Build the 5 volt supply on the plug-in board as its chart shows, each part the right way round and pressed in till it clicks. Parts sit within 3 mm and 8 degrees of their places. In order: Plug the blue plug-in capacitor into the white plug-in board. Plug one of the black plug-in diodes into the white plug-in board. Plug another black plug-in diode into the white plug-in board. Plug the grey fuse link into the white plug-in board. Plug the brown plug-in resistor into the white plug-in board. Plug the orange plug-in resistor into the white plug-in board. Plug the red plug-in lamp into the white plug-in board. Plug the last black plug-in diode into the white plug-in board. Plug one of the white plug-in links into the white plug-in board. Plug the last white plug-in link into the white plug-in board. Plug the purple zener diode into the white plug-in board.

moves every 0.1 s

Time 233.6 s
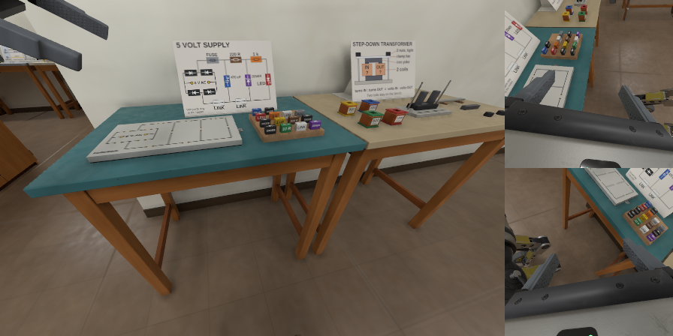C538 R561515281437563546522458588110e631543250 L449506324579552533523526406110e386535267 E494537

hold
R500498500 L500498500
R500494500e500494500 L500494500e500494500
R500488500e500488501 L500488500e500488500
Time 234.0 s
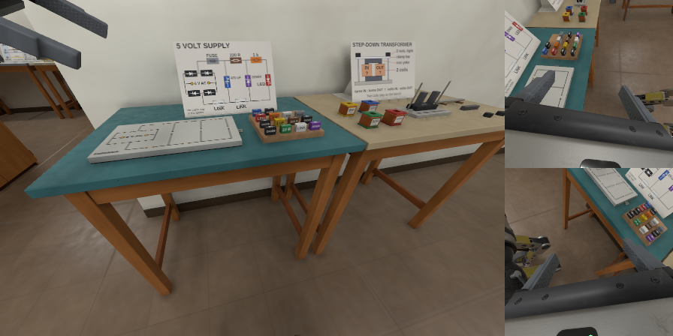C538 R561515281437563545522458588110e631543249 L449506324579552533523526406110e386536267 E494537

R500483500e500483499 L500483500e500483501
R500478500e500478498 L500478500e501479501
R500474500e501473498 L500474500e501475502
R500476500e500476499 L500476500e501477501
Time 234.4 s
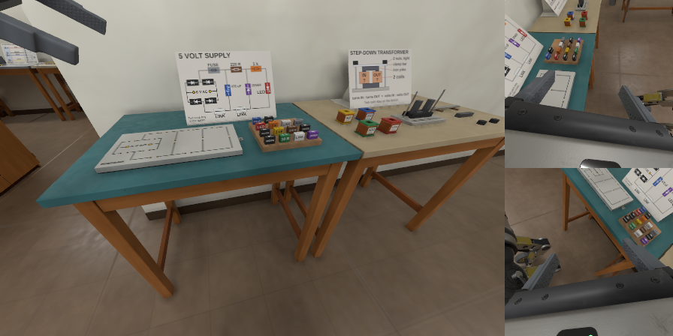C538 R561513281437563546522458588110e632542249 L449504324579552533523526406110e386536268 E494537

R500478500e500478500 L500478500e500478500
R500479500e500479501 L500479500e499479499
R500479500e500480501 L500479500e499479499
R500478500e500478500 L500478500e500478500
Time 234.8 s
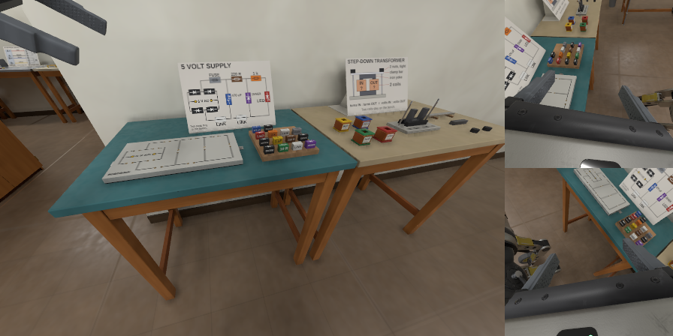C538 R561513281437563545522458588110e632542249 L449505324579552533523526406110e386536268 E494537

R500478500e500478500 L500478500e500478500
R500479500e500479500 L500479500e500479500
R500480500e500480500 L500480500e500480500
R500480500e500481500 L500480500e500480500
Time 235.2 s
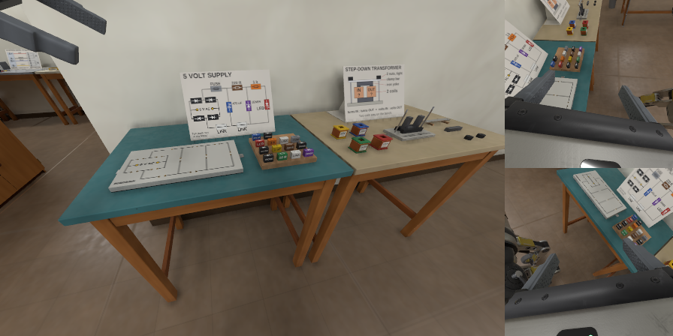C538 R561513281437563545522458588110e632542249 L449504324579552533523526406110e386536268 E494537

R500479500e500479500 L500478500e500479500
R500480500e500479501 L500479500e499480499
R500481500e500480500 L500481500e499481499
R500481500e500482500 L500482500e500482499
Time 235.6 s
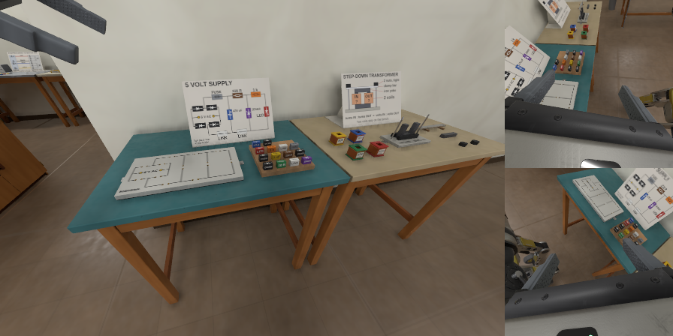C538 R561513281437563545522458588110e632542249 L449504324579552533523526406110e386535268 E494537

R500483500e500483501 L500483500e500483500
R500488500e499488502 L500488500e499487499
R500494500e499494503 L500494500e497492498
hold
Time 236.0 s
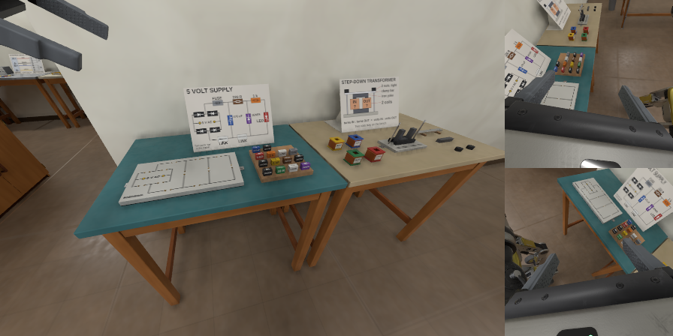C538 R561515281437563545522458588110e631543250 L449507324579552533523526406110e386536267 E494537

hold
hold
R500499500
hold
B500500497
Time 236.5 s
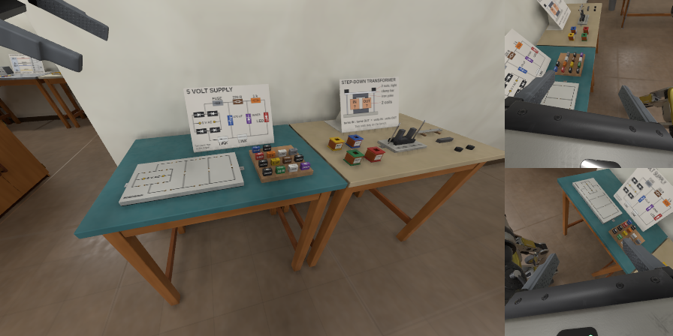C538 R561515281437563545522458588110e631543250 L449506324579552533523526406110e386536267 E494537

B500500489
B500500477
B500500465
L501500500 B500500455
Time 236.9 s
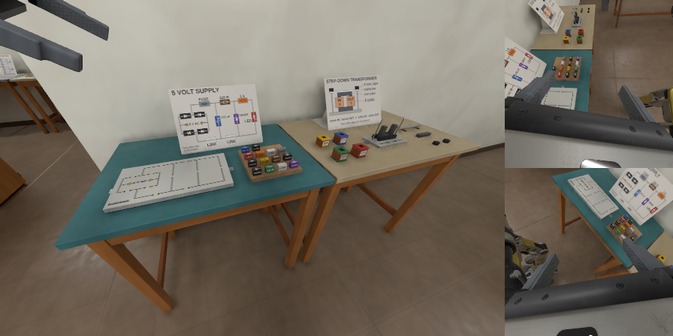C538 R561515281437563546522458588110e631543250 L449506324579552533523526406110e386536267 E494537

L501500500 B500500447
R501500499 B500500439
L501499500 B500500432
B500500427
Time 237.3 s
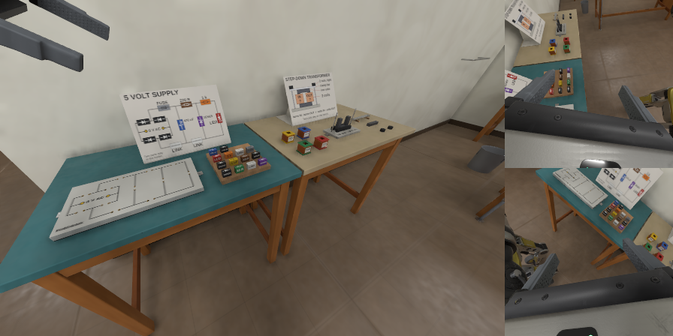C538 R561515281437563546522458588110e630543253 L449506324579552533523526406110e385536264 E494537

L501500500 B500500424
B500500423
B500500423
B500500425
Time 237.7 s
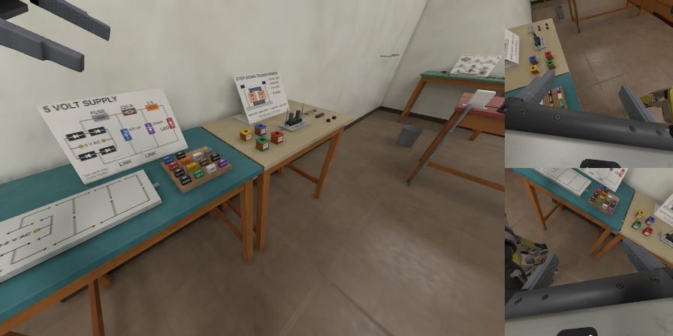C538 R561515281437563546522458588110e630543254 L449506324579552533523525406110e385536264 E494537

B500500429
B500500435
B500500442
B500500451
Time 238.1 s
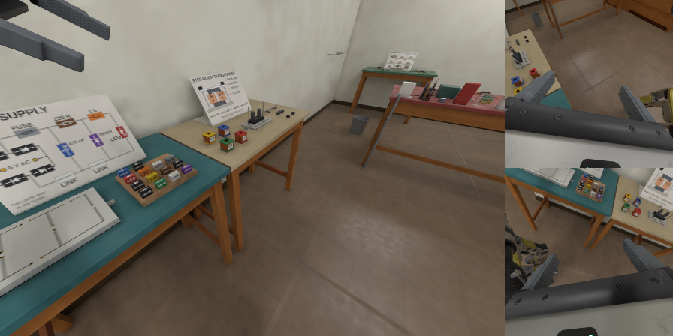C538 R561515281437563546522458588110e631543252 L449506324579552533523525406110e385536265 E494537

L499500500 B500500460
B500500470
R499500501 B500500482
L499500500 B501500493
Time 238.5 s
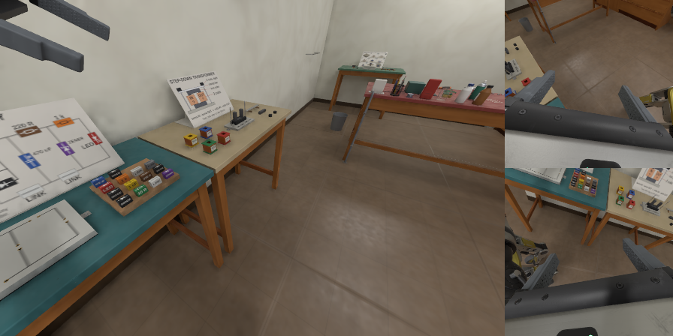C538 R561515281437563546522458588110e631543250 L449506324579552533523526406110e386536267 E494537

L498500499 B506500499
B516500500
B528500500
B540500500
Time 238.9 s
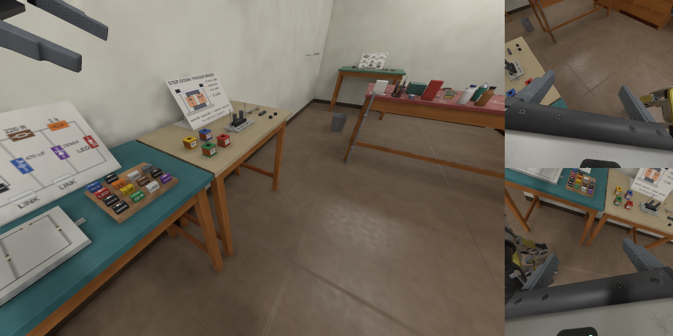C538 R561515281437563546522458588110e631543248 L449506324579552534523526406110e386536265 E494537

B549500500
L500500502 B556500500
B561500500
B564500500
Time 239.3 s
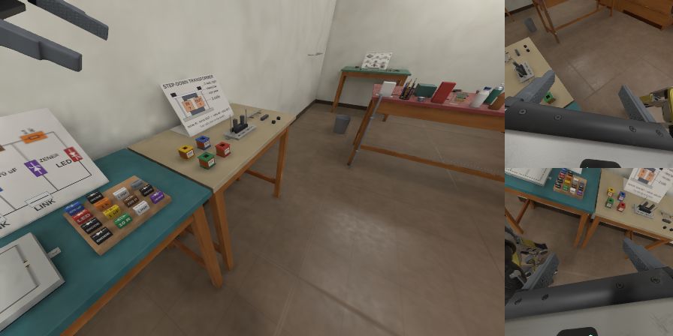C538 R561515281437563546522458588110e632543246 L449506324579552533523526406110e386536264 E494537

B564500499
B563500499
B559500500
B553500500
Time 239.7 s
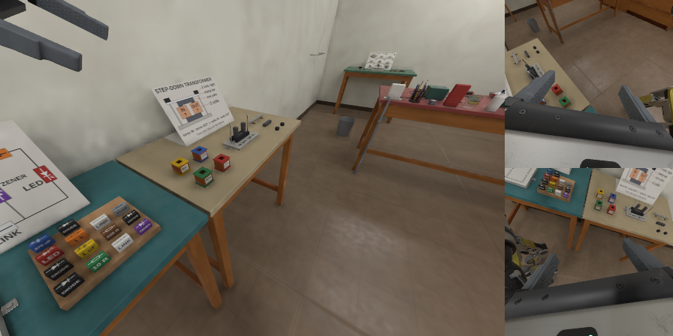C538 R561515281437563545522459588110e632543247 L449506324579552533523525406110e386536264 E494537

B544500500
B535500500
R500499498 B525500500
B513500500
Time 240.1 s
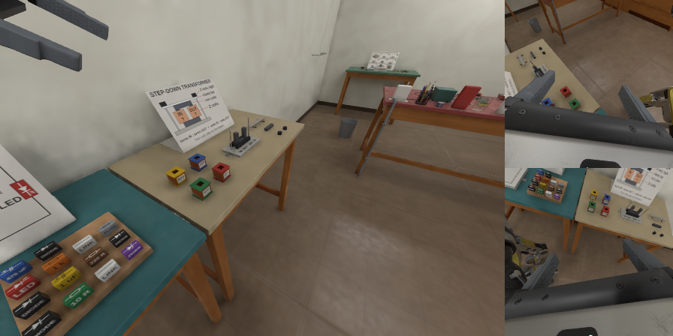C538 R561515281437563545522459588110e631543249 L449506324579552533523525406110e386536266 E494537

B503500503
B499500510
B499500520
B500500531
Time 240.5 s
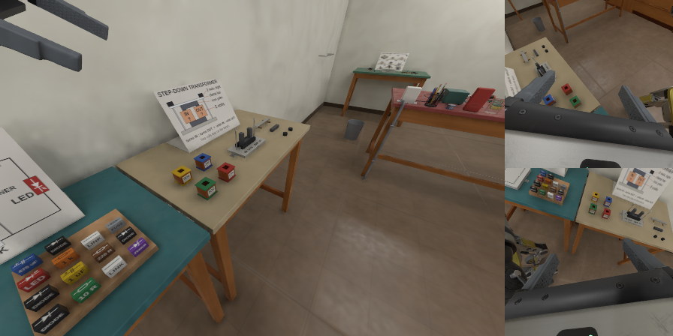C538 R561515281437563546522458588110e632543248 L449506324579552533523526406110e386536269 E494537

R499500501 L499501500 B501500541
R499500500 L499500499 B501500550
B500500558
B500500564
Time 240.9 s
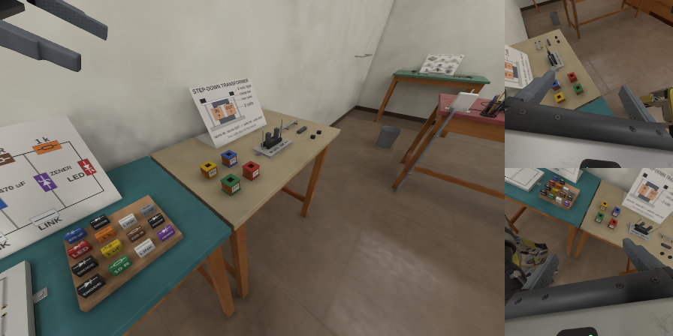C538 R561515282437563545522458588110e631543250 L448506324579552533523526406110e386536267 E494537

B500500570
B500500574
L499500500 B500500577
B500500579
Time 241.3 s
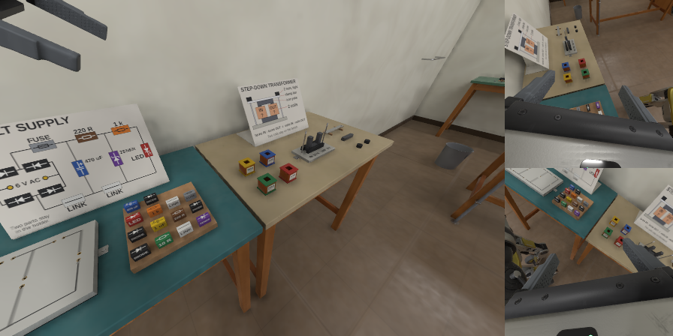C538 R561515282437563545522458588110e632543246 L448506324579552533523526406110e387536270 E494537

B500500578
B500500576
R500500500 B500500573
B500500569
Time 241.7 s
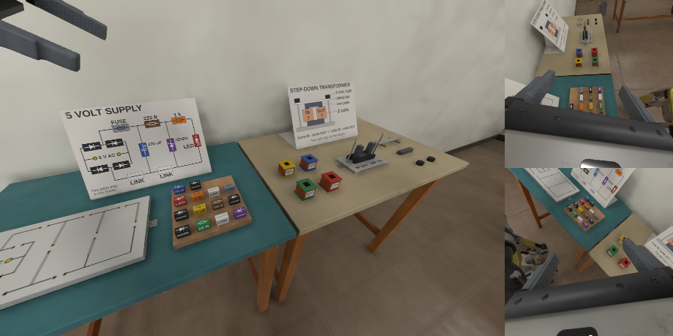C538 R561515282437563545522459588110e632543246 L448506324579552533523526406110e387536270 E494537

B500500562
L501500500 B500500555
B500500547
B500500538
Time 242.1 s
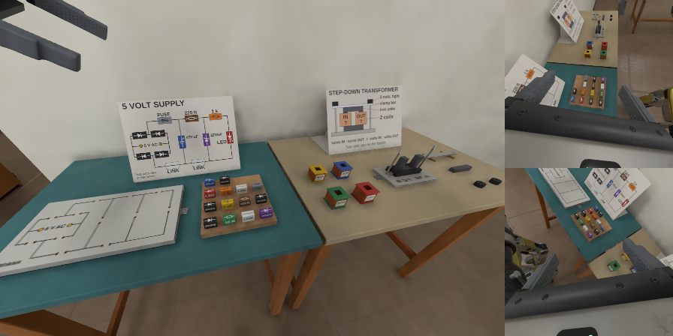C538 R561515282437563545522458588110e632543248 L448506324579552533523526406110e386536269 E494537

B500500528
L501500500 B500500517
R501500499
hold
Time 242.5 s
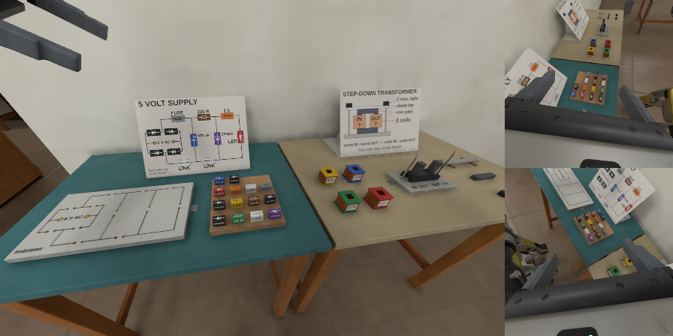C538 R561515281437563546522458588110e631543250 L449506324579552533523526406110e386536267 E494537

R501500500 L501500501
hold
L500500500
hold
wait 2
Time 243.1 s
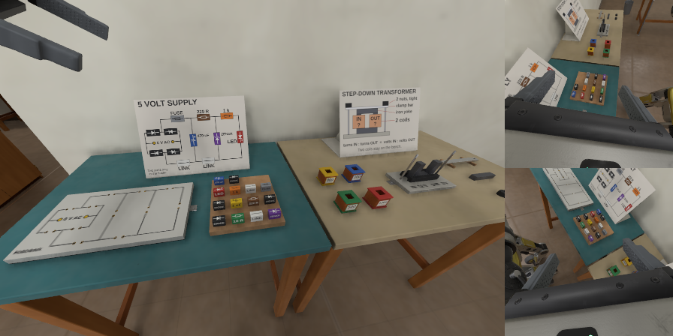C538 R561515281437563546522458588110e631543250 L449506324579552533523526406110e386536267 E494537

E509501
E532503
E563506
E588508
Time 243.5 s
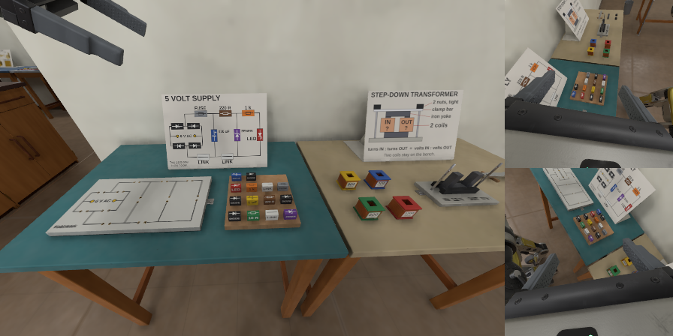C539 R569515271445563555536458583110e633543229 L465506332583552520508526404110e394535286 E503538

E595509
E581508
E551505
hold
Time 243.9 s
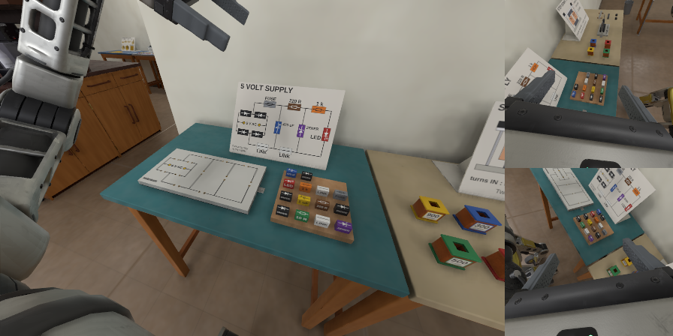C541 R579514248466563570561458568110e626542188 L500505339585552493476526406110e417535318 E522540

hold
hold
hold
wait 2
L500507501499497501460
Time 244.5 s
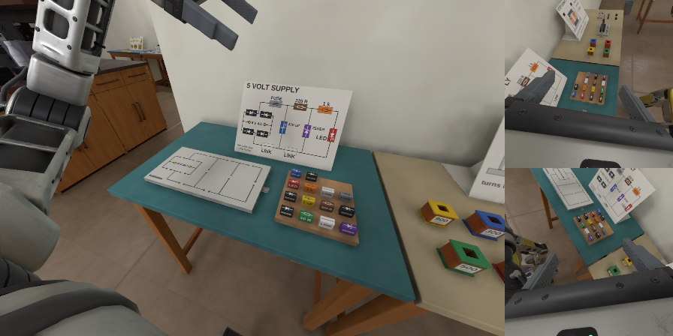C541 R580514247467563570562458567110e626542186 L502505339585552491475526407110e419535319 E523540

L499515503498494502460
L497525506496490504460
L496534507495487506466
L496538507495485506500
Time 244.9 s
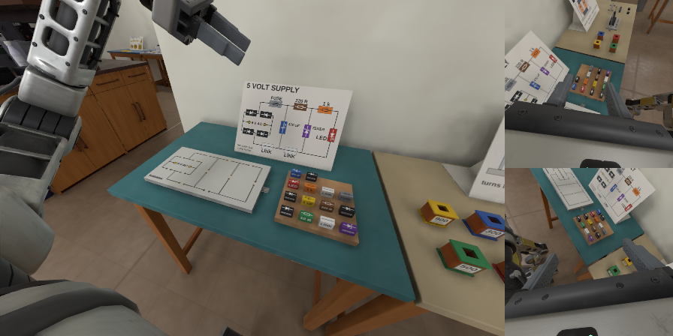C541 R580514247467563570562458567110e626542185 L501516341583556500487519403043e413538316 E523540

L496538508494484506500
L496538508494484506500
L497539508494485506500
L496538508495485507500
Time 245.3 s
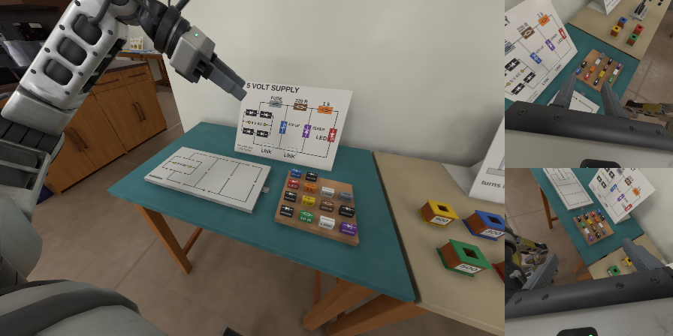C541 R580514247467563570562458567110e626542186 L499533344575564514510511401043e407542311 E523540

L496538508495485507500
L496538507494485506500
L496538507494484506500
L496538508495484506500
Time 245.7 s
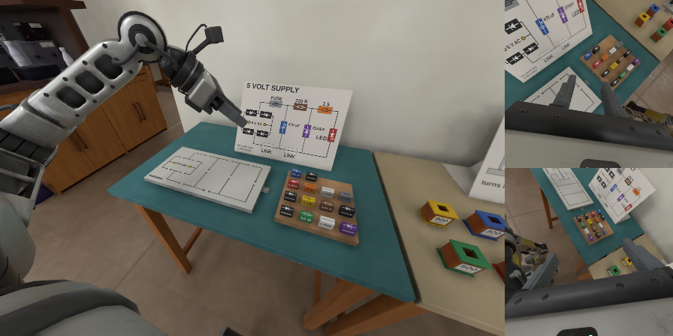C541 R580514247467563570562458567110e626542185 L497549348564573525532504405043e404544309 E523540

L496538507495485506500
L496538507494485506500
L496538507494485507500
L496537507494485507500
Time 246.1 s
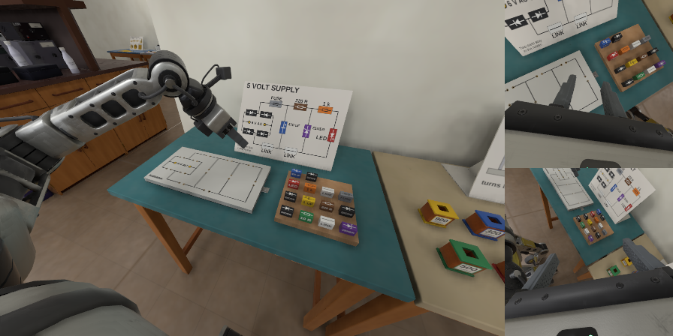C541 R580514247467563570562458567110e626542186 L496566351550581532553501415043e405547309 E523540

L496536507495485506500
L497530506496488505500
L498523504497491504500
L499512502498495502500
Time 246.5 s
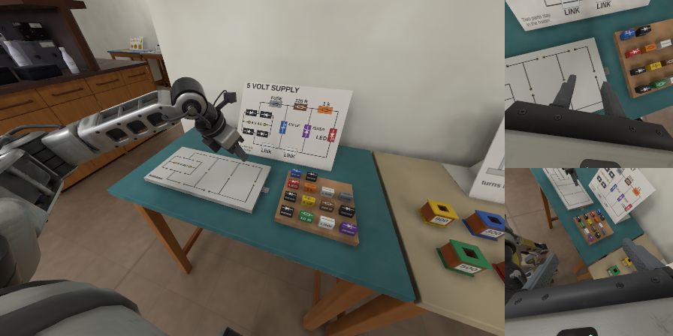C541 R580514247467563570562458567110e626542185 L495580353537586534568500426043e408551311 E523540

hold
hold
hold
L506500502500499500500
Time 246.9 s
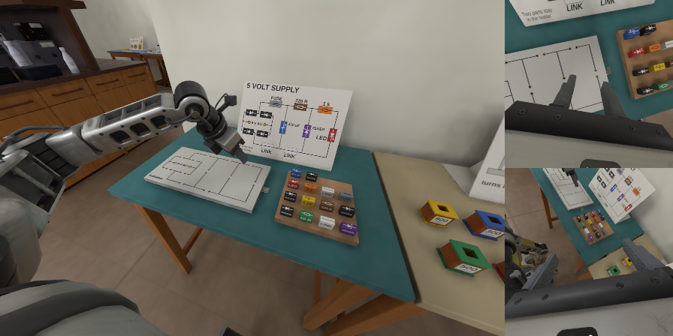C541 R580514247467563570562458567110e626542186 L494581354537587534569500427043e409551311 E523540

L514502503500498500500e513501509
L527504506500496500500e525503516
L538505509500495500500
L545507510500493500500
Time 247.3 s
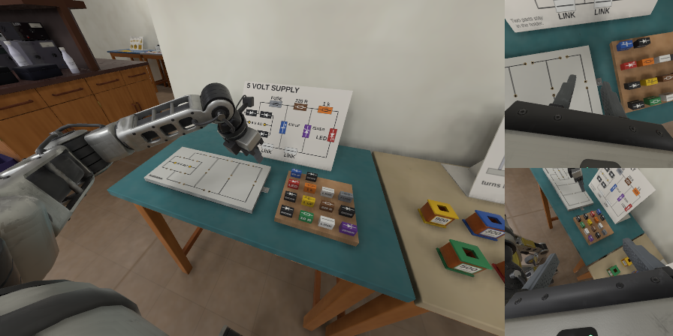C541 R580514247467563570562458567110e626542185 L508582357534587536573499432043e419553317 E523540

L548508511501492500500
L549510511501491500500
L549511511500490500500
L547514510500489500500
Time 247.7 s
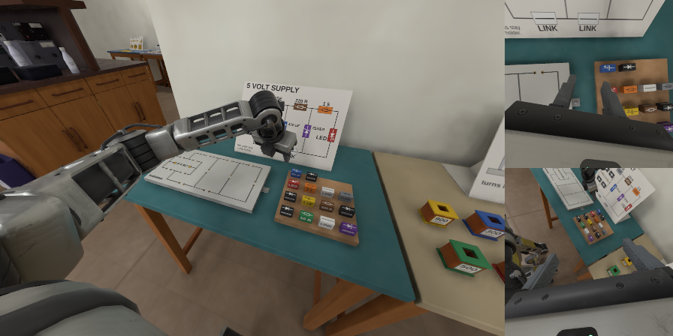C541 R580514247467563570562458567110e626542185 L529587361528587540582500443043e442556324 E523540

L544517510501487500500
L536520508501486500500
L526520506501487499500
L514518504501490499500
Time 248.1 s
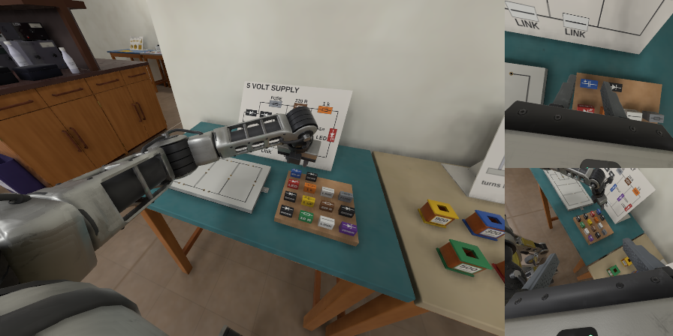C541 R580514247467563570562458567110e626542185 L543596364520587546592500460043e462558324 E523540

L506514502500492500500
hold
L500502500
hold
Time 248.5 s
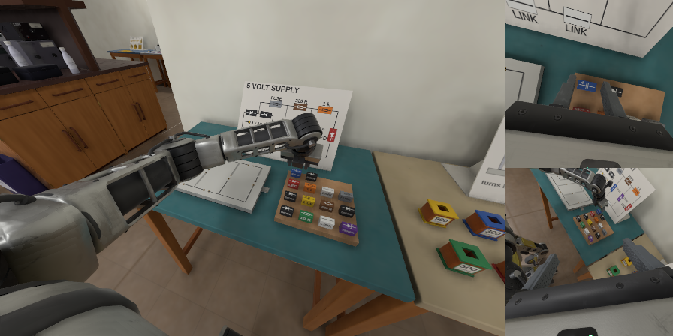C541 R580514247467563570562458567110e626542186 L544598365517587547594500465043e465560323 E523540

hold
L500507499
L500514499
L500517500
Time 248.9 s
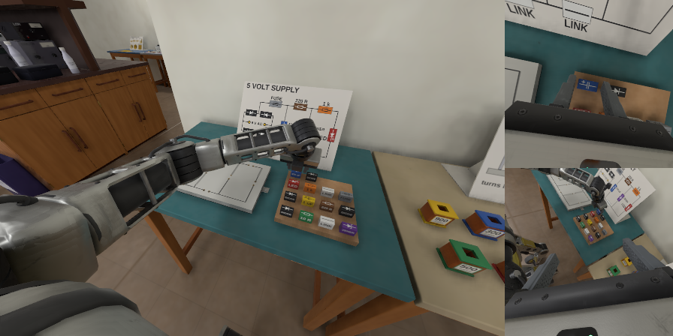C541 R580514247467563570562458567110e626542186 L544601364517587547594500465043e465561322 E523540

L500517500
L500515499
L500510500
hold
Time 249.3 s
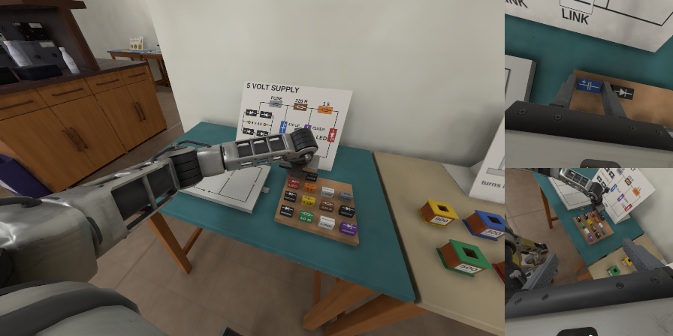C541 R580514247467563570562458567110e626542185 L544608364517587547594500465043e465564321 E523540

L500501500
L500500500500499500481
hold
L500500500
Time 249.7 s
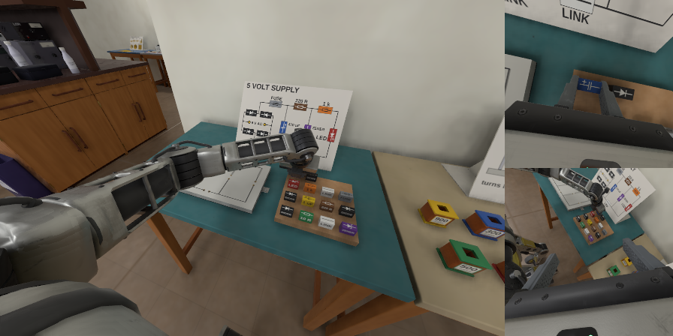C541 R580514247467563570562458567110e626542186 L544608364517587547594500466035e465564321 E523540

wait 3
L500499500
L500496500
L500491500
L500484500
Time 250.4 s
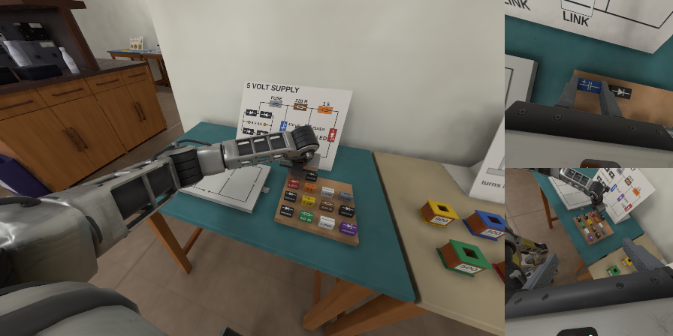C541 R580514247467563570562458567110e626542185 L544605364517587547594500466035e465563321 E523540

L499478500500502499500
L494473500500508500500
L487471501500514500500
L477474502500517500500
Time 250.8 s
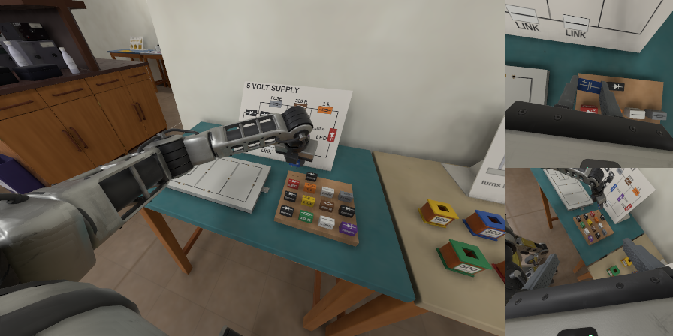C541 R580514247467563570562458567110e626542186 L541595365523586545589500455035e459558324 E523540

L469481502500518500500
L465487503500519500500
L462493503500519500500
L461497503500519500500
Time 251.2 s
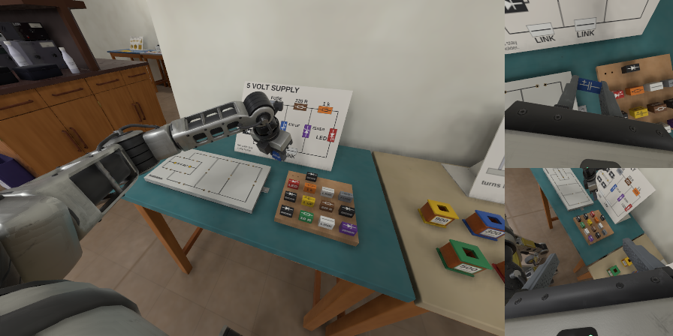C541 R580514247467563570562458567110e626542186 L524588366536586536571500429035e440556324 E523540

L461499503499519500500
L461500503499519500500
L461500502500519500500
L461501502500519500500
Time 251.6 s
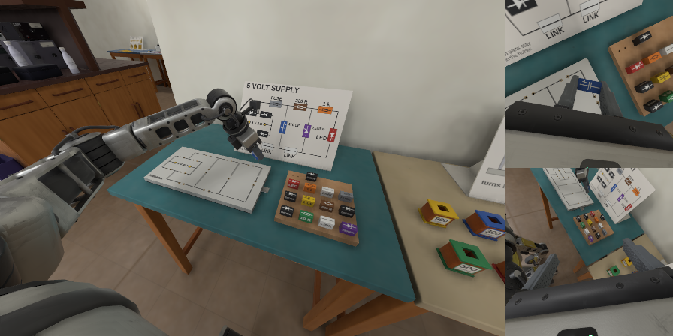C541 R580514247467563570562458567110e626542186 L509588367544586525551500414035e423555319 E523540

L461500503500518500500
L461501503500518501500
L461500503500519501500
L461501502500519500500
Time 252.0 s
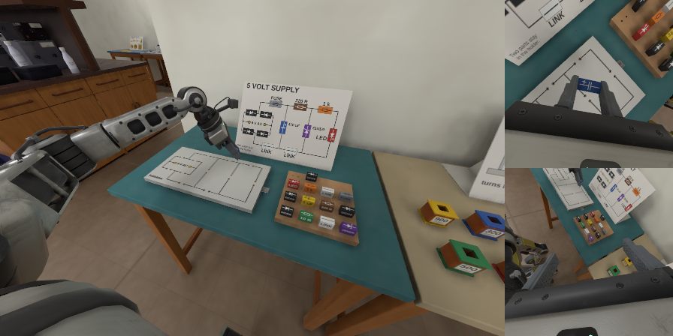C541 R580514247467563570562458567110e626542186 L490588369549586511522500402035e413553313 E523540

L460502502500519500500
L460503503500519500500
L461506503500519500500
L463511502500519501500
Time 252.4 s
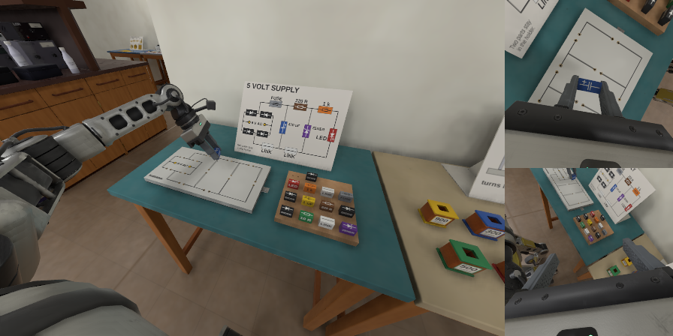C541 R580514247467563570562458567110e626542186 L472590370551586496493500400035e408552310 E523540

L466516502500519501500
L475523502501518500500
L484526501501516500500
L492522500500511501500
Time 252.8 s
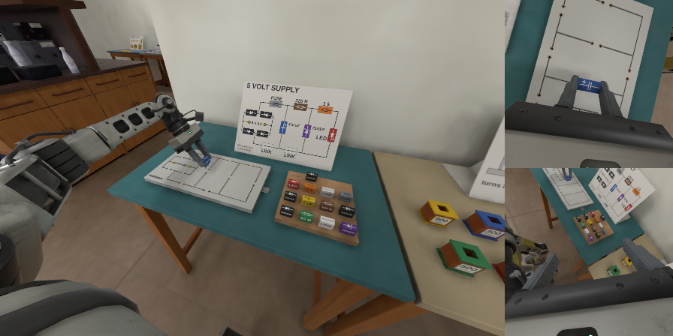C541 R580514247467563570562458567110e626542185 L463600370548586484468500405035e410554311 E523540

L498514500500505501500
L500507500
hold
L500500500500500500500
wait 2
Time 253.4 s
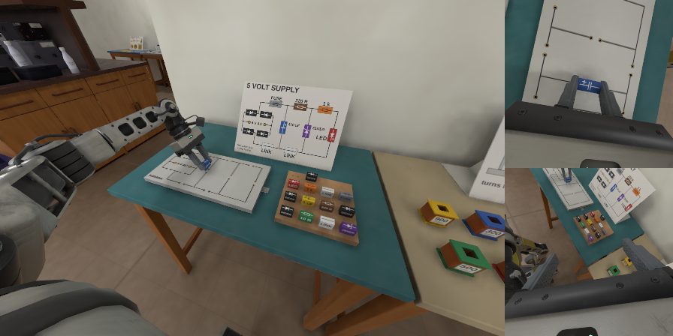C541 R580514247467563570562458567110e626542186 L462603370547587483466500406035e411555312 E523540

hold
L500500501
L500501502
L500503501
L501505500
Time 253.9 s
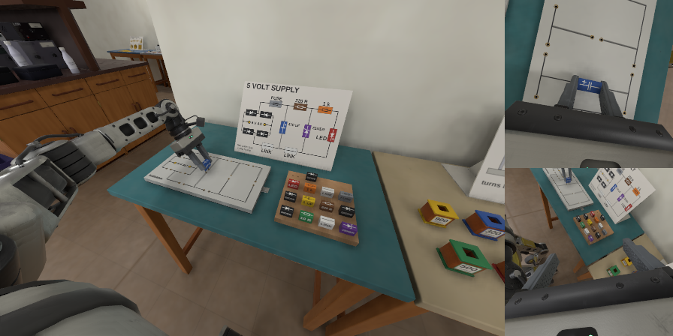C541 R580514247467563570562458567110e626542185 L462603371547587483466500406035e412555312 E523540

L501506500
L500505500
L500506500
L500506500
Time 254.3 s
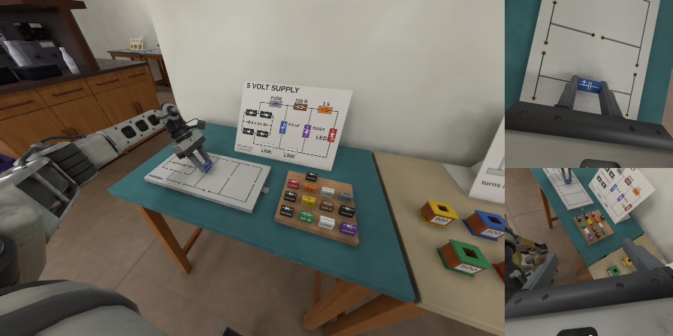C541 R580514247467563570562458567110e626542186 L463606371547587483466500406035e412556312 E523540

L500506500
L500506500
L500506500
L500505500
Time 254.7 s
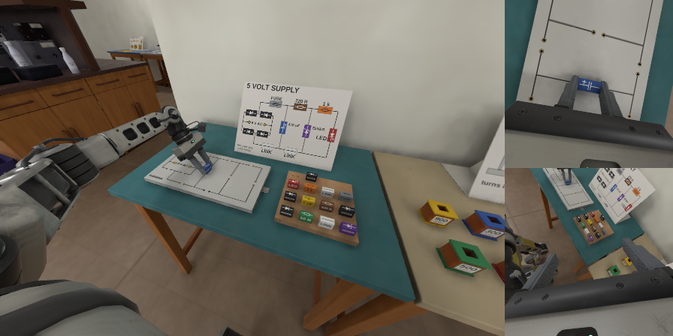C541 R580514247467563570562458567110e626542186 L463608371547587483466500406035e412557312 E523540

L500506501
hold
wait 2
L500504500
L500502500500500500515
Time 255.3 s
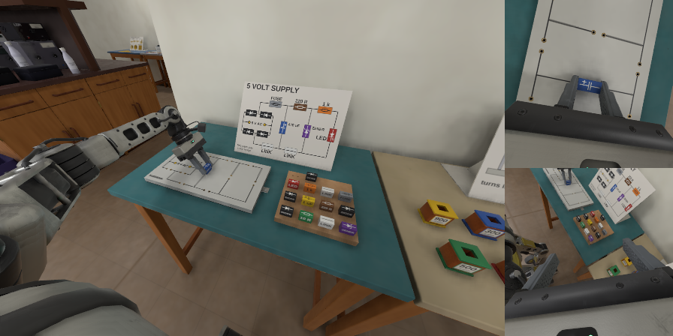C541 R580514247467563570562458567110e626542186 L462608371547587483466500406035e413557312 E523540

L500501500
hold
hold
L500498501
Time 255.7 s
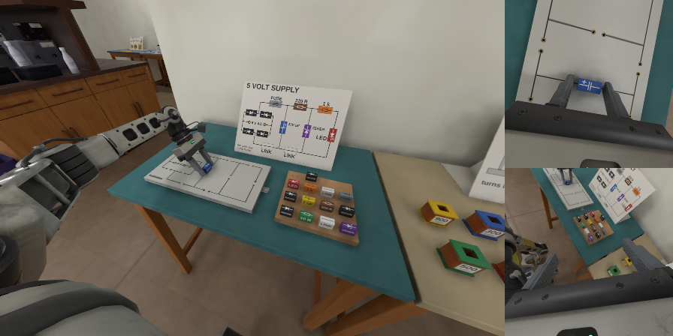C541 R580514247467563570562458567110e626542186 L463608371547587483466500406050e412557312 E523540

L500494501
L500488500
L500480500
L502475498
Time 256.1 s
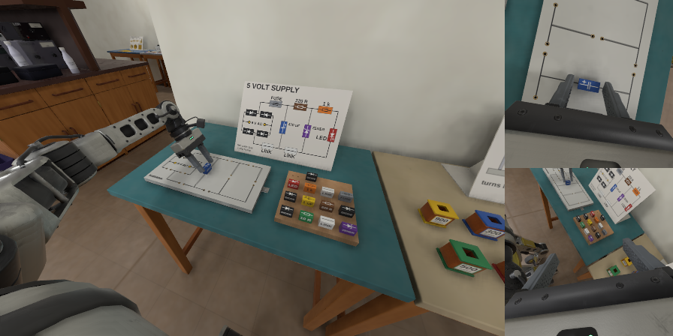C541 R580514247467563570562458567110e626542185 L463603371547587483466500406050e412555312 E523540

L510473493
L519474486500500501484
L530480479
L539488473
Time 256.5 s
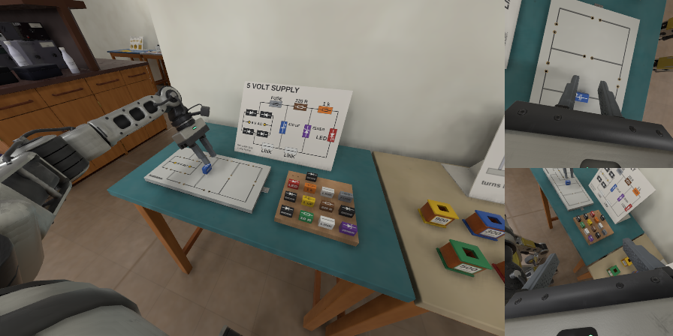C541 R580514247467563570562458567110e626542186 L471592365546587484466500406034e410553312 E523540

L543495469
L544498469
L544499469500501500500e508502505
L544500469
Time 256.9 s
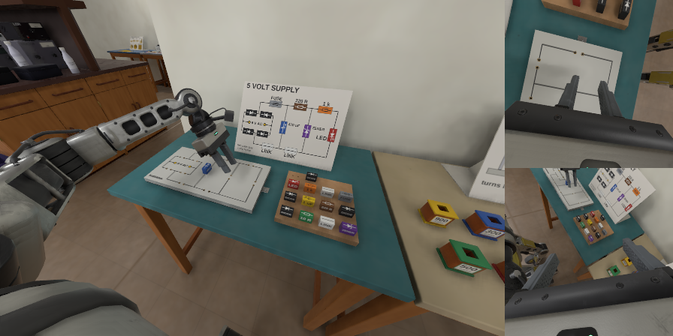C541 R580514247467563570562458567110e626542186 L490591351546587483465500406034e412554312 E523540

L544500469500500501500
L544500469
L544500469
L543501469500500500500
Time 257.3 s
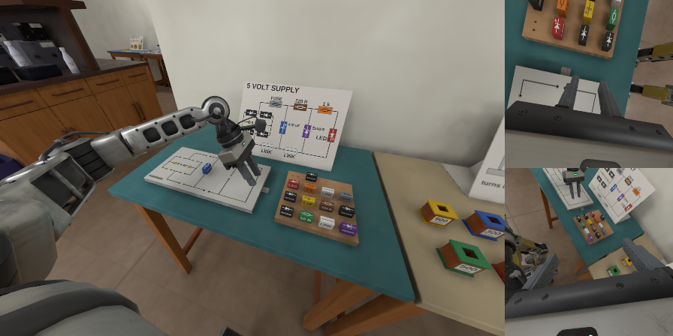C541 R580514247467563570562458567110e626542186 L509591337545588483465500406034e420557317 E523540

L542504470
L541506472
L534511477
L524515483
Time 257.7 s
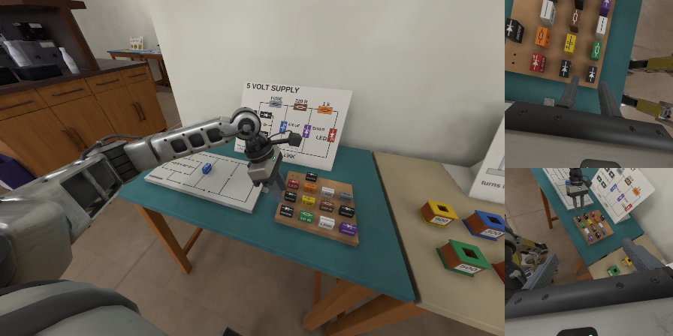C541 R580514247467563570562458567110e626542186 L525593326545588484465500406034e432561320 E523540

L513515490500500500500
L505511496
L501506499
hold
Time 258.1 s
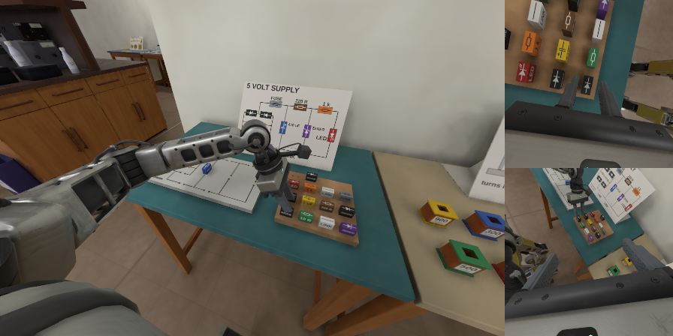C541 R580514247467563570562458567110e626542186 L530599322544588484465500406034e435563320 E523540

hold
hold
L500506500
L499513500
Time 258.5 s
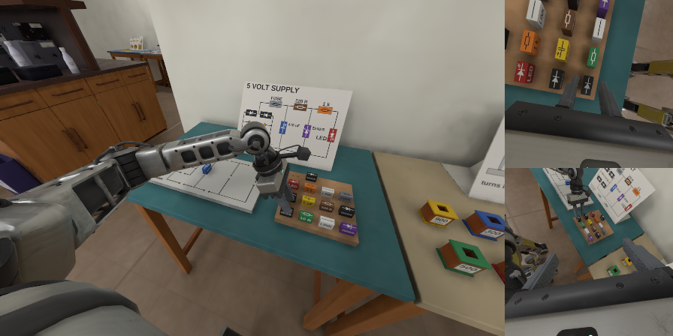C541 R580514247467563570562458567110e626542186 L530600322544588484465500406034e435564320 E523540

L499517501
L500517501
L500514500
L500510500
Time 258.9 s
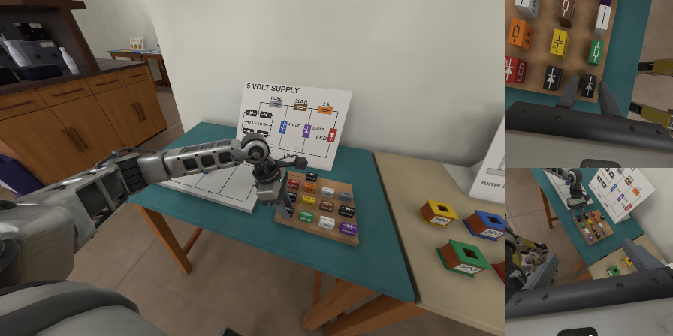C541 R580514247467563570562458567110e626542186 L530607322544588483465500406034e435566319 E523540

L500505500
hold
hold
L500500500500500501475
hold
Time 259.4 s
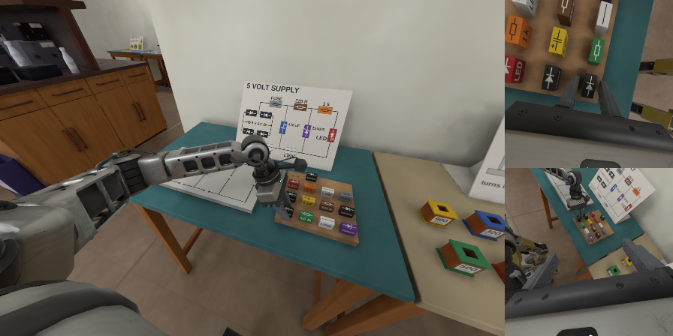C541 R580514247467563570562458567110e626542186 L530608322544588483465500406029e435567319 E523540

hold
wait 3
L500499500
L500495500
L500490500
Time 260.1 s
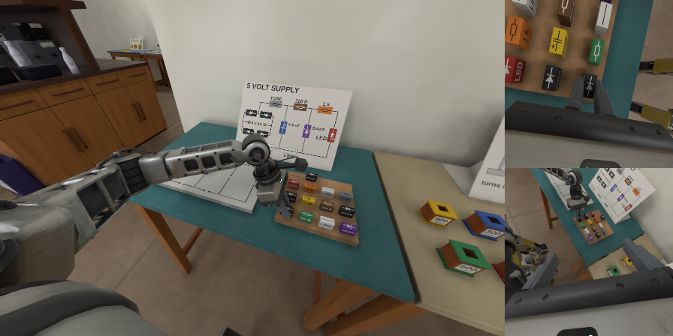C541 R580514247467563570562458567110e626542186 L530607322544588484465500406017e435566319 E523540

L500485500
L499480500500499500500
L498477502500492500500
L495477504500485500500
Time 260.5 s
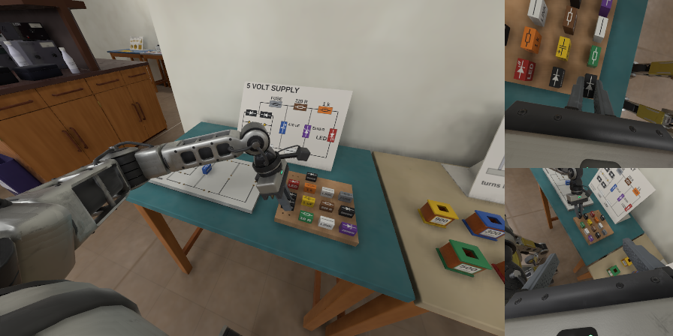C541 R580514247467563570562458567110e626542186 L529599323545588486470500405017e434563320 E523540

L491479508500481500500
L487482511500481500500
L483487514500481500500
L482490515500481500500
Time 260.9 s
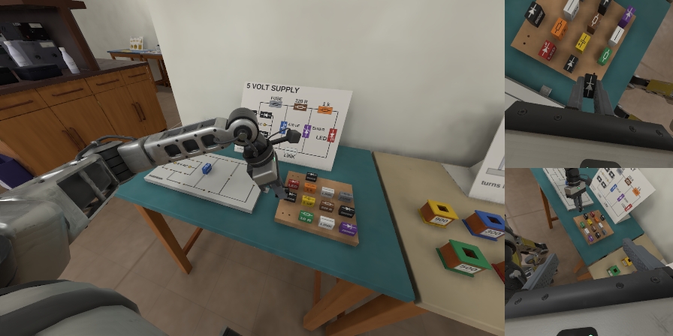C541 R580514247467563570562458567110e626542186 L524591327547588499499500400017e428559319 E523540

L481493515500481500500
L481495515500481500500
L480497516500481500500
L480498516500481500500e486492495
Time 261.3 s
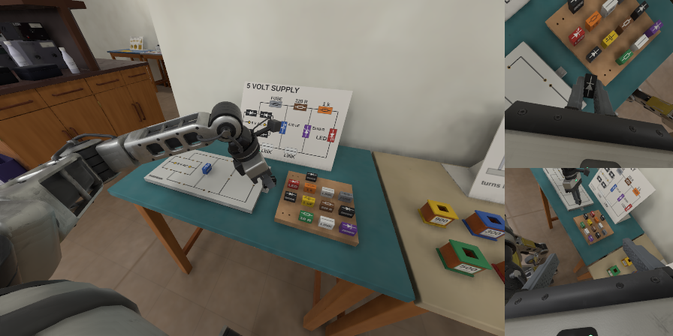C541 R580514247467563570562458567110e626542186 L515588334545588513528500404017e421557317 E523540

L480500516500481500500
L480500516501481500500
L480500516500481500500
L479500516500480501500
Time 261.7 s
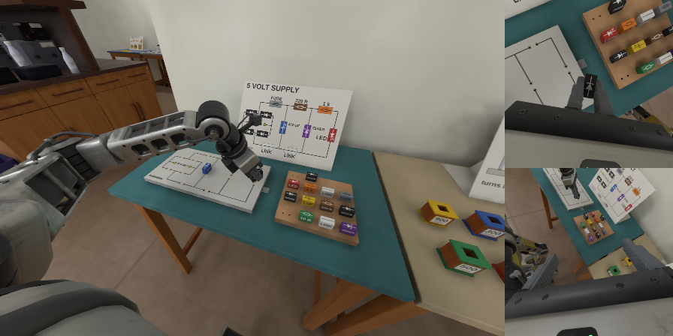C541 R580514247467563570562458567110e626542186 L508588341541588524551500414017e415555314 E523540

L479500516500480501500
L480500516500481500500
L480500516500481500500
L480500516500481500500
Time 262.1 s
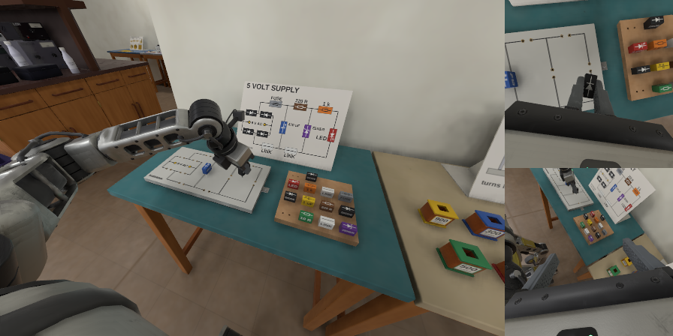C541 R580514247467563570562458567110e626542186 L498588349530588536577500436017e412554313 E523540

L479500515500481500500
L479500516501481500500
L479500516501481501500
L480500515500481500500
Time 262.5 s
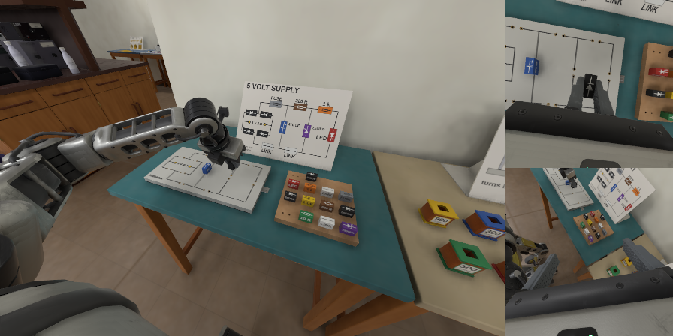C541 R580514247467563570562458567110e626542186 L488588356518588544592500461017e410554312 E523540

L480499515500481500500
L479500516500481500500
L480500516500481500500
L479500515500481500500
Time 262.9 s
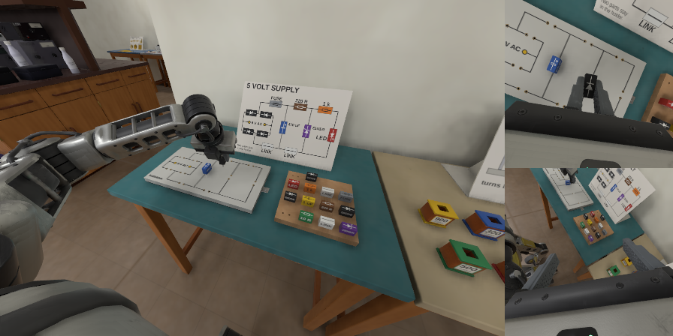C541 R580514247467563570562458567110e626542186 L480588362507588547599500485017e410554312 E523540

L480499515500481501500
L480499515500480500500
L480500515500481500500
L479500515500481500500
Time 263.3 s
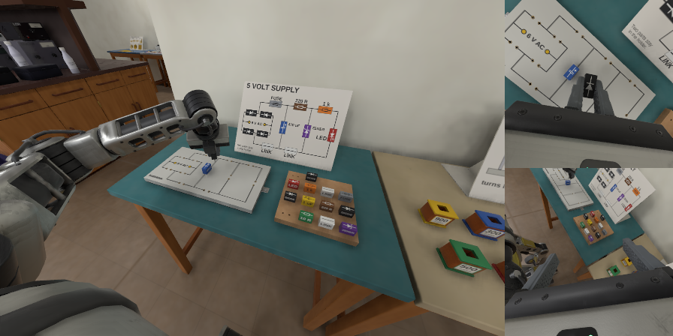C541 R580514247467563570562458567110e626542186 L471588368493588546599500515017e412554312 E523540

L479500515500481500500
L479500515501481501500
L480501515501481501500
L480502515500481500500
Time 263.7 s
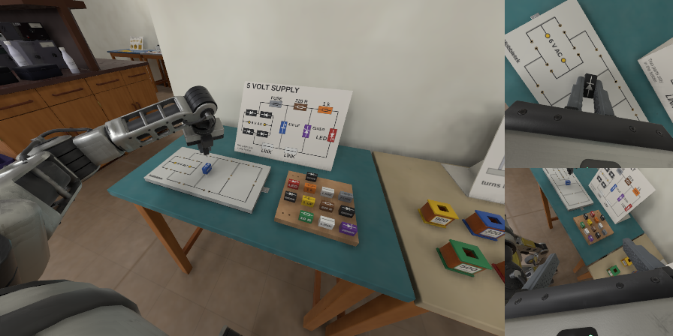C541 R580514247467563570562458567110e626542186 L461588376478588542589500546017e414554314 E523540

L480503515500481500500
L480504515500481500500
L480506514500481500500
L481508513500481500500
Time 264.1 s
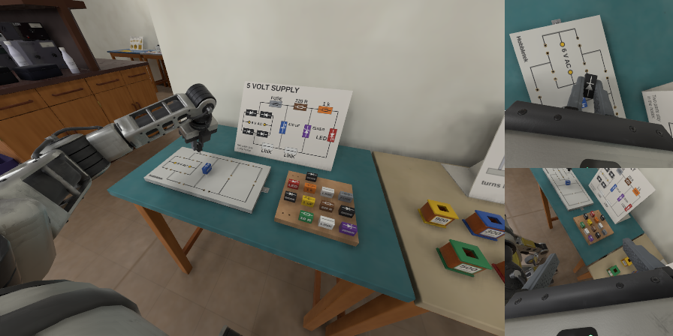C541 R580514247467563570562458567110e626542186 L452590383467588533571500570017e418554316 E523540

L482511513501481500500
L485514512501481500500
L488518508500481501500
L492521505500482501500
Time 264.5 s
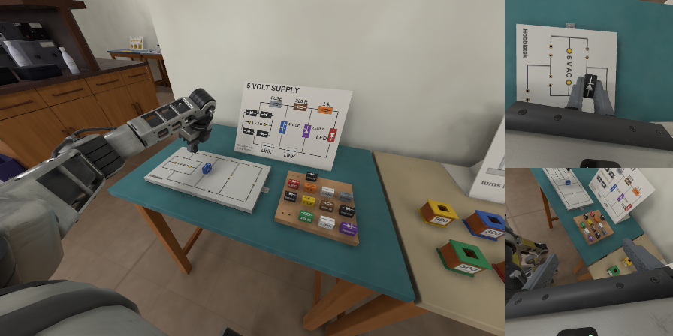C541 R580514247467563570562458567110e626542186 L446596387459588522548500588017e424556319 E523540

L496518502501487500500
L499513500501492500500
hold
L501502500
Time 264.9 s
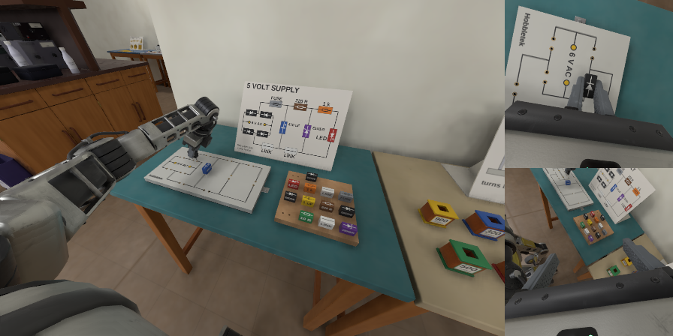C541 R580514247467563570562458567110e626542186 L445602388455588517535500594017e428558320 E523540

hold
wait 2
L500501499
L500502499
L500503500499500499500
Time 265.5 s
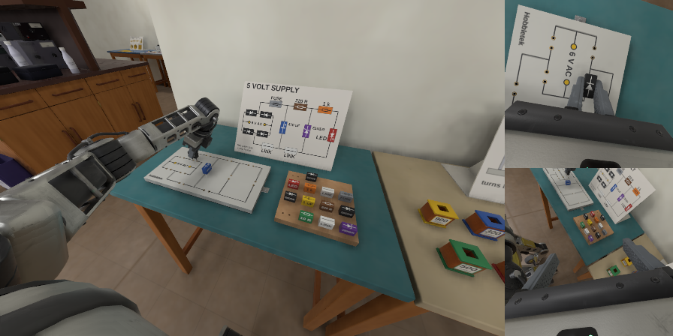C541 R580514247467563570562458567110e626542186 L445603388455588517535500594017e427558319 E523540

L500505500
L501506500500500500500
L501506500
L500506500
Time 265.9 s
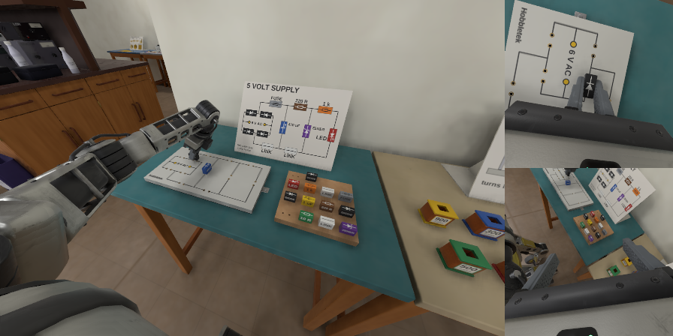C541 R580514247467563570562458567110e626542186 L445605388456588516535500594017e428559319 E523540

L500505500
L500505500
L500506500
L500506500
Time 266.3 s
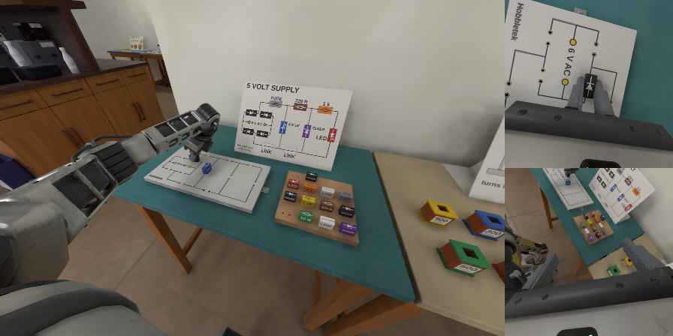C541 R580514247467563570562458567110e626542186 L445608388456588516535500594017e428560319 E523540

L500506500
L500506500
hold
hold
L500504499
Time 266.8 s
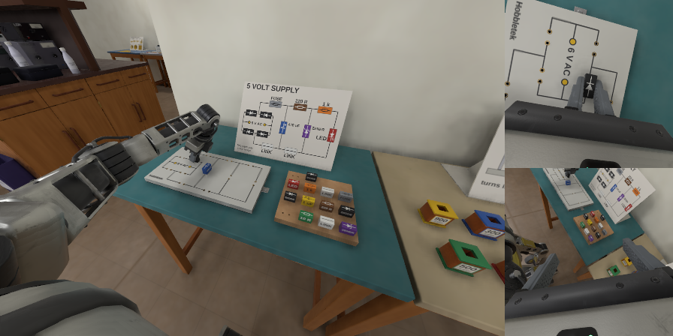C541 R580514247467563570562458567110e626542186 L445608388456588517535500594017e428560319 E523540

L500501500500500500517
hold
hold
hold
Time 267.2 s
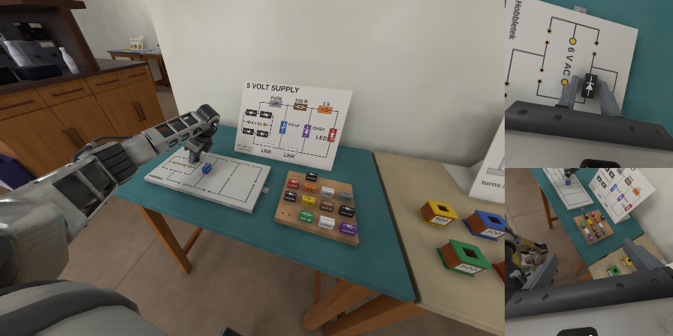C541 R580514247467563570562458567110e626542186 L445608388456588517535500594034e428560319 E523540

L500498500
L500494500
L500488500
L500480500
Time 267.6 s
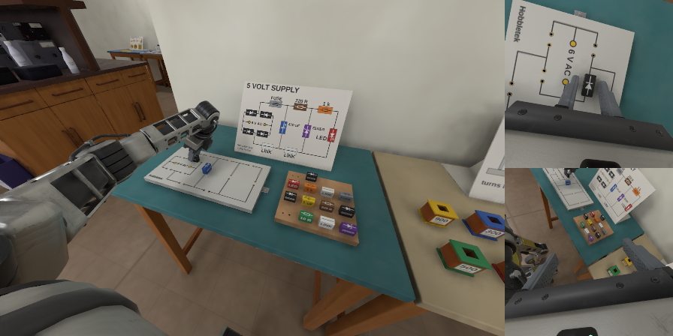C541 R580514247467563570562458567110e626542185 L445605388456588517535500594034e428559319 E523540

L502475499500501500500e497487503
L511472497500506501500e495482503
L523473495500513501500e497484503
L536480492500517501500
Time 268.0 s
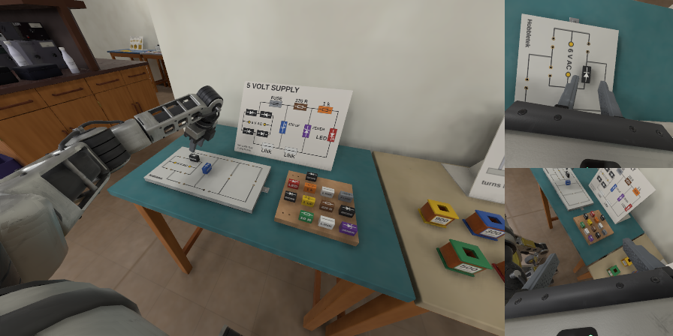C541 R580514247467563570562458567110e626542185 L452592386458588523547500588034e426553321 E523540

L545489489500519501509
L550495488500519500500e512498505
L550498488500519500500e514494506
L550499488500519501500
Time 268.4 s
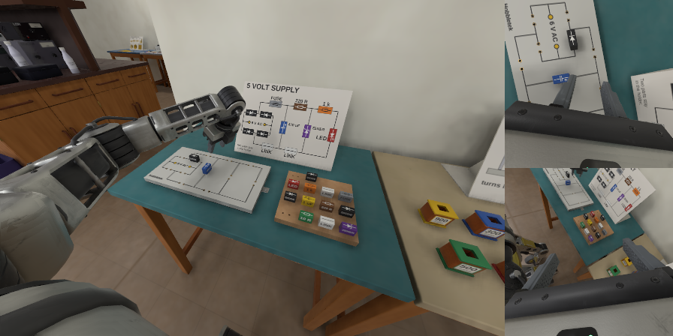C541 R580514247467563570562458567110e626542186 L473591381465587534571500571043e431552323 E523540

L551500488501519500500
L551501488501519500500
L550501488500519500500
L550500488500519500500
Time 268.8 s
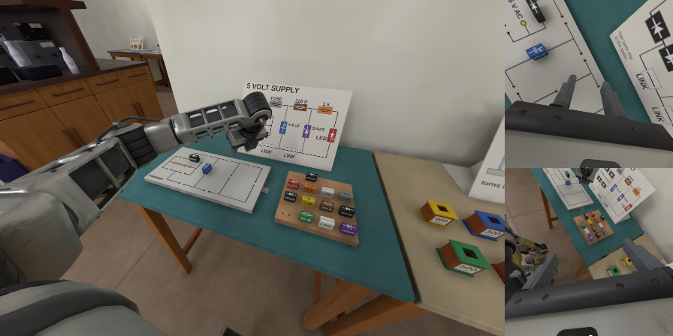C541 R580514247467563570562458567110e626542186 L496591375477587544588500547043e441552325 E523540

L551500488501520500500
L551500488501520500500
L550499488501519500500
L550499488501519500500
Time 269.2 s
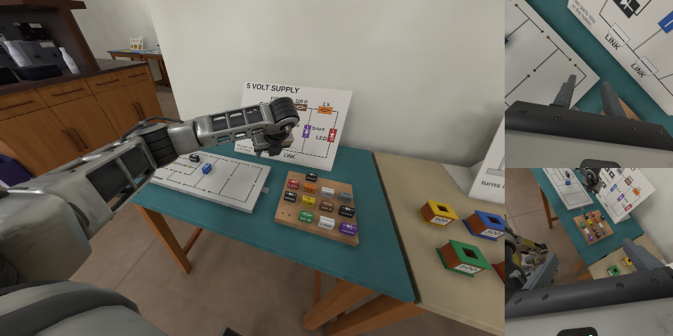C541 R580514247467563570562458567110e626542186 L518590370490586550598500519043e452552326 E523540

L550500488501519500500
L550501488501519500500
L550501488501519500500
L550503488501519499500
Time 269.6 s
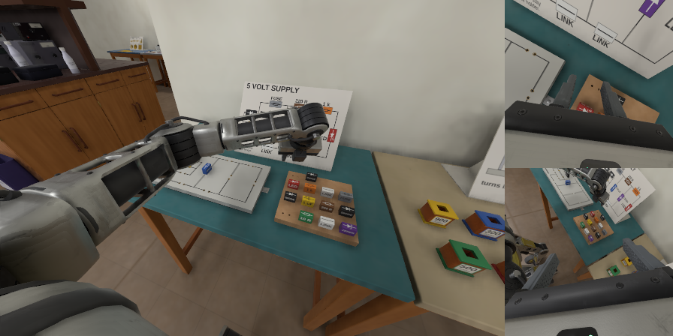C541 R580514247467563570562458567110e626542186 L537591365503585552600501494043e465552325 E523540

L549506488501519499500
L541511489501517500500
L530515492500514500500
L517515496500509499500
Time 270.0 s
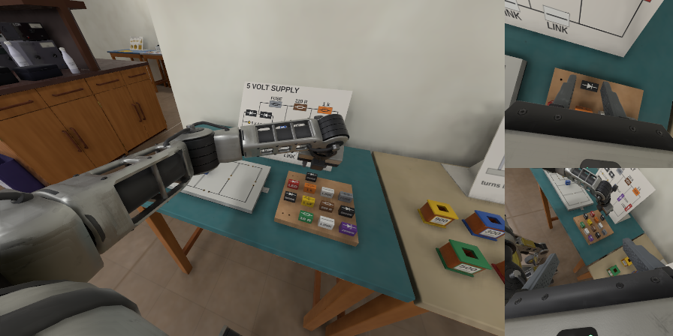C541 R580514247467563570562458567110e626542186 L556596360517585550595501468043e475553322 E523540

L506512498500504499500
L501507499
hold
hold
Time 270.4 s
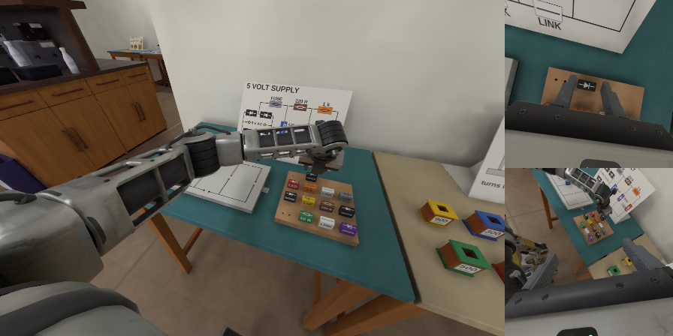C541 R580514247467563570562458567110e626542186 L557599360518585550594500466043e476555321 E523540

L499506501500501500500
L499512502
L499517501
L500518500
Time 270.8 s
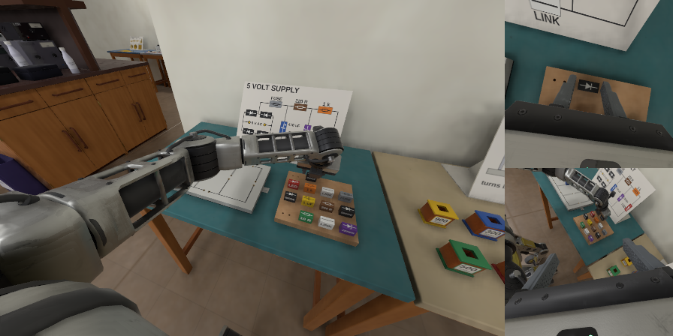C541 R580514247467563570562458567110e626542186 L557604360518585549594500465043e475557321 E523540

L500515500
L500509500
hold
L500501500
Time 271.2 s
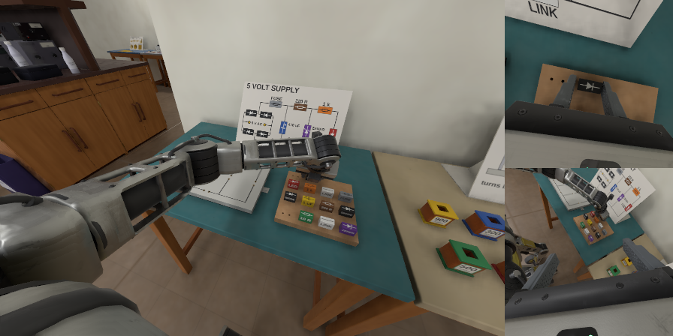C541 R580514247467563570562458567110e626542186 L557608360519585549594500465043e475559320 E523540

L500500500500500500482
hold
hold
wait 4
L500496500
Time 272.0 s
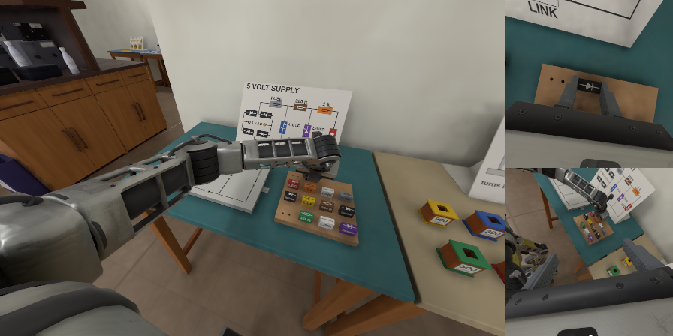C541 R580514247467563570562458567110e626542186 L557608360518585549594500465035e475559320 E523540

L500491500
L500484500
L499478500
L493472502
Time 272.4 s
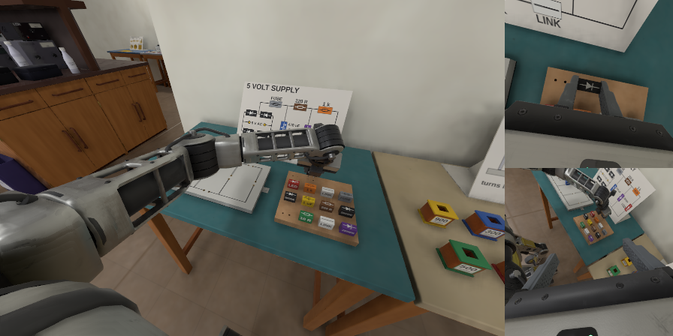C541 R580514247467563570562458567110e626542186 L556600360519585549594500465035e475556321 E523540

L484469504
L471473508
L458480512
L451488513
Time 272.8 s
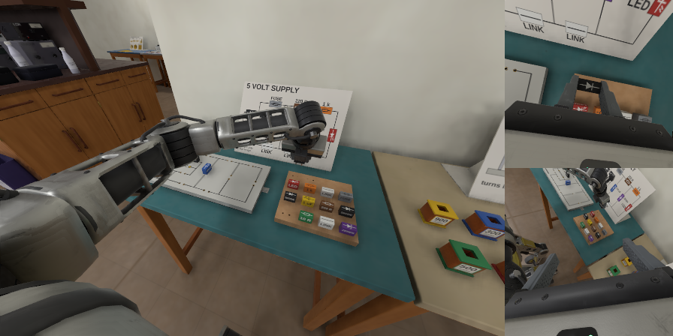C541 R580514247467563570562458567110e626542186 L542589364519585550594500465035e463551325 E523540

L450494513
L450499513
L449500514
L449501514
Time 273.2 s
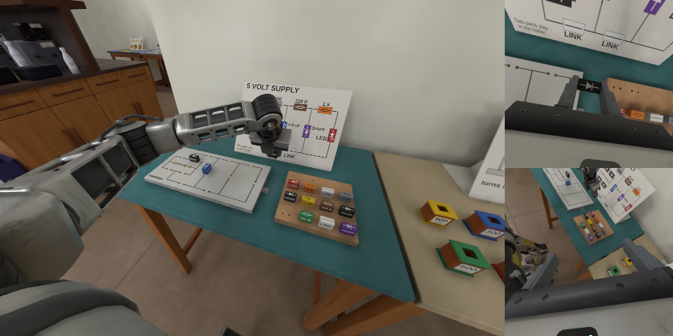C541 R580514247467563570562458567110e626542186 L519588370519585550594500465035e442551325 E523540

L449501514
L449500514
L449500514
L449501513e461493484
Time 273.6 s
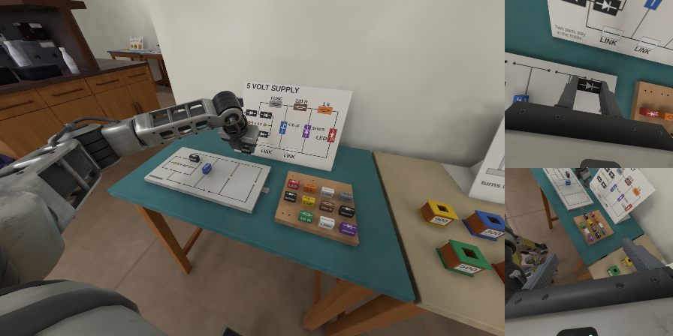C541 R580514247467563570562458567110e626542186 L497588376519585549594500465035e424550320 E523540

L449500514e464491483
L449499514
L449500514
L449500514
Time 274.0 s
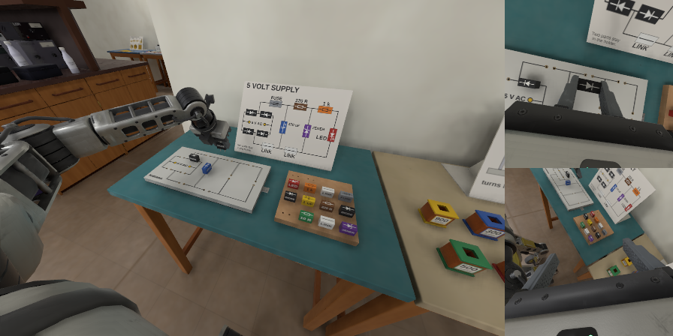C541 R580514247467563570562458567110e626542185 L474588383519585549594500465035e409547312 E523540

L449500514
L449500513
L449500513
L449503514
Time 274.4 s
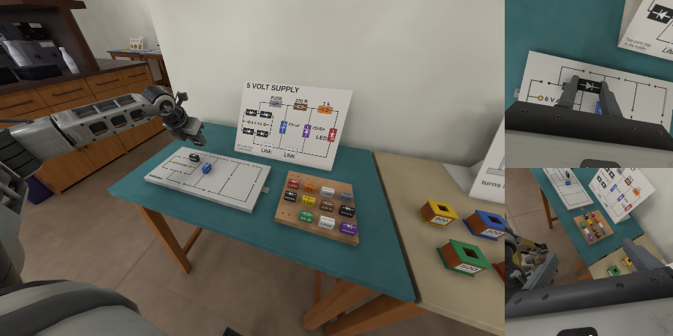C541 R580514247467563570562458567110e626542185 L452588389519585549594500465035e400545304 E523540

L450506514
L454513512
L460520510
L473525507
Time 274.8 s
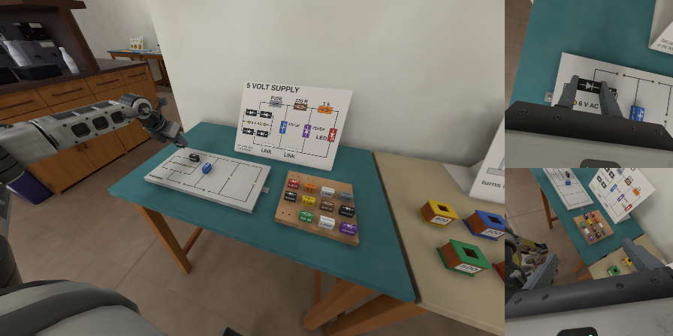C541 R580514247467563570562458567110e626542185 L435593394519585549594500465035e396544300 E523540

L486525504
L495519501
L499512500
L500505500
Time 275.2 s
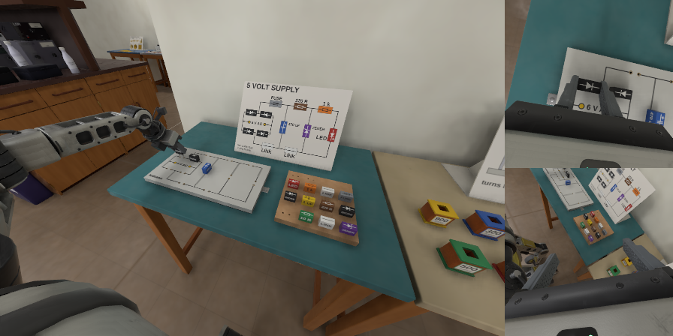C541 R580514247467563570562458567110e626542185 L431602395519585549594500465035e396546300 E523540

hold
L500500500
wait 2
L500501500
L500502499
L500504499
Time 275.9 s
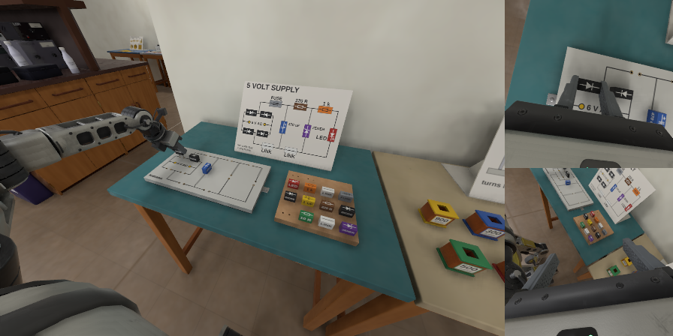C541 R580514247467563570562458567110e626542185 L431603394519585549594500465035e396546300 E523540

L500505500
L500505500
L500505500
L500506500
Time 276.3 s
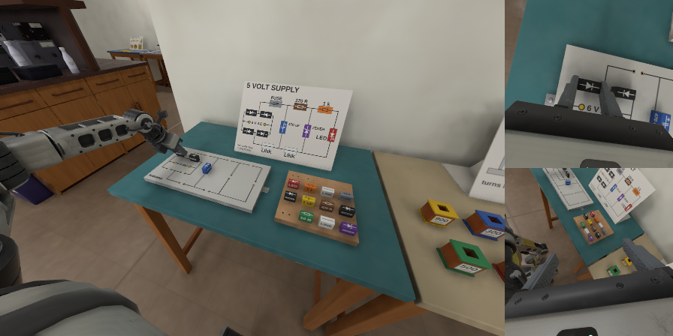C541 R580514247467563570562458567110e626542185 L431604394519585549594500465035e396547300 E523540

L500506500
L500506500
L500505500
L500505500
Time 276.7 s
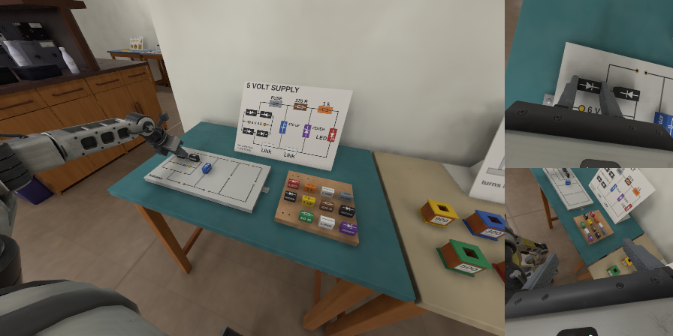C541 R580514247467563570562458567110e626542185 L431607394519585549594500465035e397548300 E523540

L500507500
L500507500500500500500
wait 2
L500504500
L500502500500500500515
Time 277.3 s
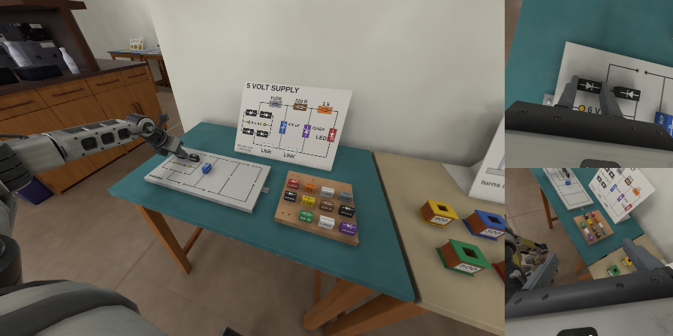C541 R580514247467563570562458567110e626542186 L431607395519585550594500465035e396548301 E523540

L500501500
hold
hold
hold
L500494501
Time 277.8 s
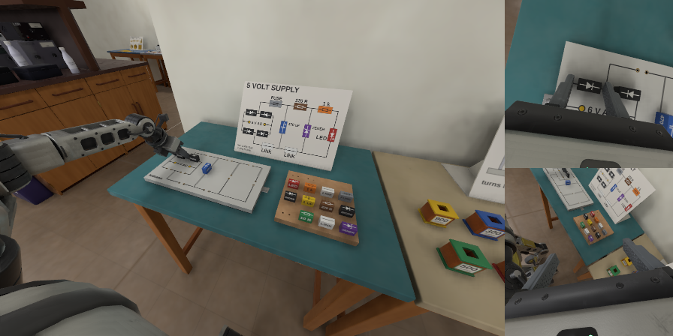C541 R580514247467563570562458567110e626542185 L431608394519585550594500465050e396548300 E523540

L500487500
L500480500
L502475499
L511473495
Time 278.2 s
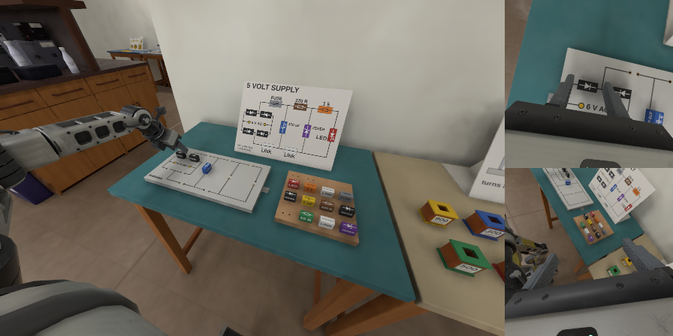C541 R580514247467563570562458567110e626542185 L431599394519585550594500465050e396546300 E523540

L521475488499500500500
L533481482e499493500
L542488477499500500493e501495502
L547495475e504500505
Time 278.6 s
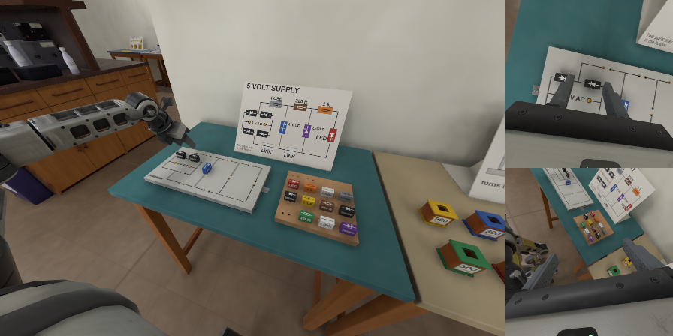C541 R580514247467563570562458567110e626542186 L445591387519585549594500465043e395543299 E523540

L548499474499500501500e507504508
L547500474e510504511
L548500475498500500500e513504514
L548500475
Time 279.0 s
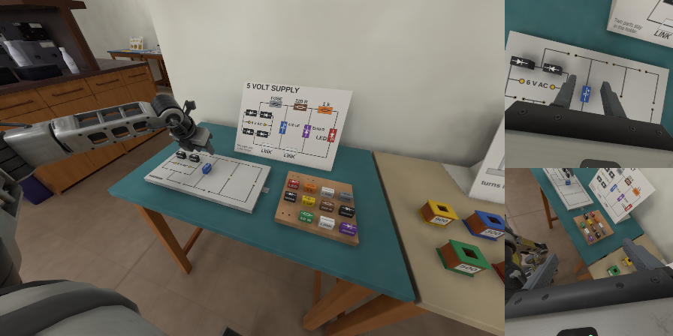C541 R580514247467563570562458567110e626542186 L466591375518586548594500465043e399545304 E523540

L547500474
L547500474499500500500
L547500474
L548501474499500500500
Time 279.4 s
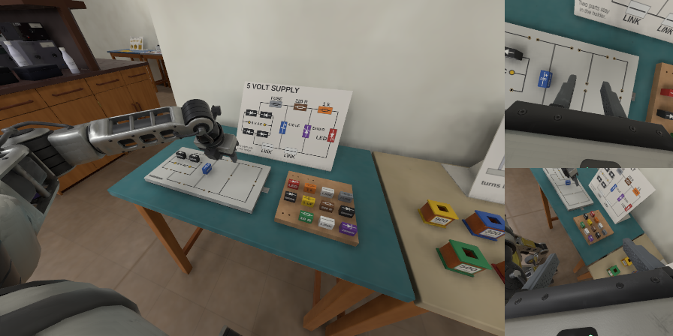C541 R580514247467563570562458567110e626542186 L486591364517587547594500465043e409549312 E523540

L548500475
L547500475499500501500e539505521
L547500474
L547500474499500500500
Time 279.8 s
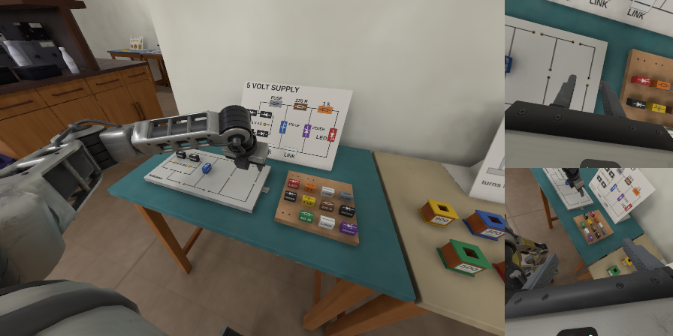C541 R580514247467563570562458567110e626541185 L507590352517587546594500466043e427551321 E523540

L547502474
L546504476499501500500
L543507477499501500500
L535512481499500500500
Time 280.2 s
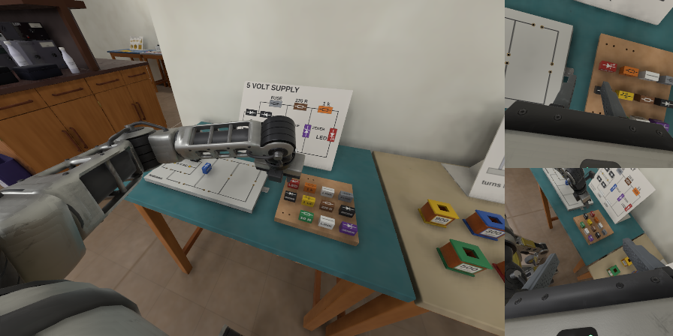C541 R580514247467563570562458567110e626541185 L527592341517588545594500465043e447555325 E523540

L525516486
L513514493
L505511497
L501506499
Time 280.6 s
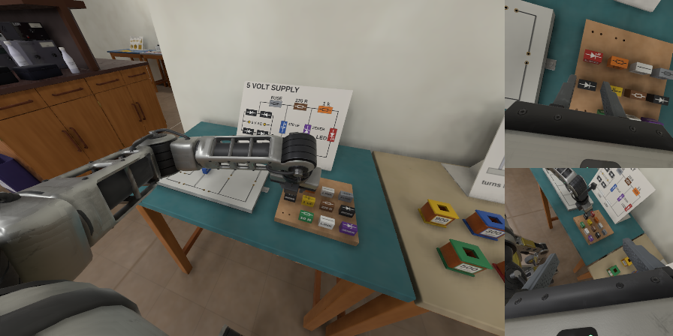C541 R580514247467563570562458567110e626542185 L534597337517588544594500465043e454558324 E523540

hold
hold
L499505501
L499512501
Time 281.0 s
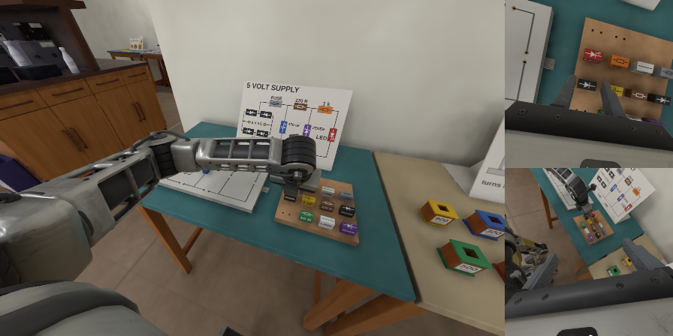C541 R580514247467563570562458567110e626542185 L534599337517588544594500465043e454559324 E523540

L500517500
L500518500
L500514500
L500509500
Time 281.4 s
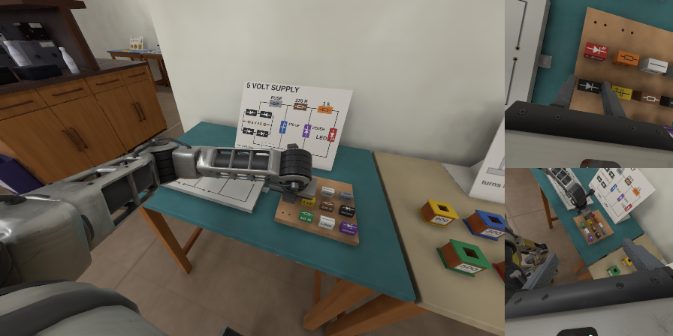C541 R580514247467563570562458567110e626542185 L534606337517588544594500465043e453562323 E523540

L500504500
L500501500
hold
L500500500500500500482
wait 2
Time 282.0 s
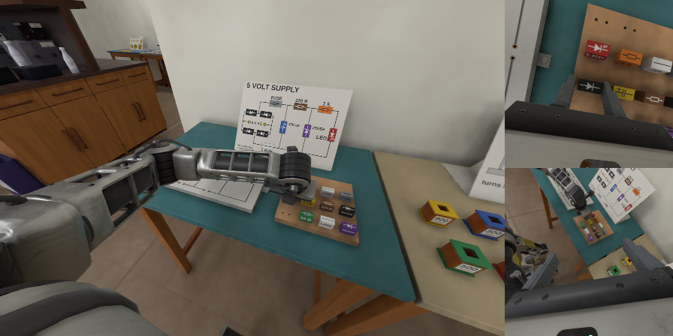C541 R580514247467563570562458567110e626542185 L534607337517588544594500465043e453562323 E523540

hold
hold
hold
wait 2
L500498500
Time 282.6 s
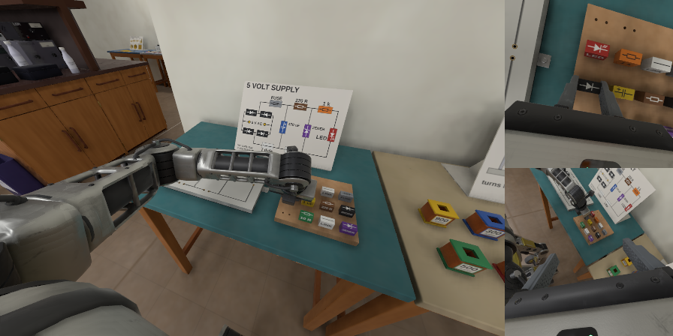C541 R580514247467563570562458567110e626542185 L534607337517588544594500465035e453562323 E523540

L500494500
L500487500
L500481500e501488504
L496475501
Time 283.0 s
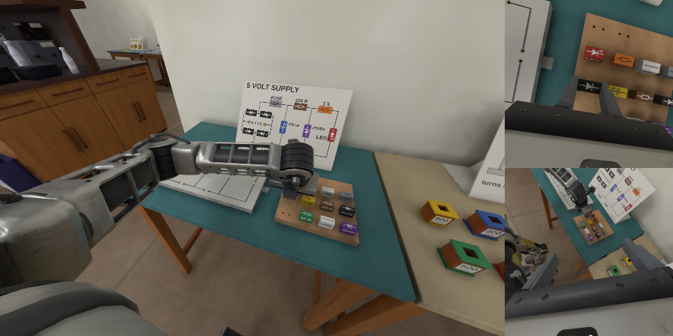C541 R580514247467563570562458567110e626542185 L534601337517588544594500465035e454560324 E523540

L489469503
L477470508
L462476513
L453485516
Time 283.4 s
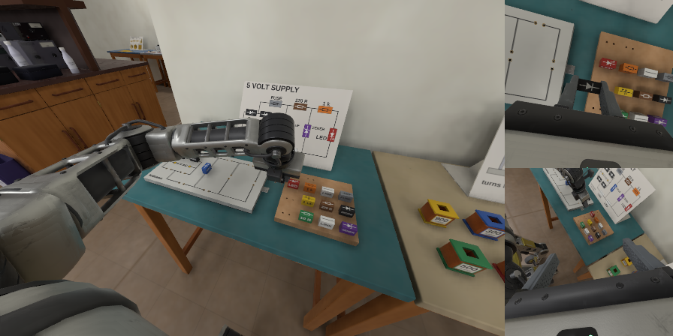C541 R580514247467563570562458567110e626542185 L521589342517588545594500465035e444553325 E523540

L449493517
L449497517
L449499517499500501500
L449500517
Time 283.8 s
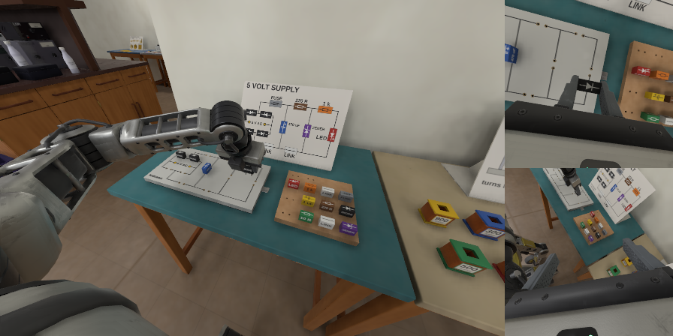C541 R580514247467563570562458567110e626542185 L499588349517588544594500465035e421551319 E523540

L448501517
L448500517
L449500518
L449500518
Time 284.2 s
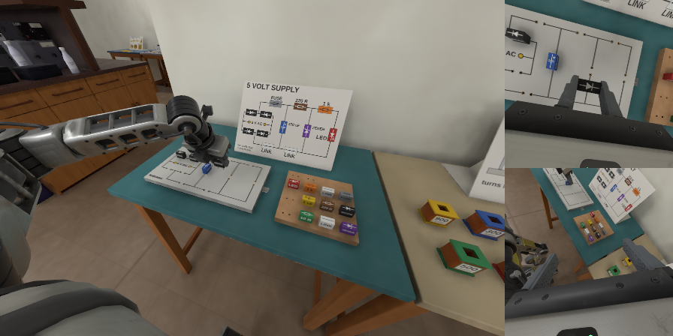C541 R580514247467563570562458567110e626542185 L476588357516588544594500465035e403547307 E523540

L448500518
L448501517
L449503517
L450508517
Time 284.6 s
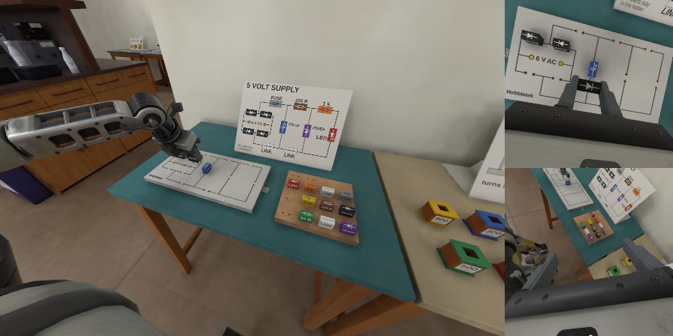C541 R580514247467563570562458567110e626542185 L453589365516588544594500465035e391541294 E523540

L453514516
L462521512
L476526507
L488525504
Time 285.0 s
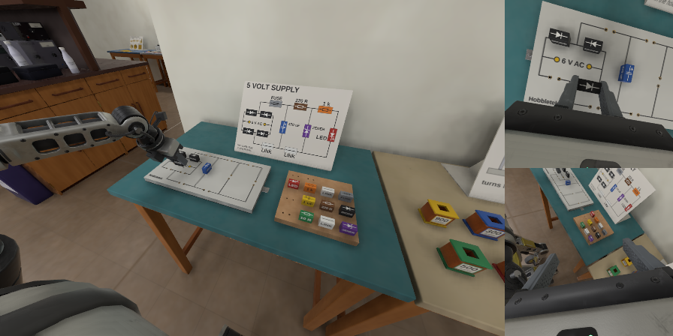C541 R580514247467563570562458567110e626542185 L440597370517589543594500465035e388539289 E523540

L496517501
L500509500
L501504500
hold
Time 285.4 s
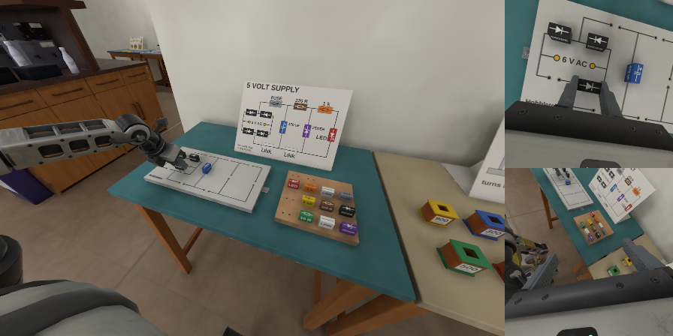C541 R580514247467563570562458567110e626542185 L439602370516588544594500465035e388540289 E523540

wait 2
L500500499
L500501499
L500503499
L501505500
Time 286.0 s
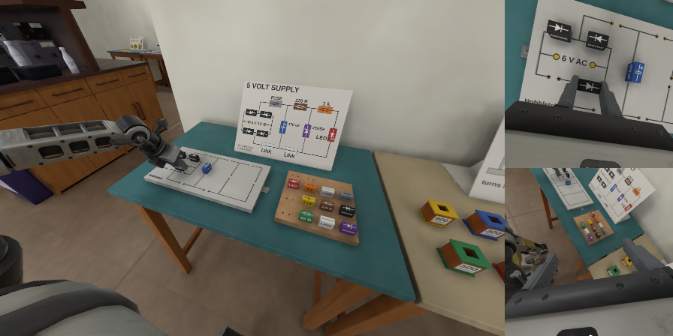C541 R580514247467563570562458567110e626542185 L439603370516589544594500465035e388540289 E523540

L501505500
L500505500
L500506500
L500507500
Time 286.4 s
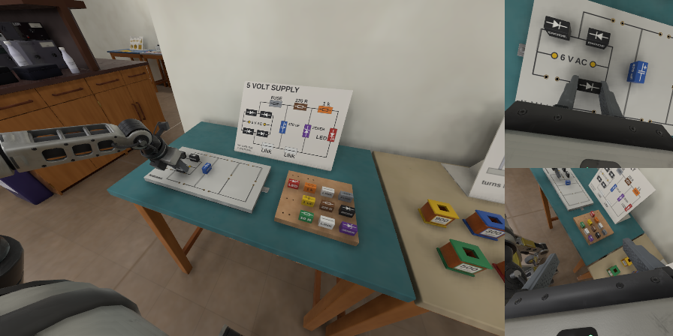C541 R580514247467563570562458567110e626542185 L439606370516588544594500465035e388540289 E523540

L500506500
L500505500
L500506500
L500506500
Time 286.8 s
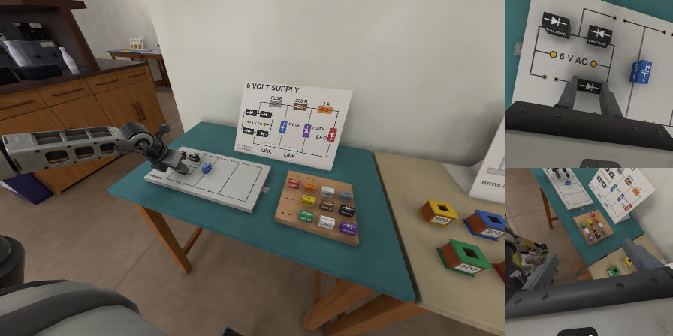C541 R580514247467563570562458567110e626542186 L439607370517588544594500465035e388541290 E523540

L500506500500500500500
hold
hold
L500504500
L500501500500500500515
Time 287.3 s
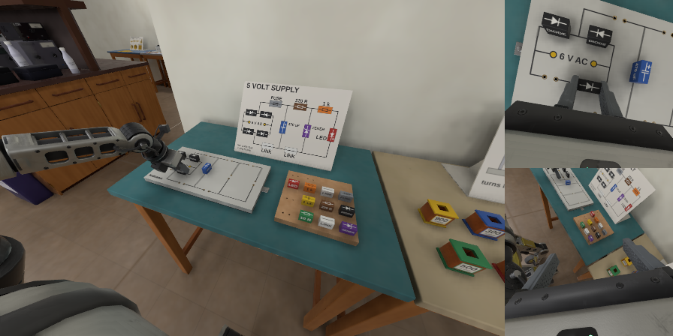C541 R580514247467563570562458567110e626542186 L439607370517588544594500465035e388541290 E523540

hold
hold
hold
L500498500
L500494500
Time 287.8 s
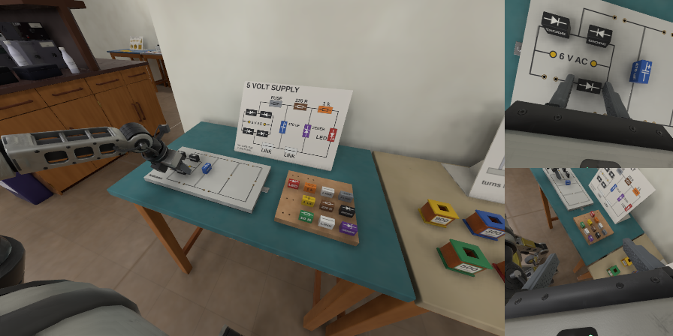C541 R580514247467563570562458567110e626541185 L439607370517588544594500465050e388541289 E523540

L500488500
L500480500
L502475499
L511473497
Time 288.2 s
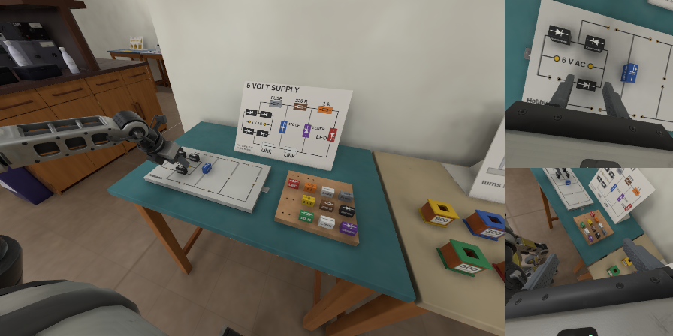C541 R580514247467563570562458567110e626542185 L439599370517588544594500465050e387539288 E523540

L523474495
L537481492
L548488489500500500493e513506522
L553494488501500500500
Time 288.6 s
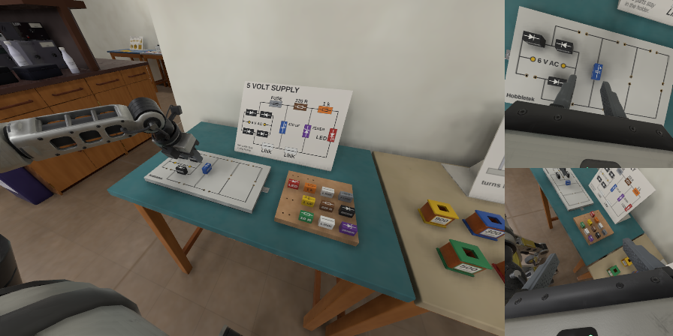C541 R580514247467563570562458567110e626542185 L457591365517588545594500465043e391541294 E523540

L553498488
L552501488
L553500488501500499500
L553500488
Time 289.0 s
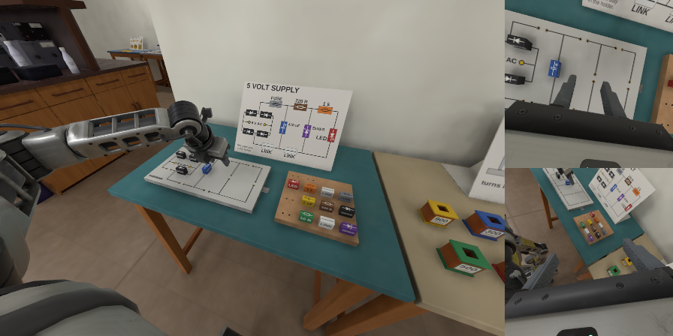C541 R580514247467563570562458567110e626542186 L481591360517587546594500465043e402547307 E523540

L553500488e538510529
L553500488501500500500e543508528
L553500487
L553500487
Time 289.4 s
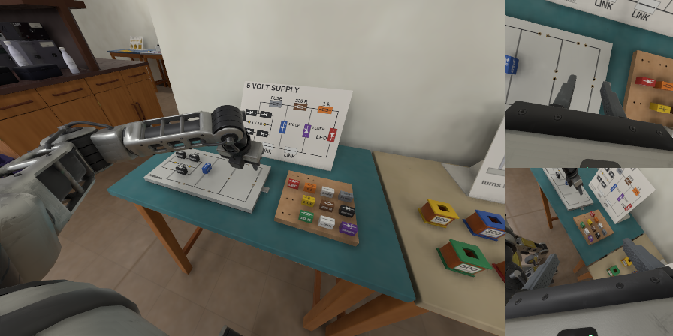C541 R580514247467563570562458567110e626542185 L504590354517587547594500465043e421551318 E523540

L552500488
L552500488501500499500
L553500488
L553500488
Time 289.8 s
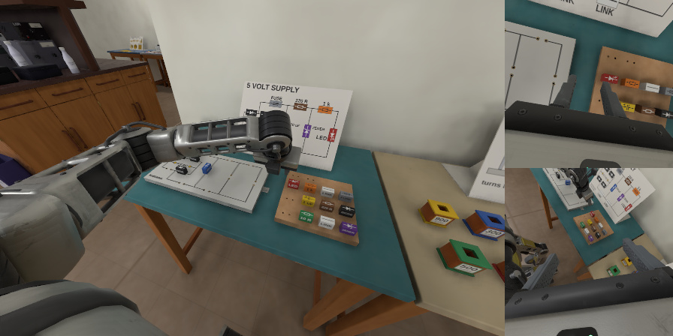C541 R580514247467563570562458567110e626542185 L524590349517586547594500465043e443554325 E523540

L553499488501500500500
L552499487
L553500487501501499500
L553500488
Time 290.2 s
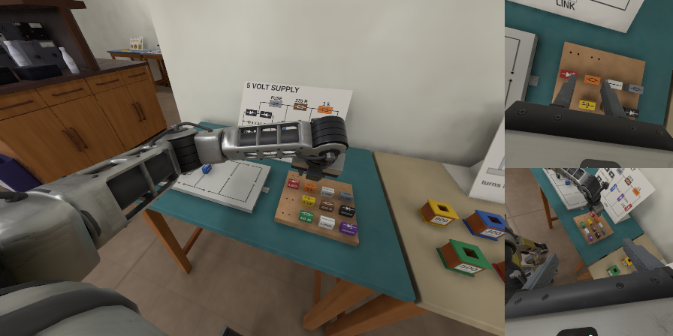C541 R580514247467563570562458567110e626542185 L551590343518586548594500465043e467554324 E523540

L552501488501500499500
L551504488
L547508489501500499500
L537512492
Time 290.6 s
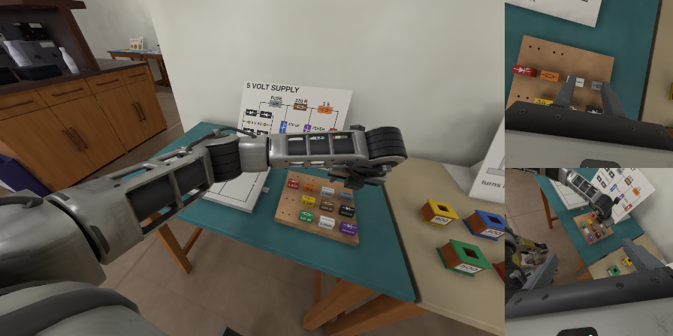C541 R580514247467563570562458567110e626542185 L570592338518585549594500466043e488553316 E523540

L526515494501501499500
L514514497
L505510500
L501506501
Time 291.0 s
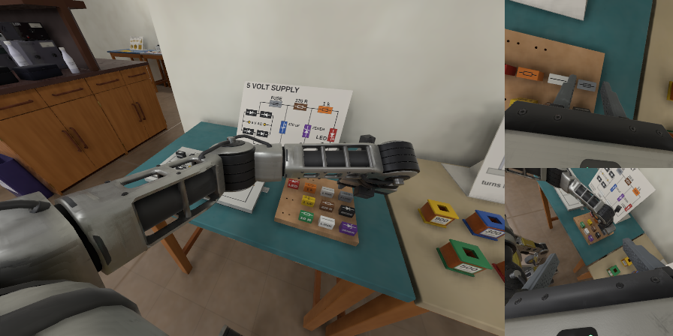C541 R580514247467563570562458567110e626542185 L577598337519585550594500465043e495554312 E523540

L500502500
hold
hold
L500507501
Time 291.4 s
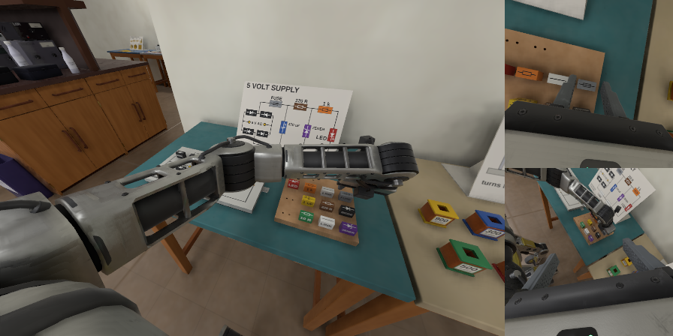C541 R580514247467563570562458567110e626542185 L577598337519585550594500465043e495555312 E523540

L500514502
L499517501
L499517500
L500514500
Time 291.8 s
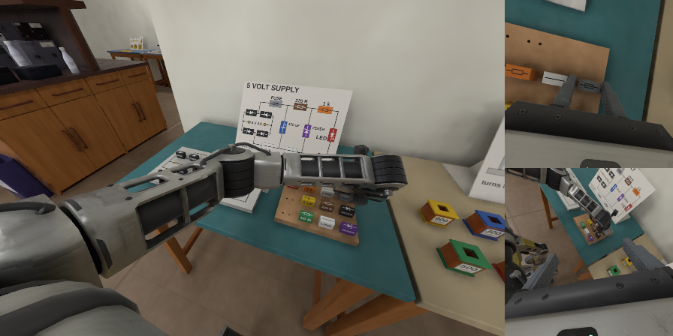C541 R580514247467563570562458567110e626542185 L577606337519585550594500465043e494558311 E523540

L500510500
hold
L500501500
L500500500500499500482
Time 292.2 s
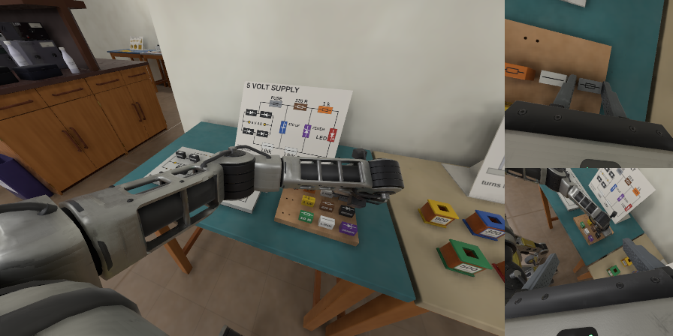C541 R580514247467563570562458567110e626542185 L577607337519585550594500465043e494559311 E523540

hold
hold
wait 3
L500499500
L500495500
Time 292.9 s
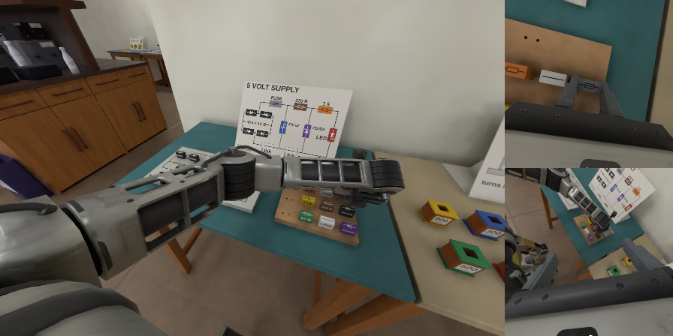C541 R580514247467563570562458567110e626542185 L577607337518585550594500466035e495559310 E523540

L500490500
L500485500
L499479501
L493472504
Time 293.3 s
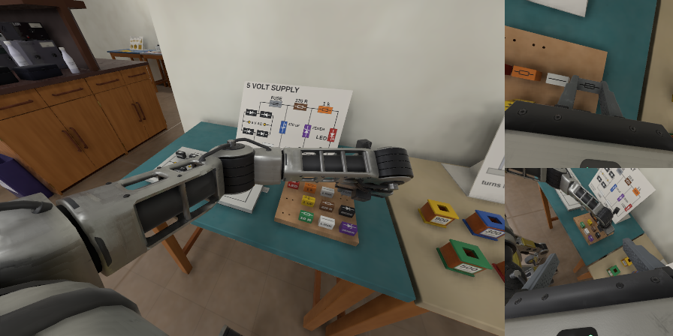C541 R580514247467563570562458567110e626542185 L577601337519585550594500466035e494556312 E523540

L485468507
L472473514
L460480520
L454489523
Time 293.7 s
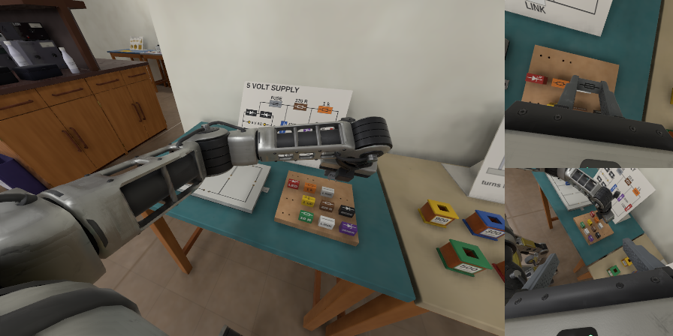C541 R580514247467563570562458567110e626542185 L563588344519585550594499465035e483552319 E523540

L452495524
L452499524500500501500
L452500524
L452501524
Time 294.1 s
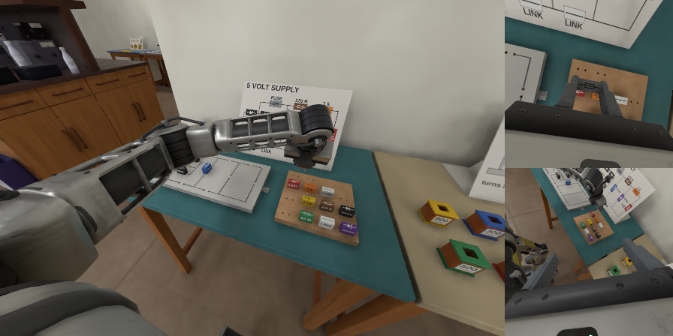C541 R580514247467563570562458567110e626542185 L544588353518585550594500465035e463552325 E523540

L452501524
L451500524
L452500524
L452500524
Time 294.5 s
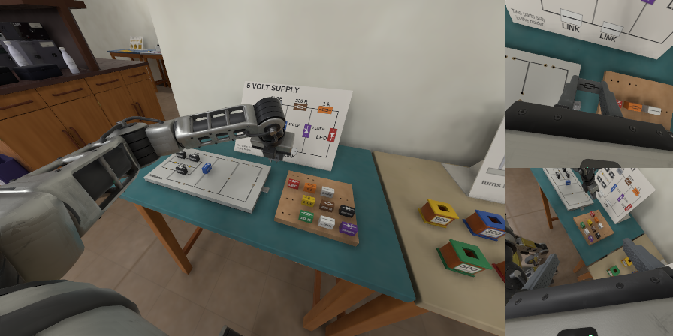C541 R580514247467563570562458567110e626542185 L521588365518585550594500465035e442552325 E523540

L452500524
L452500524
L452500524
L452500524e466493487
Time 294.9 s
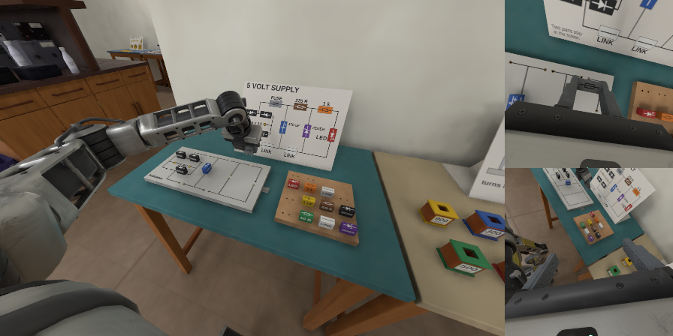C541 R580514247467563570562458567110e626542185 L499588376518585550594500465035e425551321 E523540

L452500524e468492486
L452500524
L452500524
L452502524
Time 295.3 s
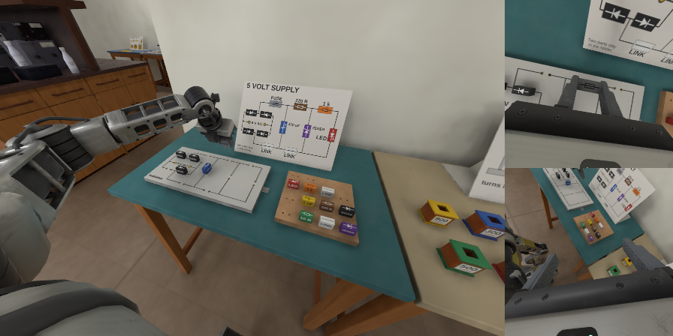C541 R580514247467563570562458567110e626542186 L481588386518585550594500465035e413548315 E523540

L452506523
L456513521
L461519519
L473524513
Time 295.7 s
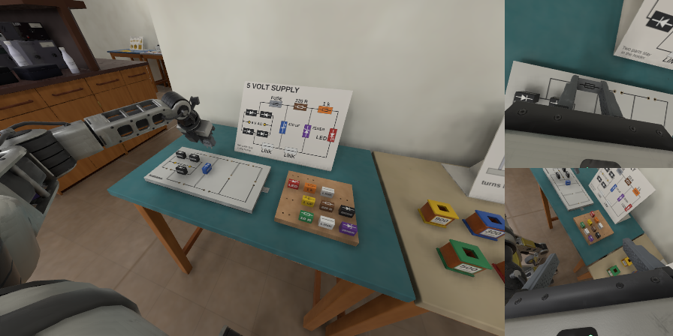C541 R580514247467563570562458567110e626542185 L460595396518585550594500465035e407549311 E523540

L486525507
L495520503
L499512501
L500505500
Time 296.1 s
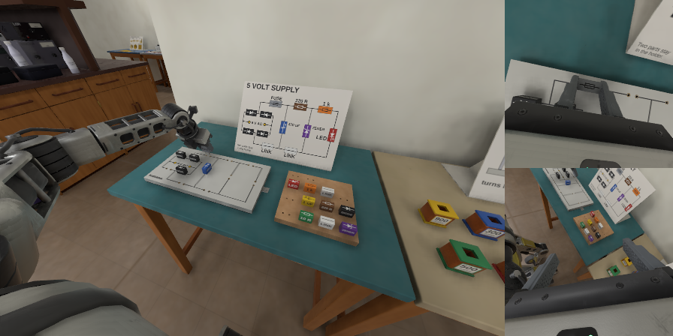C541 R580514247467563570562458567110e626542185 L458602397518585550594500465035e407551310 E523540

L501502499
hold
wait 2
L500501500
L501502500
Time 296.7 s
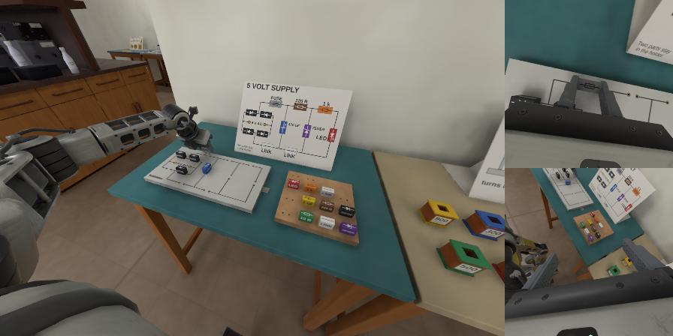C541 R580514247467563570562458567110e626542185 L458602397518585550594500465035e407551310 E523540

L501504500
L500505500
L500505500
L500505500
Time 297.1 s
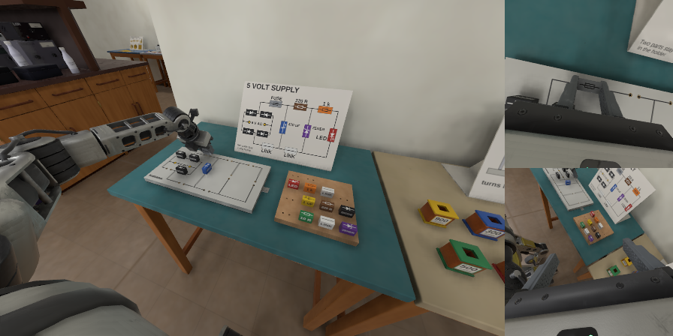C541 R580514247467563570562458567110e626542185 L458604397518585550594500465035e408552310 E523540

L500506500
L500506500
L500505500
L500505500
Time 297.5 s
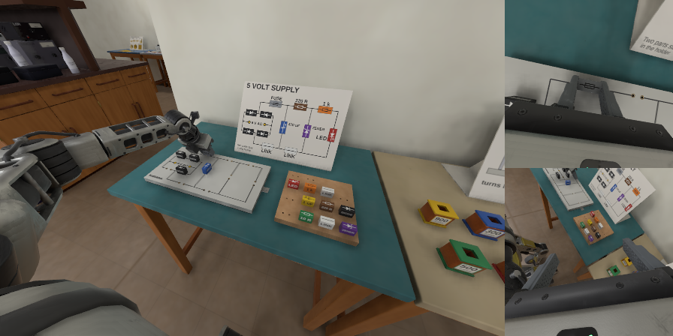C541 R580514247467563570562458567110e626542185 L458607397518585550594500465035e408553310 E523540

L500506500
L500506500
L500506500
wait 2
L500504500
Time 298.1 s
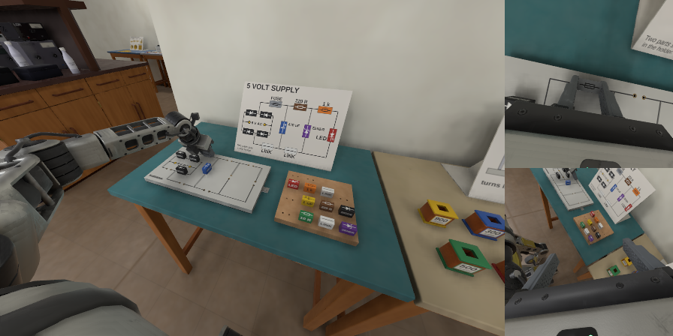C541 R580514247467563570562458567110e626542186 L458608397518585550594500465035e408553310 E523540

L500501500500500500515
hold
hold
hold
L500498500
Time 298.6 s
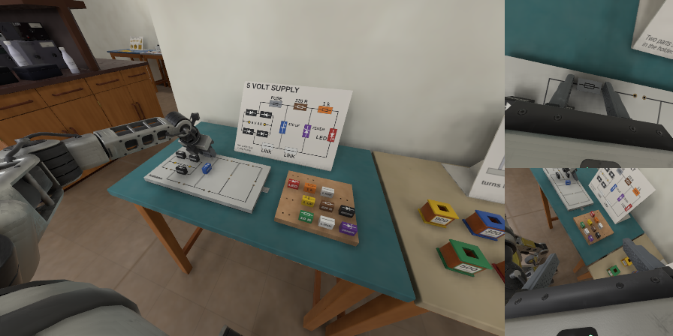C541 R580514247467563570562458567110e626542186 L458608397518585550594500465050e408553310 E523540

L500494500
L500488500
L500480500
L501475499
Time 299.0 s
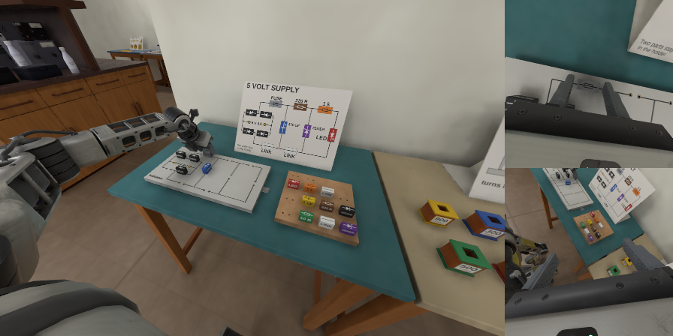C541 R580514247467563570562458567110e626542185 L458603397518585550594500466050e407552310 E523540

L509473495
L518474489
L529480481e502493503
L538488474499500500493e505495505
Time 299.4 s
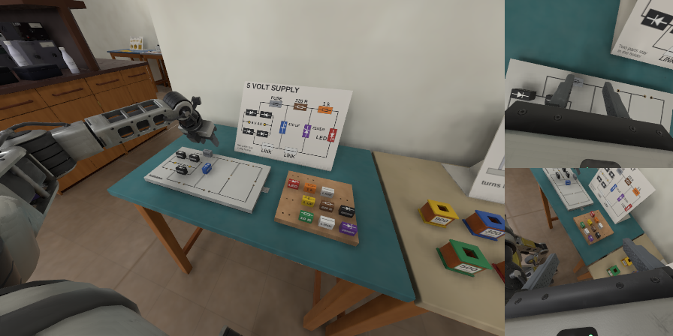C541 R580514247467563570562458567110e626542186 L463593394518585550594500466050e407548311 E523540

L543494472
L543498471
L543500471
L543501471
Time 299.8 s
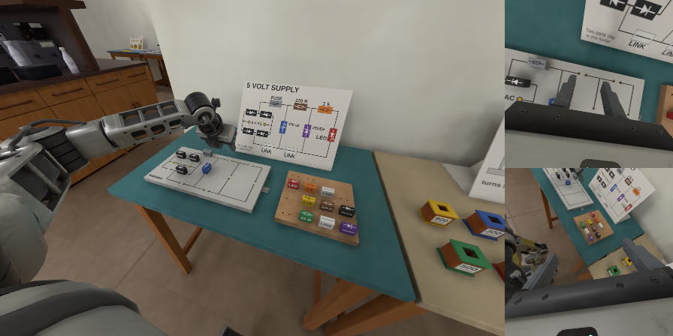C541 R580514247467563570562458567110e626542185 L482590381518585549594500466043e413549314 E523540

L543501471
L543500471499500500500
L543500472
L543500472e532502513
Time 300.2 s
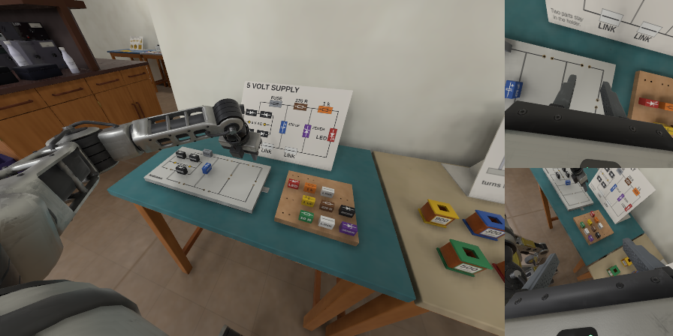C541 R580514247467563570562458567110e626542185 L503590366518585549594500466043e424552320 E523540

L543500472499501501500
L543500471
L543500471
L543500471
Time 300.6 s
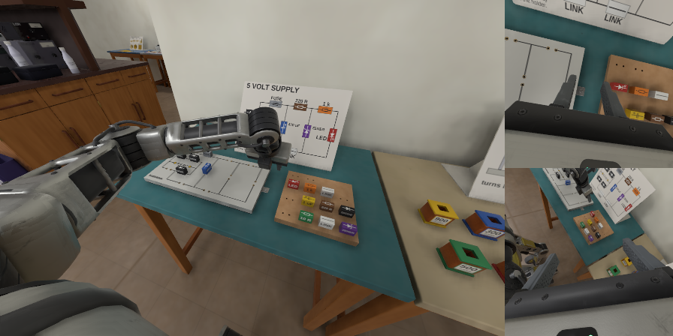C541 R580514247467563570562458567110e626542186 L522591353518586548594500465043e441554324 E523540

L543500471
L542500471499500500500
L542501472
L542502472
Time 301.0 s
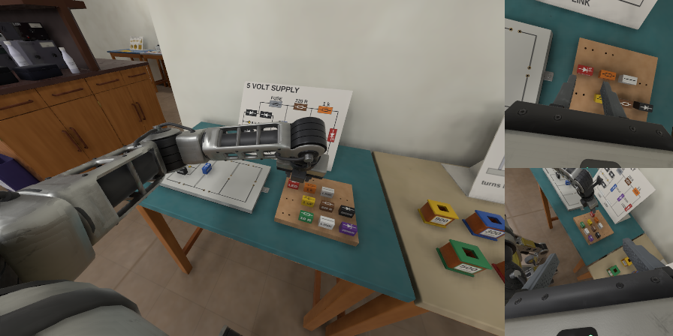C541 R580514247467563570562458567110e626542186 L538591342517586547594500465043e460555325 E523540

L541505472
L538508474
L530512480
L521515486
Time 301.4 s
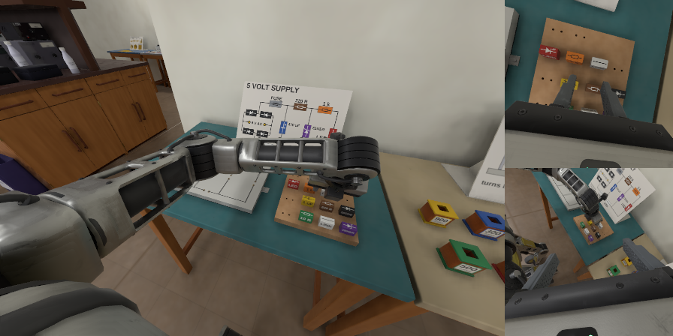C541 R580514247467563570562458567110e626542186 L556594330517586547594500465043e477557320 E523540

L511514493
L504510497
L500505500
hold
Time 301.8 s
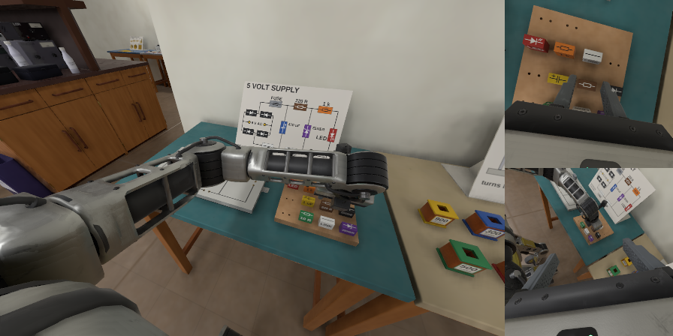C541 R580514247467563570562458567110e626542186 L559599328517586547594500465043e480559319 E523540

hold
L500500500499500500500
hold
hold
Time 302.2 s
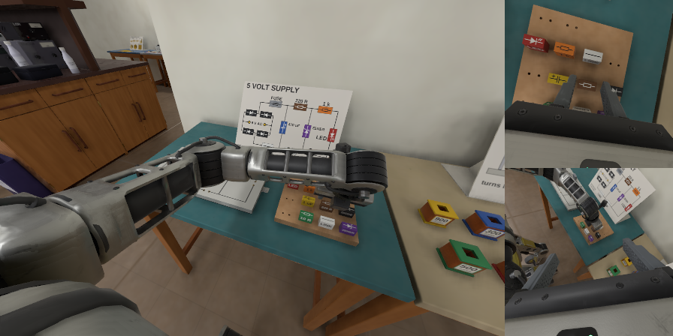C541 R580514247467563570562458567110e626542186 L559599328517587547594500465043e480559319 E523540

L500506500
L500512500
L500517500
L500517500
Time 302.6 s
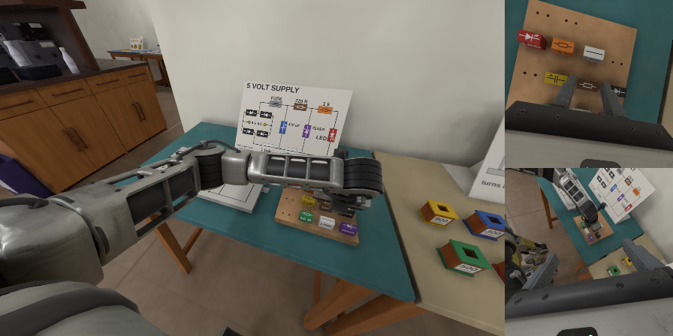C541 R580514247467563570562458567110e626542186 L560602328517587547594500465043e480561318 E523540

L499514500
L499510500
hold
hold
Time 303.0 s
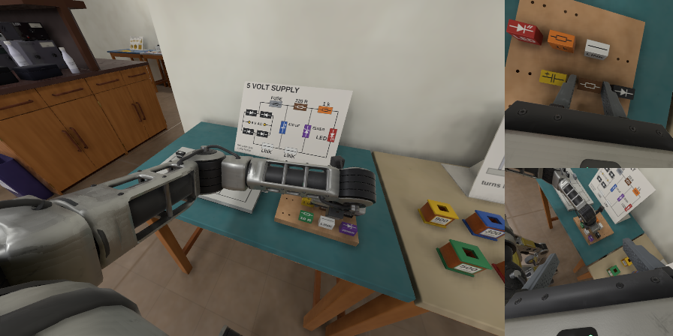C541 R580514247467563570562458567110e626542186 L559608328517587547594500465043e479563317 E523540

L501500500500500500482
hold
L500500500
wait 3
L500499500
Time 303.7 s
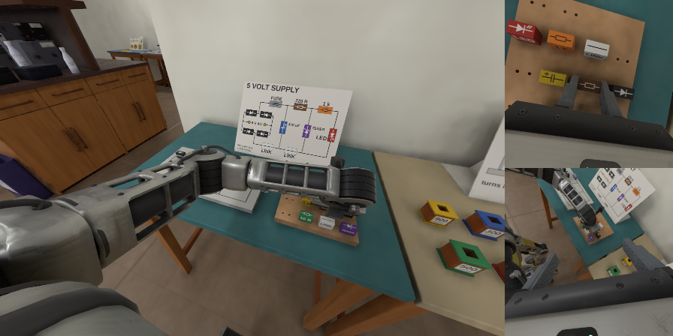C541 R580514247467563570562458567110e626542186 L559608328517587547594500465035e479563317 E523540

L500495500
L500491500
L500485500
L499478501
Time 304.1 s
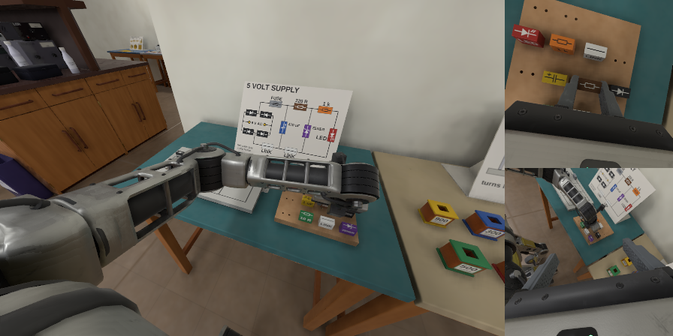C541 R580514247467563570562458567110e626542186 L559604328517587547594500465035e479561318 E523540

L494472505
L487468510
L475473519
L465480527
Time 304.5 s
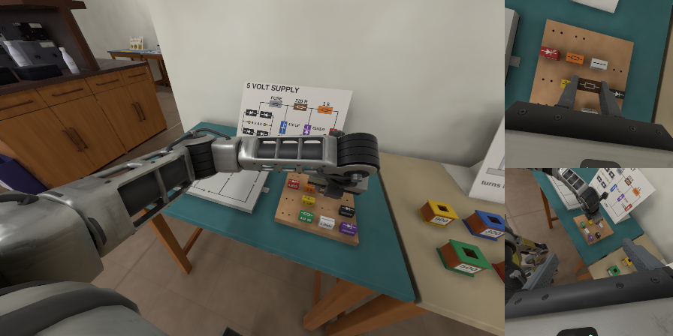C541 R580514247467563570562458567110e626542186 L553591333518587547594500465035e474555322 E523540

L459489531
L458495532
L457498533
L457500533
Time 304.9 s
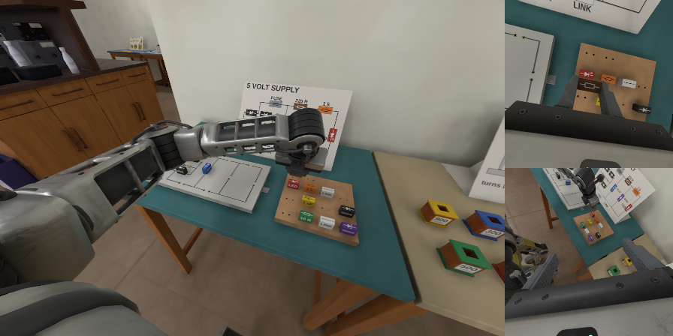C541 R580514247467563570562458567110e626542186 L535588347518587547594500465035e454554325 E523540

L457500532
L458500532
L458500532
L457501533e462494492
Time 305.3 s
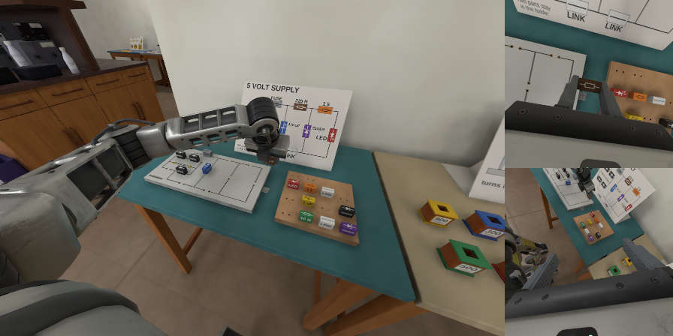C541 R580514247467563570562458567110e626542186 L516588361517587547594500465035e437553324 E523540

L457500533e466494491
L457499533e469494490
L457502532
L458505532
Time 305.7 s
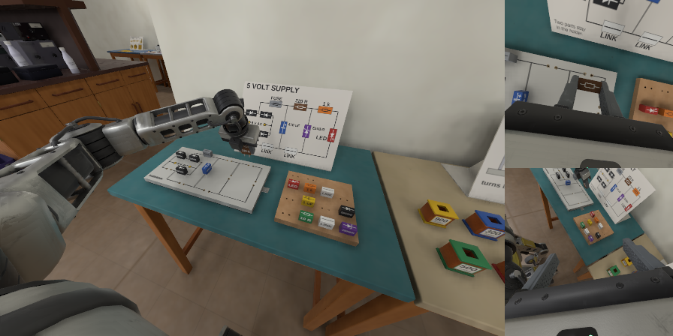C541 R580514247467563570562458567110e626542186 L497588376518587547594500465035e423550320 E523540

L460512530
L464518527
L475524519
L487525510
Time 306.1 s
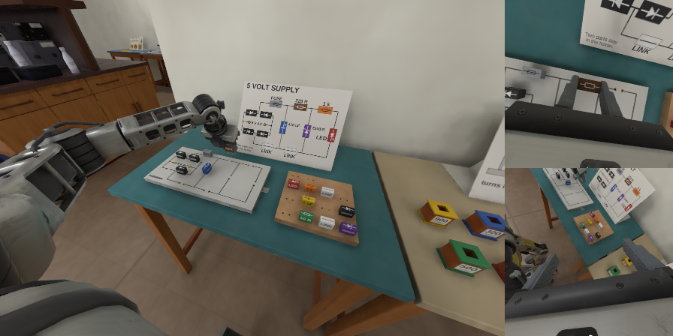C541 R580514247467563570562458567110e626542186 L483596387518587546594500465035e417552316 E523540

L495521504
L498513501
L500506500
hold
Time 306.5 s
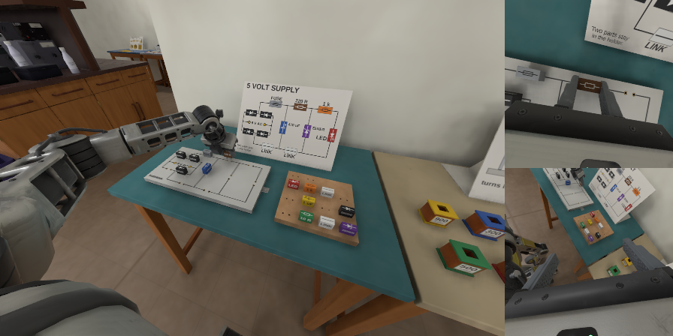C541 R580514247467563570562458567110e626542186 L481602388517587547594500465035e417554316 E523540

hold
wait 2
L501501499
L501503499
L500505500
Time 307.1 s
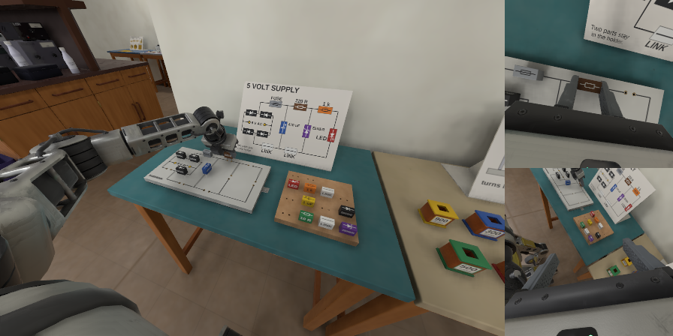C541 R580514247467563570562458567110e626542186 L481603388517587547594500465035e417554316 E523540

L499506500
L500506500
L500505500
L500505500
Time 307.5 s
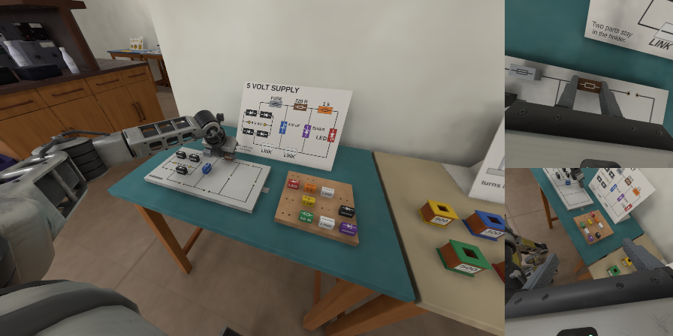C541 R580514247467563570562458567110e626542186 L481606388517587547594500465035e417555315 E523540

L500506500
L500506500
L500506500
L500506500
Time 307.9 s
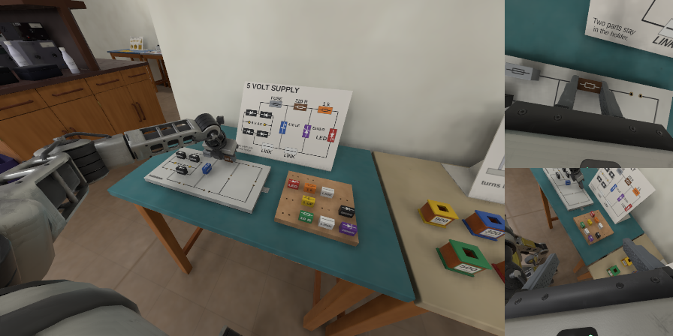C541 R580514247467563570562458567110e626542186 L481608388517587547594500465035e417556315 E523540

L500506500
L500507500
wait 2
L500504500
L500502500500500500515
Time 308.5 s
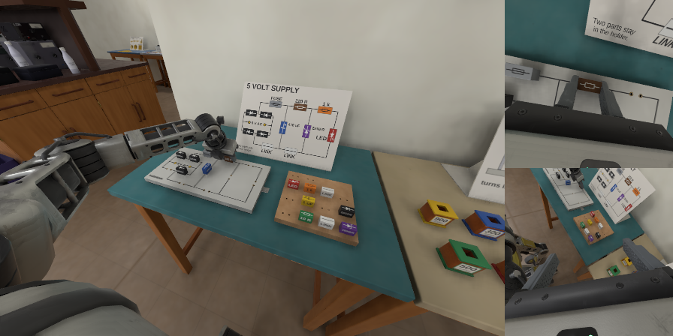C541 R580514247467563570562458567110e626542186 L481608388517587547594500465040e417556315 E523540

L500501500
hold
hold
L500498500
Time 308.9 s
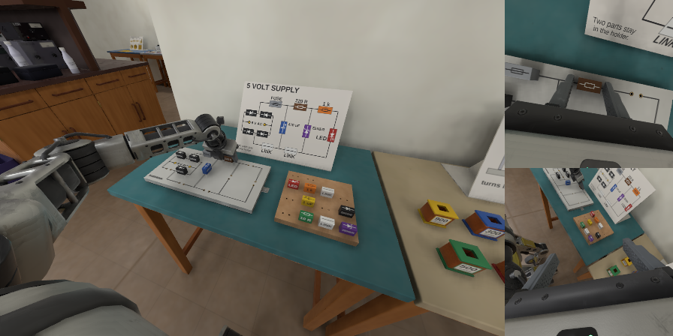C541 R580514247467563570562458567110e626542186 L481608388518587547594500465050e417556315 E523540

L500494500
L500488500
L500481500
L502475499
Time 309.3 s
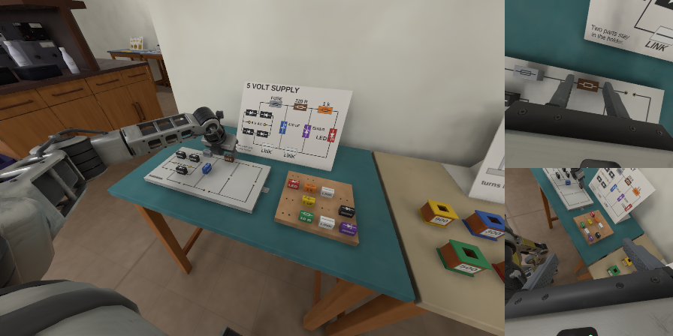C541 R580514247467563570562458567110e626542186 L481602388517587547594500465050e417554315 E523540

L510472494
L520474488500500500493
L532481481
L541489476e520497511
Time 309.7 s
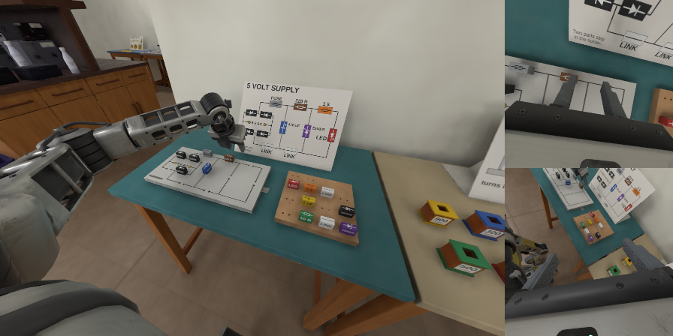C541 R580514247467563570562458567110e626542186 L492592381518586547594500465043e420552318 E523540

L546495474
L547498474
L546499473
L546499473
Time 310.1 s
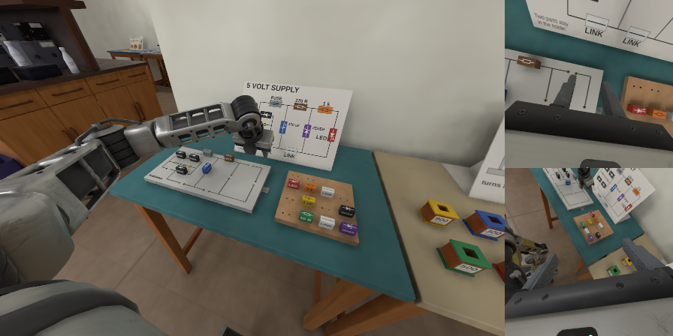C541 R580514247467563570562458567110e626542185 L510590371517586547594500465043e432552323 E523540

L546500473
L546501474
L546501474
L546501473
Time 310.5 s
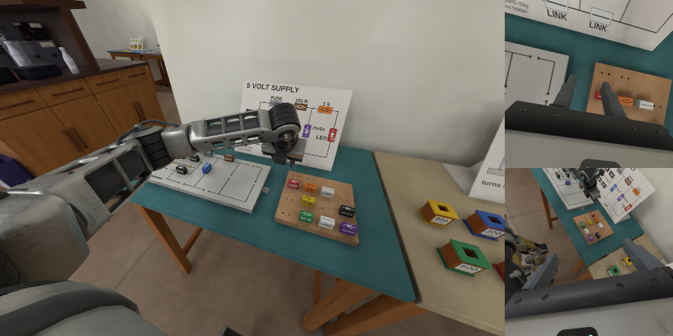C541 R580514247467563570562458567110e626542185 L533591358517586547594500465043e449554325 E523540

L545504473
L542507475
L535511480
L526515485
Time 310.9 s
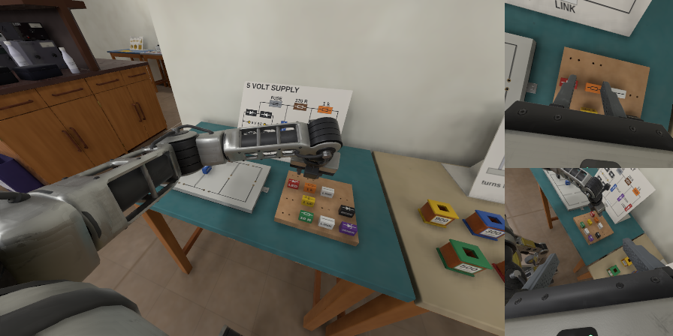C541 R580514247467563570562458567110e626542185 L548594349517587547594500465043e467556324 E523540

L514514492
L505512497
L501507499
hold
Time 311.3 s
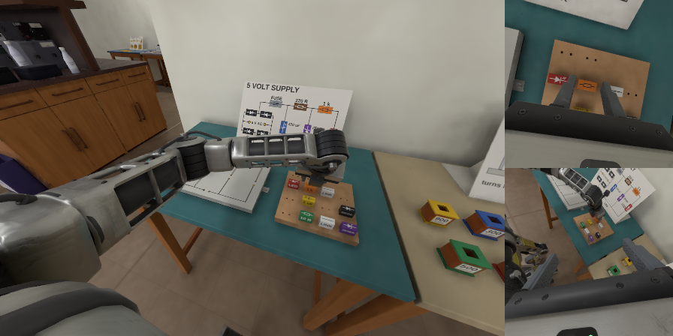C541 R580514247467563570562458567110e626542185 L552599346518586547594500465043e470558322 E523540

hold
hold
L500505501
L500511501
L500516500
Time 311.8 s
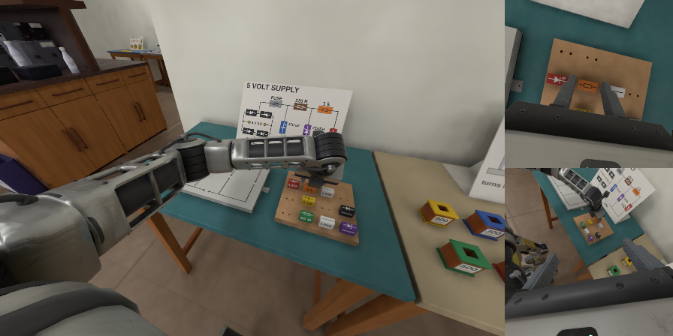C541 R580514247467563570562458567110e626542185 L552600346518586547594500465043e470559322 E523540

L500517500
L500514500
L500510500
L500505500
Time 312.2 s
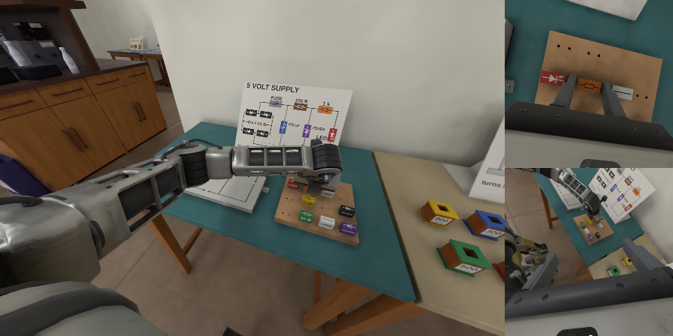C541 R580514247467563570562458567110e626542185 L552607346518587547594500465043e470562321 E523540

hold
hold
L500500500500500500482
hold
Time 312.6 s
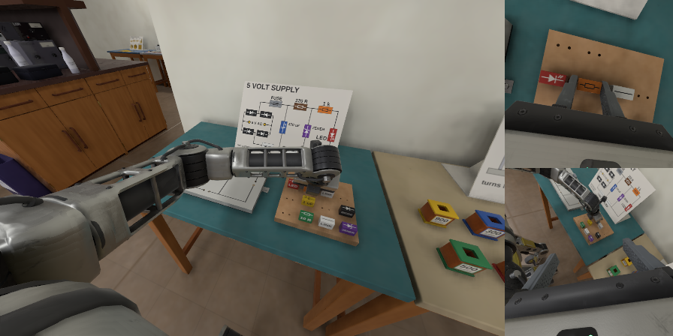C541 R580514247467563570562458567110e626542185 L552607346518586547594500465038e470562321 E523540

hold
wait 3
L500499500
L500495500
L500490500
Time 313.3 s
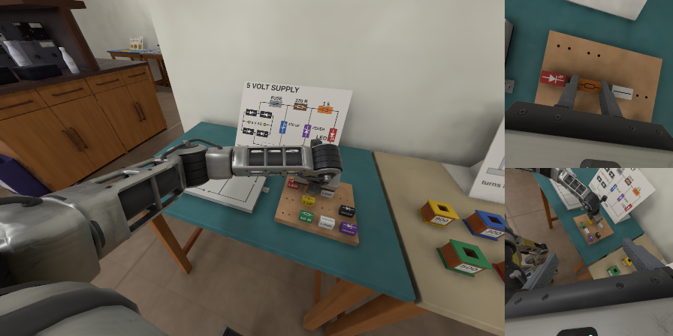C541 R580514247467563570562458567110e626542185 L552606346518586547594500465035e470562321 E523540

L500484500
L499479501
L494473504
L488469509
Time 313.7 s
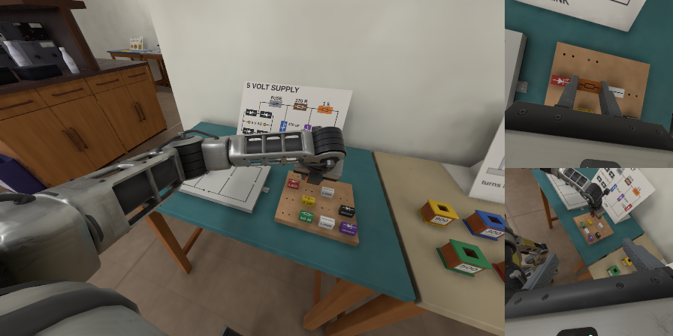C541 R580514247467563570562458567110e626542185 L551597347518586547594500465035e469558323 E523540

L476473516
L466480523e468486508
L460488528
L458494529
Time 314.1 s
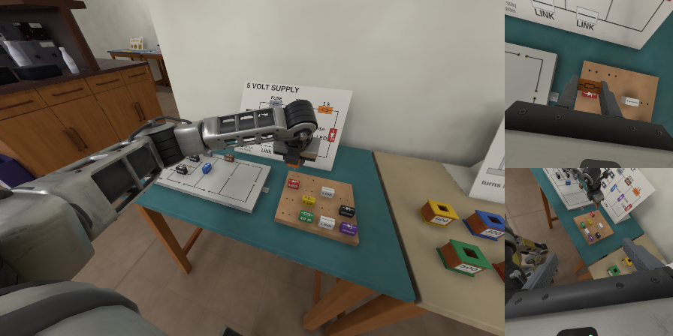C541 R580514247467563570562458567110e626542185 L535588358518586547594500465035e456552326 E523540

L458499528
L458500528
L458503529
L459506529
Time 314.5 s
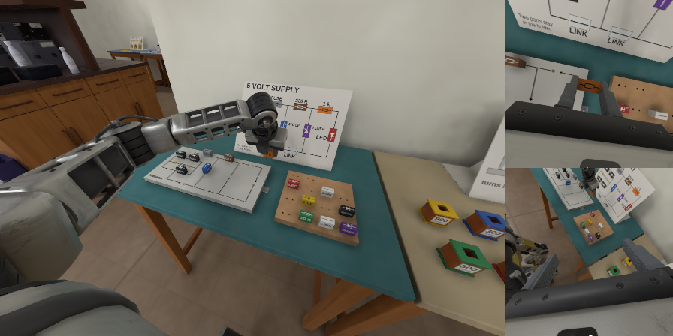C541 R580514247467563570562458567110e626542186 L517589371518587547594500465035e440552325 E523540

L461512527
L465518523
L476523516
L487525509
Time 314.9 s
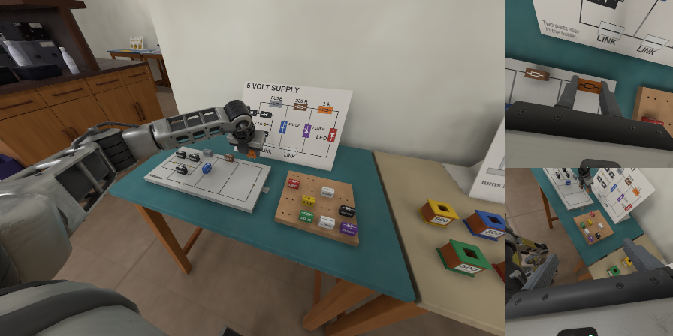C541 R580514247467563570562458567110e626542185 L504597379518587547594500465035e430554322 E523540

L494520504
L498513501
L500506500
hold
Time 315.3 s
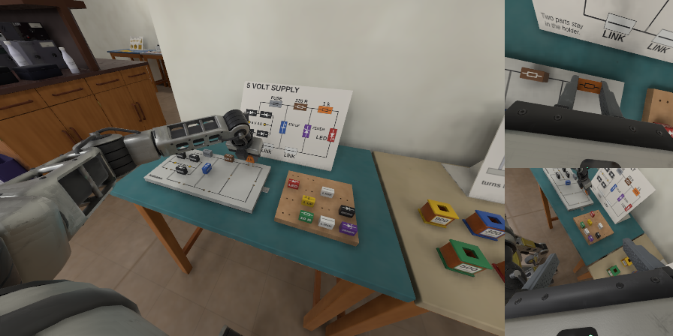C541 R580514247467563570562458567110e626542185 L503602380518586547594500465035e429556321 E523540

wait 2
L500501500
L500502500
L500503500
L500504500
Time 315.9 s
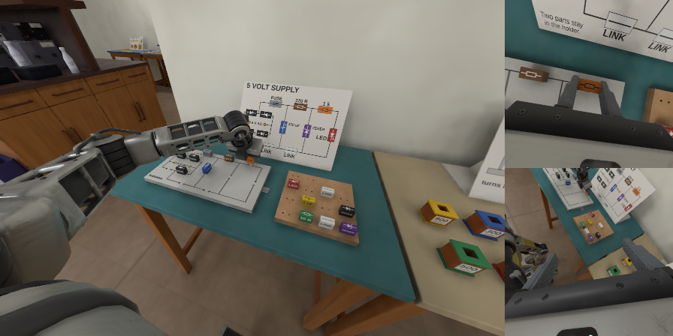C541 R580514247467563570562458567110e626542185 L503603380518587547594500465035e429556321 E523540

L500505500
L500506500
L501506500
L500506500
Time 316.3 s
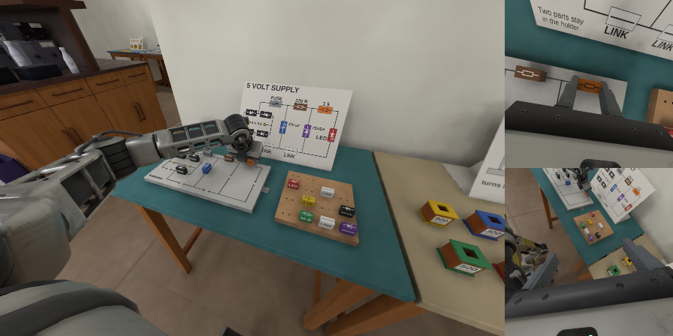C541 R580514247467563570562458567110e626542185 L503605380518587547594500465035e430558320 E523540

L500505500
L500505500
L500506500
L500506500
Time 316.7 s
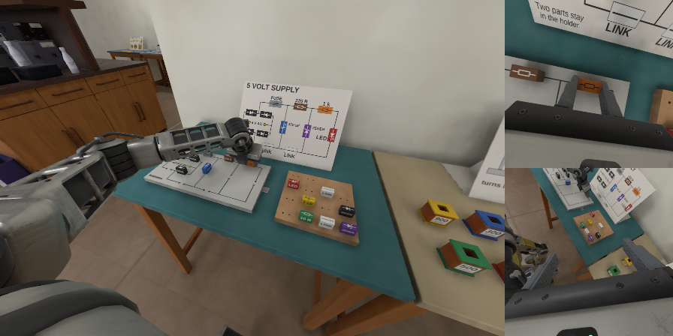C541 R580514247467563570562458567110e626542186 L503607380518586547594500465035e430558320 E523540

L500507500
hold
hold
L500505500
L500502500500500500515
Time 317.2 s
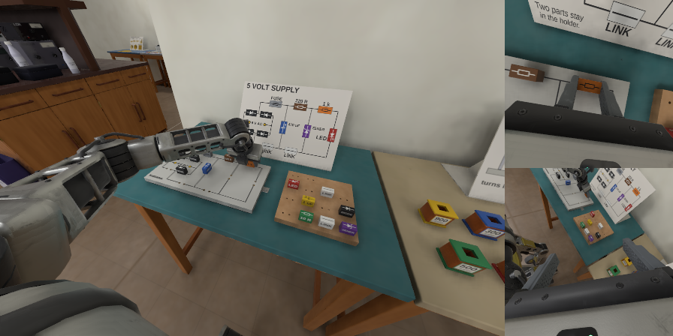C541 R580514247467563570562458567110e626542186 L503607380518586547594500465035e430559320 E523540

hold
hold
L500499500500500500500
L500498500
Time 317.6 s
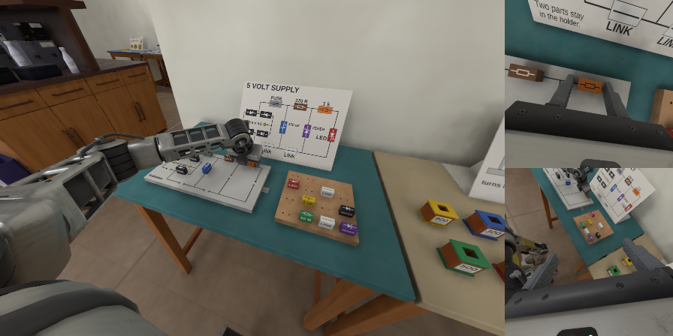C541 R580514247467563570562458567110e626542185 L503608380517587547594500465050e430559320 E523540

L500493500
L500488500
L500481500
L501475499
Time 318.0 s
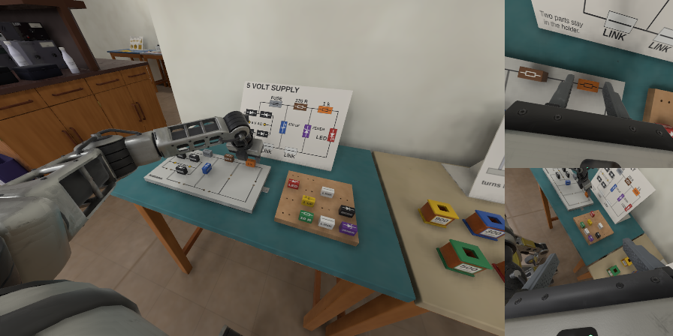C541 R580514247467563570562458567110e626542185 L503601380518586547594500465050e429557321 E523540

L508472493
L518474486499500500493
L529481478
L537489471499500501500e526495508
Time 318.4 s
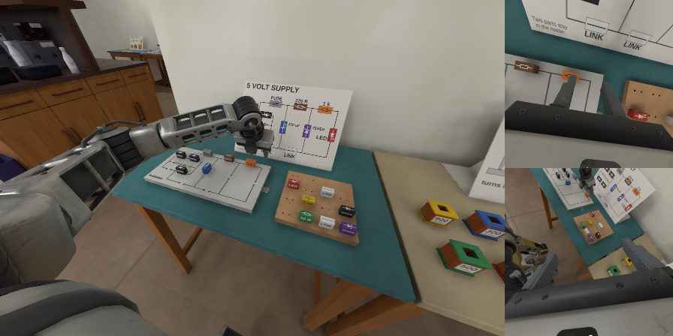C541 R580514247467563570562458567110e626542185 L512592372518587546594500465043e434554323 E523540

L541495468499500501500
L542498467
L540503467498500500500
L538507469
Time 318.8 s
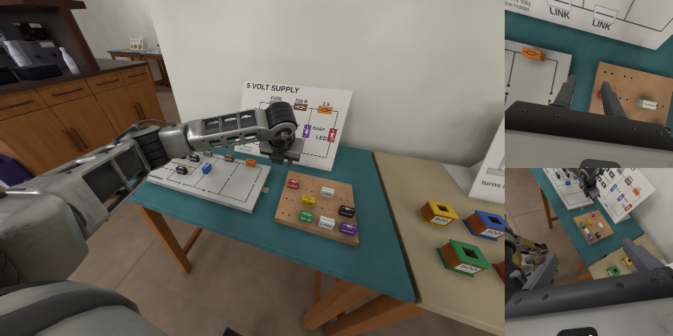C541 R580514247467563570562458567110e626542186 L528591360517588545594500465043e448554325 E523540

L532512475
L524515481499500501500
L513514490
L505512496
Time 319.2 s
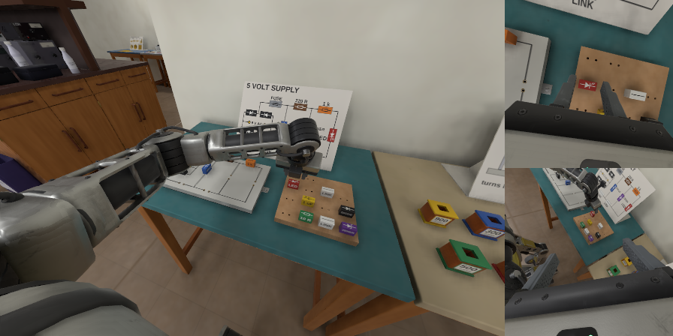C541 R580514247467563570562458567110e626542186 L539597351516588544594500465043e458557324 E523540

L501508499
hold
hold
hold
L500505500
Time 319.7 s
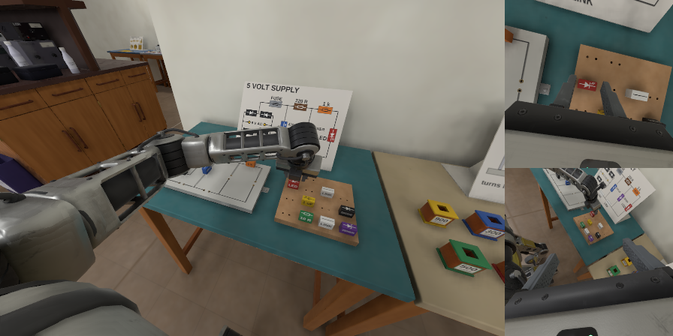C541 R580514247467563570562458567110e626542186 L539599351516588544594500465043e458558324 E523540

L500511500
L500516500
L500517500
L500514499
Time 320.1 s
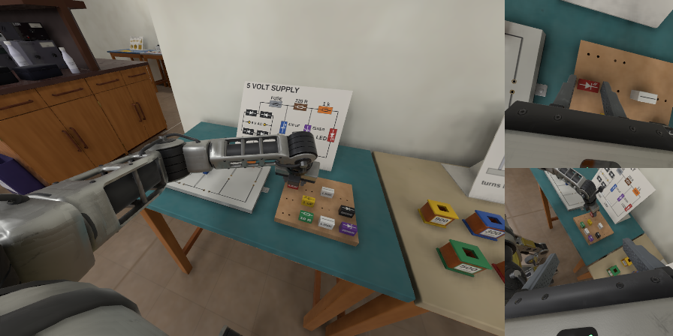C541 R580514247467563570562458567110e626542186 L539604351516588544594500465043e458561323 E523540

L500509500
L500504500
hold
hold
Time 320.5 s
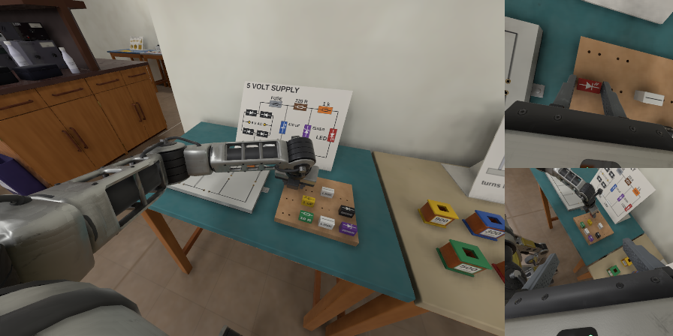C541 R580514247467563570562458567110e626542186 L539607351516588544594500465043e458562323 E523540

L500500500500500500482
hold
hold
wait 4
L500496500
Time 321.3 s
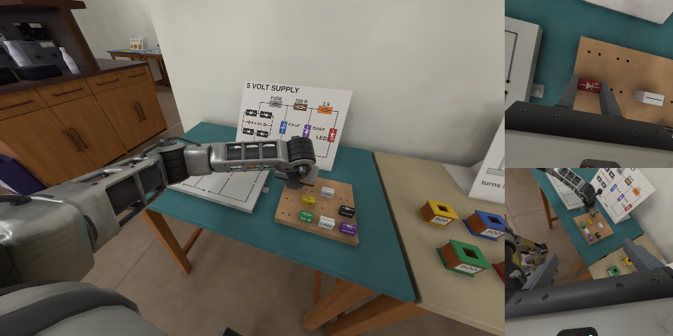C541 R580514247467563570562458567110e626542186 L539607351516588544594500465035e458562323 E523540

L500491500
L500484500
L500479500500501500500
L499479500500507500500
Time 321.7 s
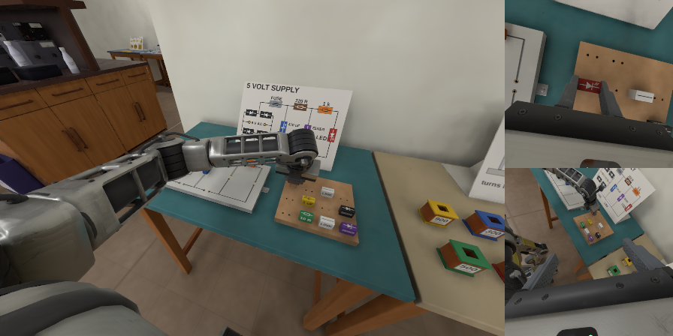C541 R580514247467563570562458567110e626542186 L539601351517588544593500464035e458559324 E523540

L498481500500514500500
L495482501500518499500
L492483501500518500500
L489486501500518500500
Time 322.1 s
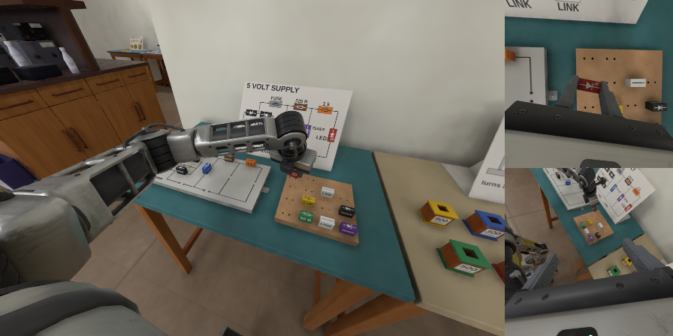C541 R580514247467563570562458567110e626542186 L537593351527588539582500443035e451555325 E523540

L487488501500518500500
L484491502500518500500
L483493502500518500500
L482495502500518500500
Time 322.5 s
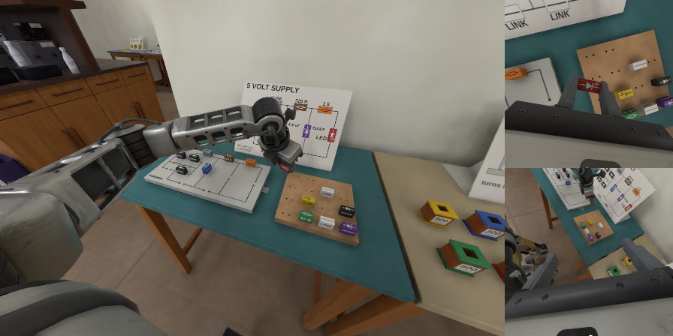C541 R580514247467563570562458567110e626542186 L530589352536588530564500423035e440553324 E523540

L482498502500518500500
L482499502499517500500
L482500502499517500500
L481501502500518500500
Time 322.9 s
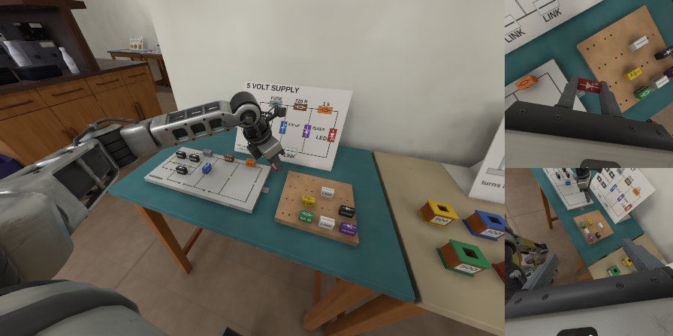C541 R580514247467563570562458567110e626542186 L523588352542588520544500410035e430552322 E523540

L481502502500518500500
L482503502500518500500
L482505502500518500500
L483508502500518500500
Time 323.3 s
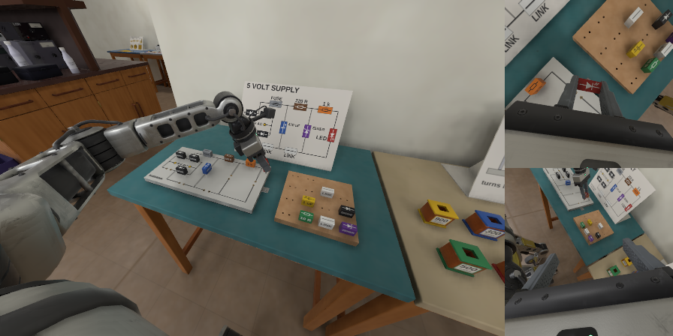C541 R580514247467563570562458567110e626542186 L514589353547588507514500401035e424552320 E523540

L484510501500518500500
L487513501500518500500
L489515501500518500500
L493517500500518501500
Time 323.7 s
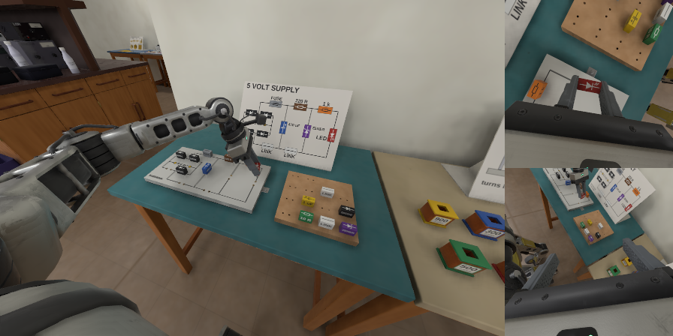C541 R580514247467563570562458567110e626542186 L509594354547588495491500400035e422554318 E523540

L496518500501517501500
L498516500501514500500
L499513499500510500500
L499507500
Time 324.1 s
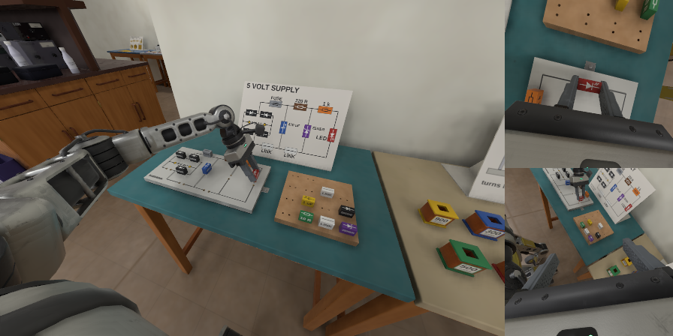C541 R580514247467563570562458567110e626542186 L507602354544588484466500406035e425557319 E523540

L500502500500501500500
hold
hold
L500501500
hold
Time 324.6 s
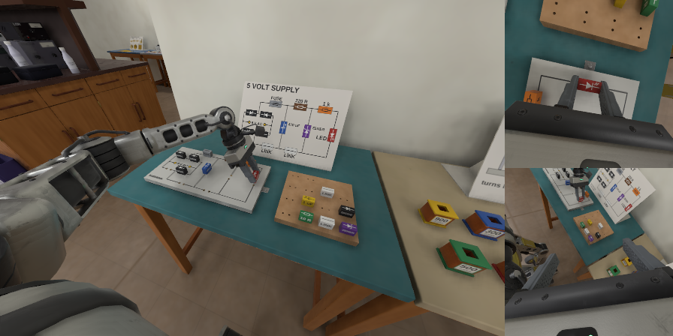C541 R580514247467563570562458567110e626542186 L507602354544588484465500406035e425557319 E523540

L500503501
L500504501
L500506500
L500506500
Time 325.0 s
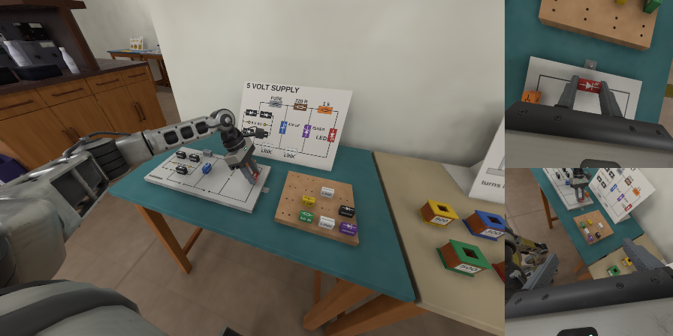C541 R580514247467563570562458567110e626542186 L507605354544588484465500406035e425558319 E523540

L500506500
L500505500
L500505500
L500506500
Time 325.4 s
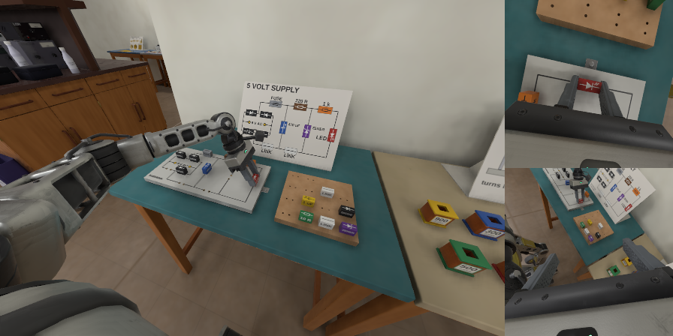C541 R580514247467563570562458567110e626542186 L507607354544588484466500406035e426558319 E523540

L500506500
L500506500
L500507500
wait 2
L500504500
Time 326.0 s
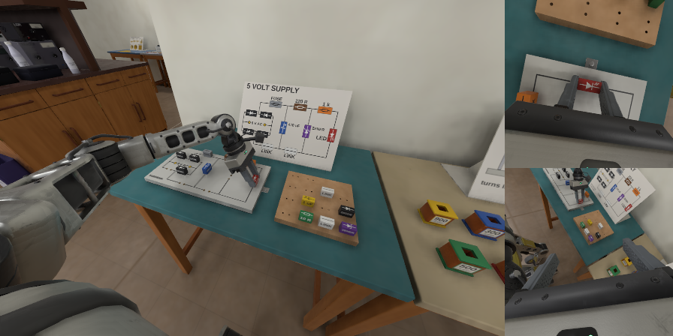C541 R580514247467563570562458567110e626542186 L507607354544588484465500406035e426559319 E523540

L500502500500500500515
L500501500
hold
hold
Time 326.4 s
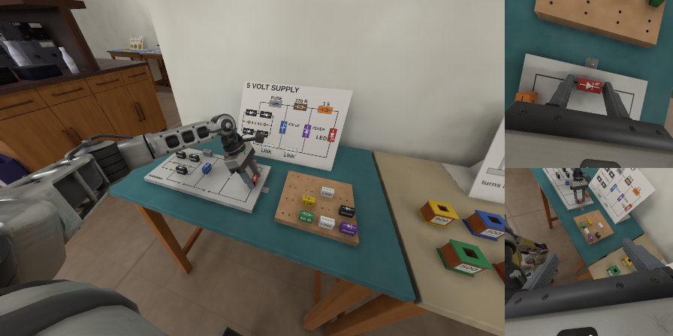C541 R580514247467563570562458567110e626542185 L507608354544588484465500406050e426559319 E523540

L500498500
L500494500e499494502
L500488500
L500480500
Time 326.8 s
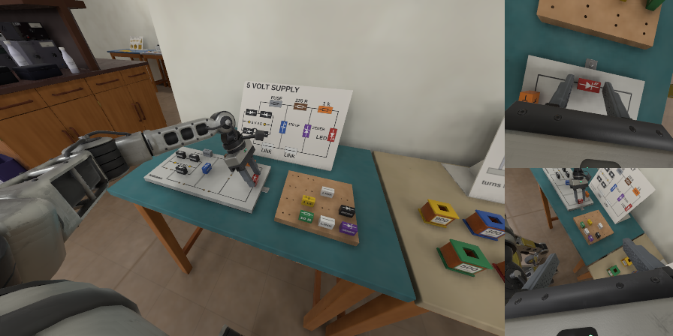C541 R580514247467563570562458567110e626541185 L507605354544588484465500406050e425557319 E523540

L502475499
L511473495
L522474489500500500484
L536481483
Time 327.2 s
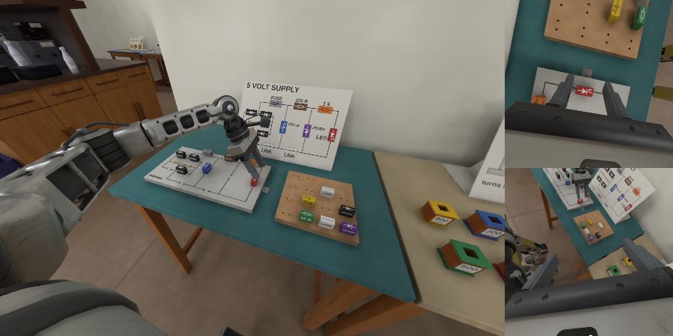C541 R580514247467563570562458567110e626541185 L510595352544588484466500406050e428553321 E523540

L545489479499500499500
L549495477
L549498476
L550499476500500499500
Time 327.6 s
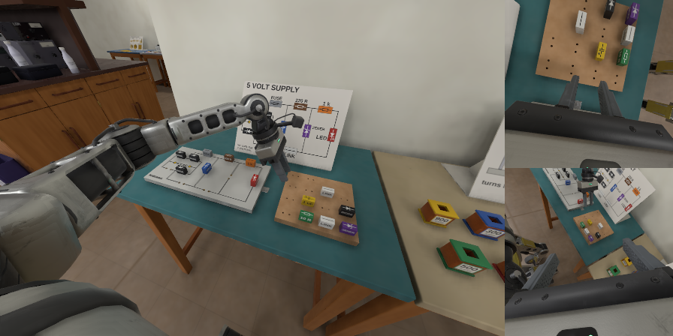C541 R580514247467563570562458567110e626541185 L532590342545588483465500406034e441553325 E523540

L550500477
L549501477500500499500
L549501476
L548503476500500499500
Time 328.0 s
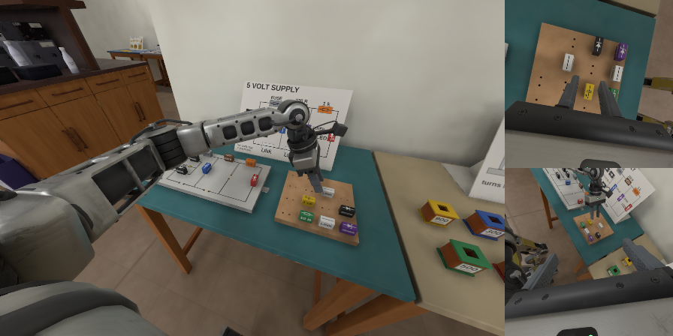C541 R580514247467563570562458567110e626541185 L554591331546587483465500406034e459554325 E523540

L546506478
L538510482500500499500
L529514486
L516515492500500499500
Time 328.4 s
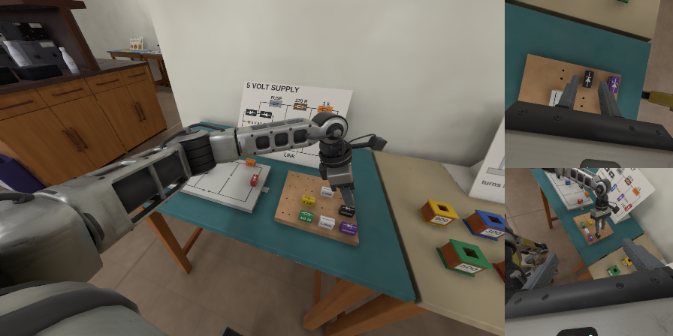C541 R580514247467563570562458567110e626541185 L571595323546587483465500406034e475555322 E523540

L506512497
L501507500
hold
hold
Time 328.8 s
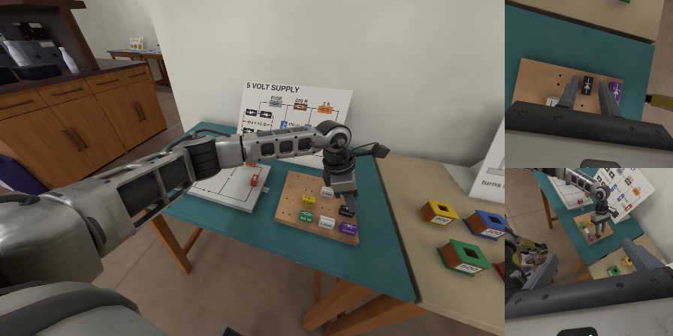C541 R580514247467563570562458567110e626542185 L573598322547587483465500406034e476557321 E523540

hold
L499506500
L499513500
L500517500
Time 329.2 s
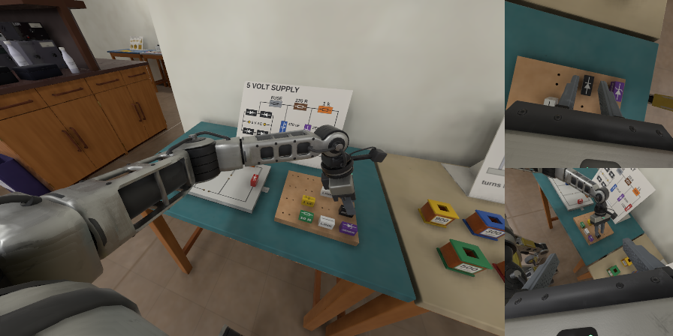C541 R580514247467563570562458567110e626542185 L573602322547587483465500406034e476558321 E523540

L500517500
L500514500
L500510500
hold
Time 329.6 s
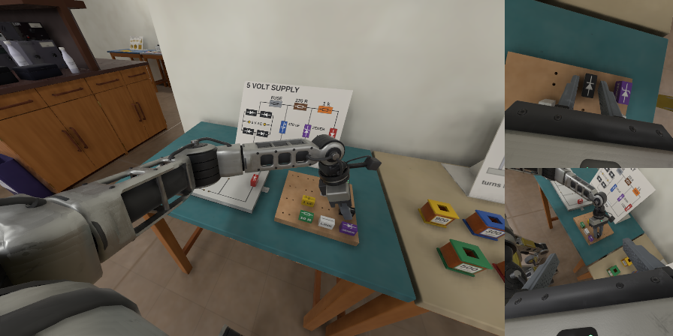C541 R580514247467563570562458567110e626542185 L573607322547587483465500406034e476561320 E523540

hold
L500500500500500500475
hold
hold
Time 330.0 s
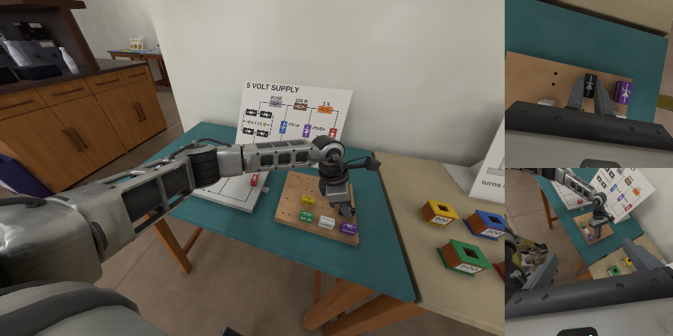C541 R580514247467563570562458567110e626542185 L573607322547587483465500406017e476561320 E523540

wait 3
L500499500
L500496500
L500491500
L500484500
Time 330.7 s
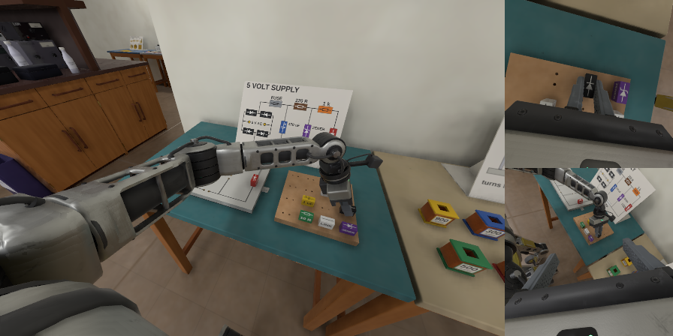C541 R580514247467563570562458567110e626542185 L573605322547587483465500406017e476560320 E523540

L499479501500499500500
L495474502500493500500
L490472504500486500500
L482475507500482500500
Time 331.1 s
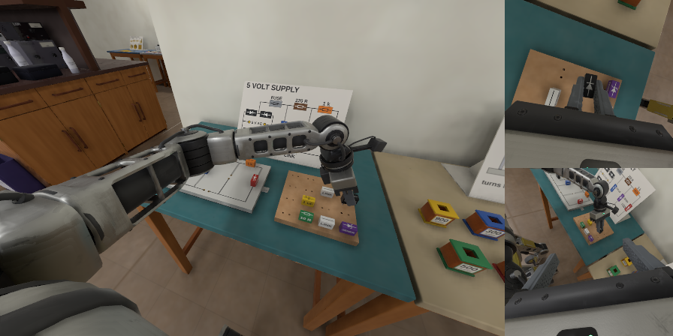C541 R580514247467563570562458567110e626542185 L569593323549587490479500402017e472555322 E523540

L474481510500481500500
L470487511499481500500
L468492512499482500500
L467496512500482500500
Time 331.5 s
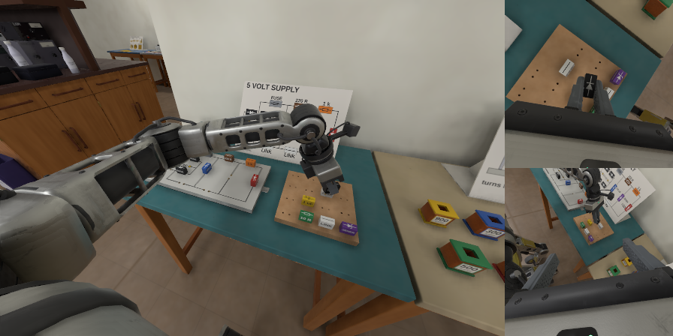C541 R580514247467563570562458567110e626542185 L556588328550586504508500400017e459552325 E523540

L467498512500481501500
L467500512500481501500
L467500512500481500500
L466500512500481500500
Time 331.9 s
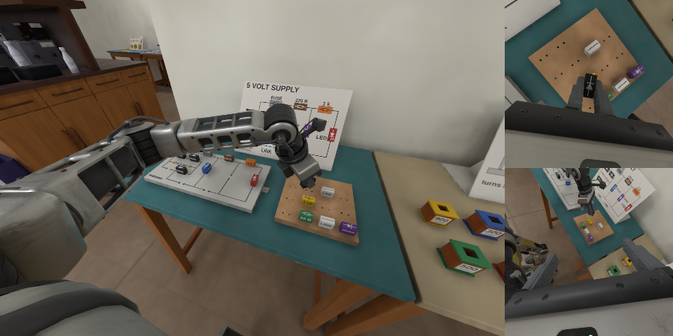C541 R580514247467563570562458567110e626542185 L541588334547586518536500407017e446552325 E523540

L466500512500482500500
L467500512499482500500
L467500512499481501500
L467501512500481501500
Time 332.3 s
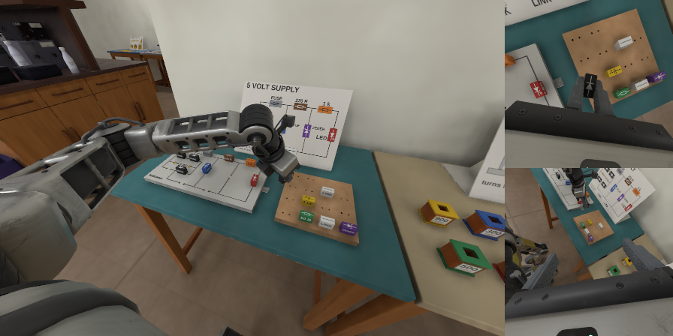C541 R580514247467563570562458567110e626542185 L527588339540587530561500421017e435552323 E523540

L467501512500482500500
L466500512500482500500e478495493
L466500512500481501500
L466500512500481501500
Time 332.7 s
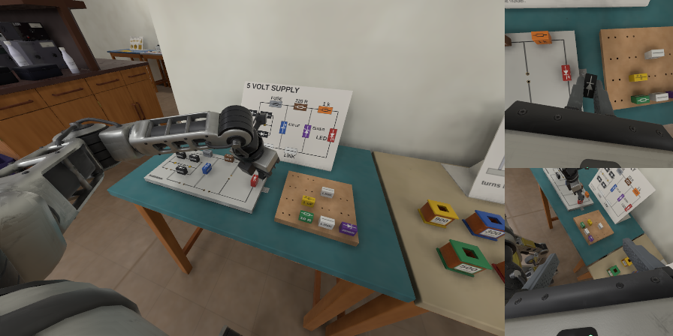C541 R580514247467563570562458567110e626542186 L512588345529587540581500441017e425550321 E523540

L466501512500482500500
L466500512500482500500
L466500512500481500500
L467500512500481500500
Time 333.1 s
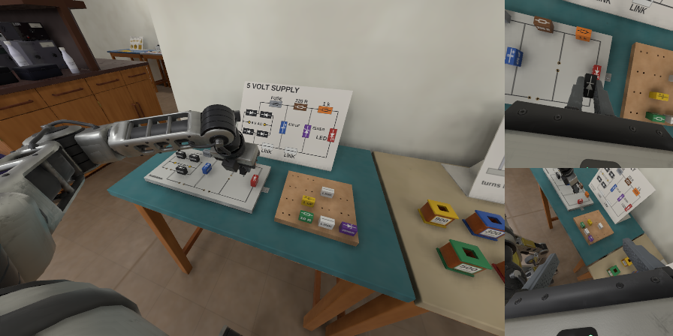C541 R580514247467563570562458567110e626542186 L497588350517587547594499466017e417550317 E523540

L466500511500481501500
L466500511500481501500
L466500512500482500500
L466500512500482500500
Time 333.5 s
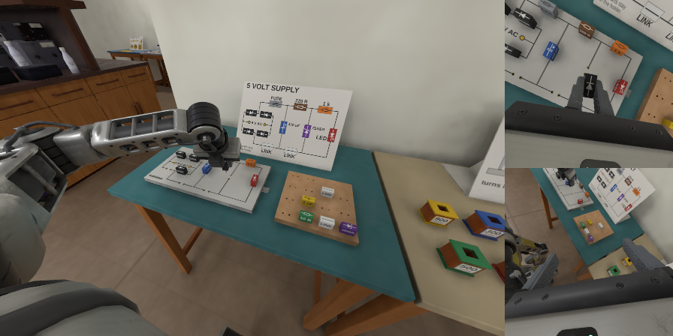C541 R580514247467563570562458567110e626542186 L482588355503587550600500494017e410549313 E523540

L466500511500481500500
L466500511500481500500e490494493
L466500511500481500500e490493493
L466500511500481501500
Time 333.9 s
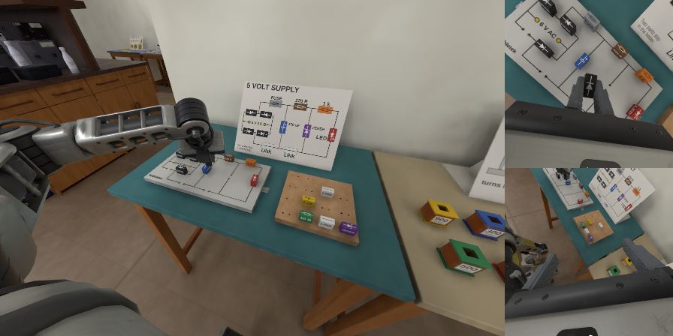C541 R580514247467563570562458567110e626542185 L467588360489587549597500523017e405547309 E523540

L466500512500482501500
L466500512500482500500
L467500511500481500500
L466500510500481500500
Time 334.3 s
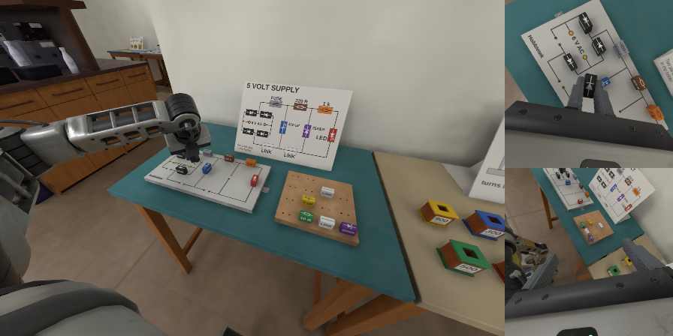C541 R580514247467563570562458567110e626542186 L454588365477587544589500546017e402546307 E523540

L466500511500482500500
L466501511500482500500
L467502511500481501500
L467504511500481501500
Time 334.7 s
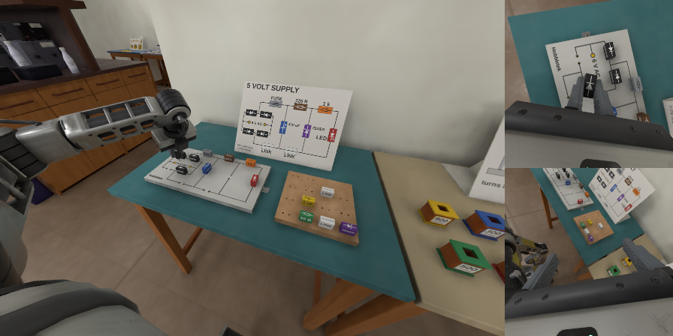C541 R580514247467563570562458567110e626542186 L439589370465587536572500570017e401545305 E523540

L468507510500482500500
L469513509501482500500
L473518508501481500500
L481523506500483501500
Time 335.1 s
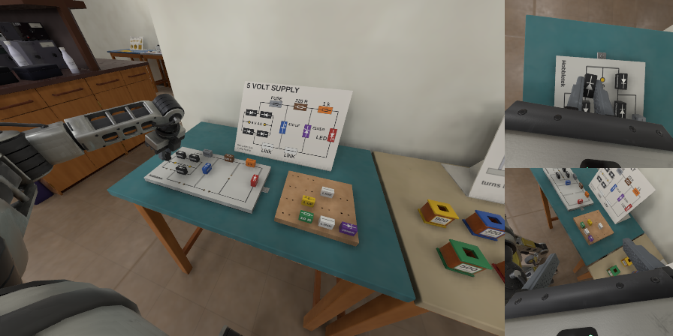C541 R580514247467563570562458567110e626542186 L425594374457587525549500587017e402547306 E523540

L489524504500486501500
L496518501500490500500
L499510500500495500500
L501505500
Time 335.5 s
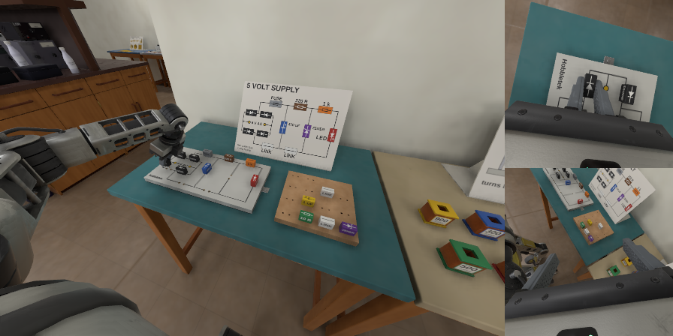C541 R580514247467563570562458567110e626542186 L422602375453587517535500594017e404550308 E523540

hold
L500500500
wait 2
L500500500
L500502500
L500504500
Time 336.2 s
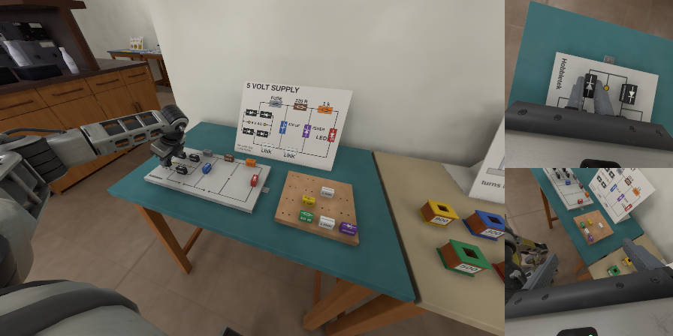C541 R580514247467563570562458567110e626542186 L422603375453587517535500594017e405550308 E523540

L500505500
L500505500
L500506500
L500506500
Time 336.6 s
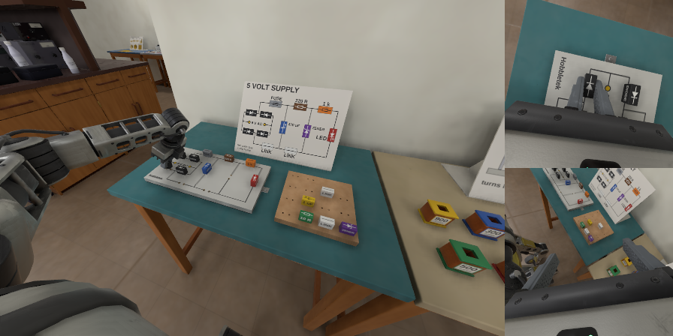C541 R580514247467563570562458567110e626542186 L422605375453587517535500594017e405551308 E523540

L500506500
L500506500
L500506500
L500505500
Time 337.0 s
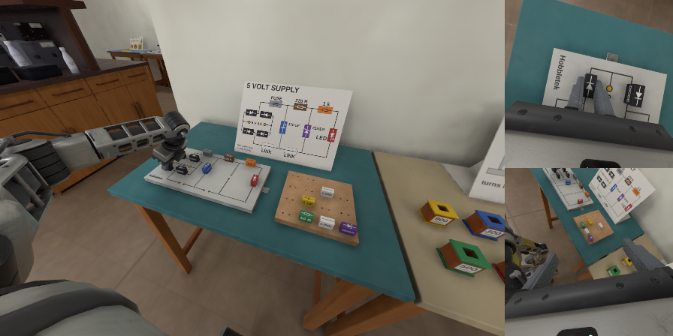C541 R580514247467563570562458567110e626542186 L422607375453587517535500594017e405552308 E523540

L500506500
L500506500500500500500
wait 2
L500503500
L500501500500500500517
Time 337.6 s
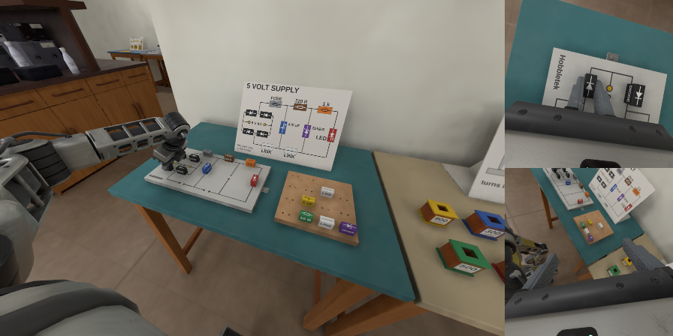C541 R580514247467563570562458567110e626542186 L422608375453587518535500594017e405552308 E523540

hold
L499500500
hold
L500498500
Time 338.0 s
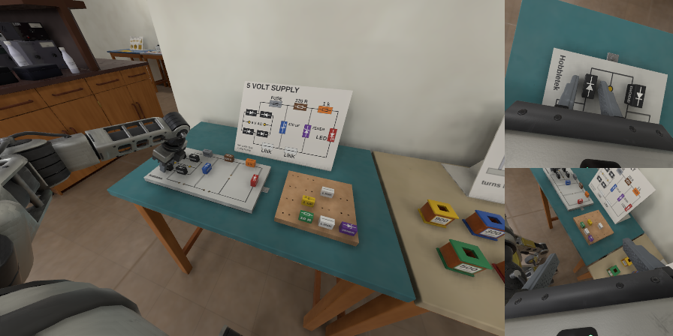C541 R580514247467563570562458567110e626542186 L422608375453586518535500594034e405552308 E523540

L501494500
L500488500e499493501
L500480500
L502475499
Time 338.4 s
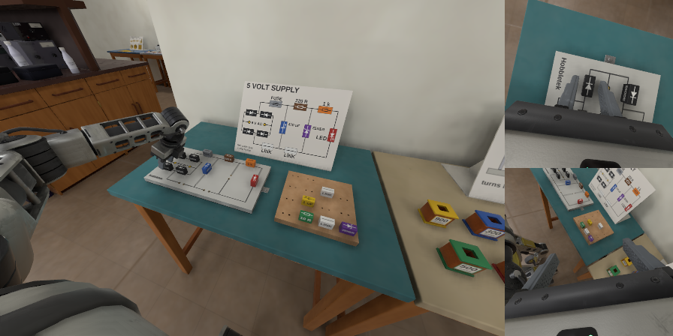C541 R580514247467563570562458567110e626542186 L422603375453586518535500594034e404549308 E523540

L511473498500505500500
L523474495500511500500
L537480492500514500500
L548488490500515500509
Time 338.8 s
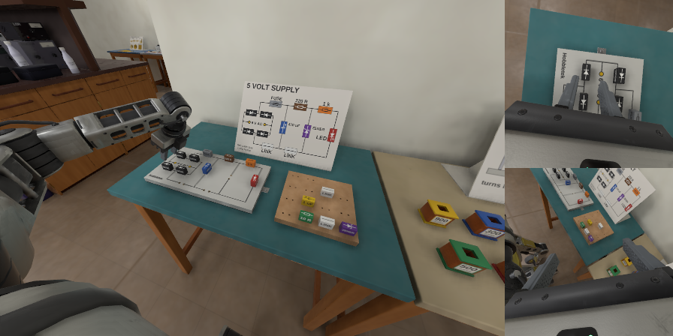C541 R580514247467563570562458567110e626542186 L432592373456586524548500588034e405547309 E523540

L553495489500516500500
L554499488499516500500
L554500488499516500500
L554500488500517500500e522503514
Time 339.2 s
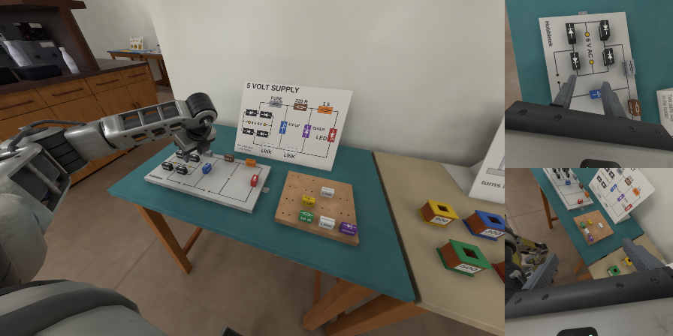C541 R580514247467563570562458567110e626542186 L453590368462587533565500576043e413549314 E523540

L554500488500517500500e524502514
L554500488500516499500
L554501488500516500500
L554501488500517500500e532495514
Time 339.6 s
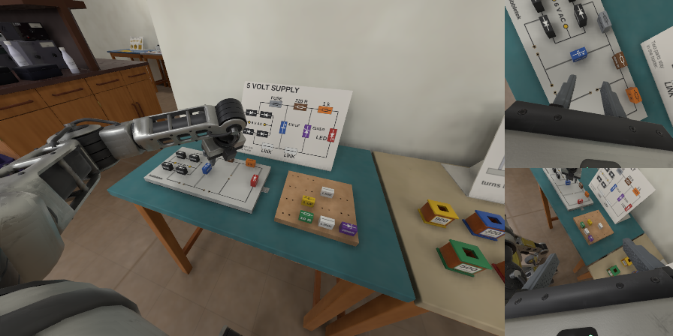C541 R580514247467563570562458567110e626542185 L479590362473586542584500554043e425551320 E523540

L555500488500517500500e532492513
L554499488500516499500
L555500488499516499500
L554500488500517500500
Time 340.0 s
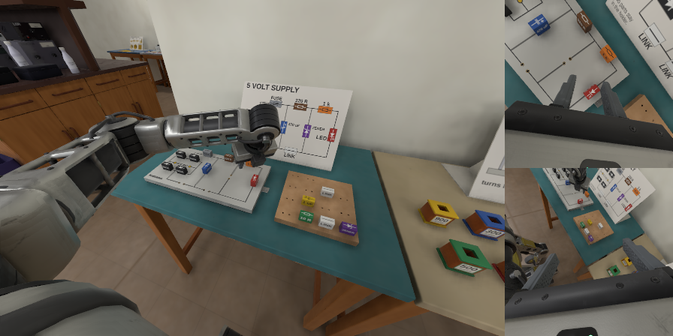C541 R580514247467563570562458567110e626542185 L501590357483586547594500535043e440549325 E523540

L554500487500517500500
L555500487500517500500
L555500488500517499500
L555500488500517499500
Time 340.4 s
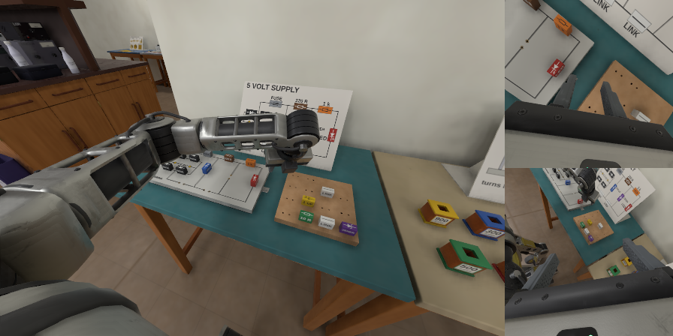C541 R580514247467563570562458567110e626542185 L528590350497587550600500506043e458549326 E523540

L554500488500517500500
L554501487500516500500
L553504487500516499500
L549507489500516499500
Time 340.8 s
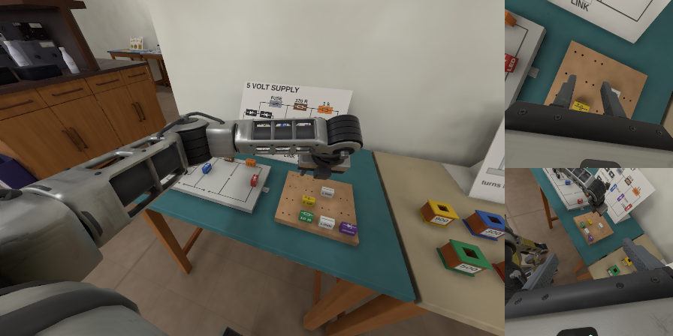C541 R580514247467563570562458567110e626542185 L552591345509587549598500481043e475549323 E523540

L539512492500513499500
L527516494500510499500
L514515497501506500500
L505511499500503500500
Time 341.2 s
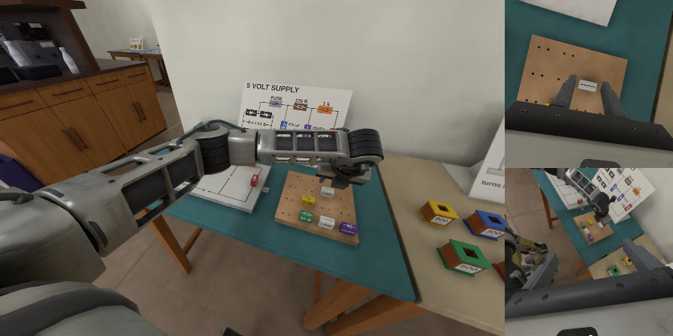C541 R580514247467563570562458567110e626542185 L564597342517587547594500466043e483551319 E523540

hold
hold
hold
L499507500
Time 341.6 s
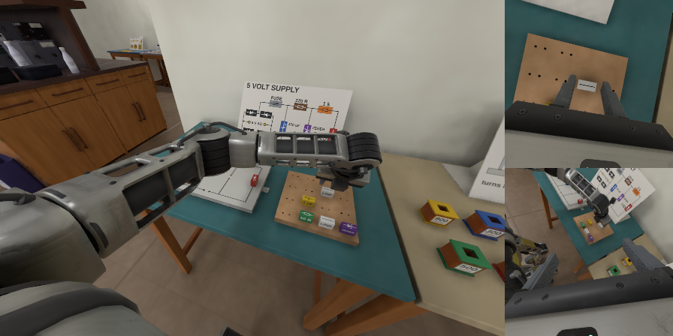C541 R580514247467563570562458567110e626542185 L565598342517587547594500465043e483552319 E523540

L499514500
L500518500
L500518500
L500514499
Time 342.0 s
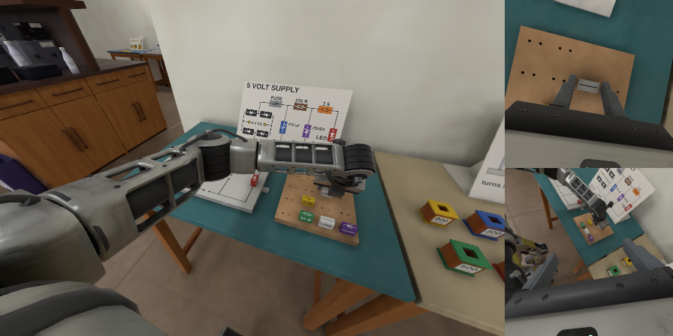C541 R580514247467563570562458567110e626542185 L564604342517587547594500466043e483555319 E523540

L500510500
hold
L500501500
L500500499501501500482
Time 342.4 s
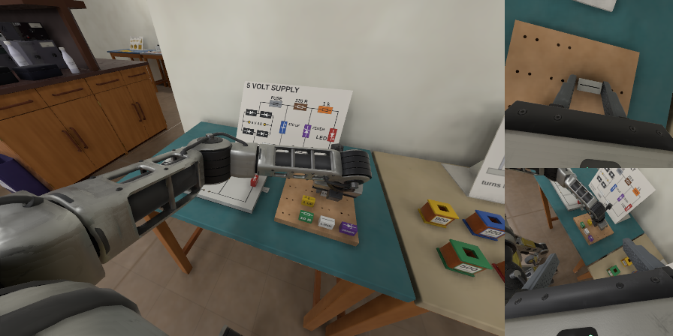C541 R580514247467563570562458567110e626542185 L564608342517587547594500465043e483556318 E523540

hold
L500500500500500500500
hold
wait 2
L500499500
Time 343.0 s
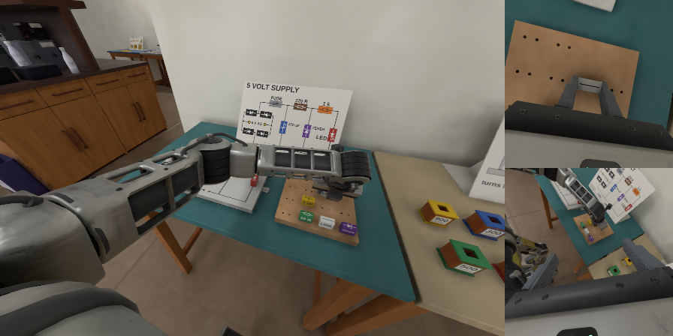C541 R580514247467563570562458567110e626542185 L564608341517586547594500465035e483556318 E523540

L500496500
L500491500
L500484500
L499478500
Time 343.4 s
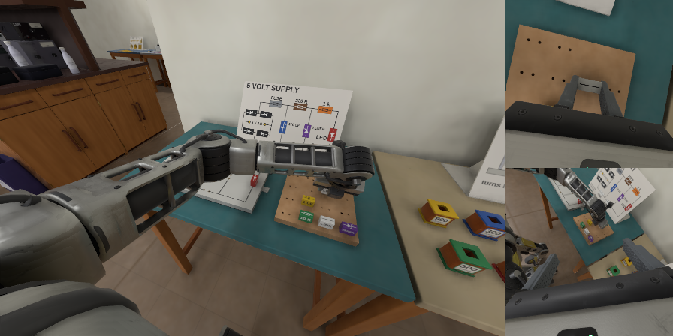C541 R580514247467563570562458567110e626542185 L564605341517586547594500465035e483554319 E523540

L492472501
L483468502
L468473504
L455481505
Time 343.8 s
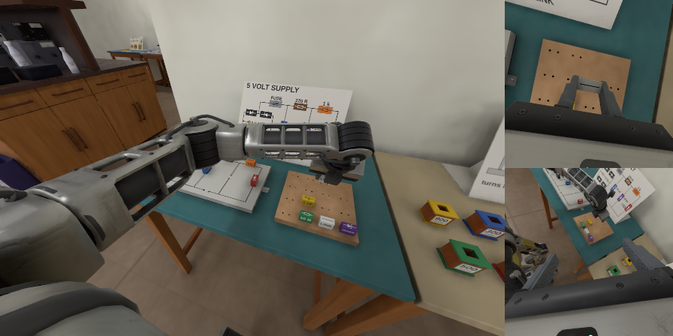C541 R580514247467563570562458567110e626542186 L559592342518586547594500465035e475549323 E523540

L448489506
L447495506e447495508
L446499506
L446501506
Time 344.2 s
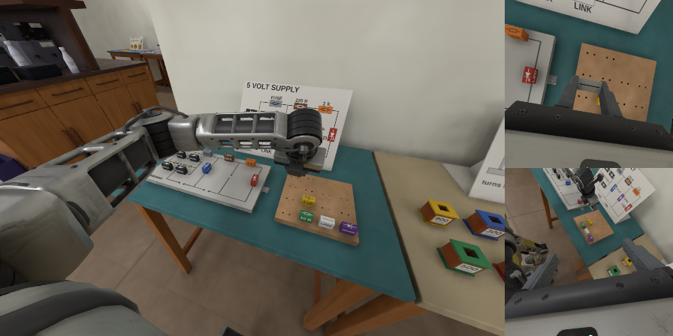C541 R580514247467563570562458567110e626542185 L534587345518586547594500465035e452547327 E523540

L446501506
L446501506
L446501506
L446501506
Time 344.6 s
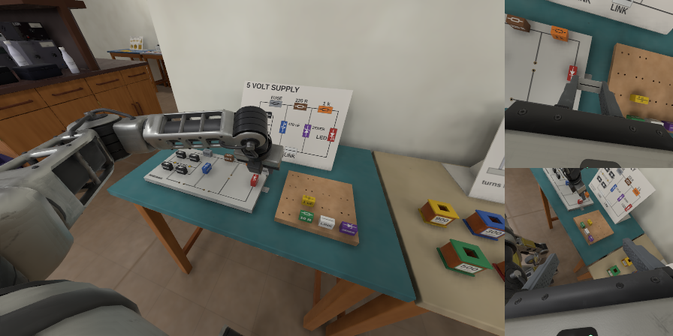C541 R580514247467563570562458567110e626541185 L510588348518586547594500465035e428547322 E523540

L446501506
L446501505
L446500505
L447500506
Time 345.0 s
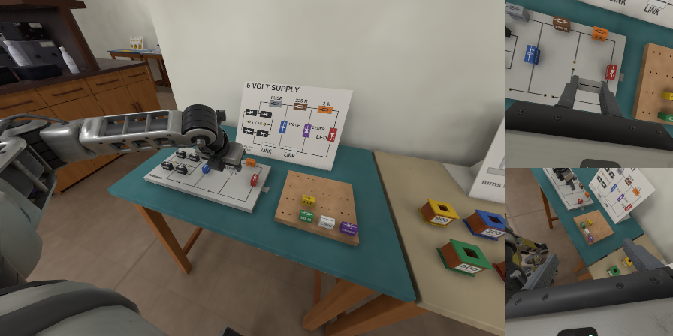C541 R580514247467563570562458567110e626541185 L486588350518586547594500465035e406544310 E523540

L447501506
L446501506
L446502506
L447505506
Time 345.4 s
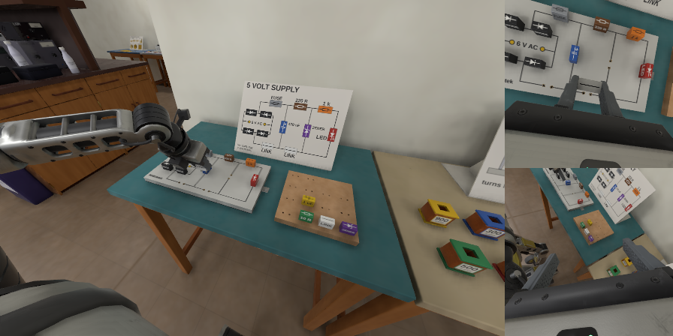C541 R580514247467563570562458567110e626541185 L462588353518586547594500465035e390539292 E523540

L451512506
L456519505500499500500
L469524503
L483526502
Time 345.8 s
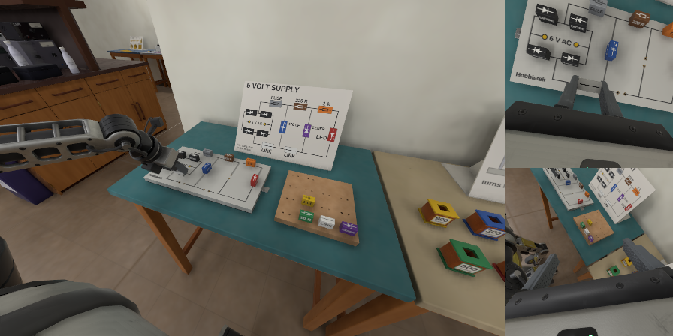C541 R580514247467563570562458567110e626541185 L444596355518586547594500465035e384535280 E523540

L494521501
L499513500
hold
hold
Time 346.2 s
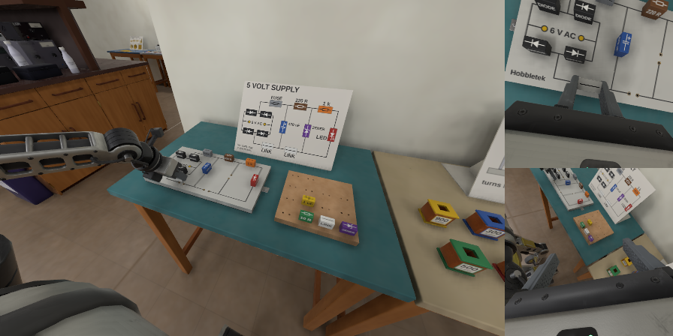C541 R580514247467563570562458567110e626541185 L442602356517586547594500466035e384535280 E523540

L500500500
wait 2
L500501500
L501502500
L501504500
L500505500
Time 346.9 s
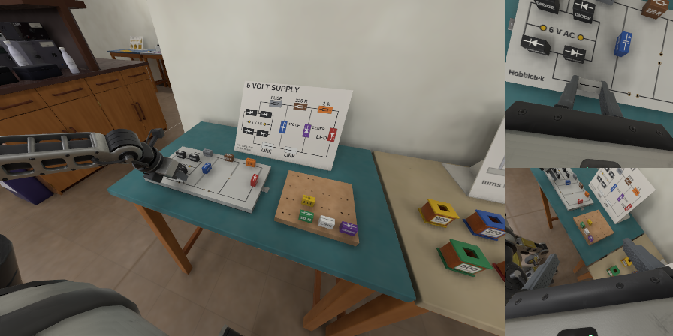C541 R580514247467563570562458567110e626541185 L443603356517586547594500466035e384536281 E523540

L499505500
L500506500
L500506500
L500505500
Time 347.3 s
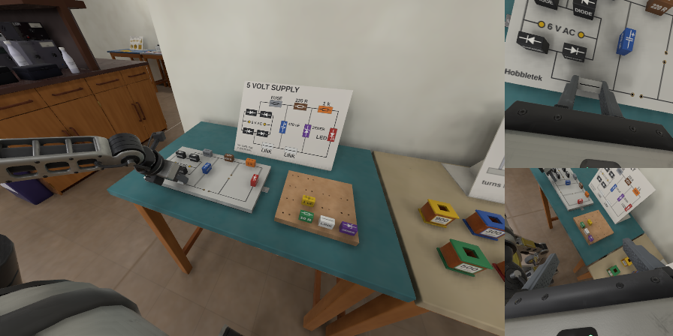C541 R580514247467563570562458567110e626541185 L443606356517586547594500466035e384536281 E523540

L500505500
L500505500
L500505500
L500506500
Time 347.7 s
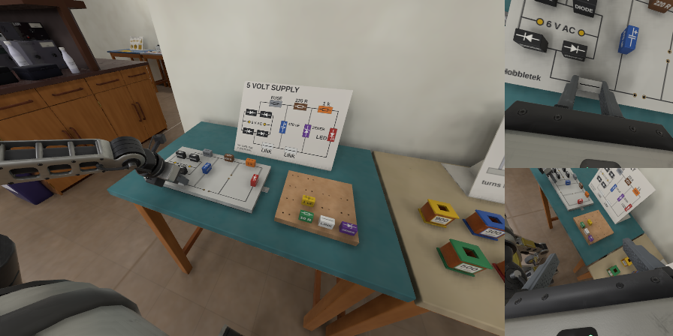C541 R580514247467563570562458567110e626541186 L442607356517586548594500466035e384536282 E523540

hold
hold
L500504500
L500502500499500500515
L500501500
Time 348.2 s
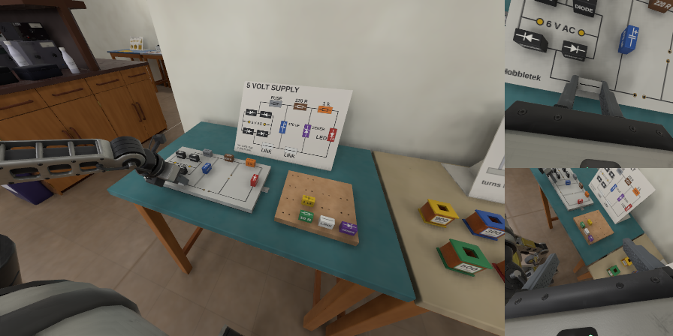C541 R580514247467563570562458567110e626542185 L442608356517587547594500466049e384536282 E523540

hold
hold
L500499500
L500494500
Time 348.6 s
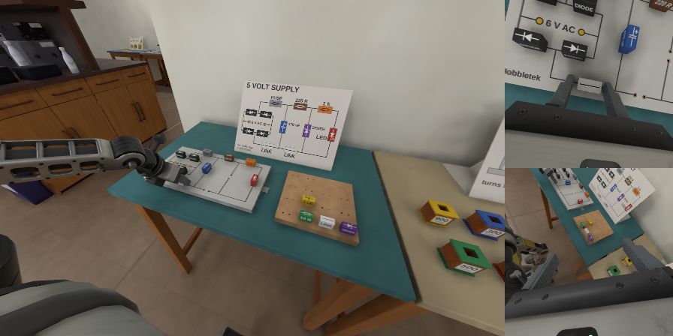C541 R580514247467563570562458567110e626541185 L442608356517587547594500466050e384536282 E523540

L500488500
L500480500
L502475499
L511473496
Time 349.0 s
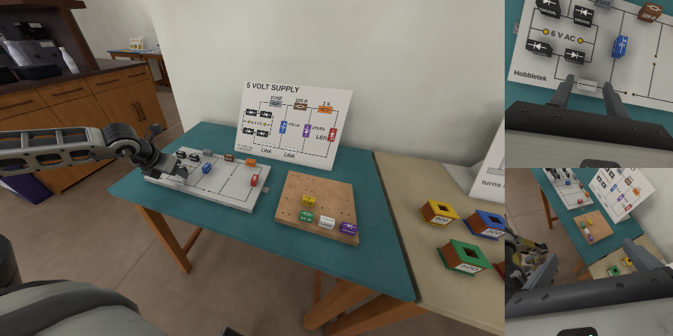C541 R580514247467563570562458567110e626541185 L443598355517587547594500466050e384535280 E523540

L523474492
L536481488
L546488484500500500493
L550494482e518511534
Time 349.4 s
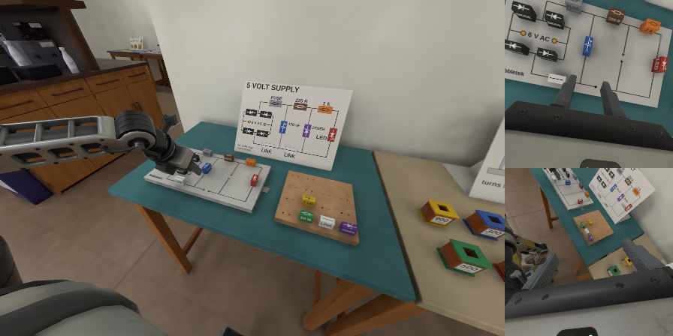C541 R580514247467563570562458567110e626542185 L460591349517587547594500465043e387538287 E523540

L551498482499500500500e523510539
L552500482
L551500482
L551500481
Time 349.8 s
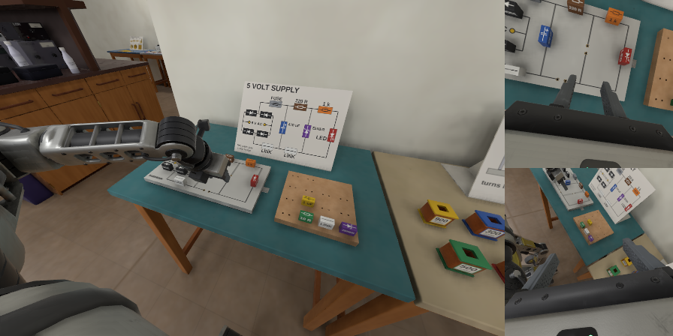C541 R580514247467563570562458567110e626542186 L482591341517587546594500466043e399543304 E523540

L551500481499501500500
L551500482e551509535
L551500482e556507531
L552500481e559507526
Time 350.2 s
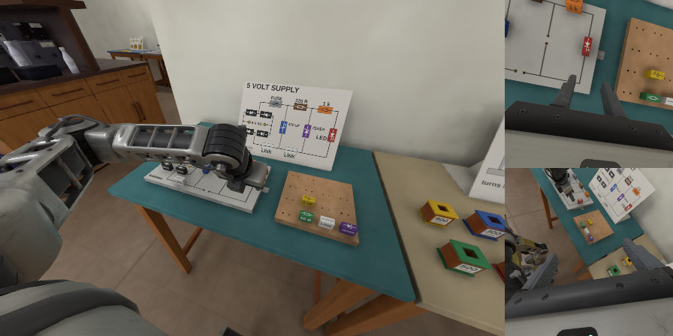C541 R580514247467563570562458567110e626542185 L505590332517587545594500465043e422548320 E523540

L552500481499500500500
L551500482
L551500481
L551500481
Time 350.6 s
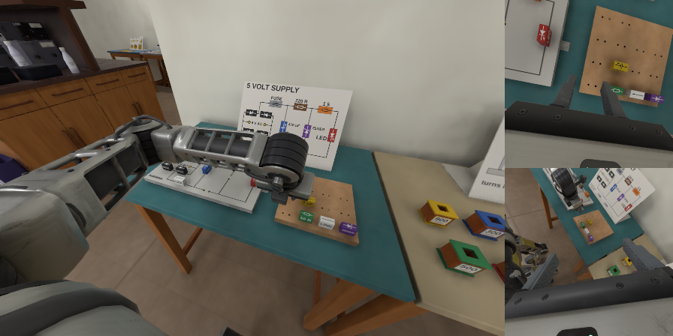C541 R580514247467563570562458567110e626542185 L525591325517588545594500465043e449551326 E523540

L551501482
L550503482
L547507483499500500500
L537512486
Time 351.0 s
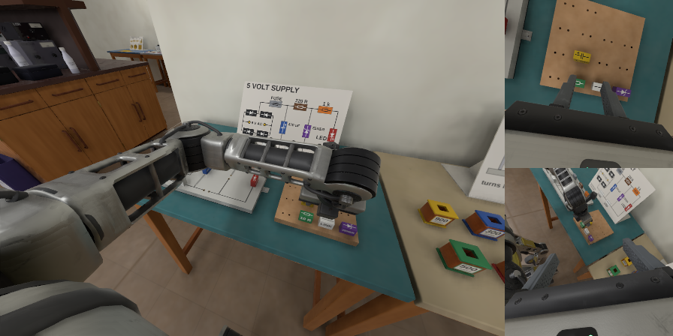C541 R580514247467563570562458567110e626542186 L549593316516588544594500466043e473552323 E523540

L527515490
L515514495
L505511498
L500506500
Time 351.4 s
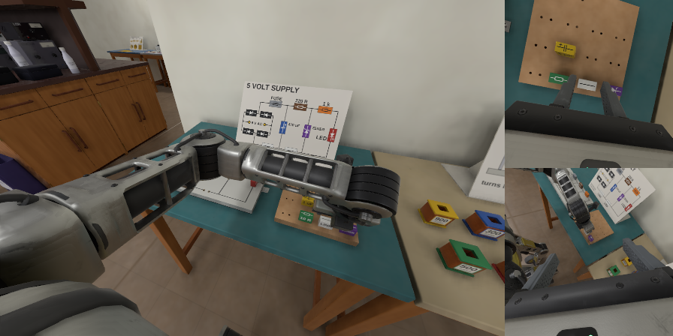C541 R580514247467563570562458567110e626542186 L554598314516588544594500465043e480555320 E523540

L500502500
hold
hold
L500507500
L500514500
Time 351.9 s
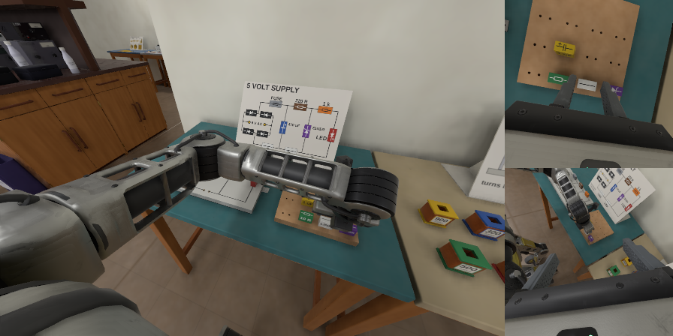C541 R580514247467563570562458567110e626542186 L554599314517588544594500465043e480556320 E523540

L500517500
L500517500
L500515500
L500510500
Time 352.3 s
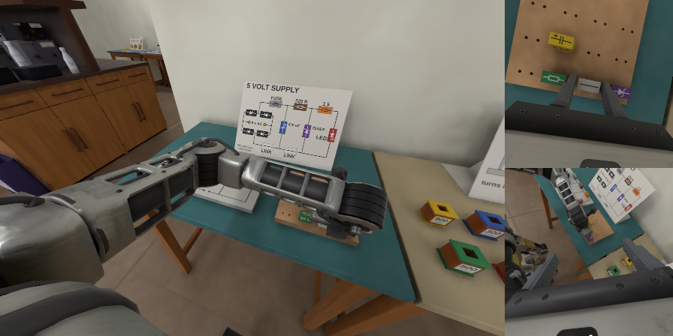C541 R580514247467563570562458567110e626542186 L554607314517588544594500465043e479559319 E523540

L500504500
L500501500
L500500500500501500482
hold
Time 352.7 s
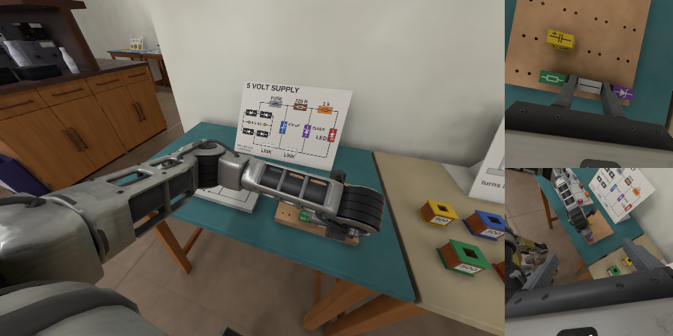C541 R580514247467563570562458567110e626542186 L554608314517588544594500465035e479560319 E523540

L500500500500500500500
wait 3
L500499500
L500496500
L500491500
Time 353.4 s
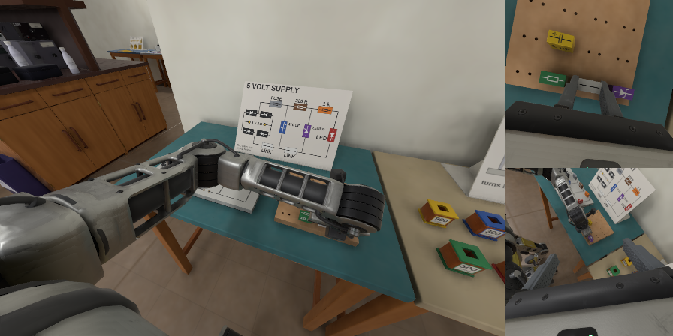C541 R580514247467563570562458567110e626542186 L554607314517588544594500465035e479559319 E523540

L500484500
L499478500
L493472502
L485469506e488482509
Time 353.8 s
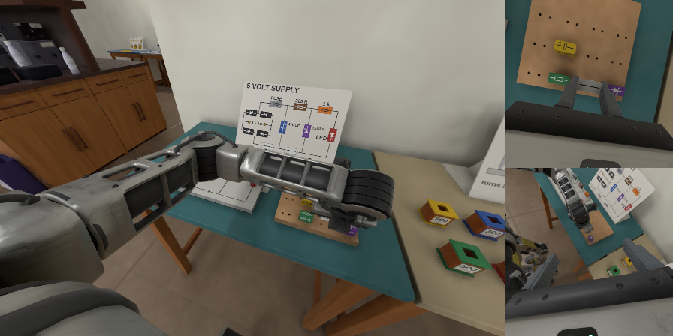C541 R580514247467563570562458567110e626542186 L553598314517588544594500465035e478555320 E523540

L472473511
L460480515
L454489517
L452495518
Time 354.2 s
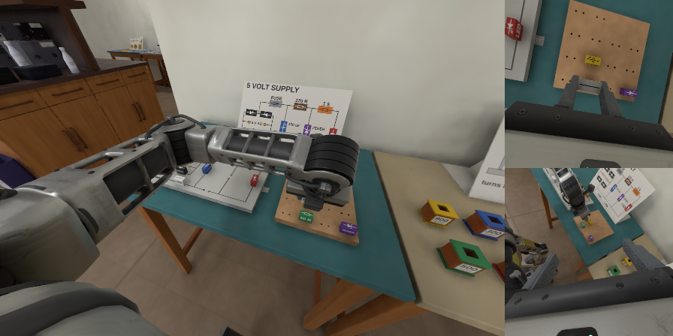C541 R580514247467563570562458567110e626542185 L537588321517588544594499465035e463550325 E523540

L451499518
L451500517
L451500517
L451500518
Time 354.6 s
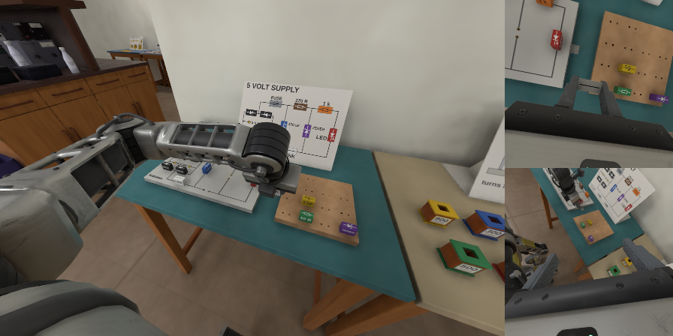C541 R580514247467563570562458567110e626542185 L519588327517588544594499465035e438549325 E523540

L451501518
L452500518e445491478
L452500517e446490473
L451501517e449489468
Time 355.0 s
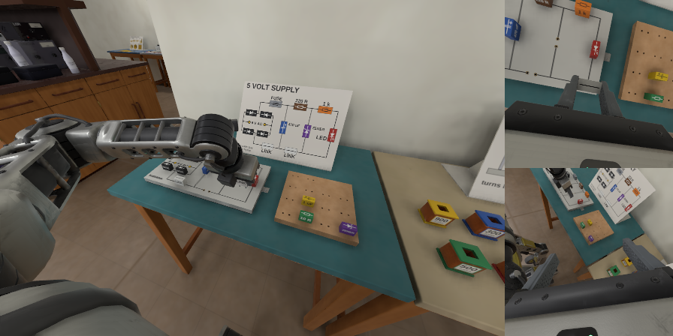C541 R580514247467563570562458567110e626542186 L497588336517588544594499465035e413546315 E523540

L451503518
L453505518
L456512516
L460519514
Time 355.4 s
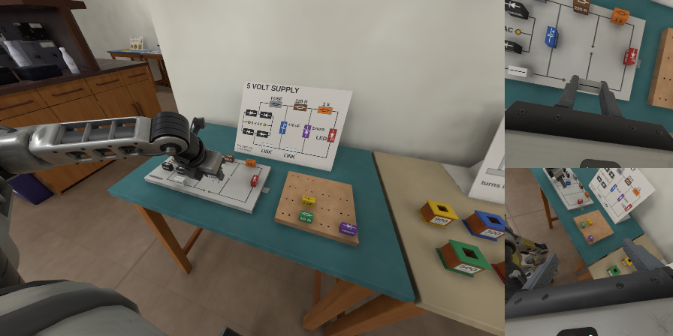C541 R580514247467563570562458567110e626542186 L474591344517588544594499465035e395542300 E523540

L472524510
L485525506
L495520502
L499513500
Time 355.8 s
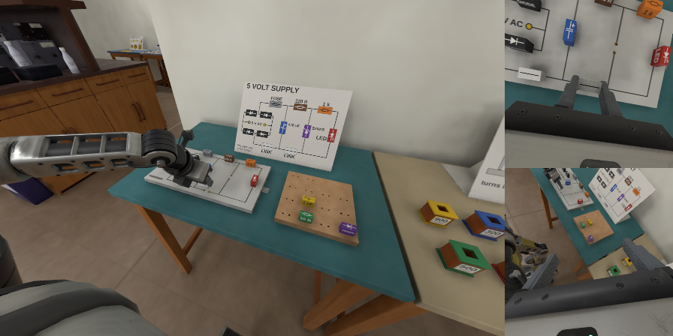C541 R580514247467563570562458567110e626542186 L466601347517588544594500465035e391542294 E523540

L500506500
hold
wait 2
L500501499
L500502499
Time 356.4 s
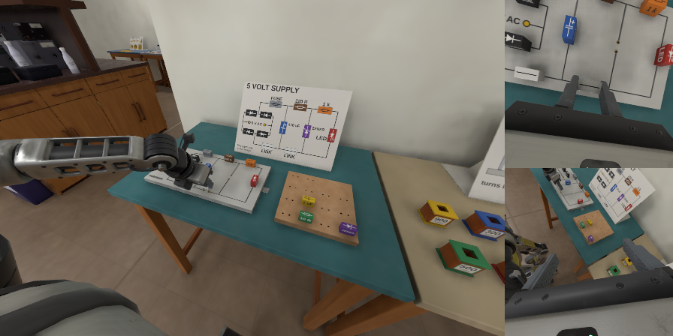C541 R580514247467563570562458567110e626542186 L466603347517588544594500465035e391543294 E523540

L500504499
L500505500
L500505500
L500505500
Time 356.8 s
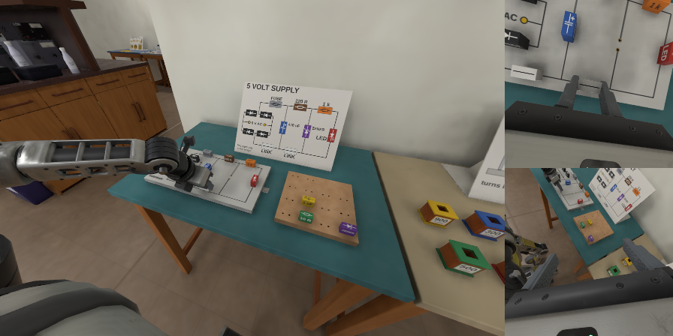C541 R580514247467563570562458567110e626542186 L466605347517588544594500465035e391543294 E523540

L500506500
L500506500
L501505500
L501505500
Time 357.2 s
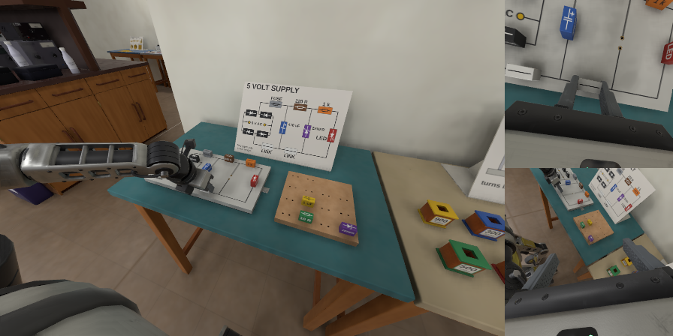C541 R580514247467563570562458567110e626542186 L466607347517588544594500465035e392544295 E523540

L500506500
L500506500
L500506500
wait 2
L500504500
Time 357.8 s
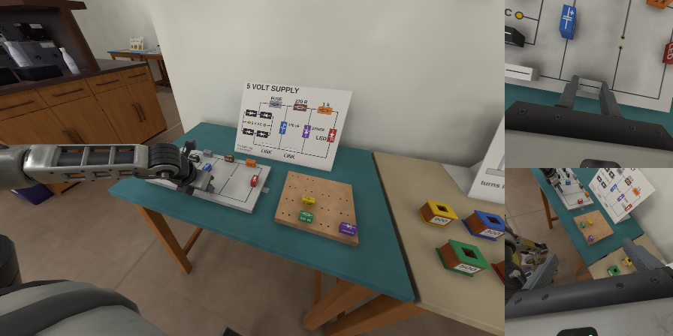C541 R580515247467563570562458567110e626542186 L466608347517588544594500465035e392544295 E523540

L500502500499500500515
L500501500
L500501500500500500500
hold
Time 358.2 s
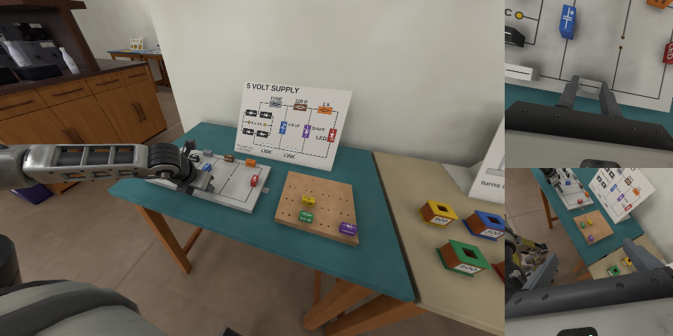C541 R580514247467563570562458567110e626542186 L466608347517588544594500465040e392544295 E523540

hold
hold
L500499500
L500494500
L500487500
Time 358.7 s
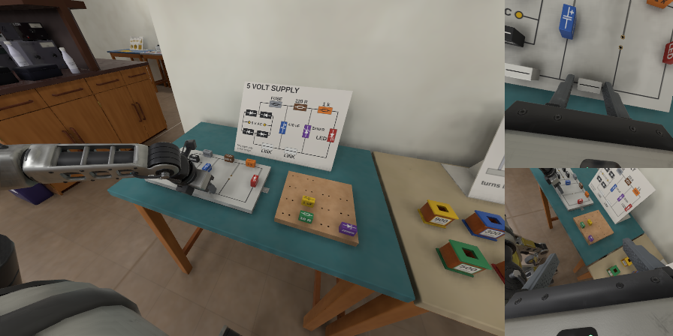C541 R580514247467563570562458567110e626542186 L466607347517588544594500465050e392544295 E523540

L500480500
L502475499500501500500
L511473496500507500500
L522474492500513500500
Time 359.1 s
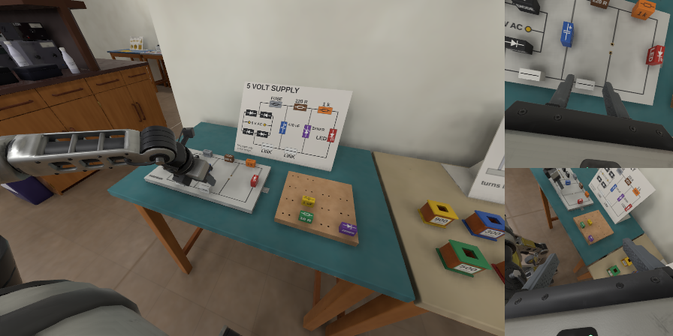C541 R580514247467563570562458567110e626542186 L468597346519588543592500461050e391542294 E523540

L534481488500517500500
L542489485500519500484
L545495484500519500500e523505526
L546497484500519500500
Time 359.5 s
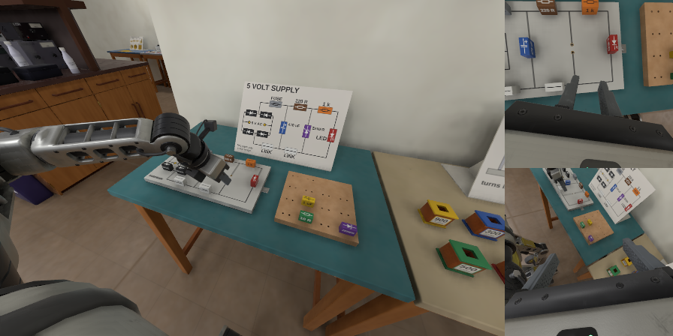C541 R580514247467563570562458567110e626542186 L485591340530588537578500437034e398543303 E523540

L546499483500519500500
L546500483500519500500
L546500483500519500500
L546500483500519500500
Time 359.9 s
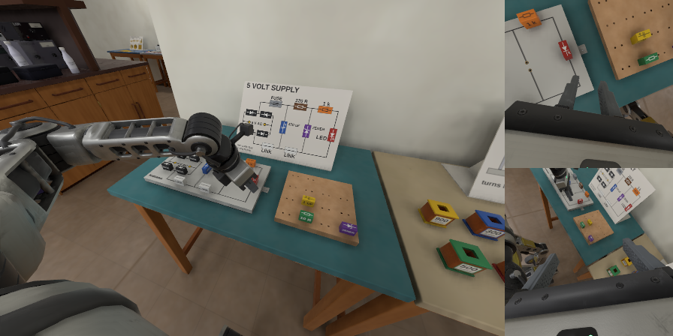C541 R580514247467563570562458567110e626542185 L505590332538588527557500418034e412547314 E523540

L545500483500519500500e535504520
L545500483500520499500e538500518
L545500483500519499500e539501516
L545500483500519500500e541505513
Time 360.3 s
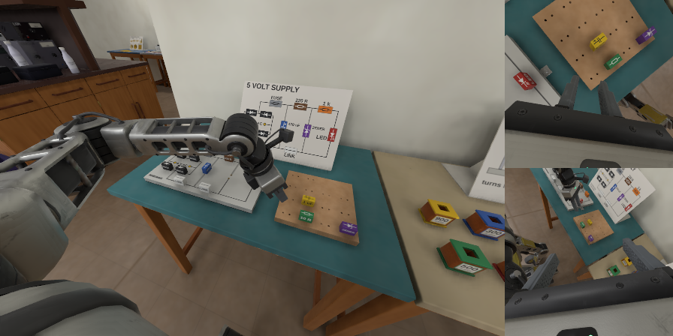C541 R580514247467563570562458567110e626541185 L523590325544588516533500406034e429548322 E523540

L546499483500519500500e542503511
L546500483500519499500
L545500482500519500500
L545501483500519500500
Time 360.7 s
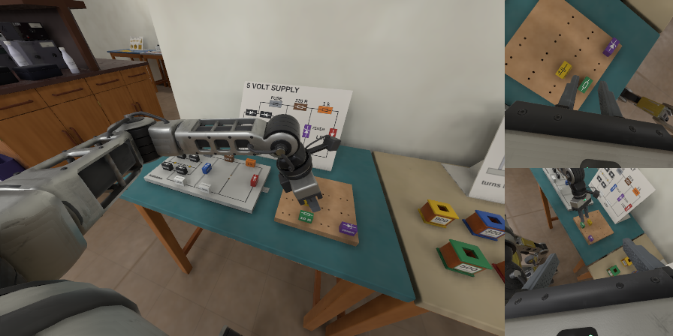C541 R580514247467563570562458567110e626542185 L545591317547589501501500400034e449549326 E523540

L545503483500519499500
L543506484500518499500
L536511486500516500500
L527515489500514500500
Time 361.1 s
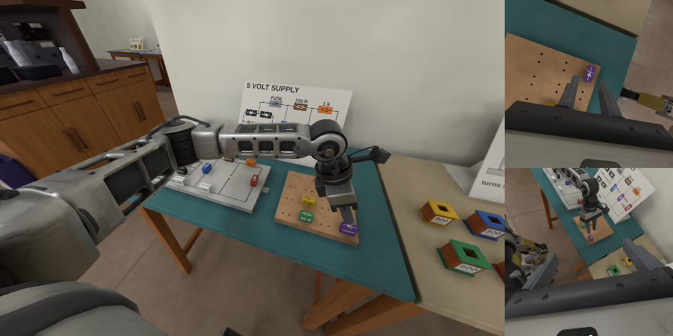C541 R580514247467563570562458567110e626542185 L562593310545588489477500403034e467551324 E523540

L515515494500509499500
L505512498500504499500
L501506500
hold
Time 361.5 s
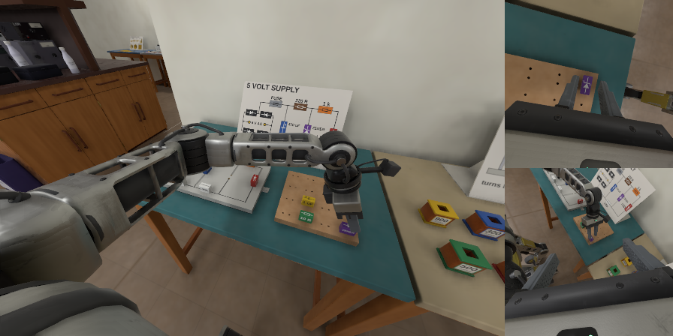C541 R580514247467563570562458567110e626542185 L568598308544588484465500406034e472554323 E523540

L500500500500500500500
hold
L499501501
L499506501
L499512502
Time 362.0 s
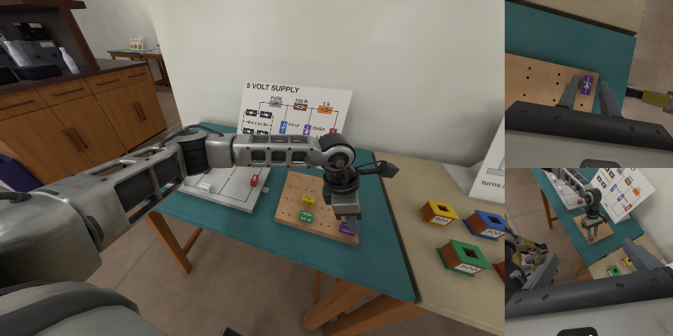C541 R580514247467563570562458567110e626542186 L567600308544588484465500406034e471555323 E523540

L499516502
L500517501
L500514500
L500510499
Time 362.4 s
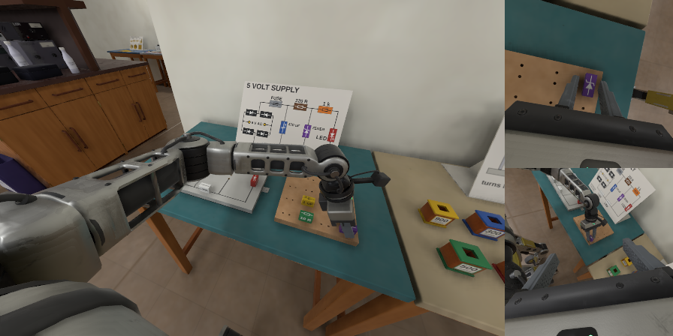C541 R580514247467563570562458567110e626542186 L567607308544588484465500406034e471558322 E523540

L500505500
hold
hold
L500500500500500500475
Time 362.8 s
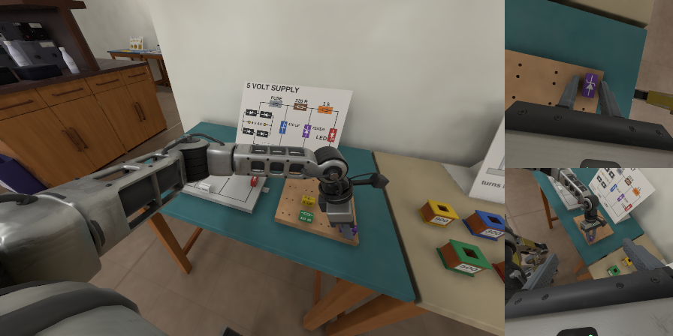C541 R580514247467563570562458567110e626542186 L567608309544588484465500406032e471559322 E523540

hold
hold
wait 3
L500499500
L500495500
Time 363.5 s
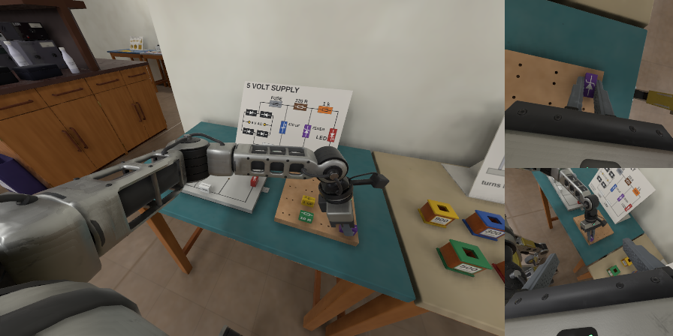C541 R580514247467563570562458567110e626542186 L567608309544588484465500406017e471559322 E523540

L500490500
L500485500
L499479501500499500500
L494472504500494500500
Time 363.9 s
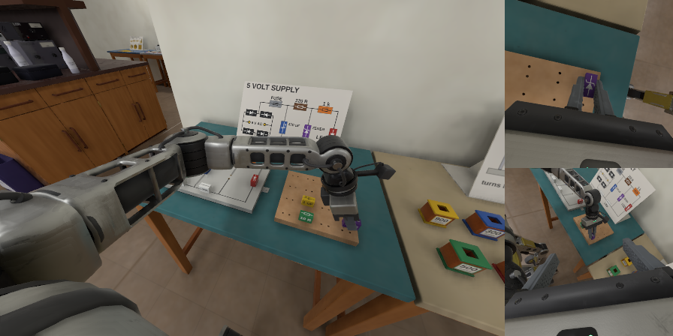C541 R580514247467563570562458567110e626542186 L567600309545588484467500406017e471555323 E523540

L487468509500487500500
L476473516500483501500
L468480522500481500500
L463489525500481500500
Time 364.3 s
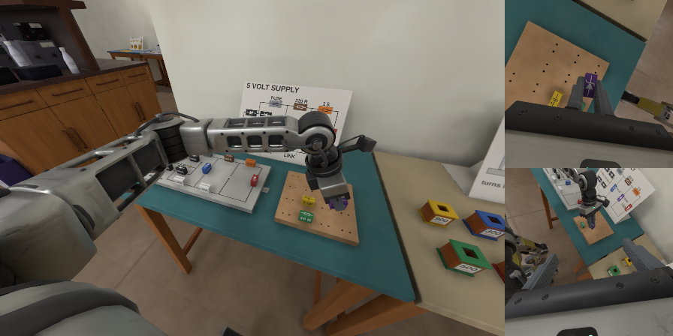C541 R580514247467563570562458567110e626542186 L555589317547588497493500400017e460549326 E523540

L461494525499481500500
L460498526499481500500
L460500526500481501500
L460501526500481501500
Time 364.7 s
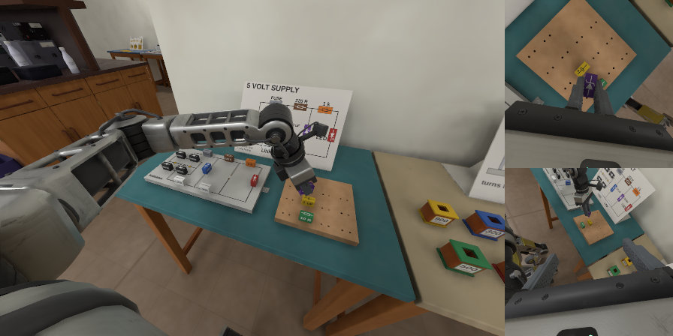C541 R580514247467563570562458567110e626542186 L538588328546588510522500402017e443548326 E523540

L461500526500481500500
L460500526500482500500
L460500527500482501500e469494491
L460501527500481501500e470493490
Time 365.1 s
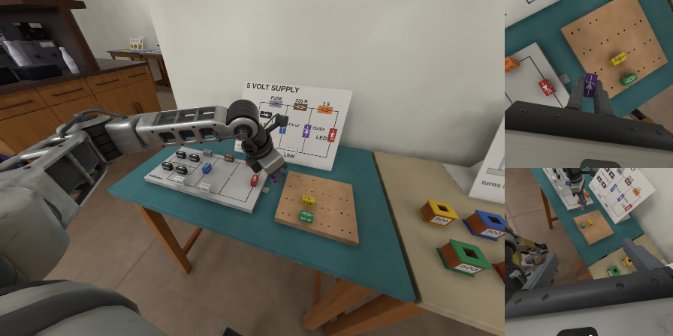C541 R580514247467563570562458567110e626542186 L520588340541588522549500413017e428547322 E523540

L460500526500481500500
L460500526500481500500
L460500526500481500500
L460502526500481501500
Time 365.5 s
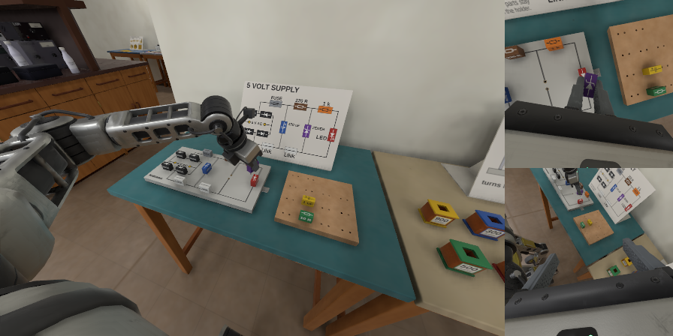C541 R580514247467563570562458567110e626542185 L503588352533588533572499430017e416545317 E523540

L460505526500481501500
L462511525500481500500
L465517523501481500500
L474523516501483501500
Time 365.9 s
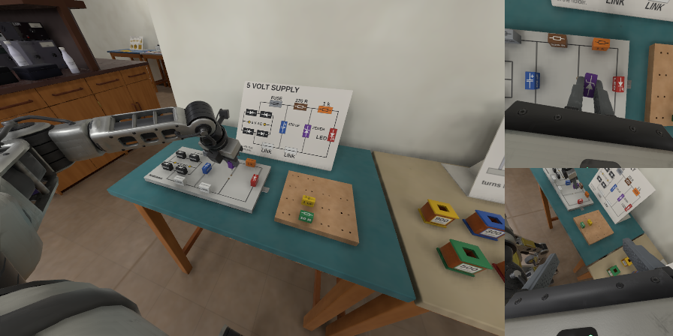C541 R580514247467563570562458567110e626542185 L487594362522588542589500454017e409546312 E523540

L484526510500486500500
L493522505500491500500
L498514501500495500500
L500506500
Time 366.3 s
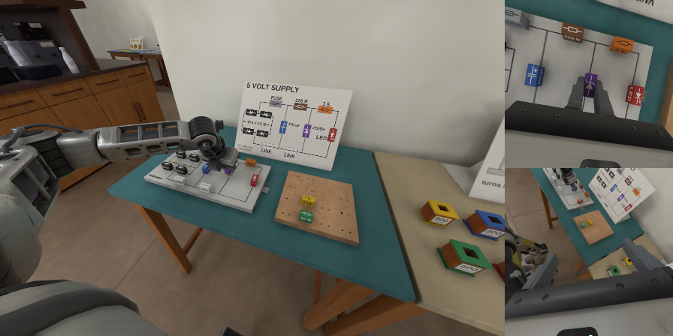C541 R580514247467563570562458567110e626542185 L484602364517588544594500465017e408549311 E523540

hold
hold
L501500499
L501501498
L500502498
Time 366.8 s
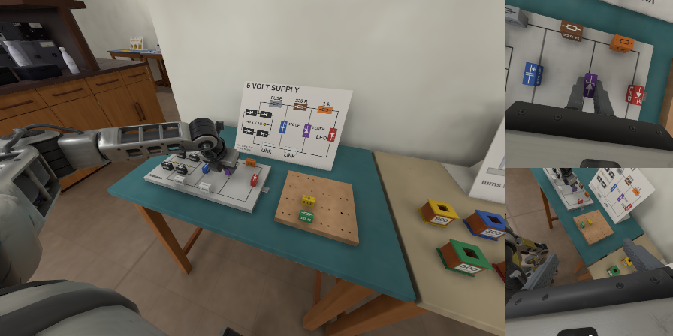C541 R580514247467563570562458567110e626542185 L484602363517588544594500465017e409549311 E523540

L500504499e499497500
L500505499
L500505500
L500506500
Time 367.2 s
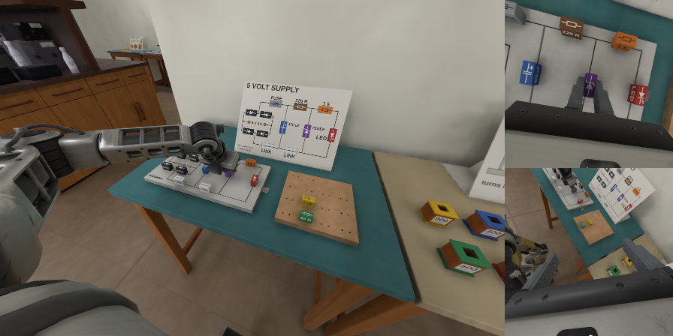C541 R580514247467563570562458567110e626542186 L484604363517588544594500465017e409549311 E523540

L500506500
L500506500
L500506500
L500506500
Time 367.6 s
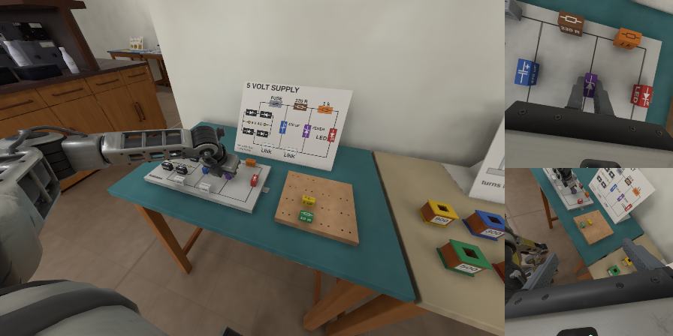C541 R580514247467563570562458567110e626542186 L484607363517588544594500465017e409550311 E523540

L500506500
L500506500
L500507500
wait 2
L500504500
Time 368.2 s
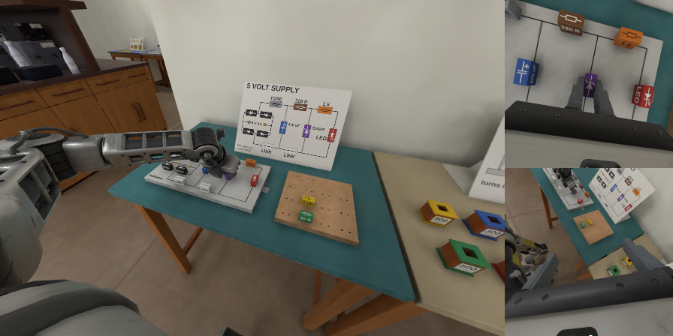C541 R580514247467563570562458567110e626542186 L484608364517588544594500465017e409550312 E523540

L500502500500500500517
hold
L500501500
hold
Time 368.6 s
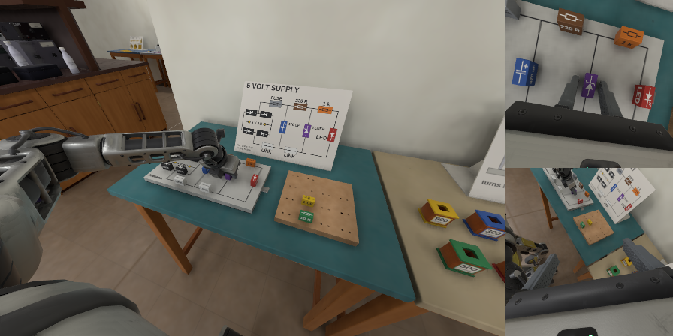C541 R580514247467563570562458567110e626542185 L484608363517588544594500465034e409550311 E523540

L500498500
L500493500
L500485499500500500540
L500474498500500500540
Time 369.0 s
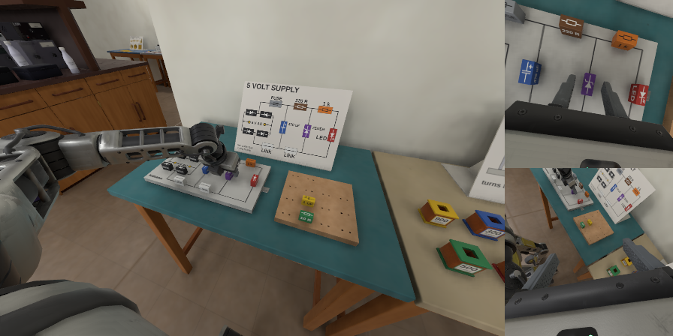C541 R580514247467563570562458567110e626542185 L484603363517588544594500465061e408549311 E523540

L499465497500500500535
L498459494
L496456491
L495457487
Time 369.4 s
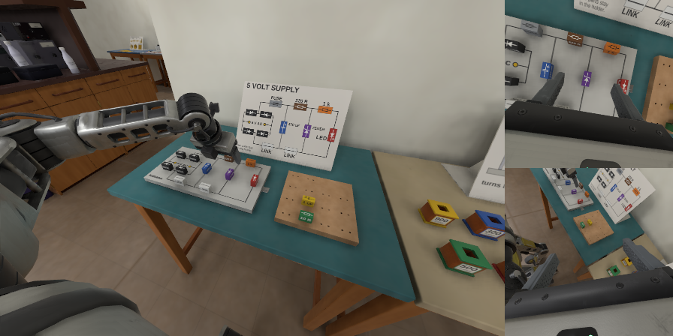C541 R580514247467563570562458567110e626542185 L483587361517588544594500465080e406544310 E523540

L495461484
L494469484
L494476485
L496484489
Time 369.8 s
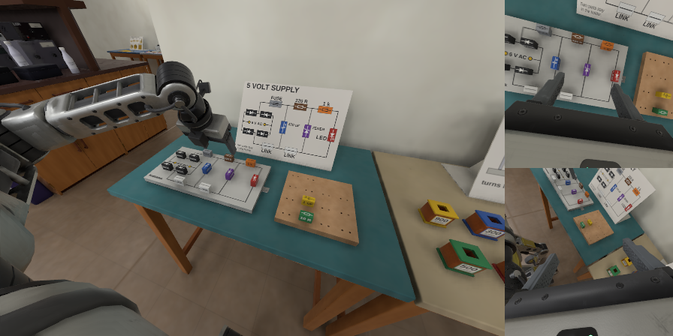C541 R580514247467563570562458567110e626542186 L480573354517588545594500465080e404540309 E523540

L498491493
L499496496
hold
hold
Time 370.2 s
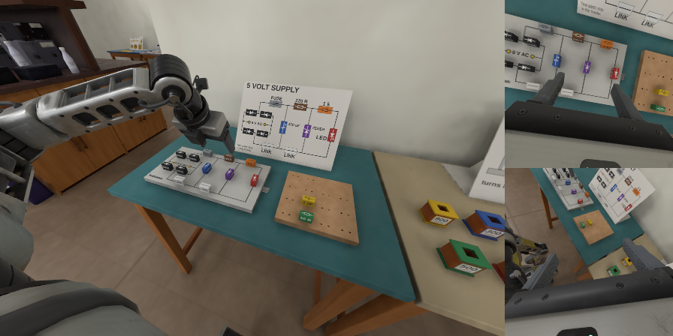C541 R580514247467563570562458567110e626542186 L480570351517588544594500465080e403539308 E523540

hold
hold
hold
hold
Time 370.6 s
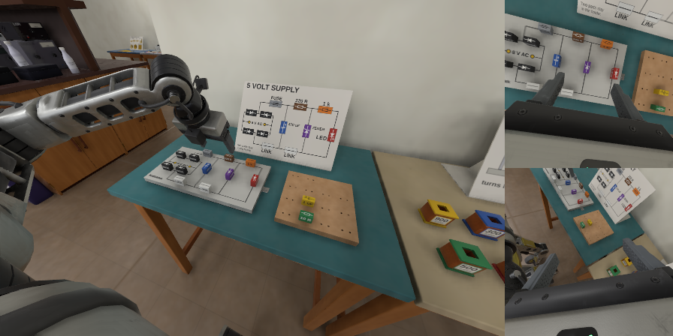C541 R580514247467563570562458567110e626542186 L480570352517588544594500465080e403539308 E523540

hold
hold
hold
hold
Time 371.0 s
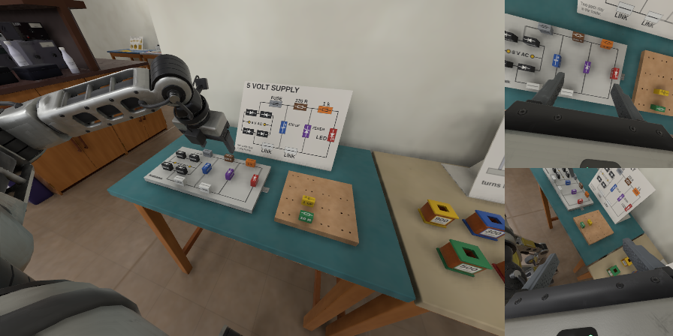C541 R580514247467563570562458567110e626542186 L480570352517588544594500465080e403539308 E523540

done
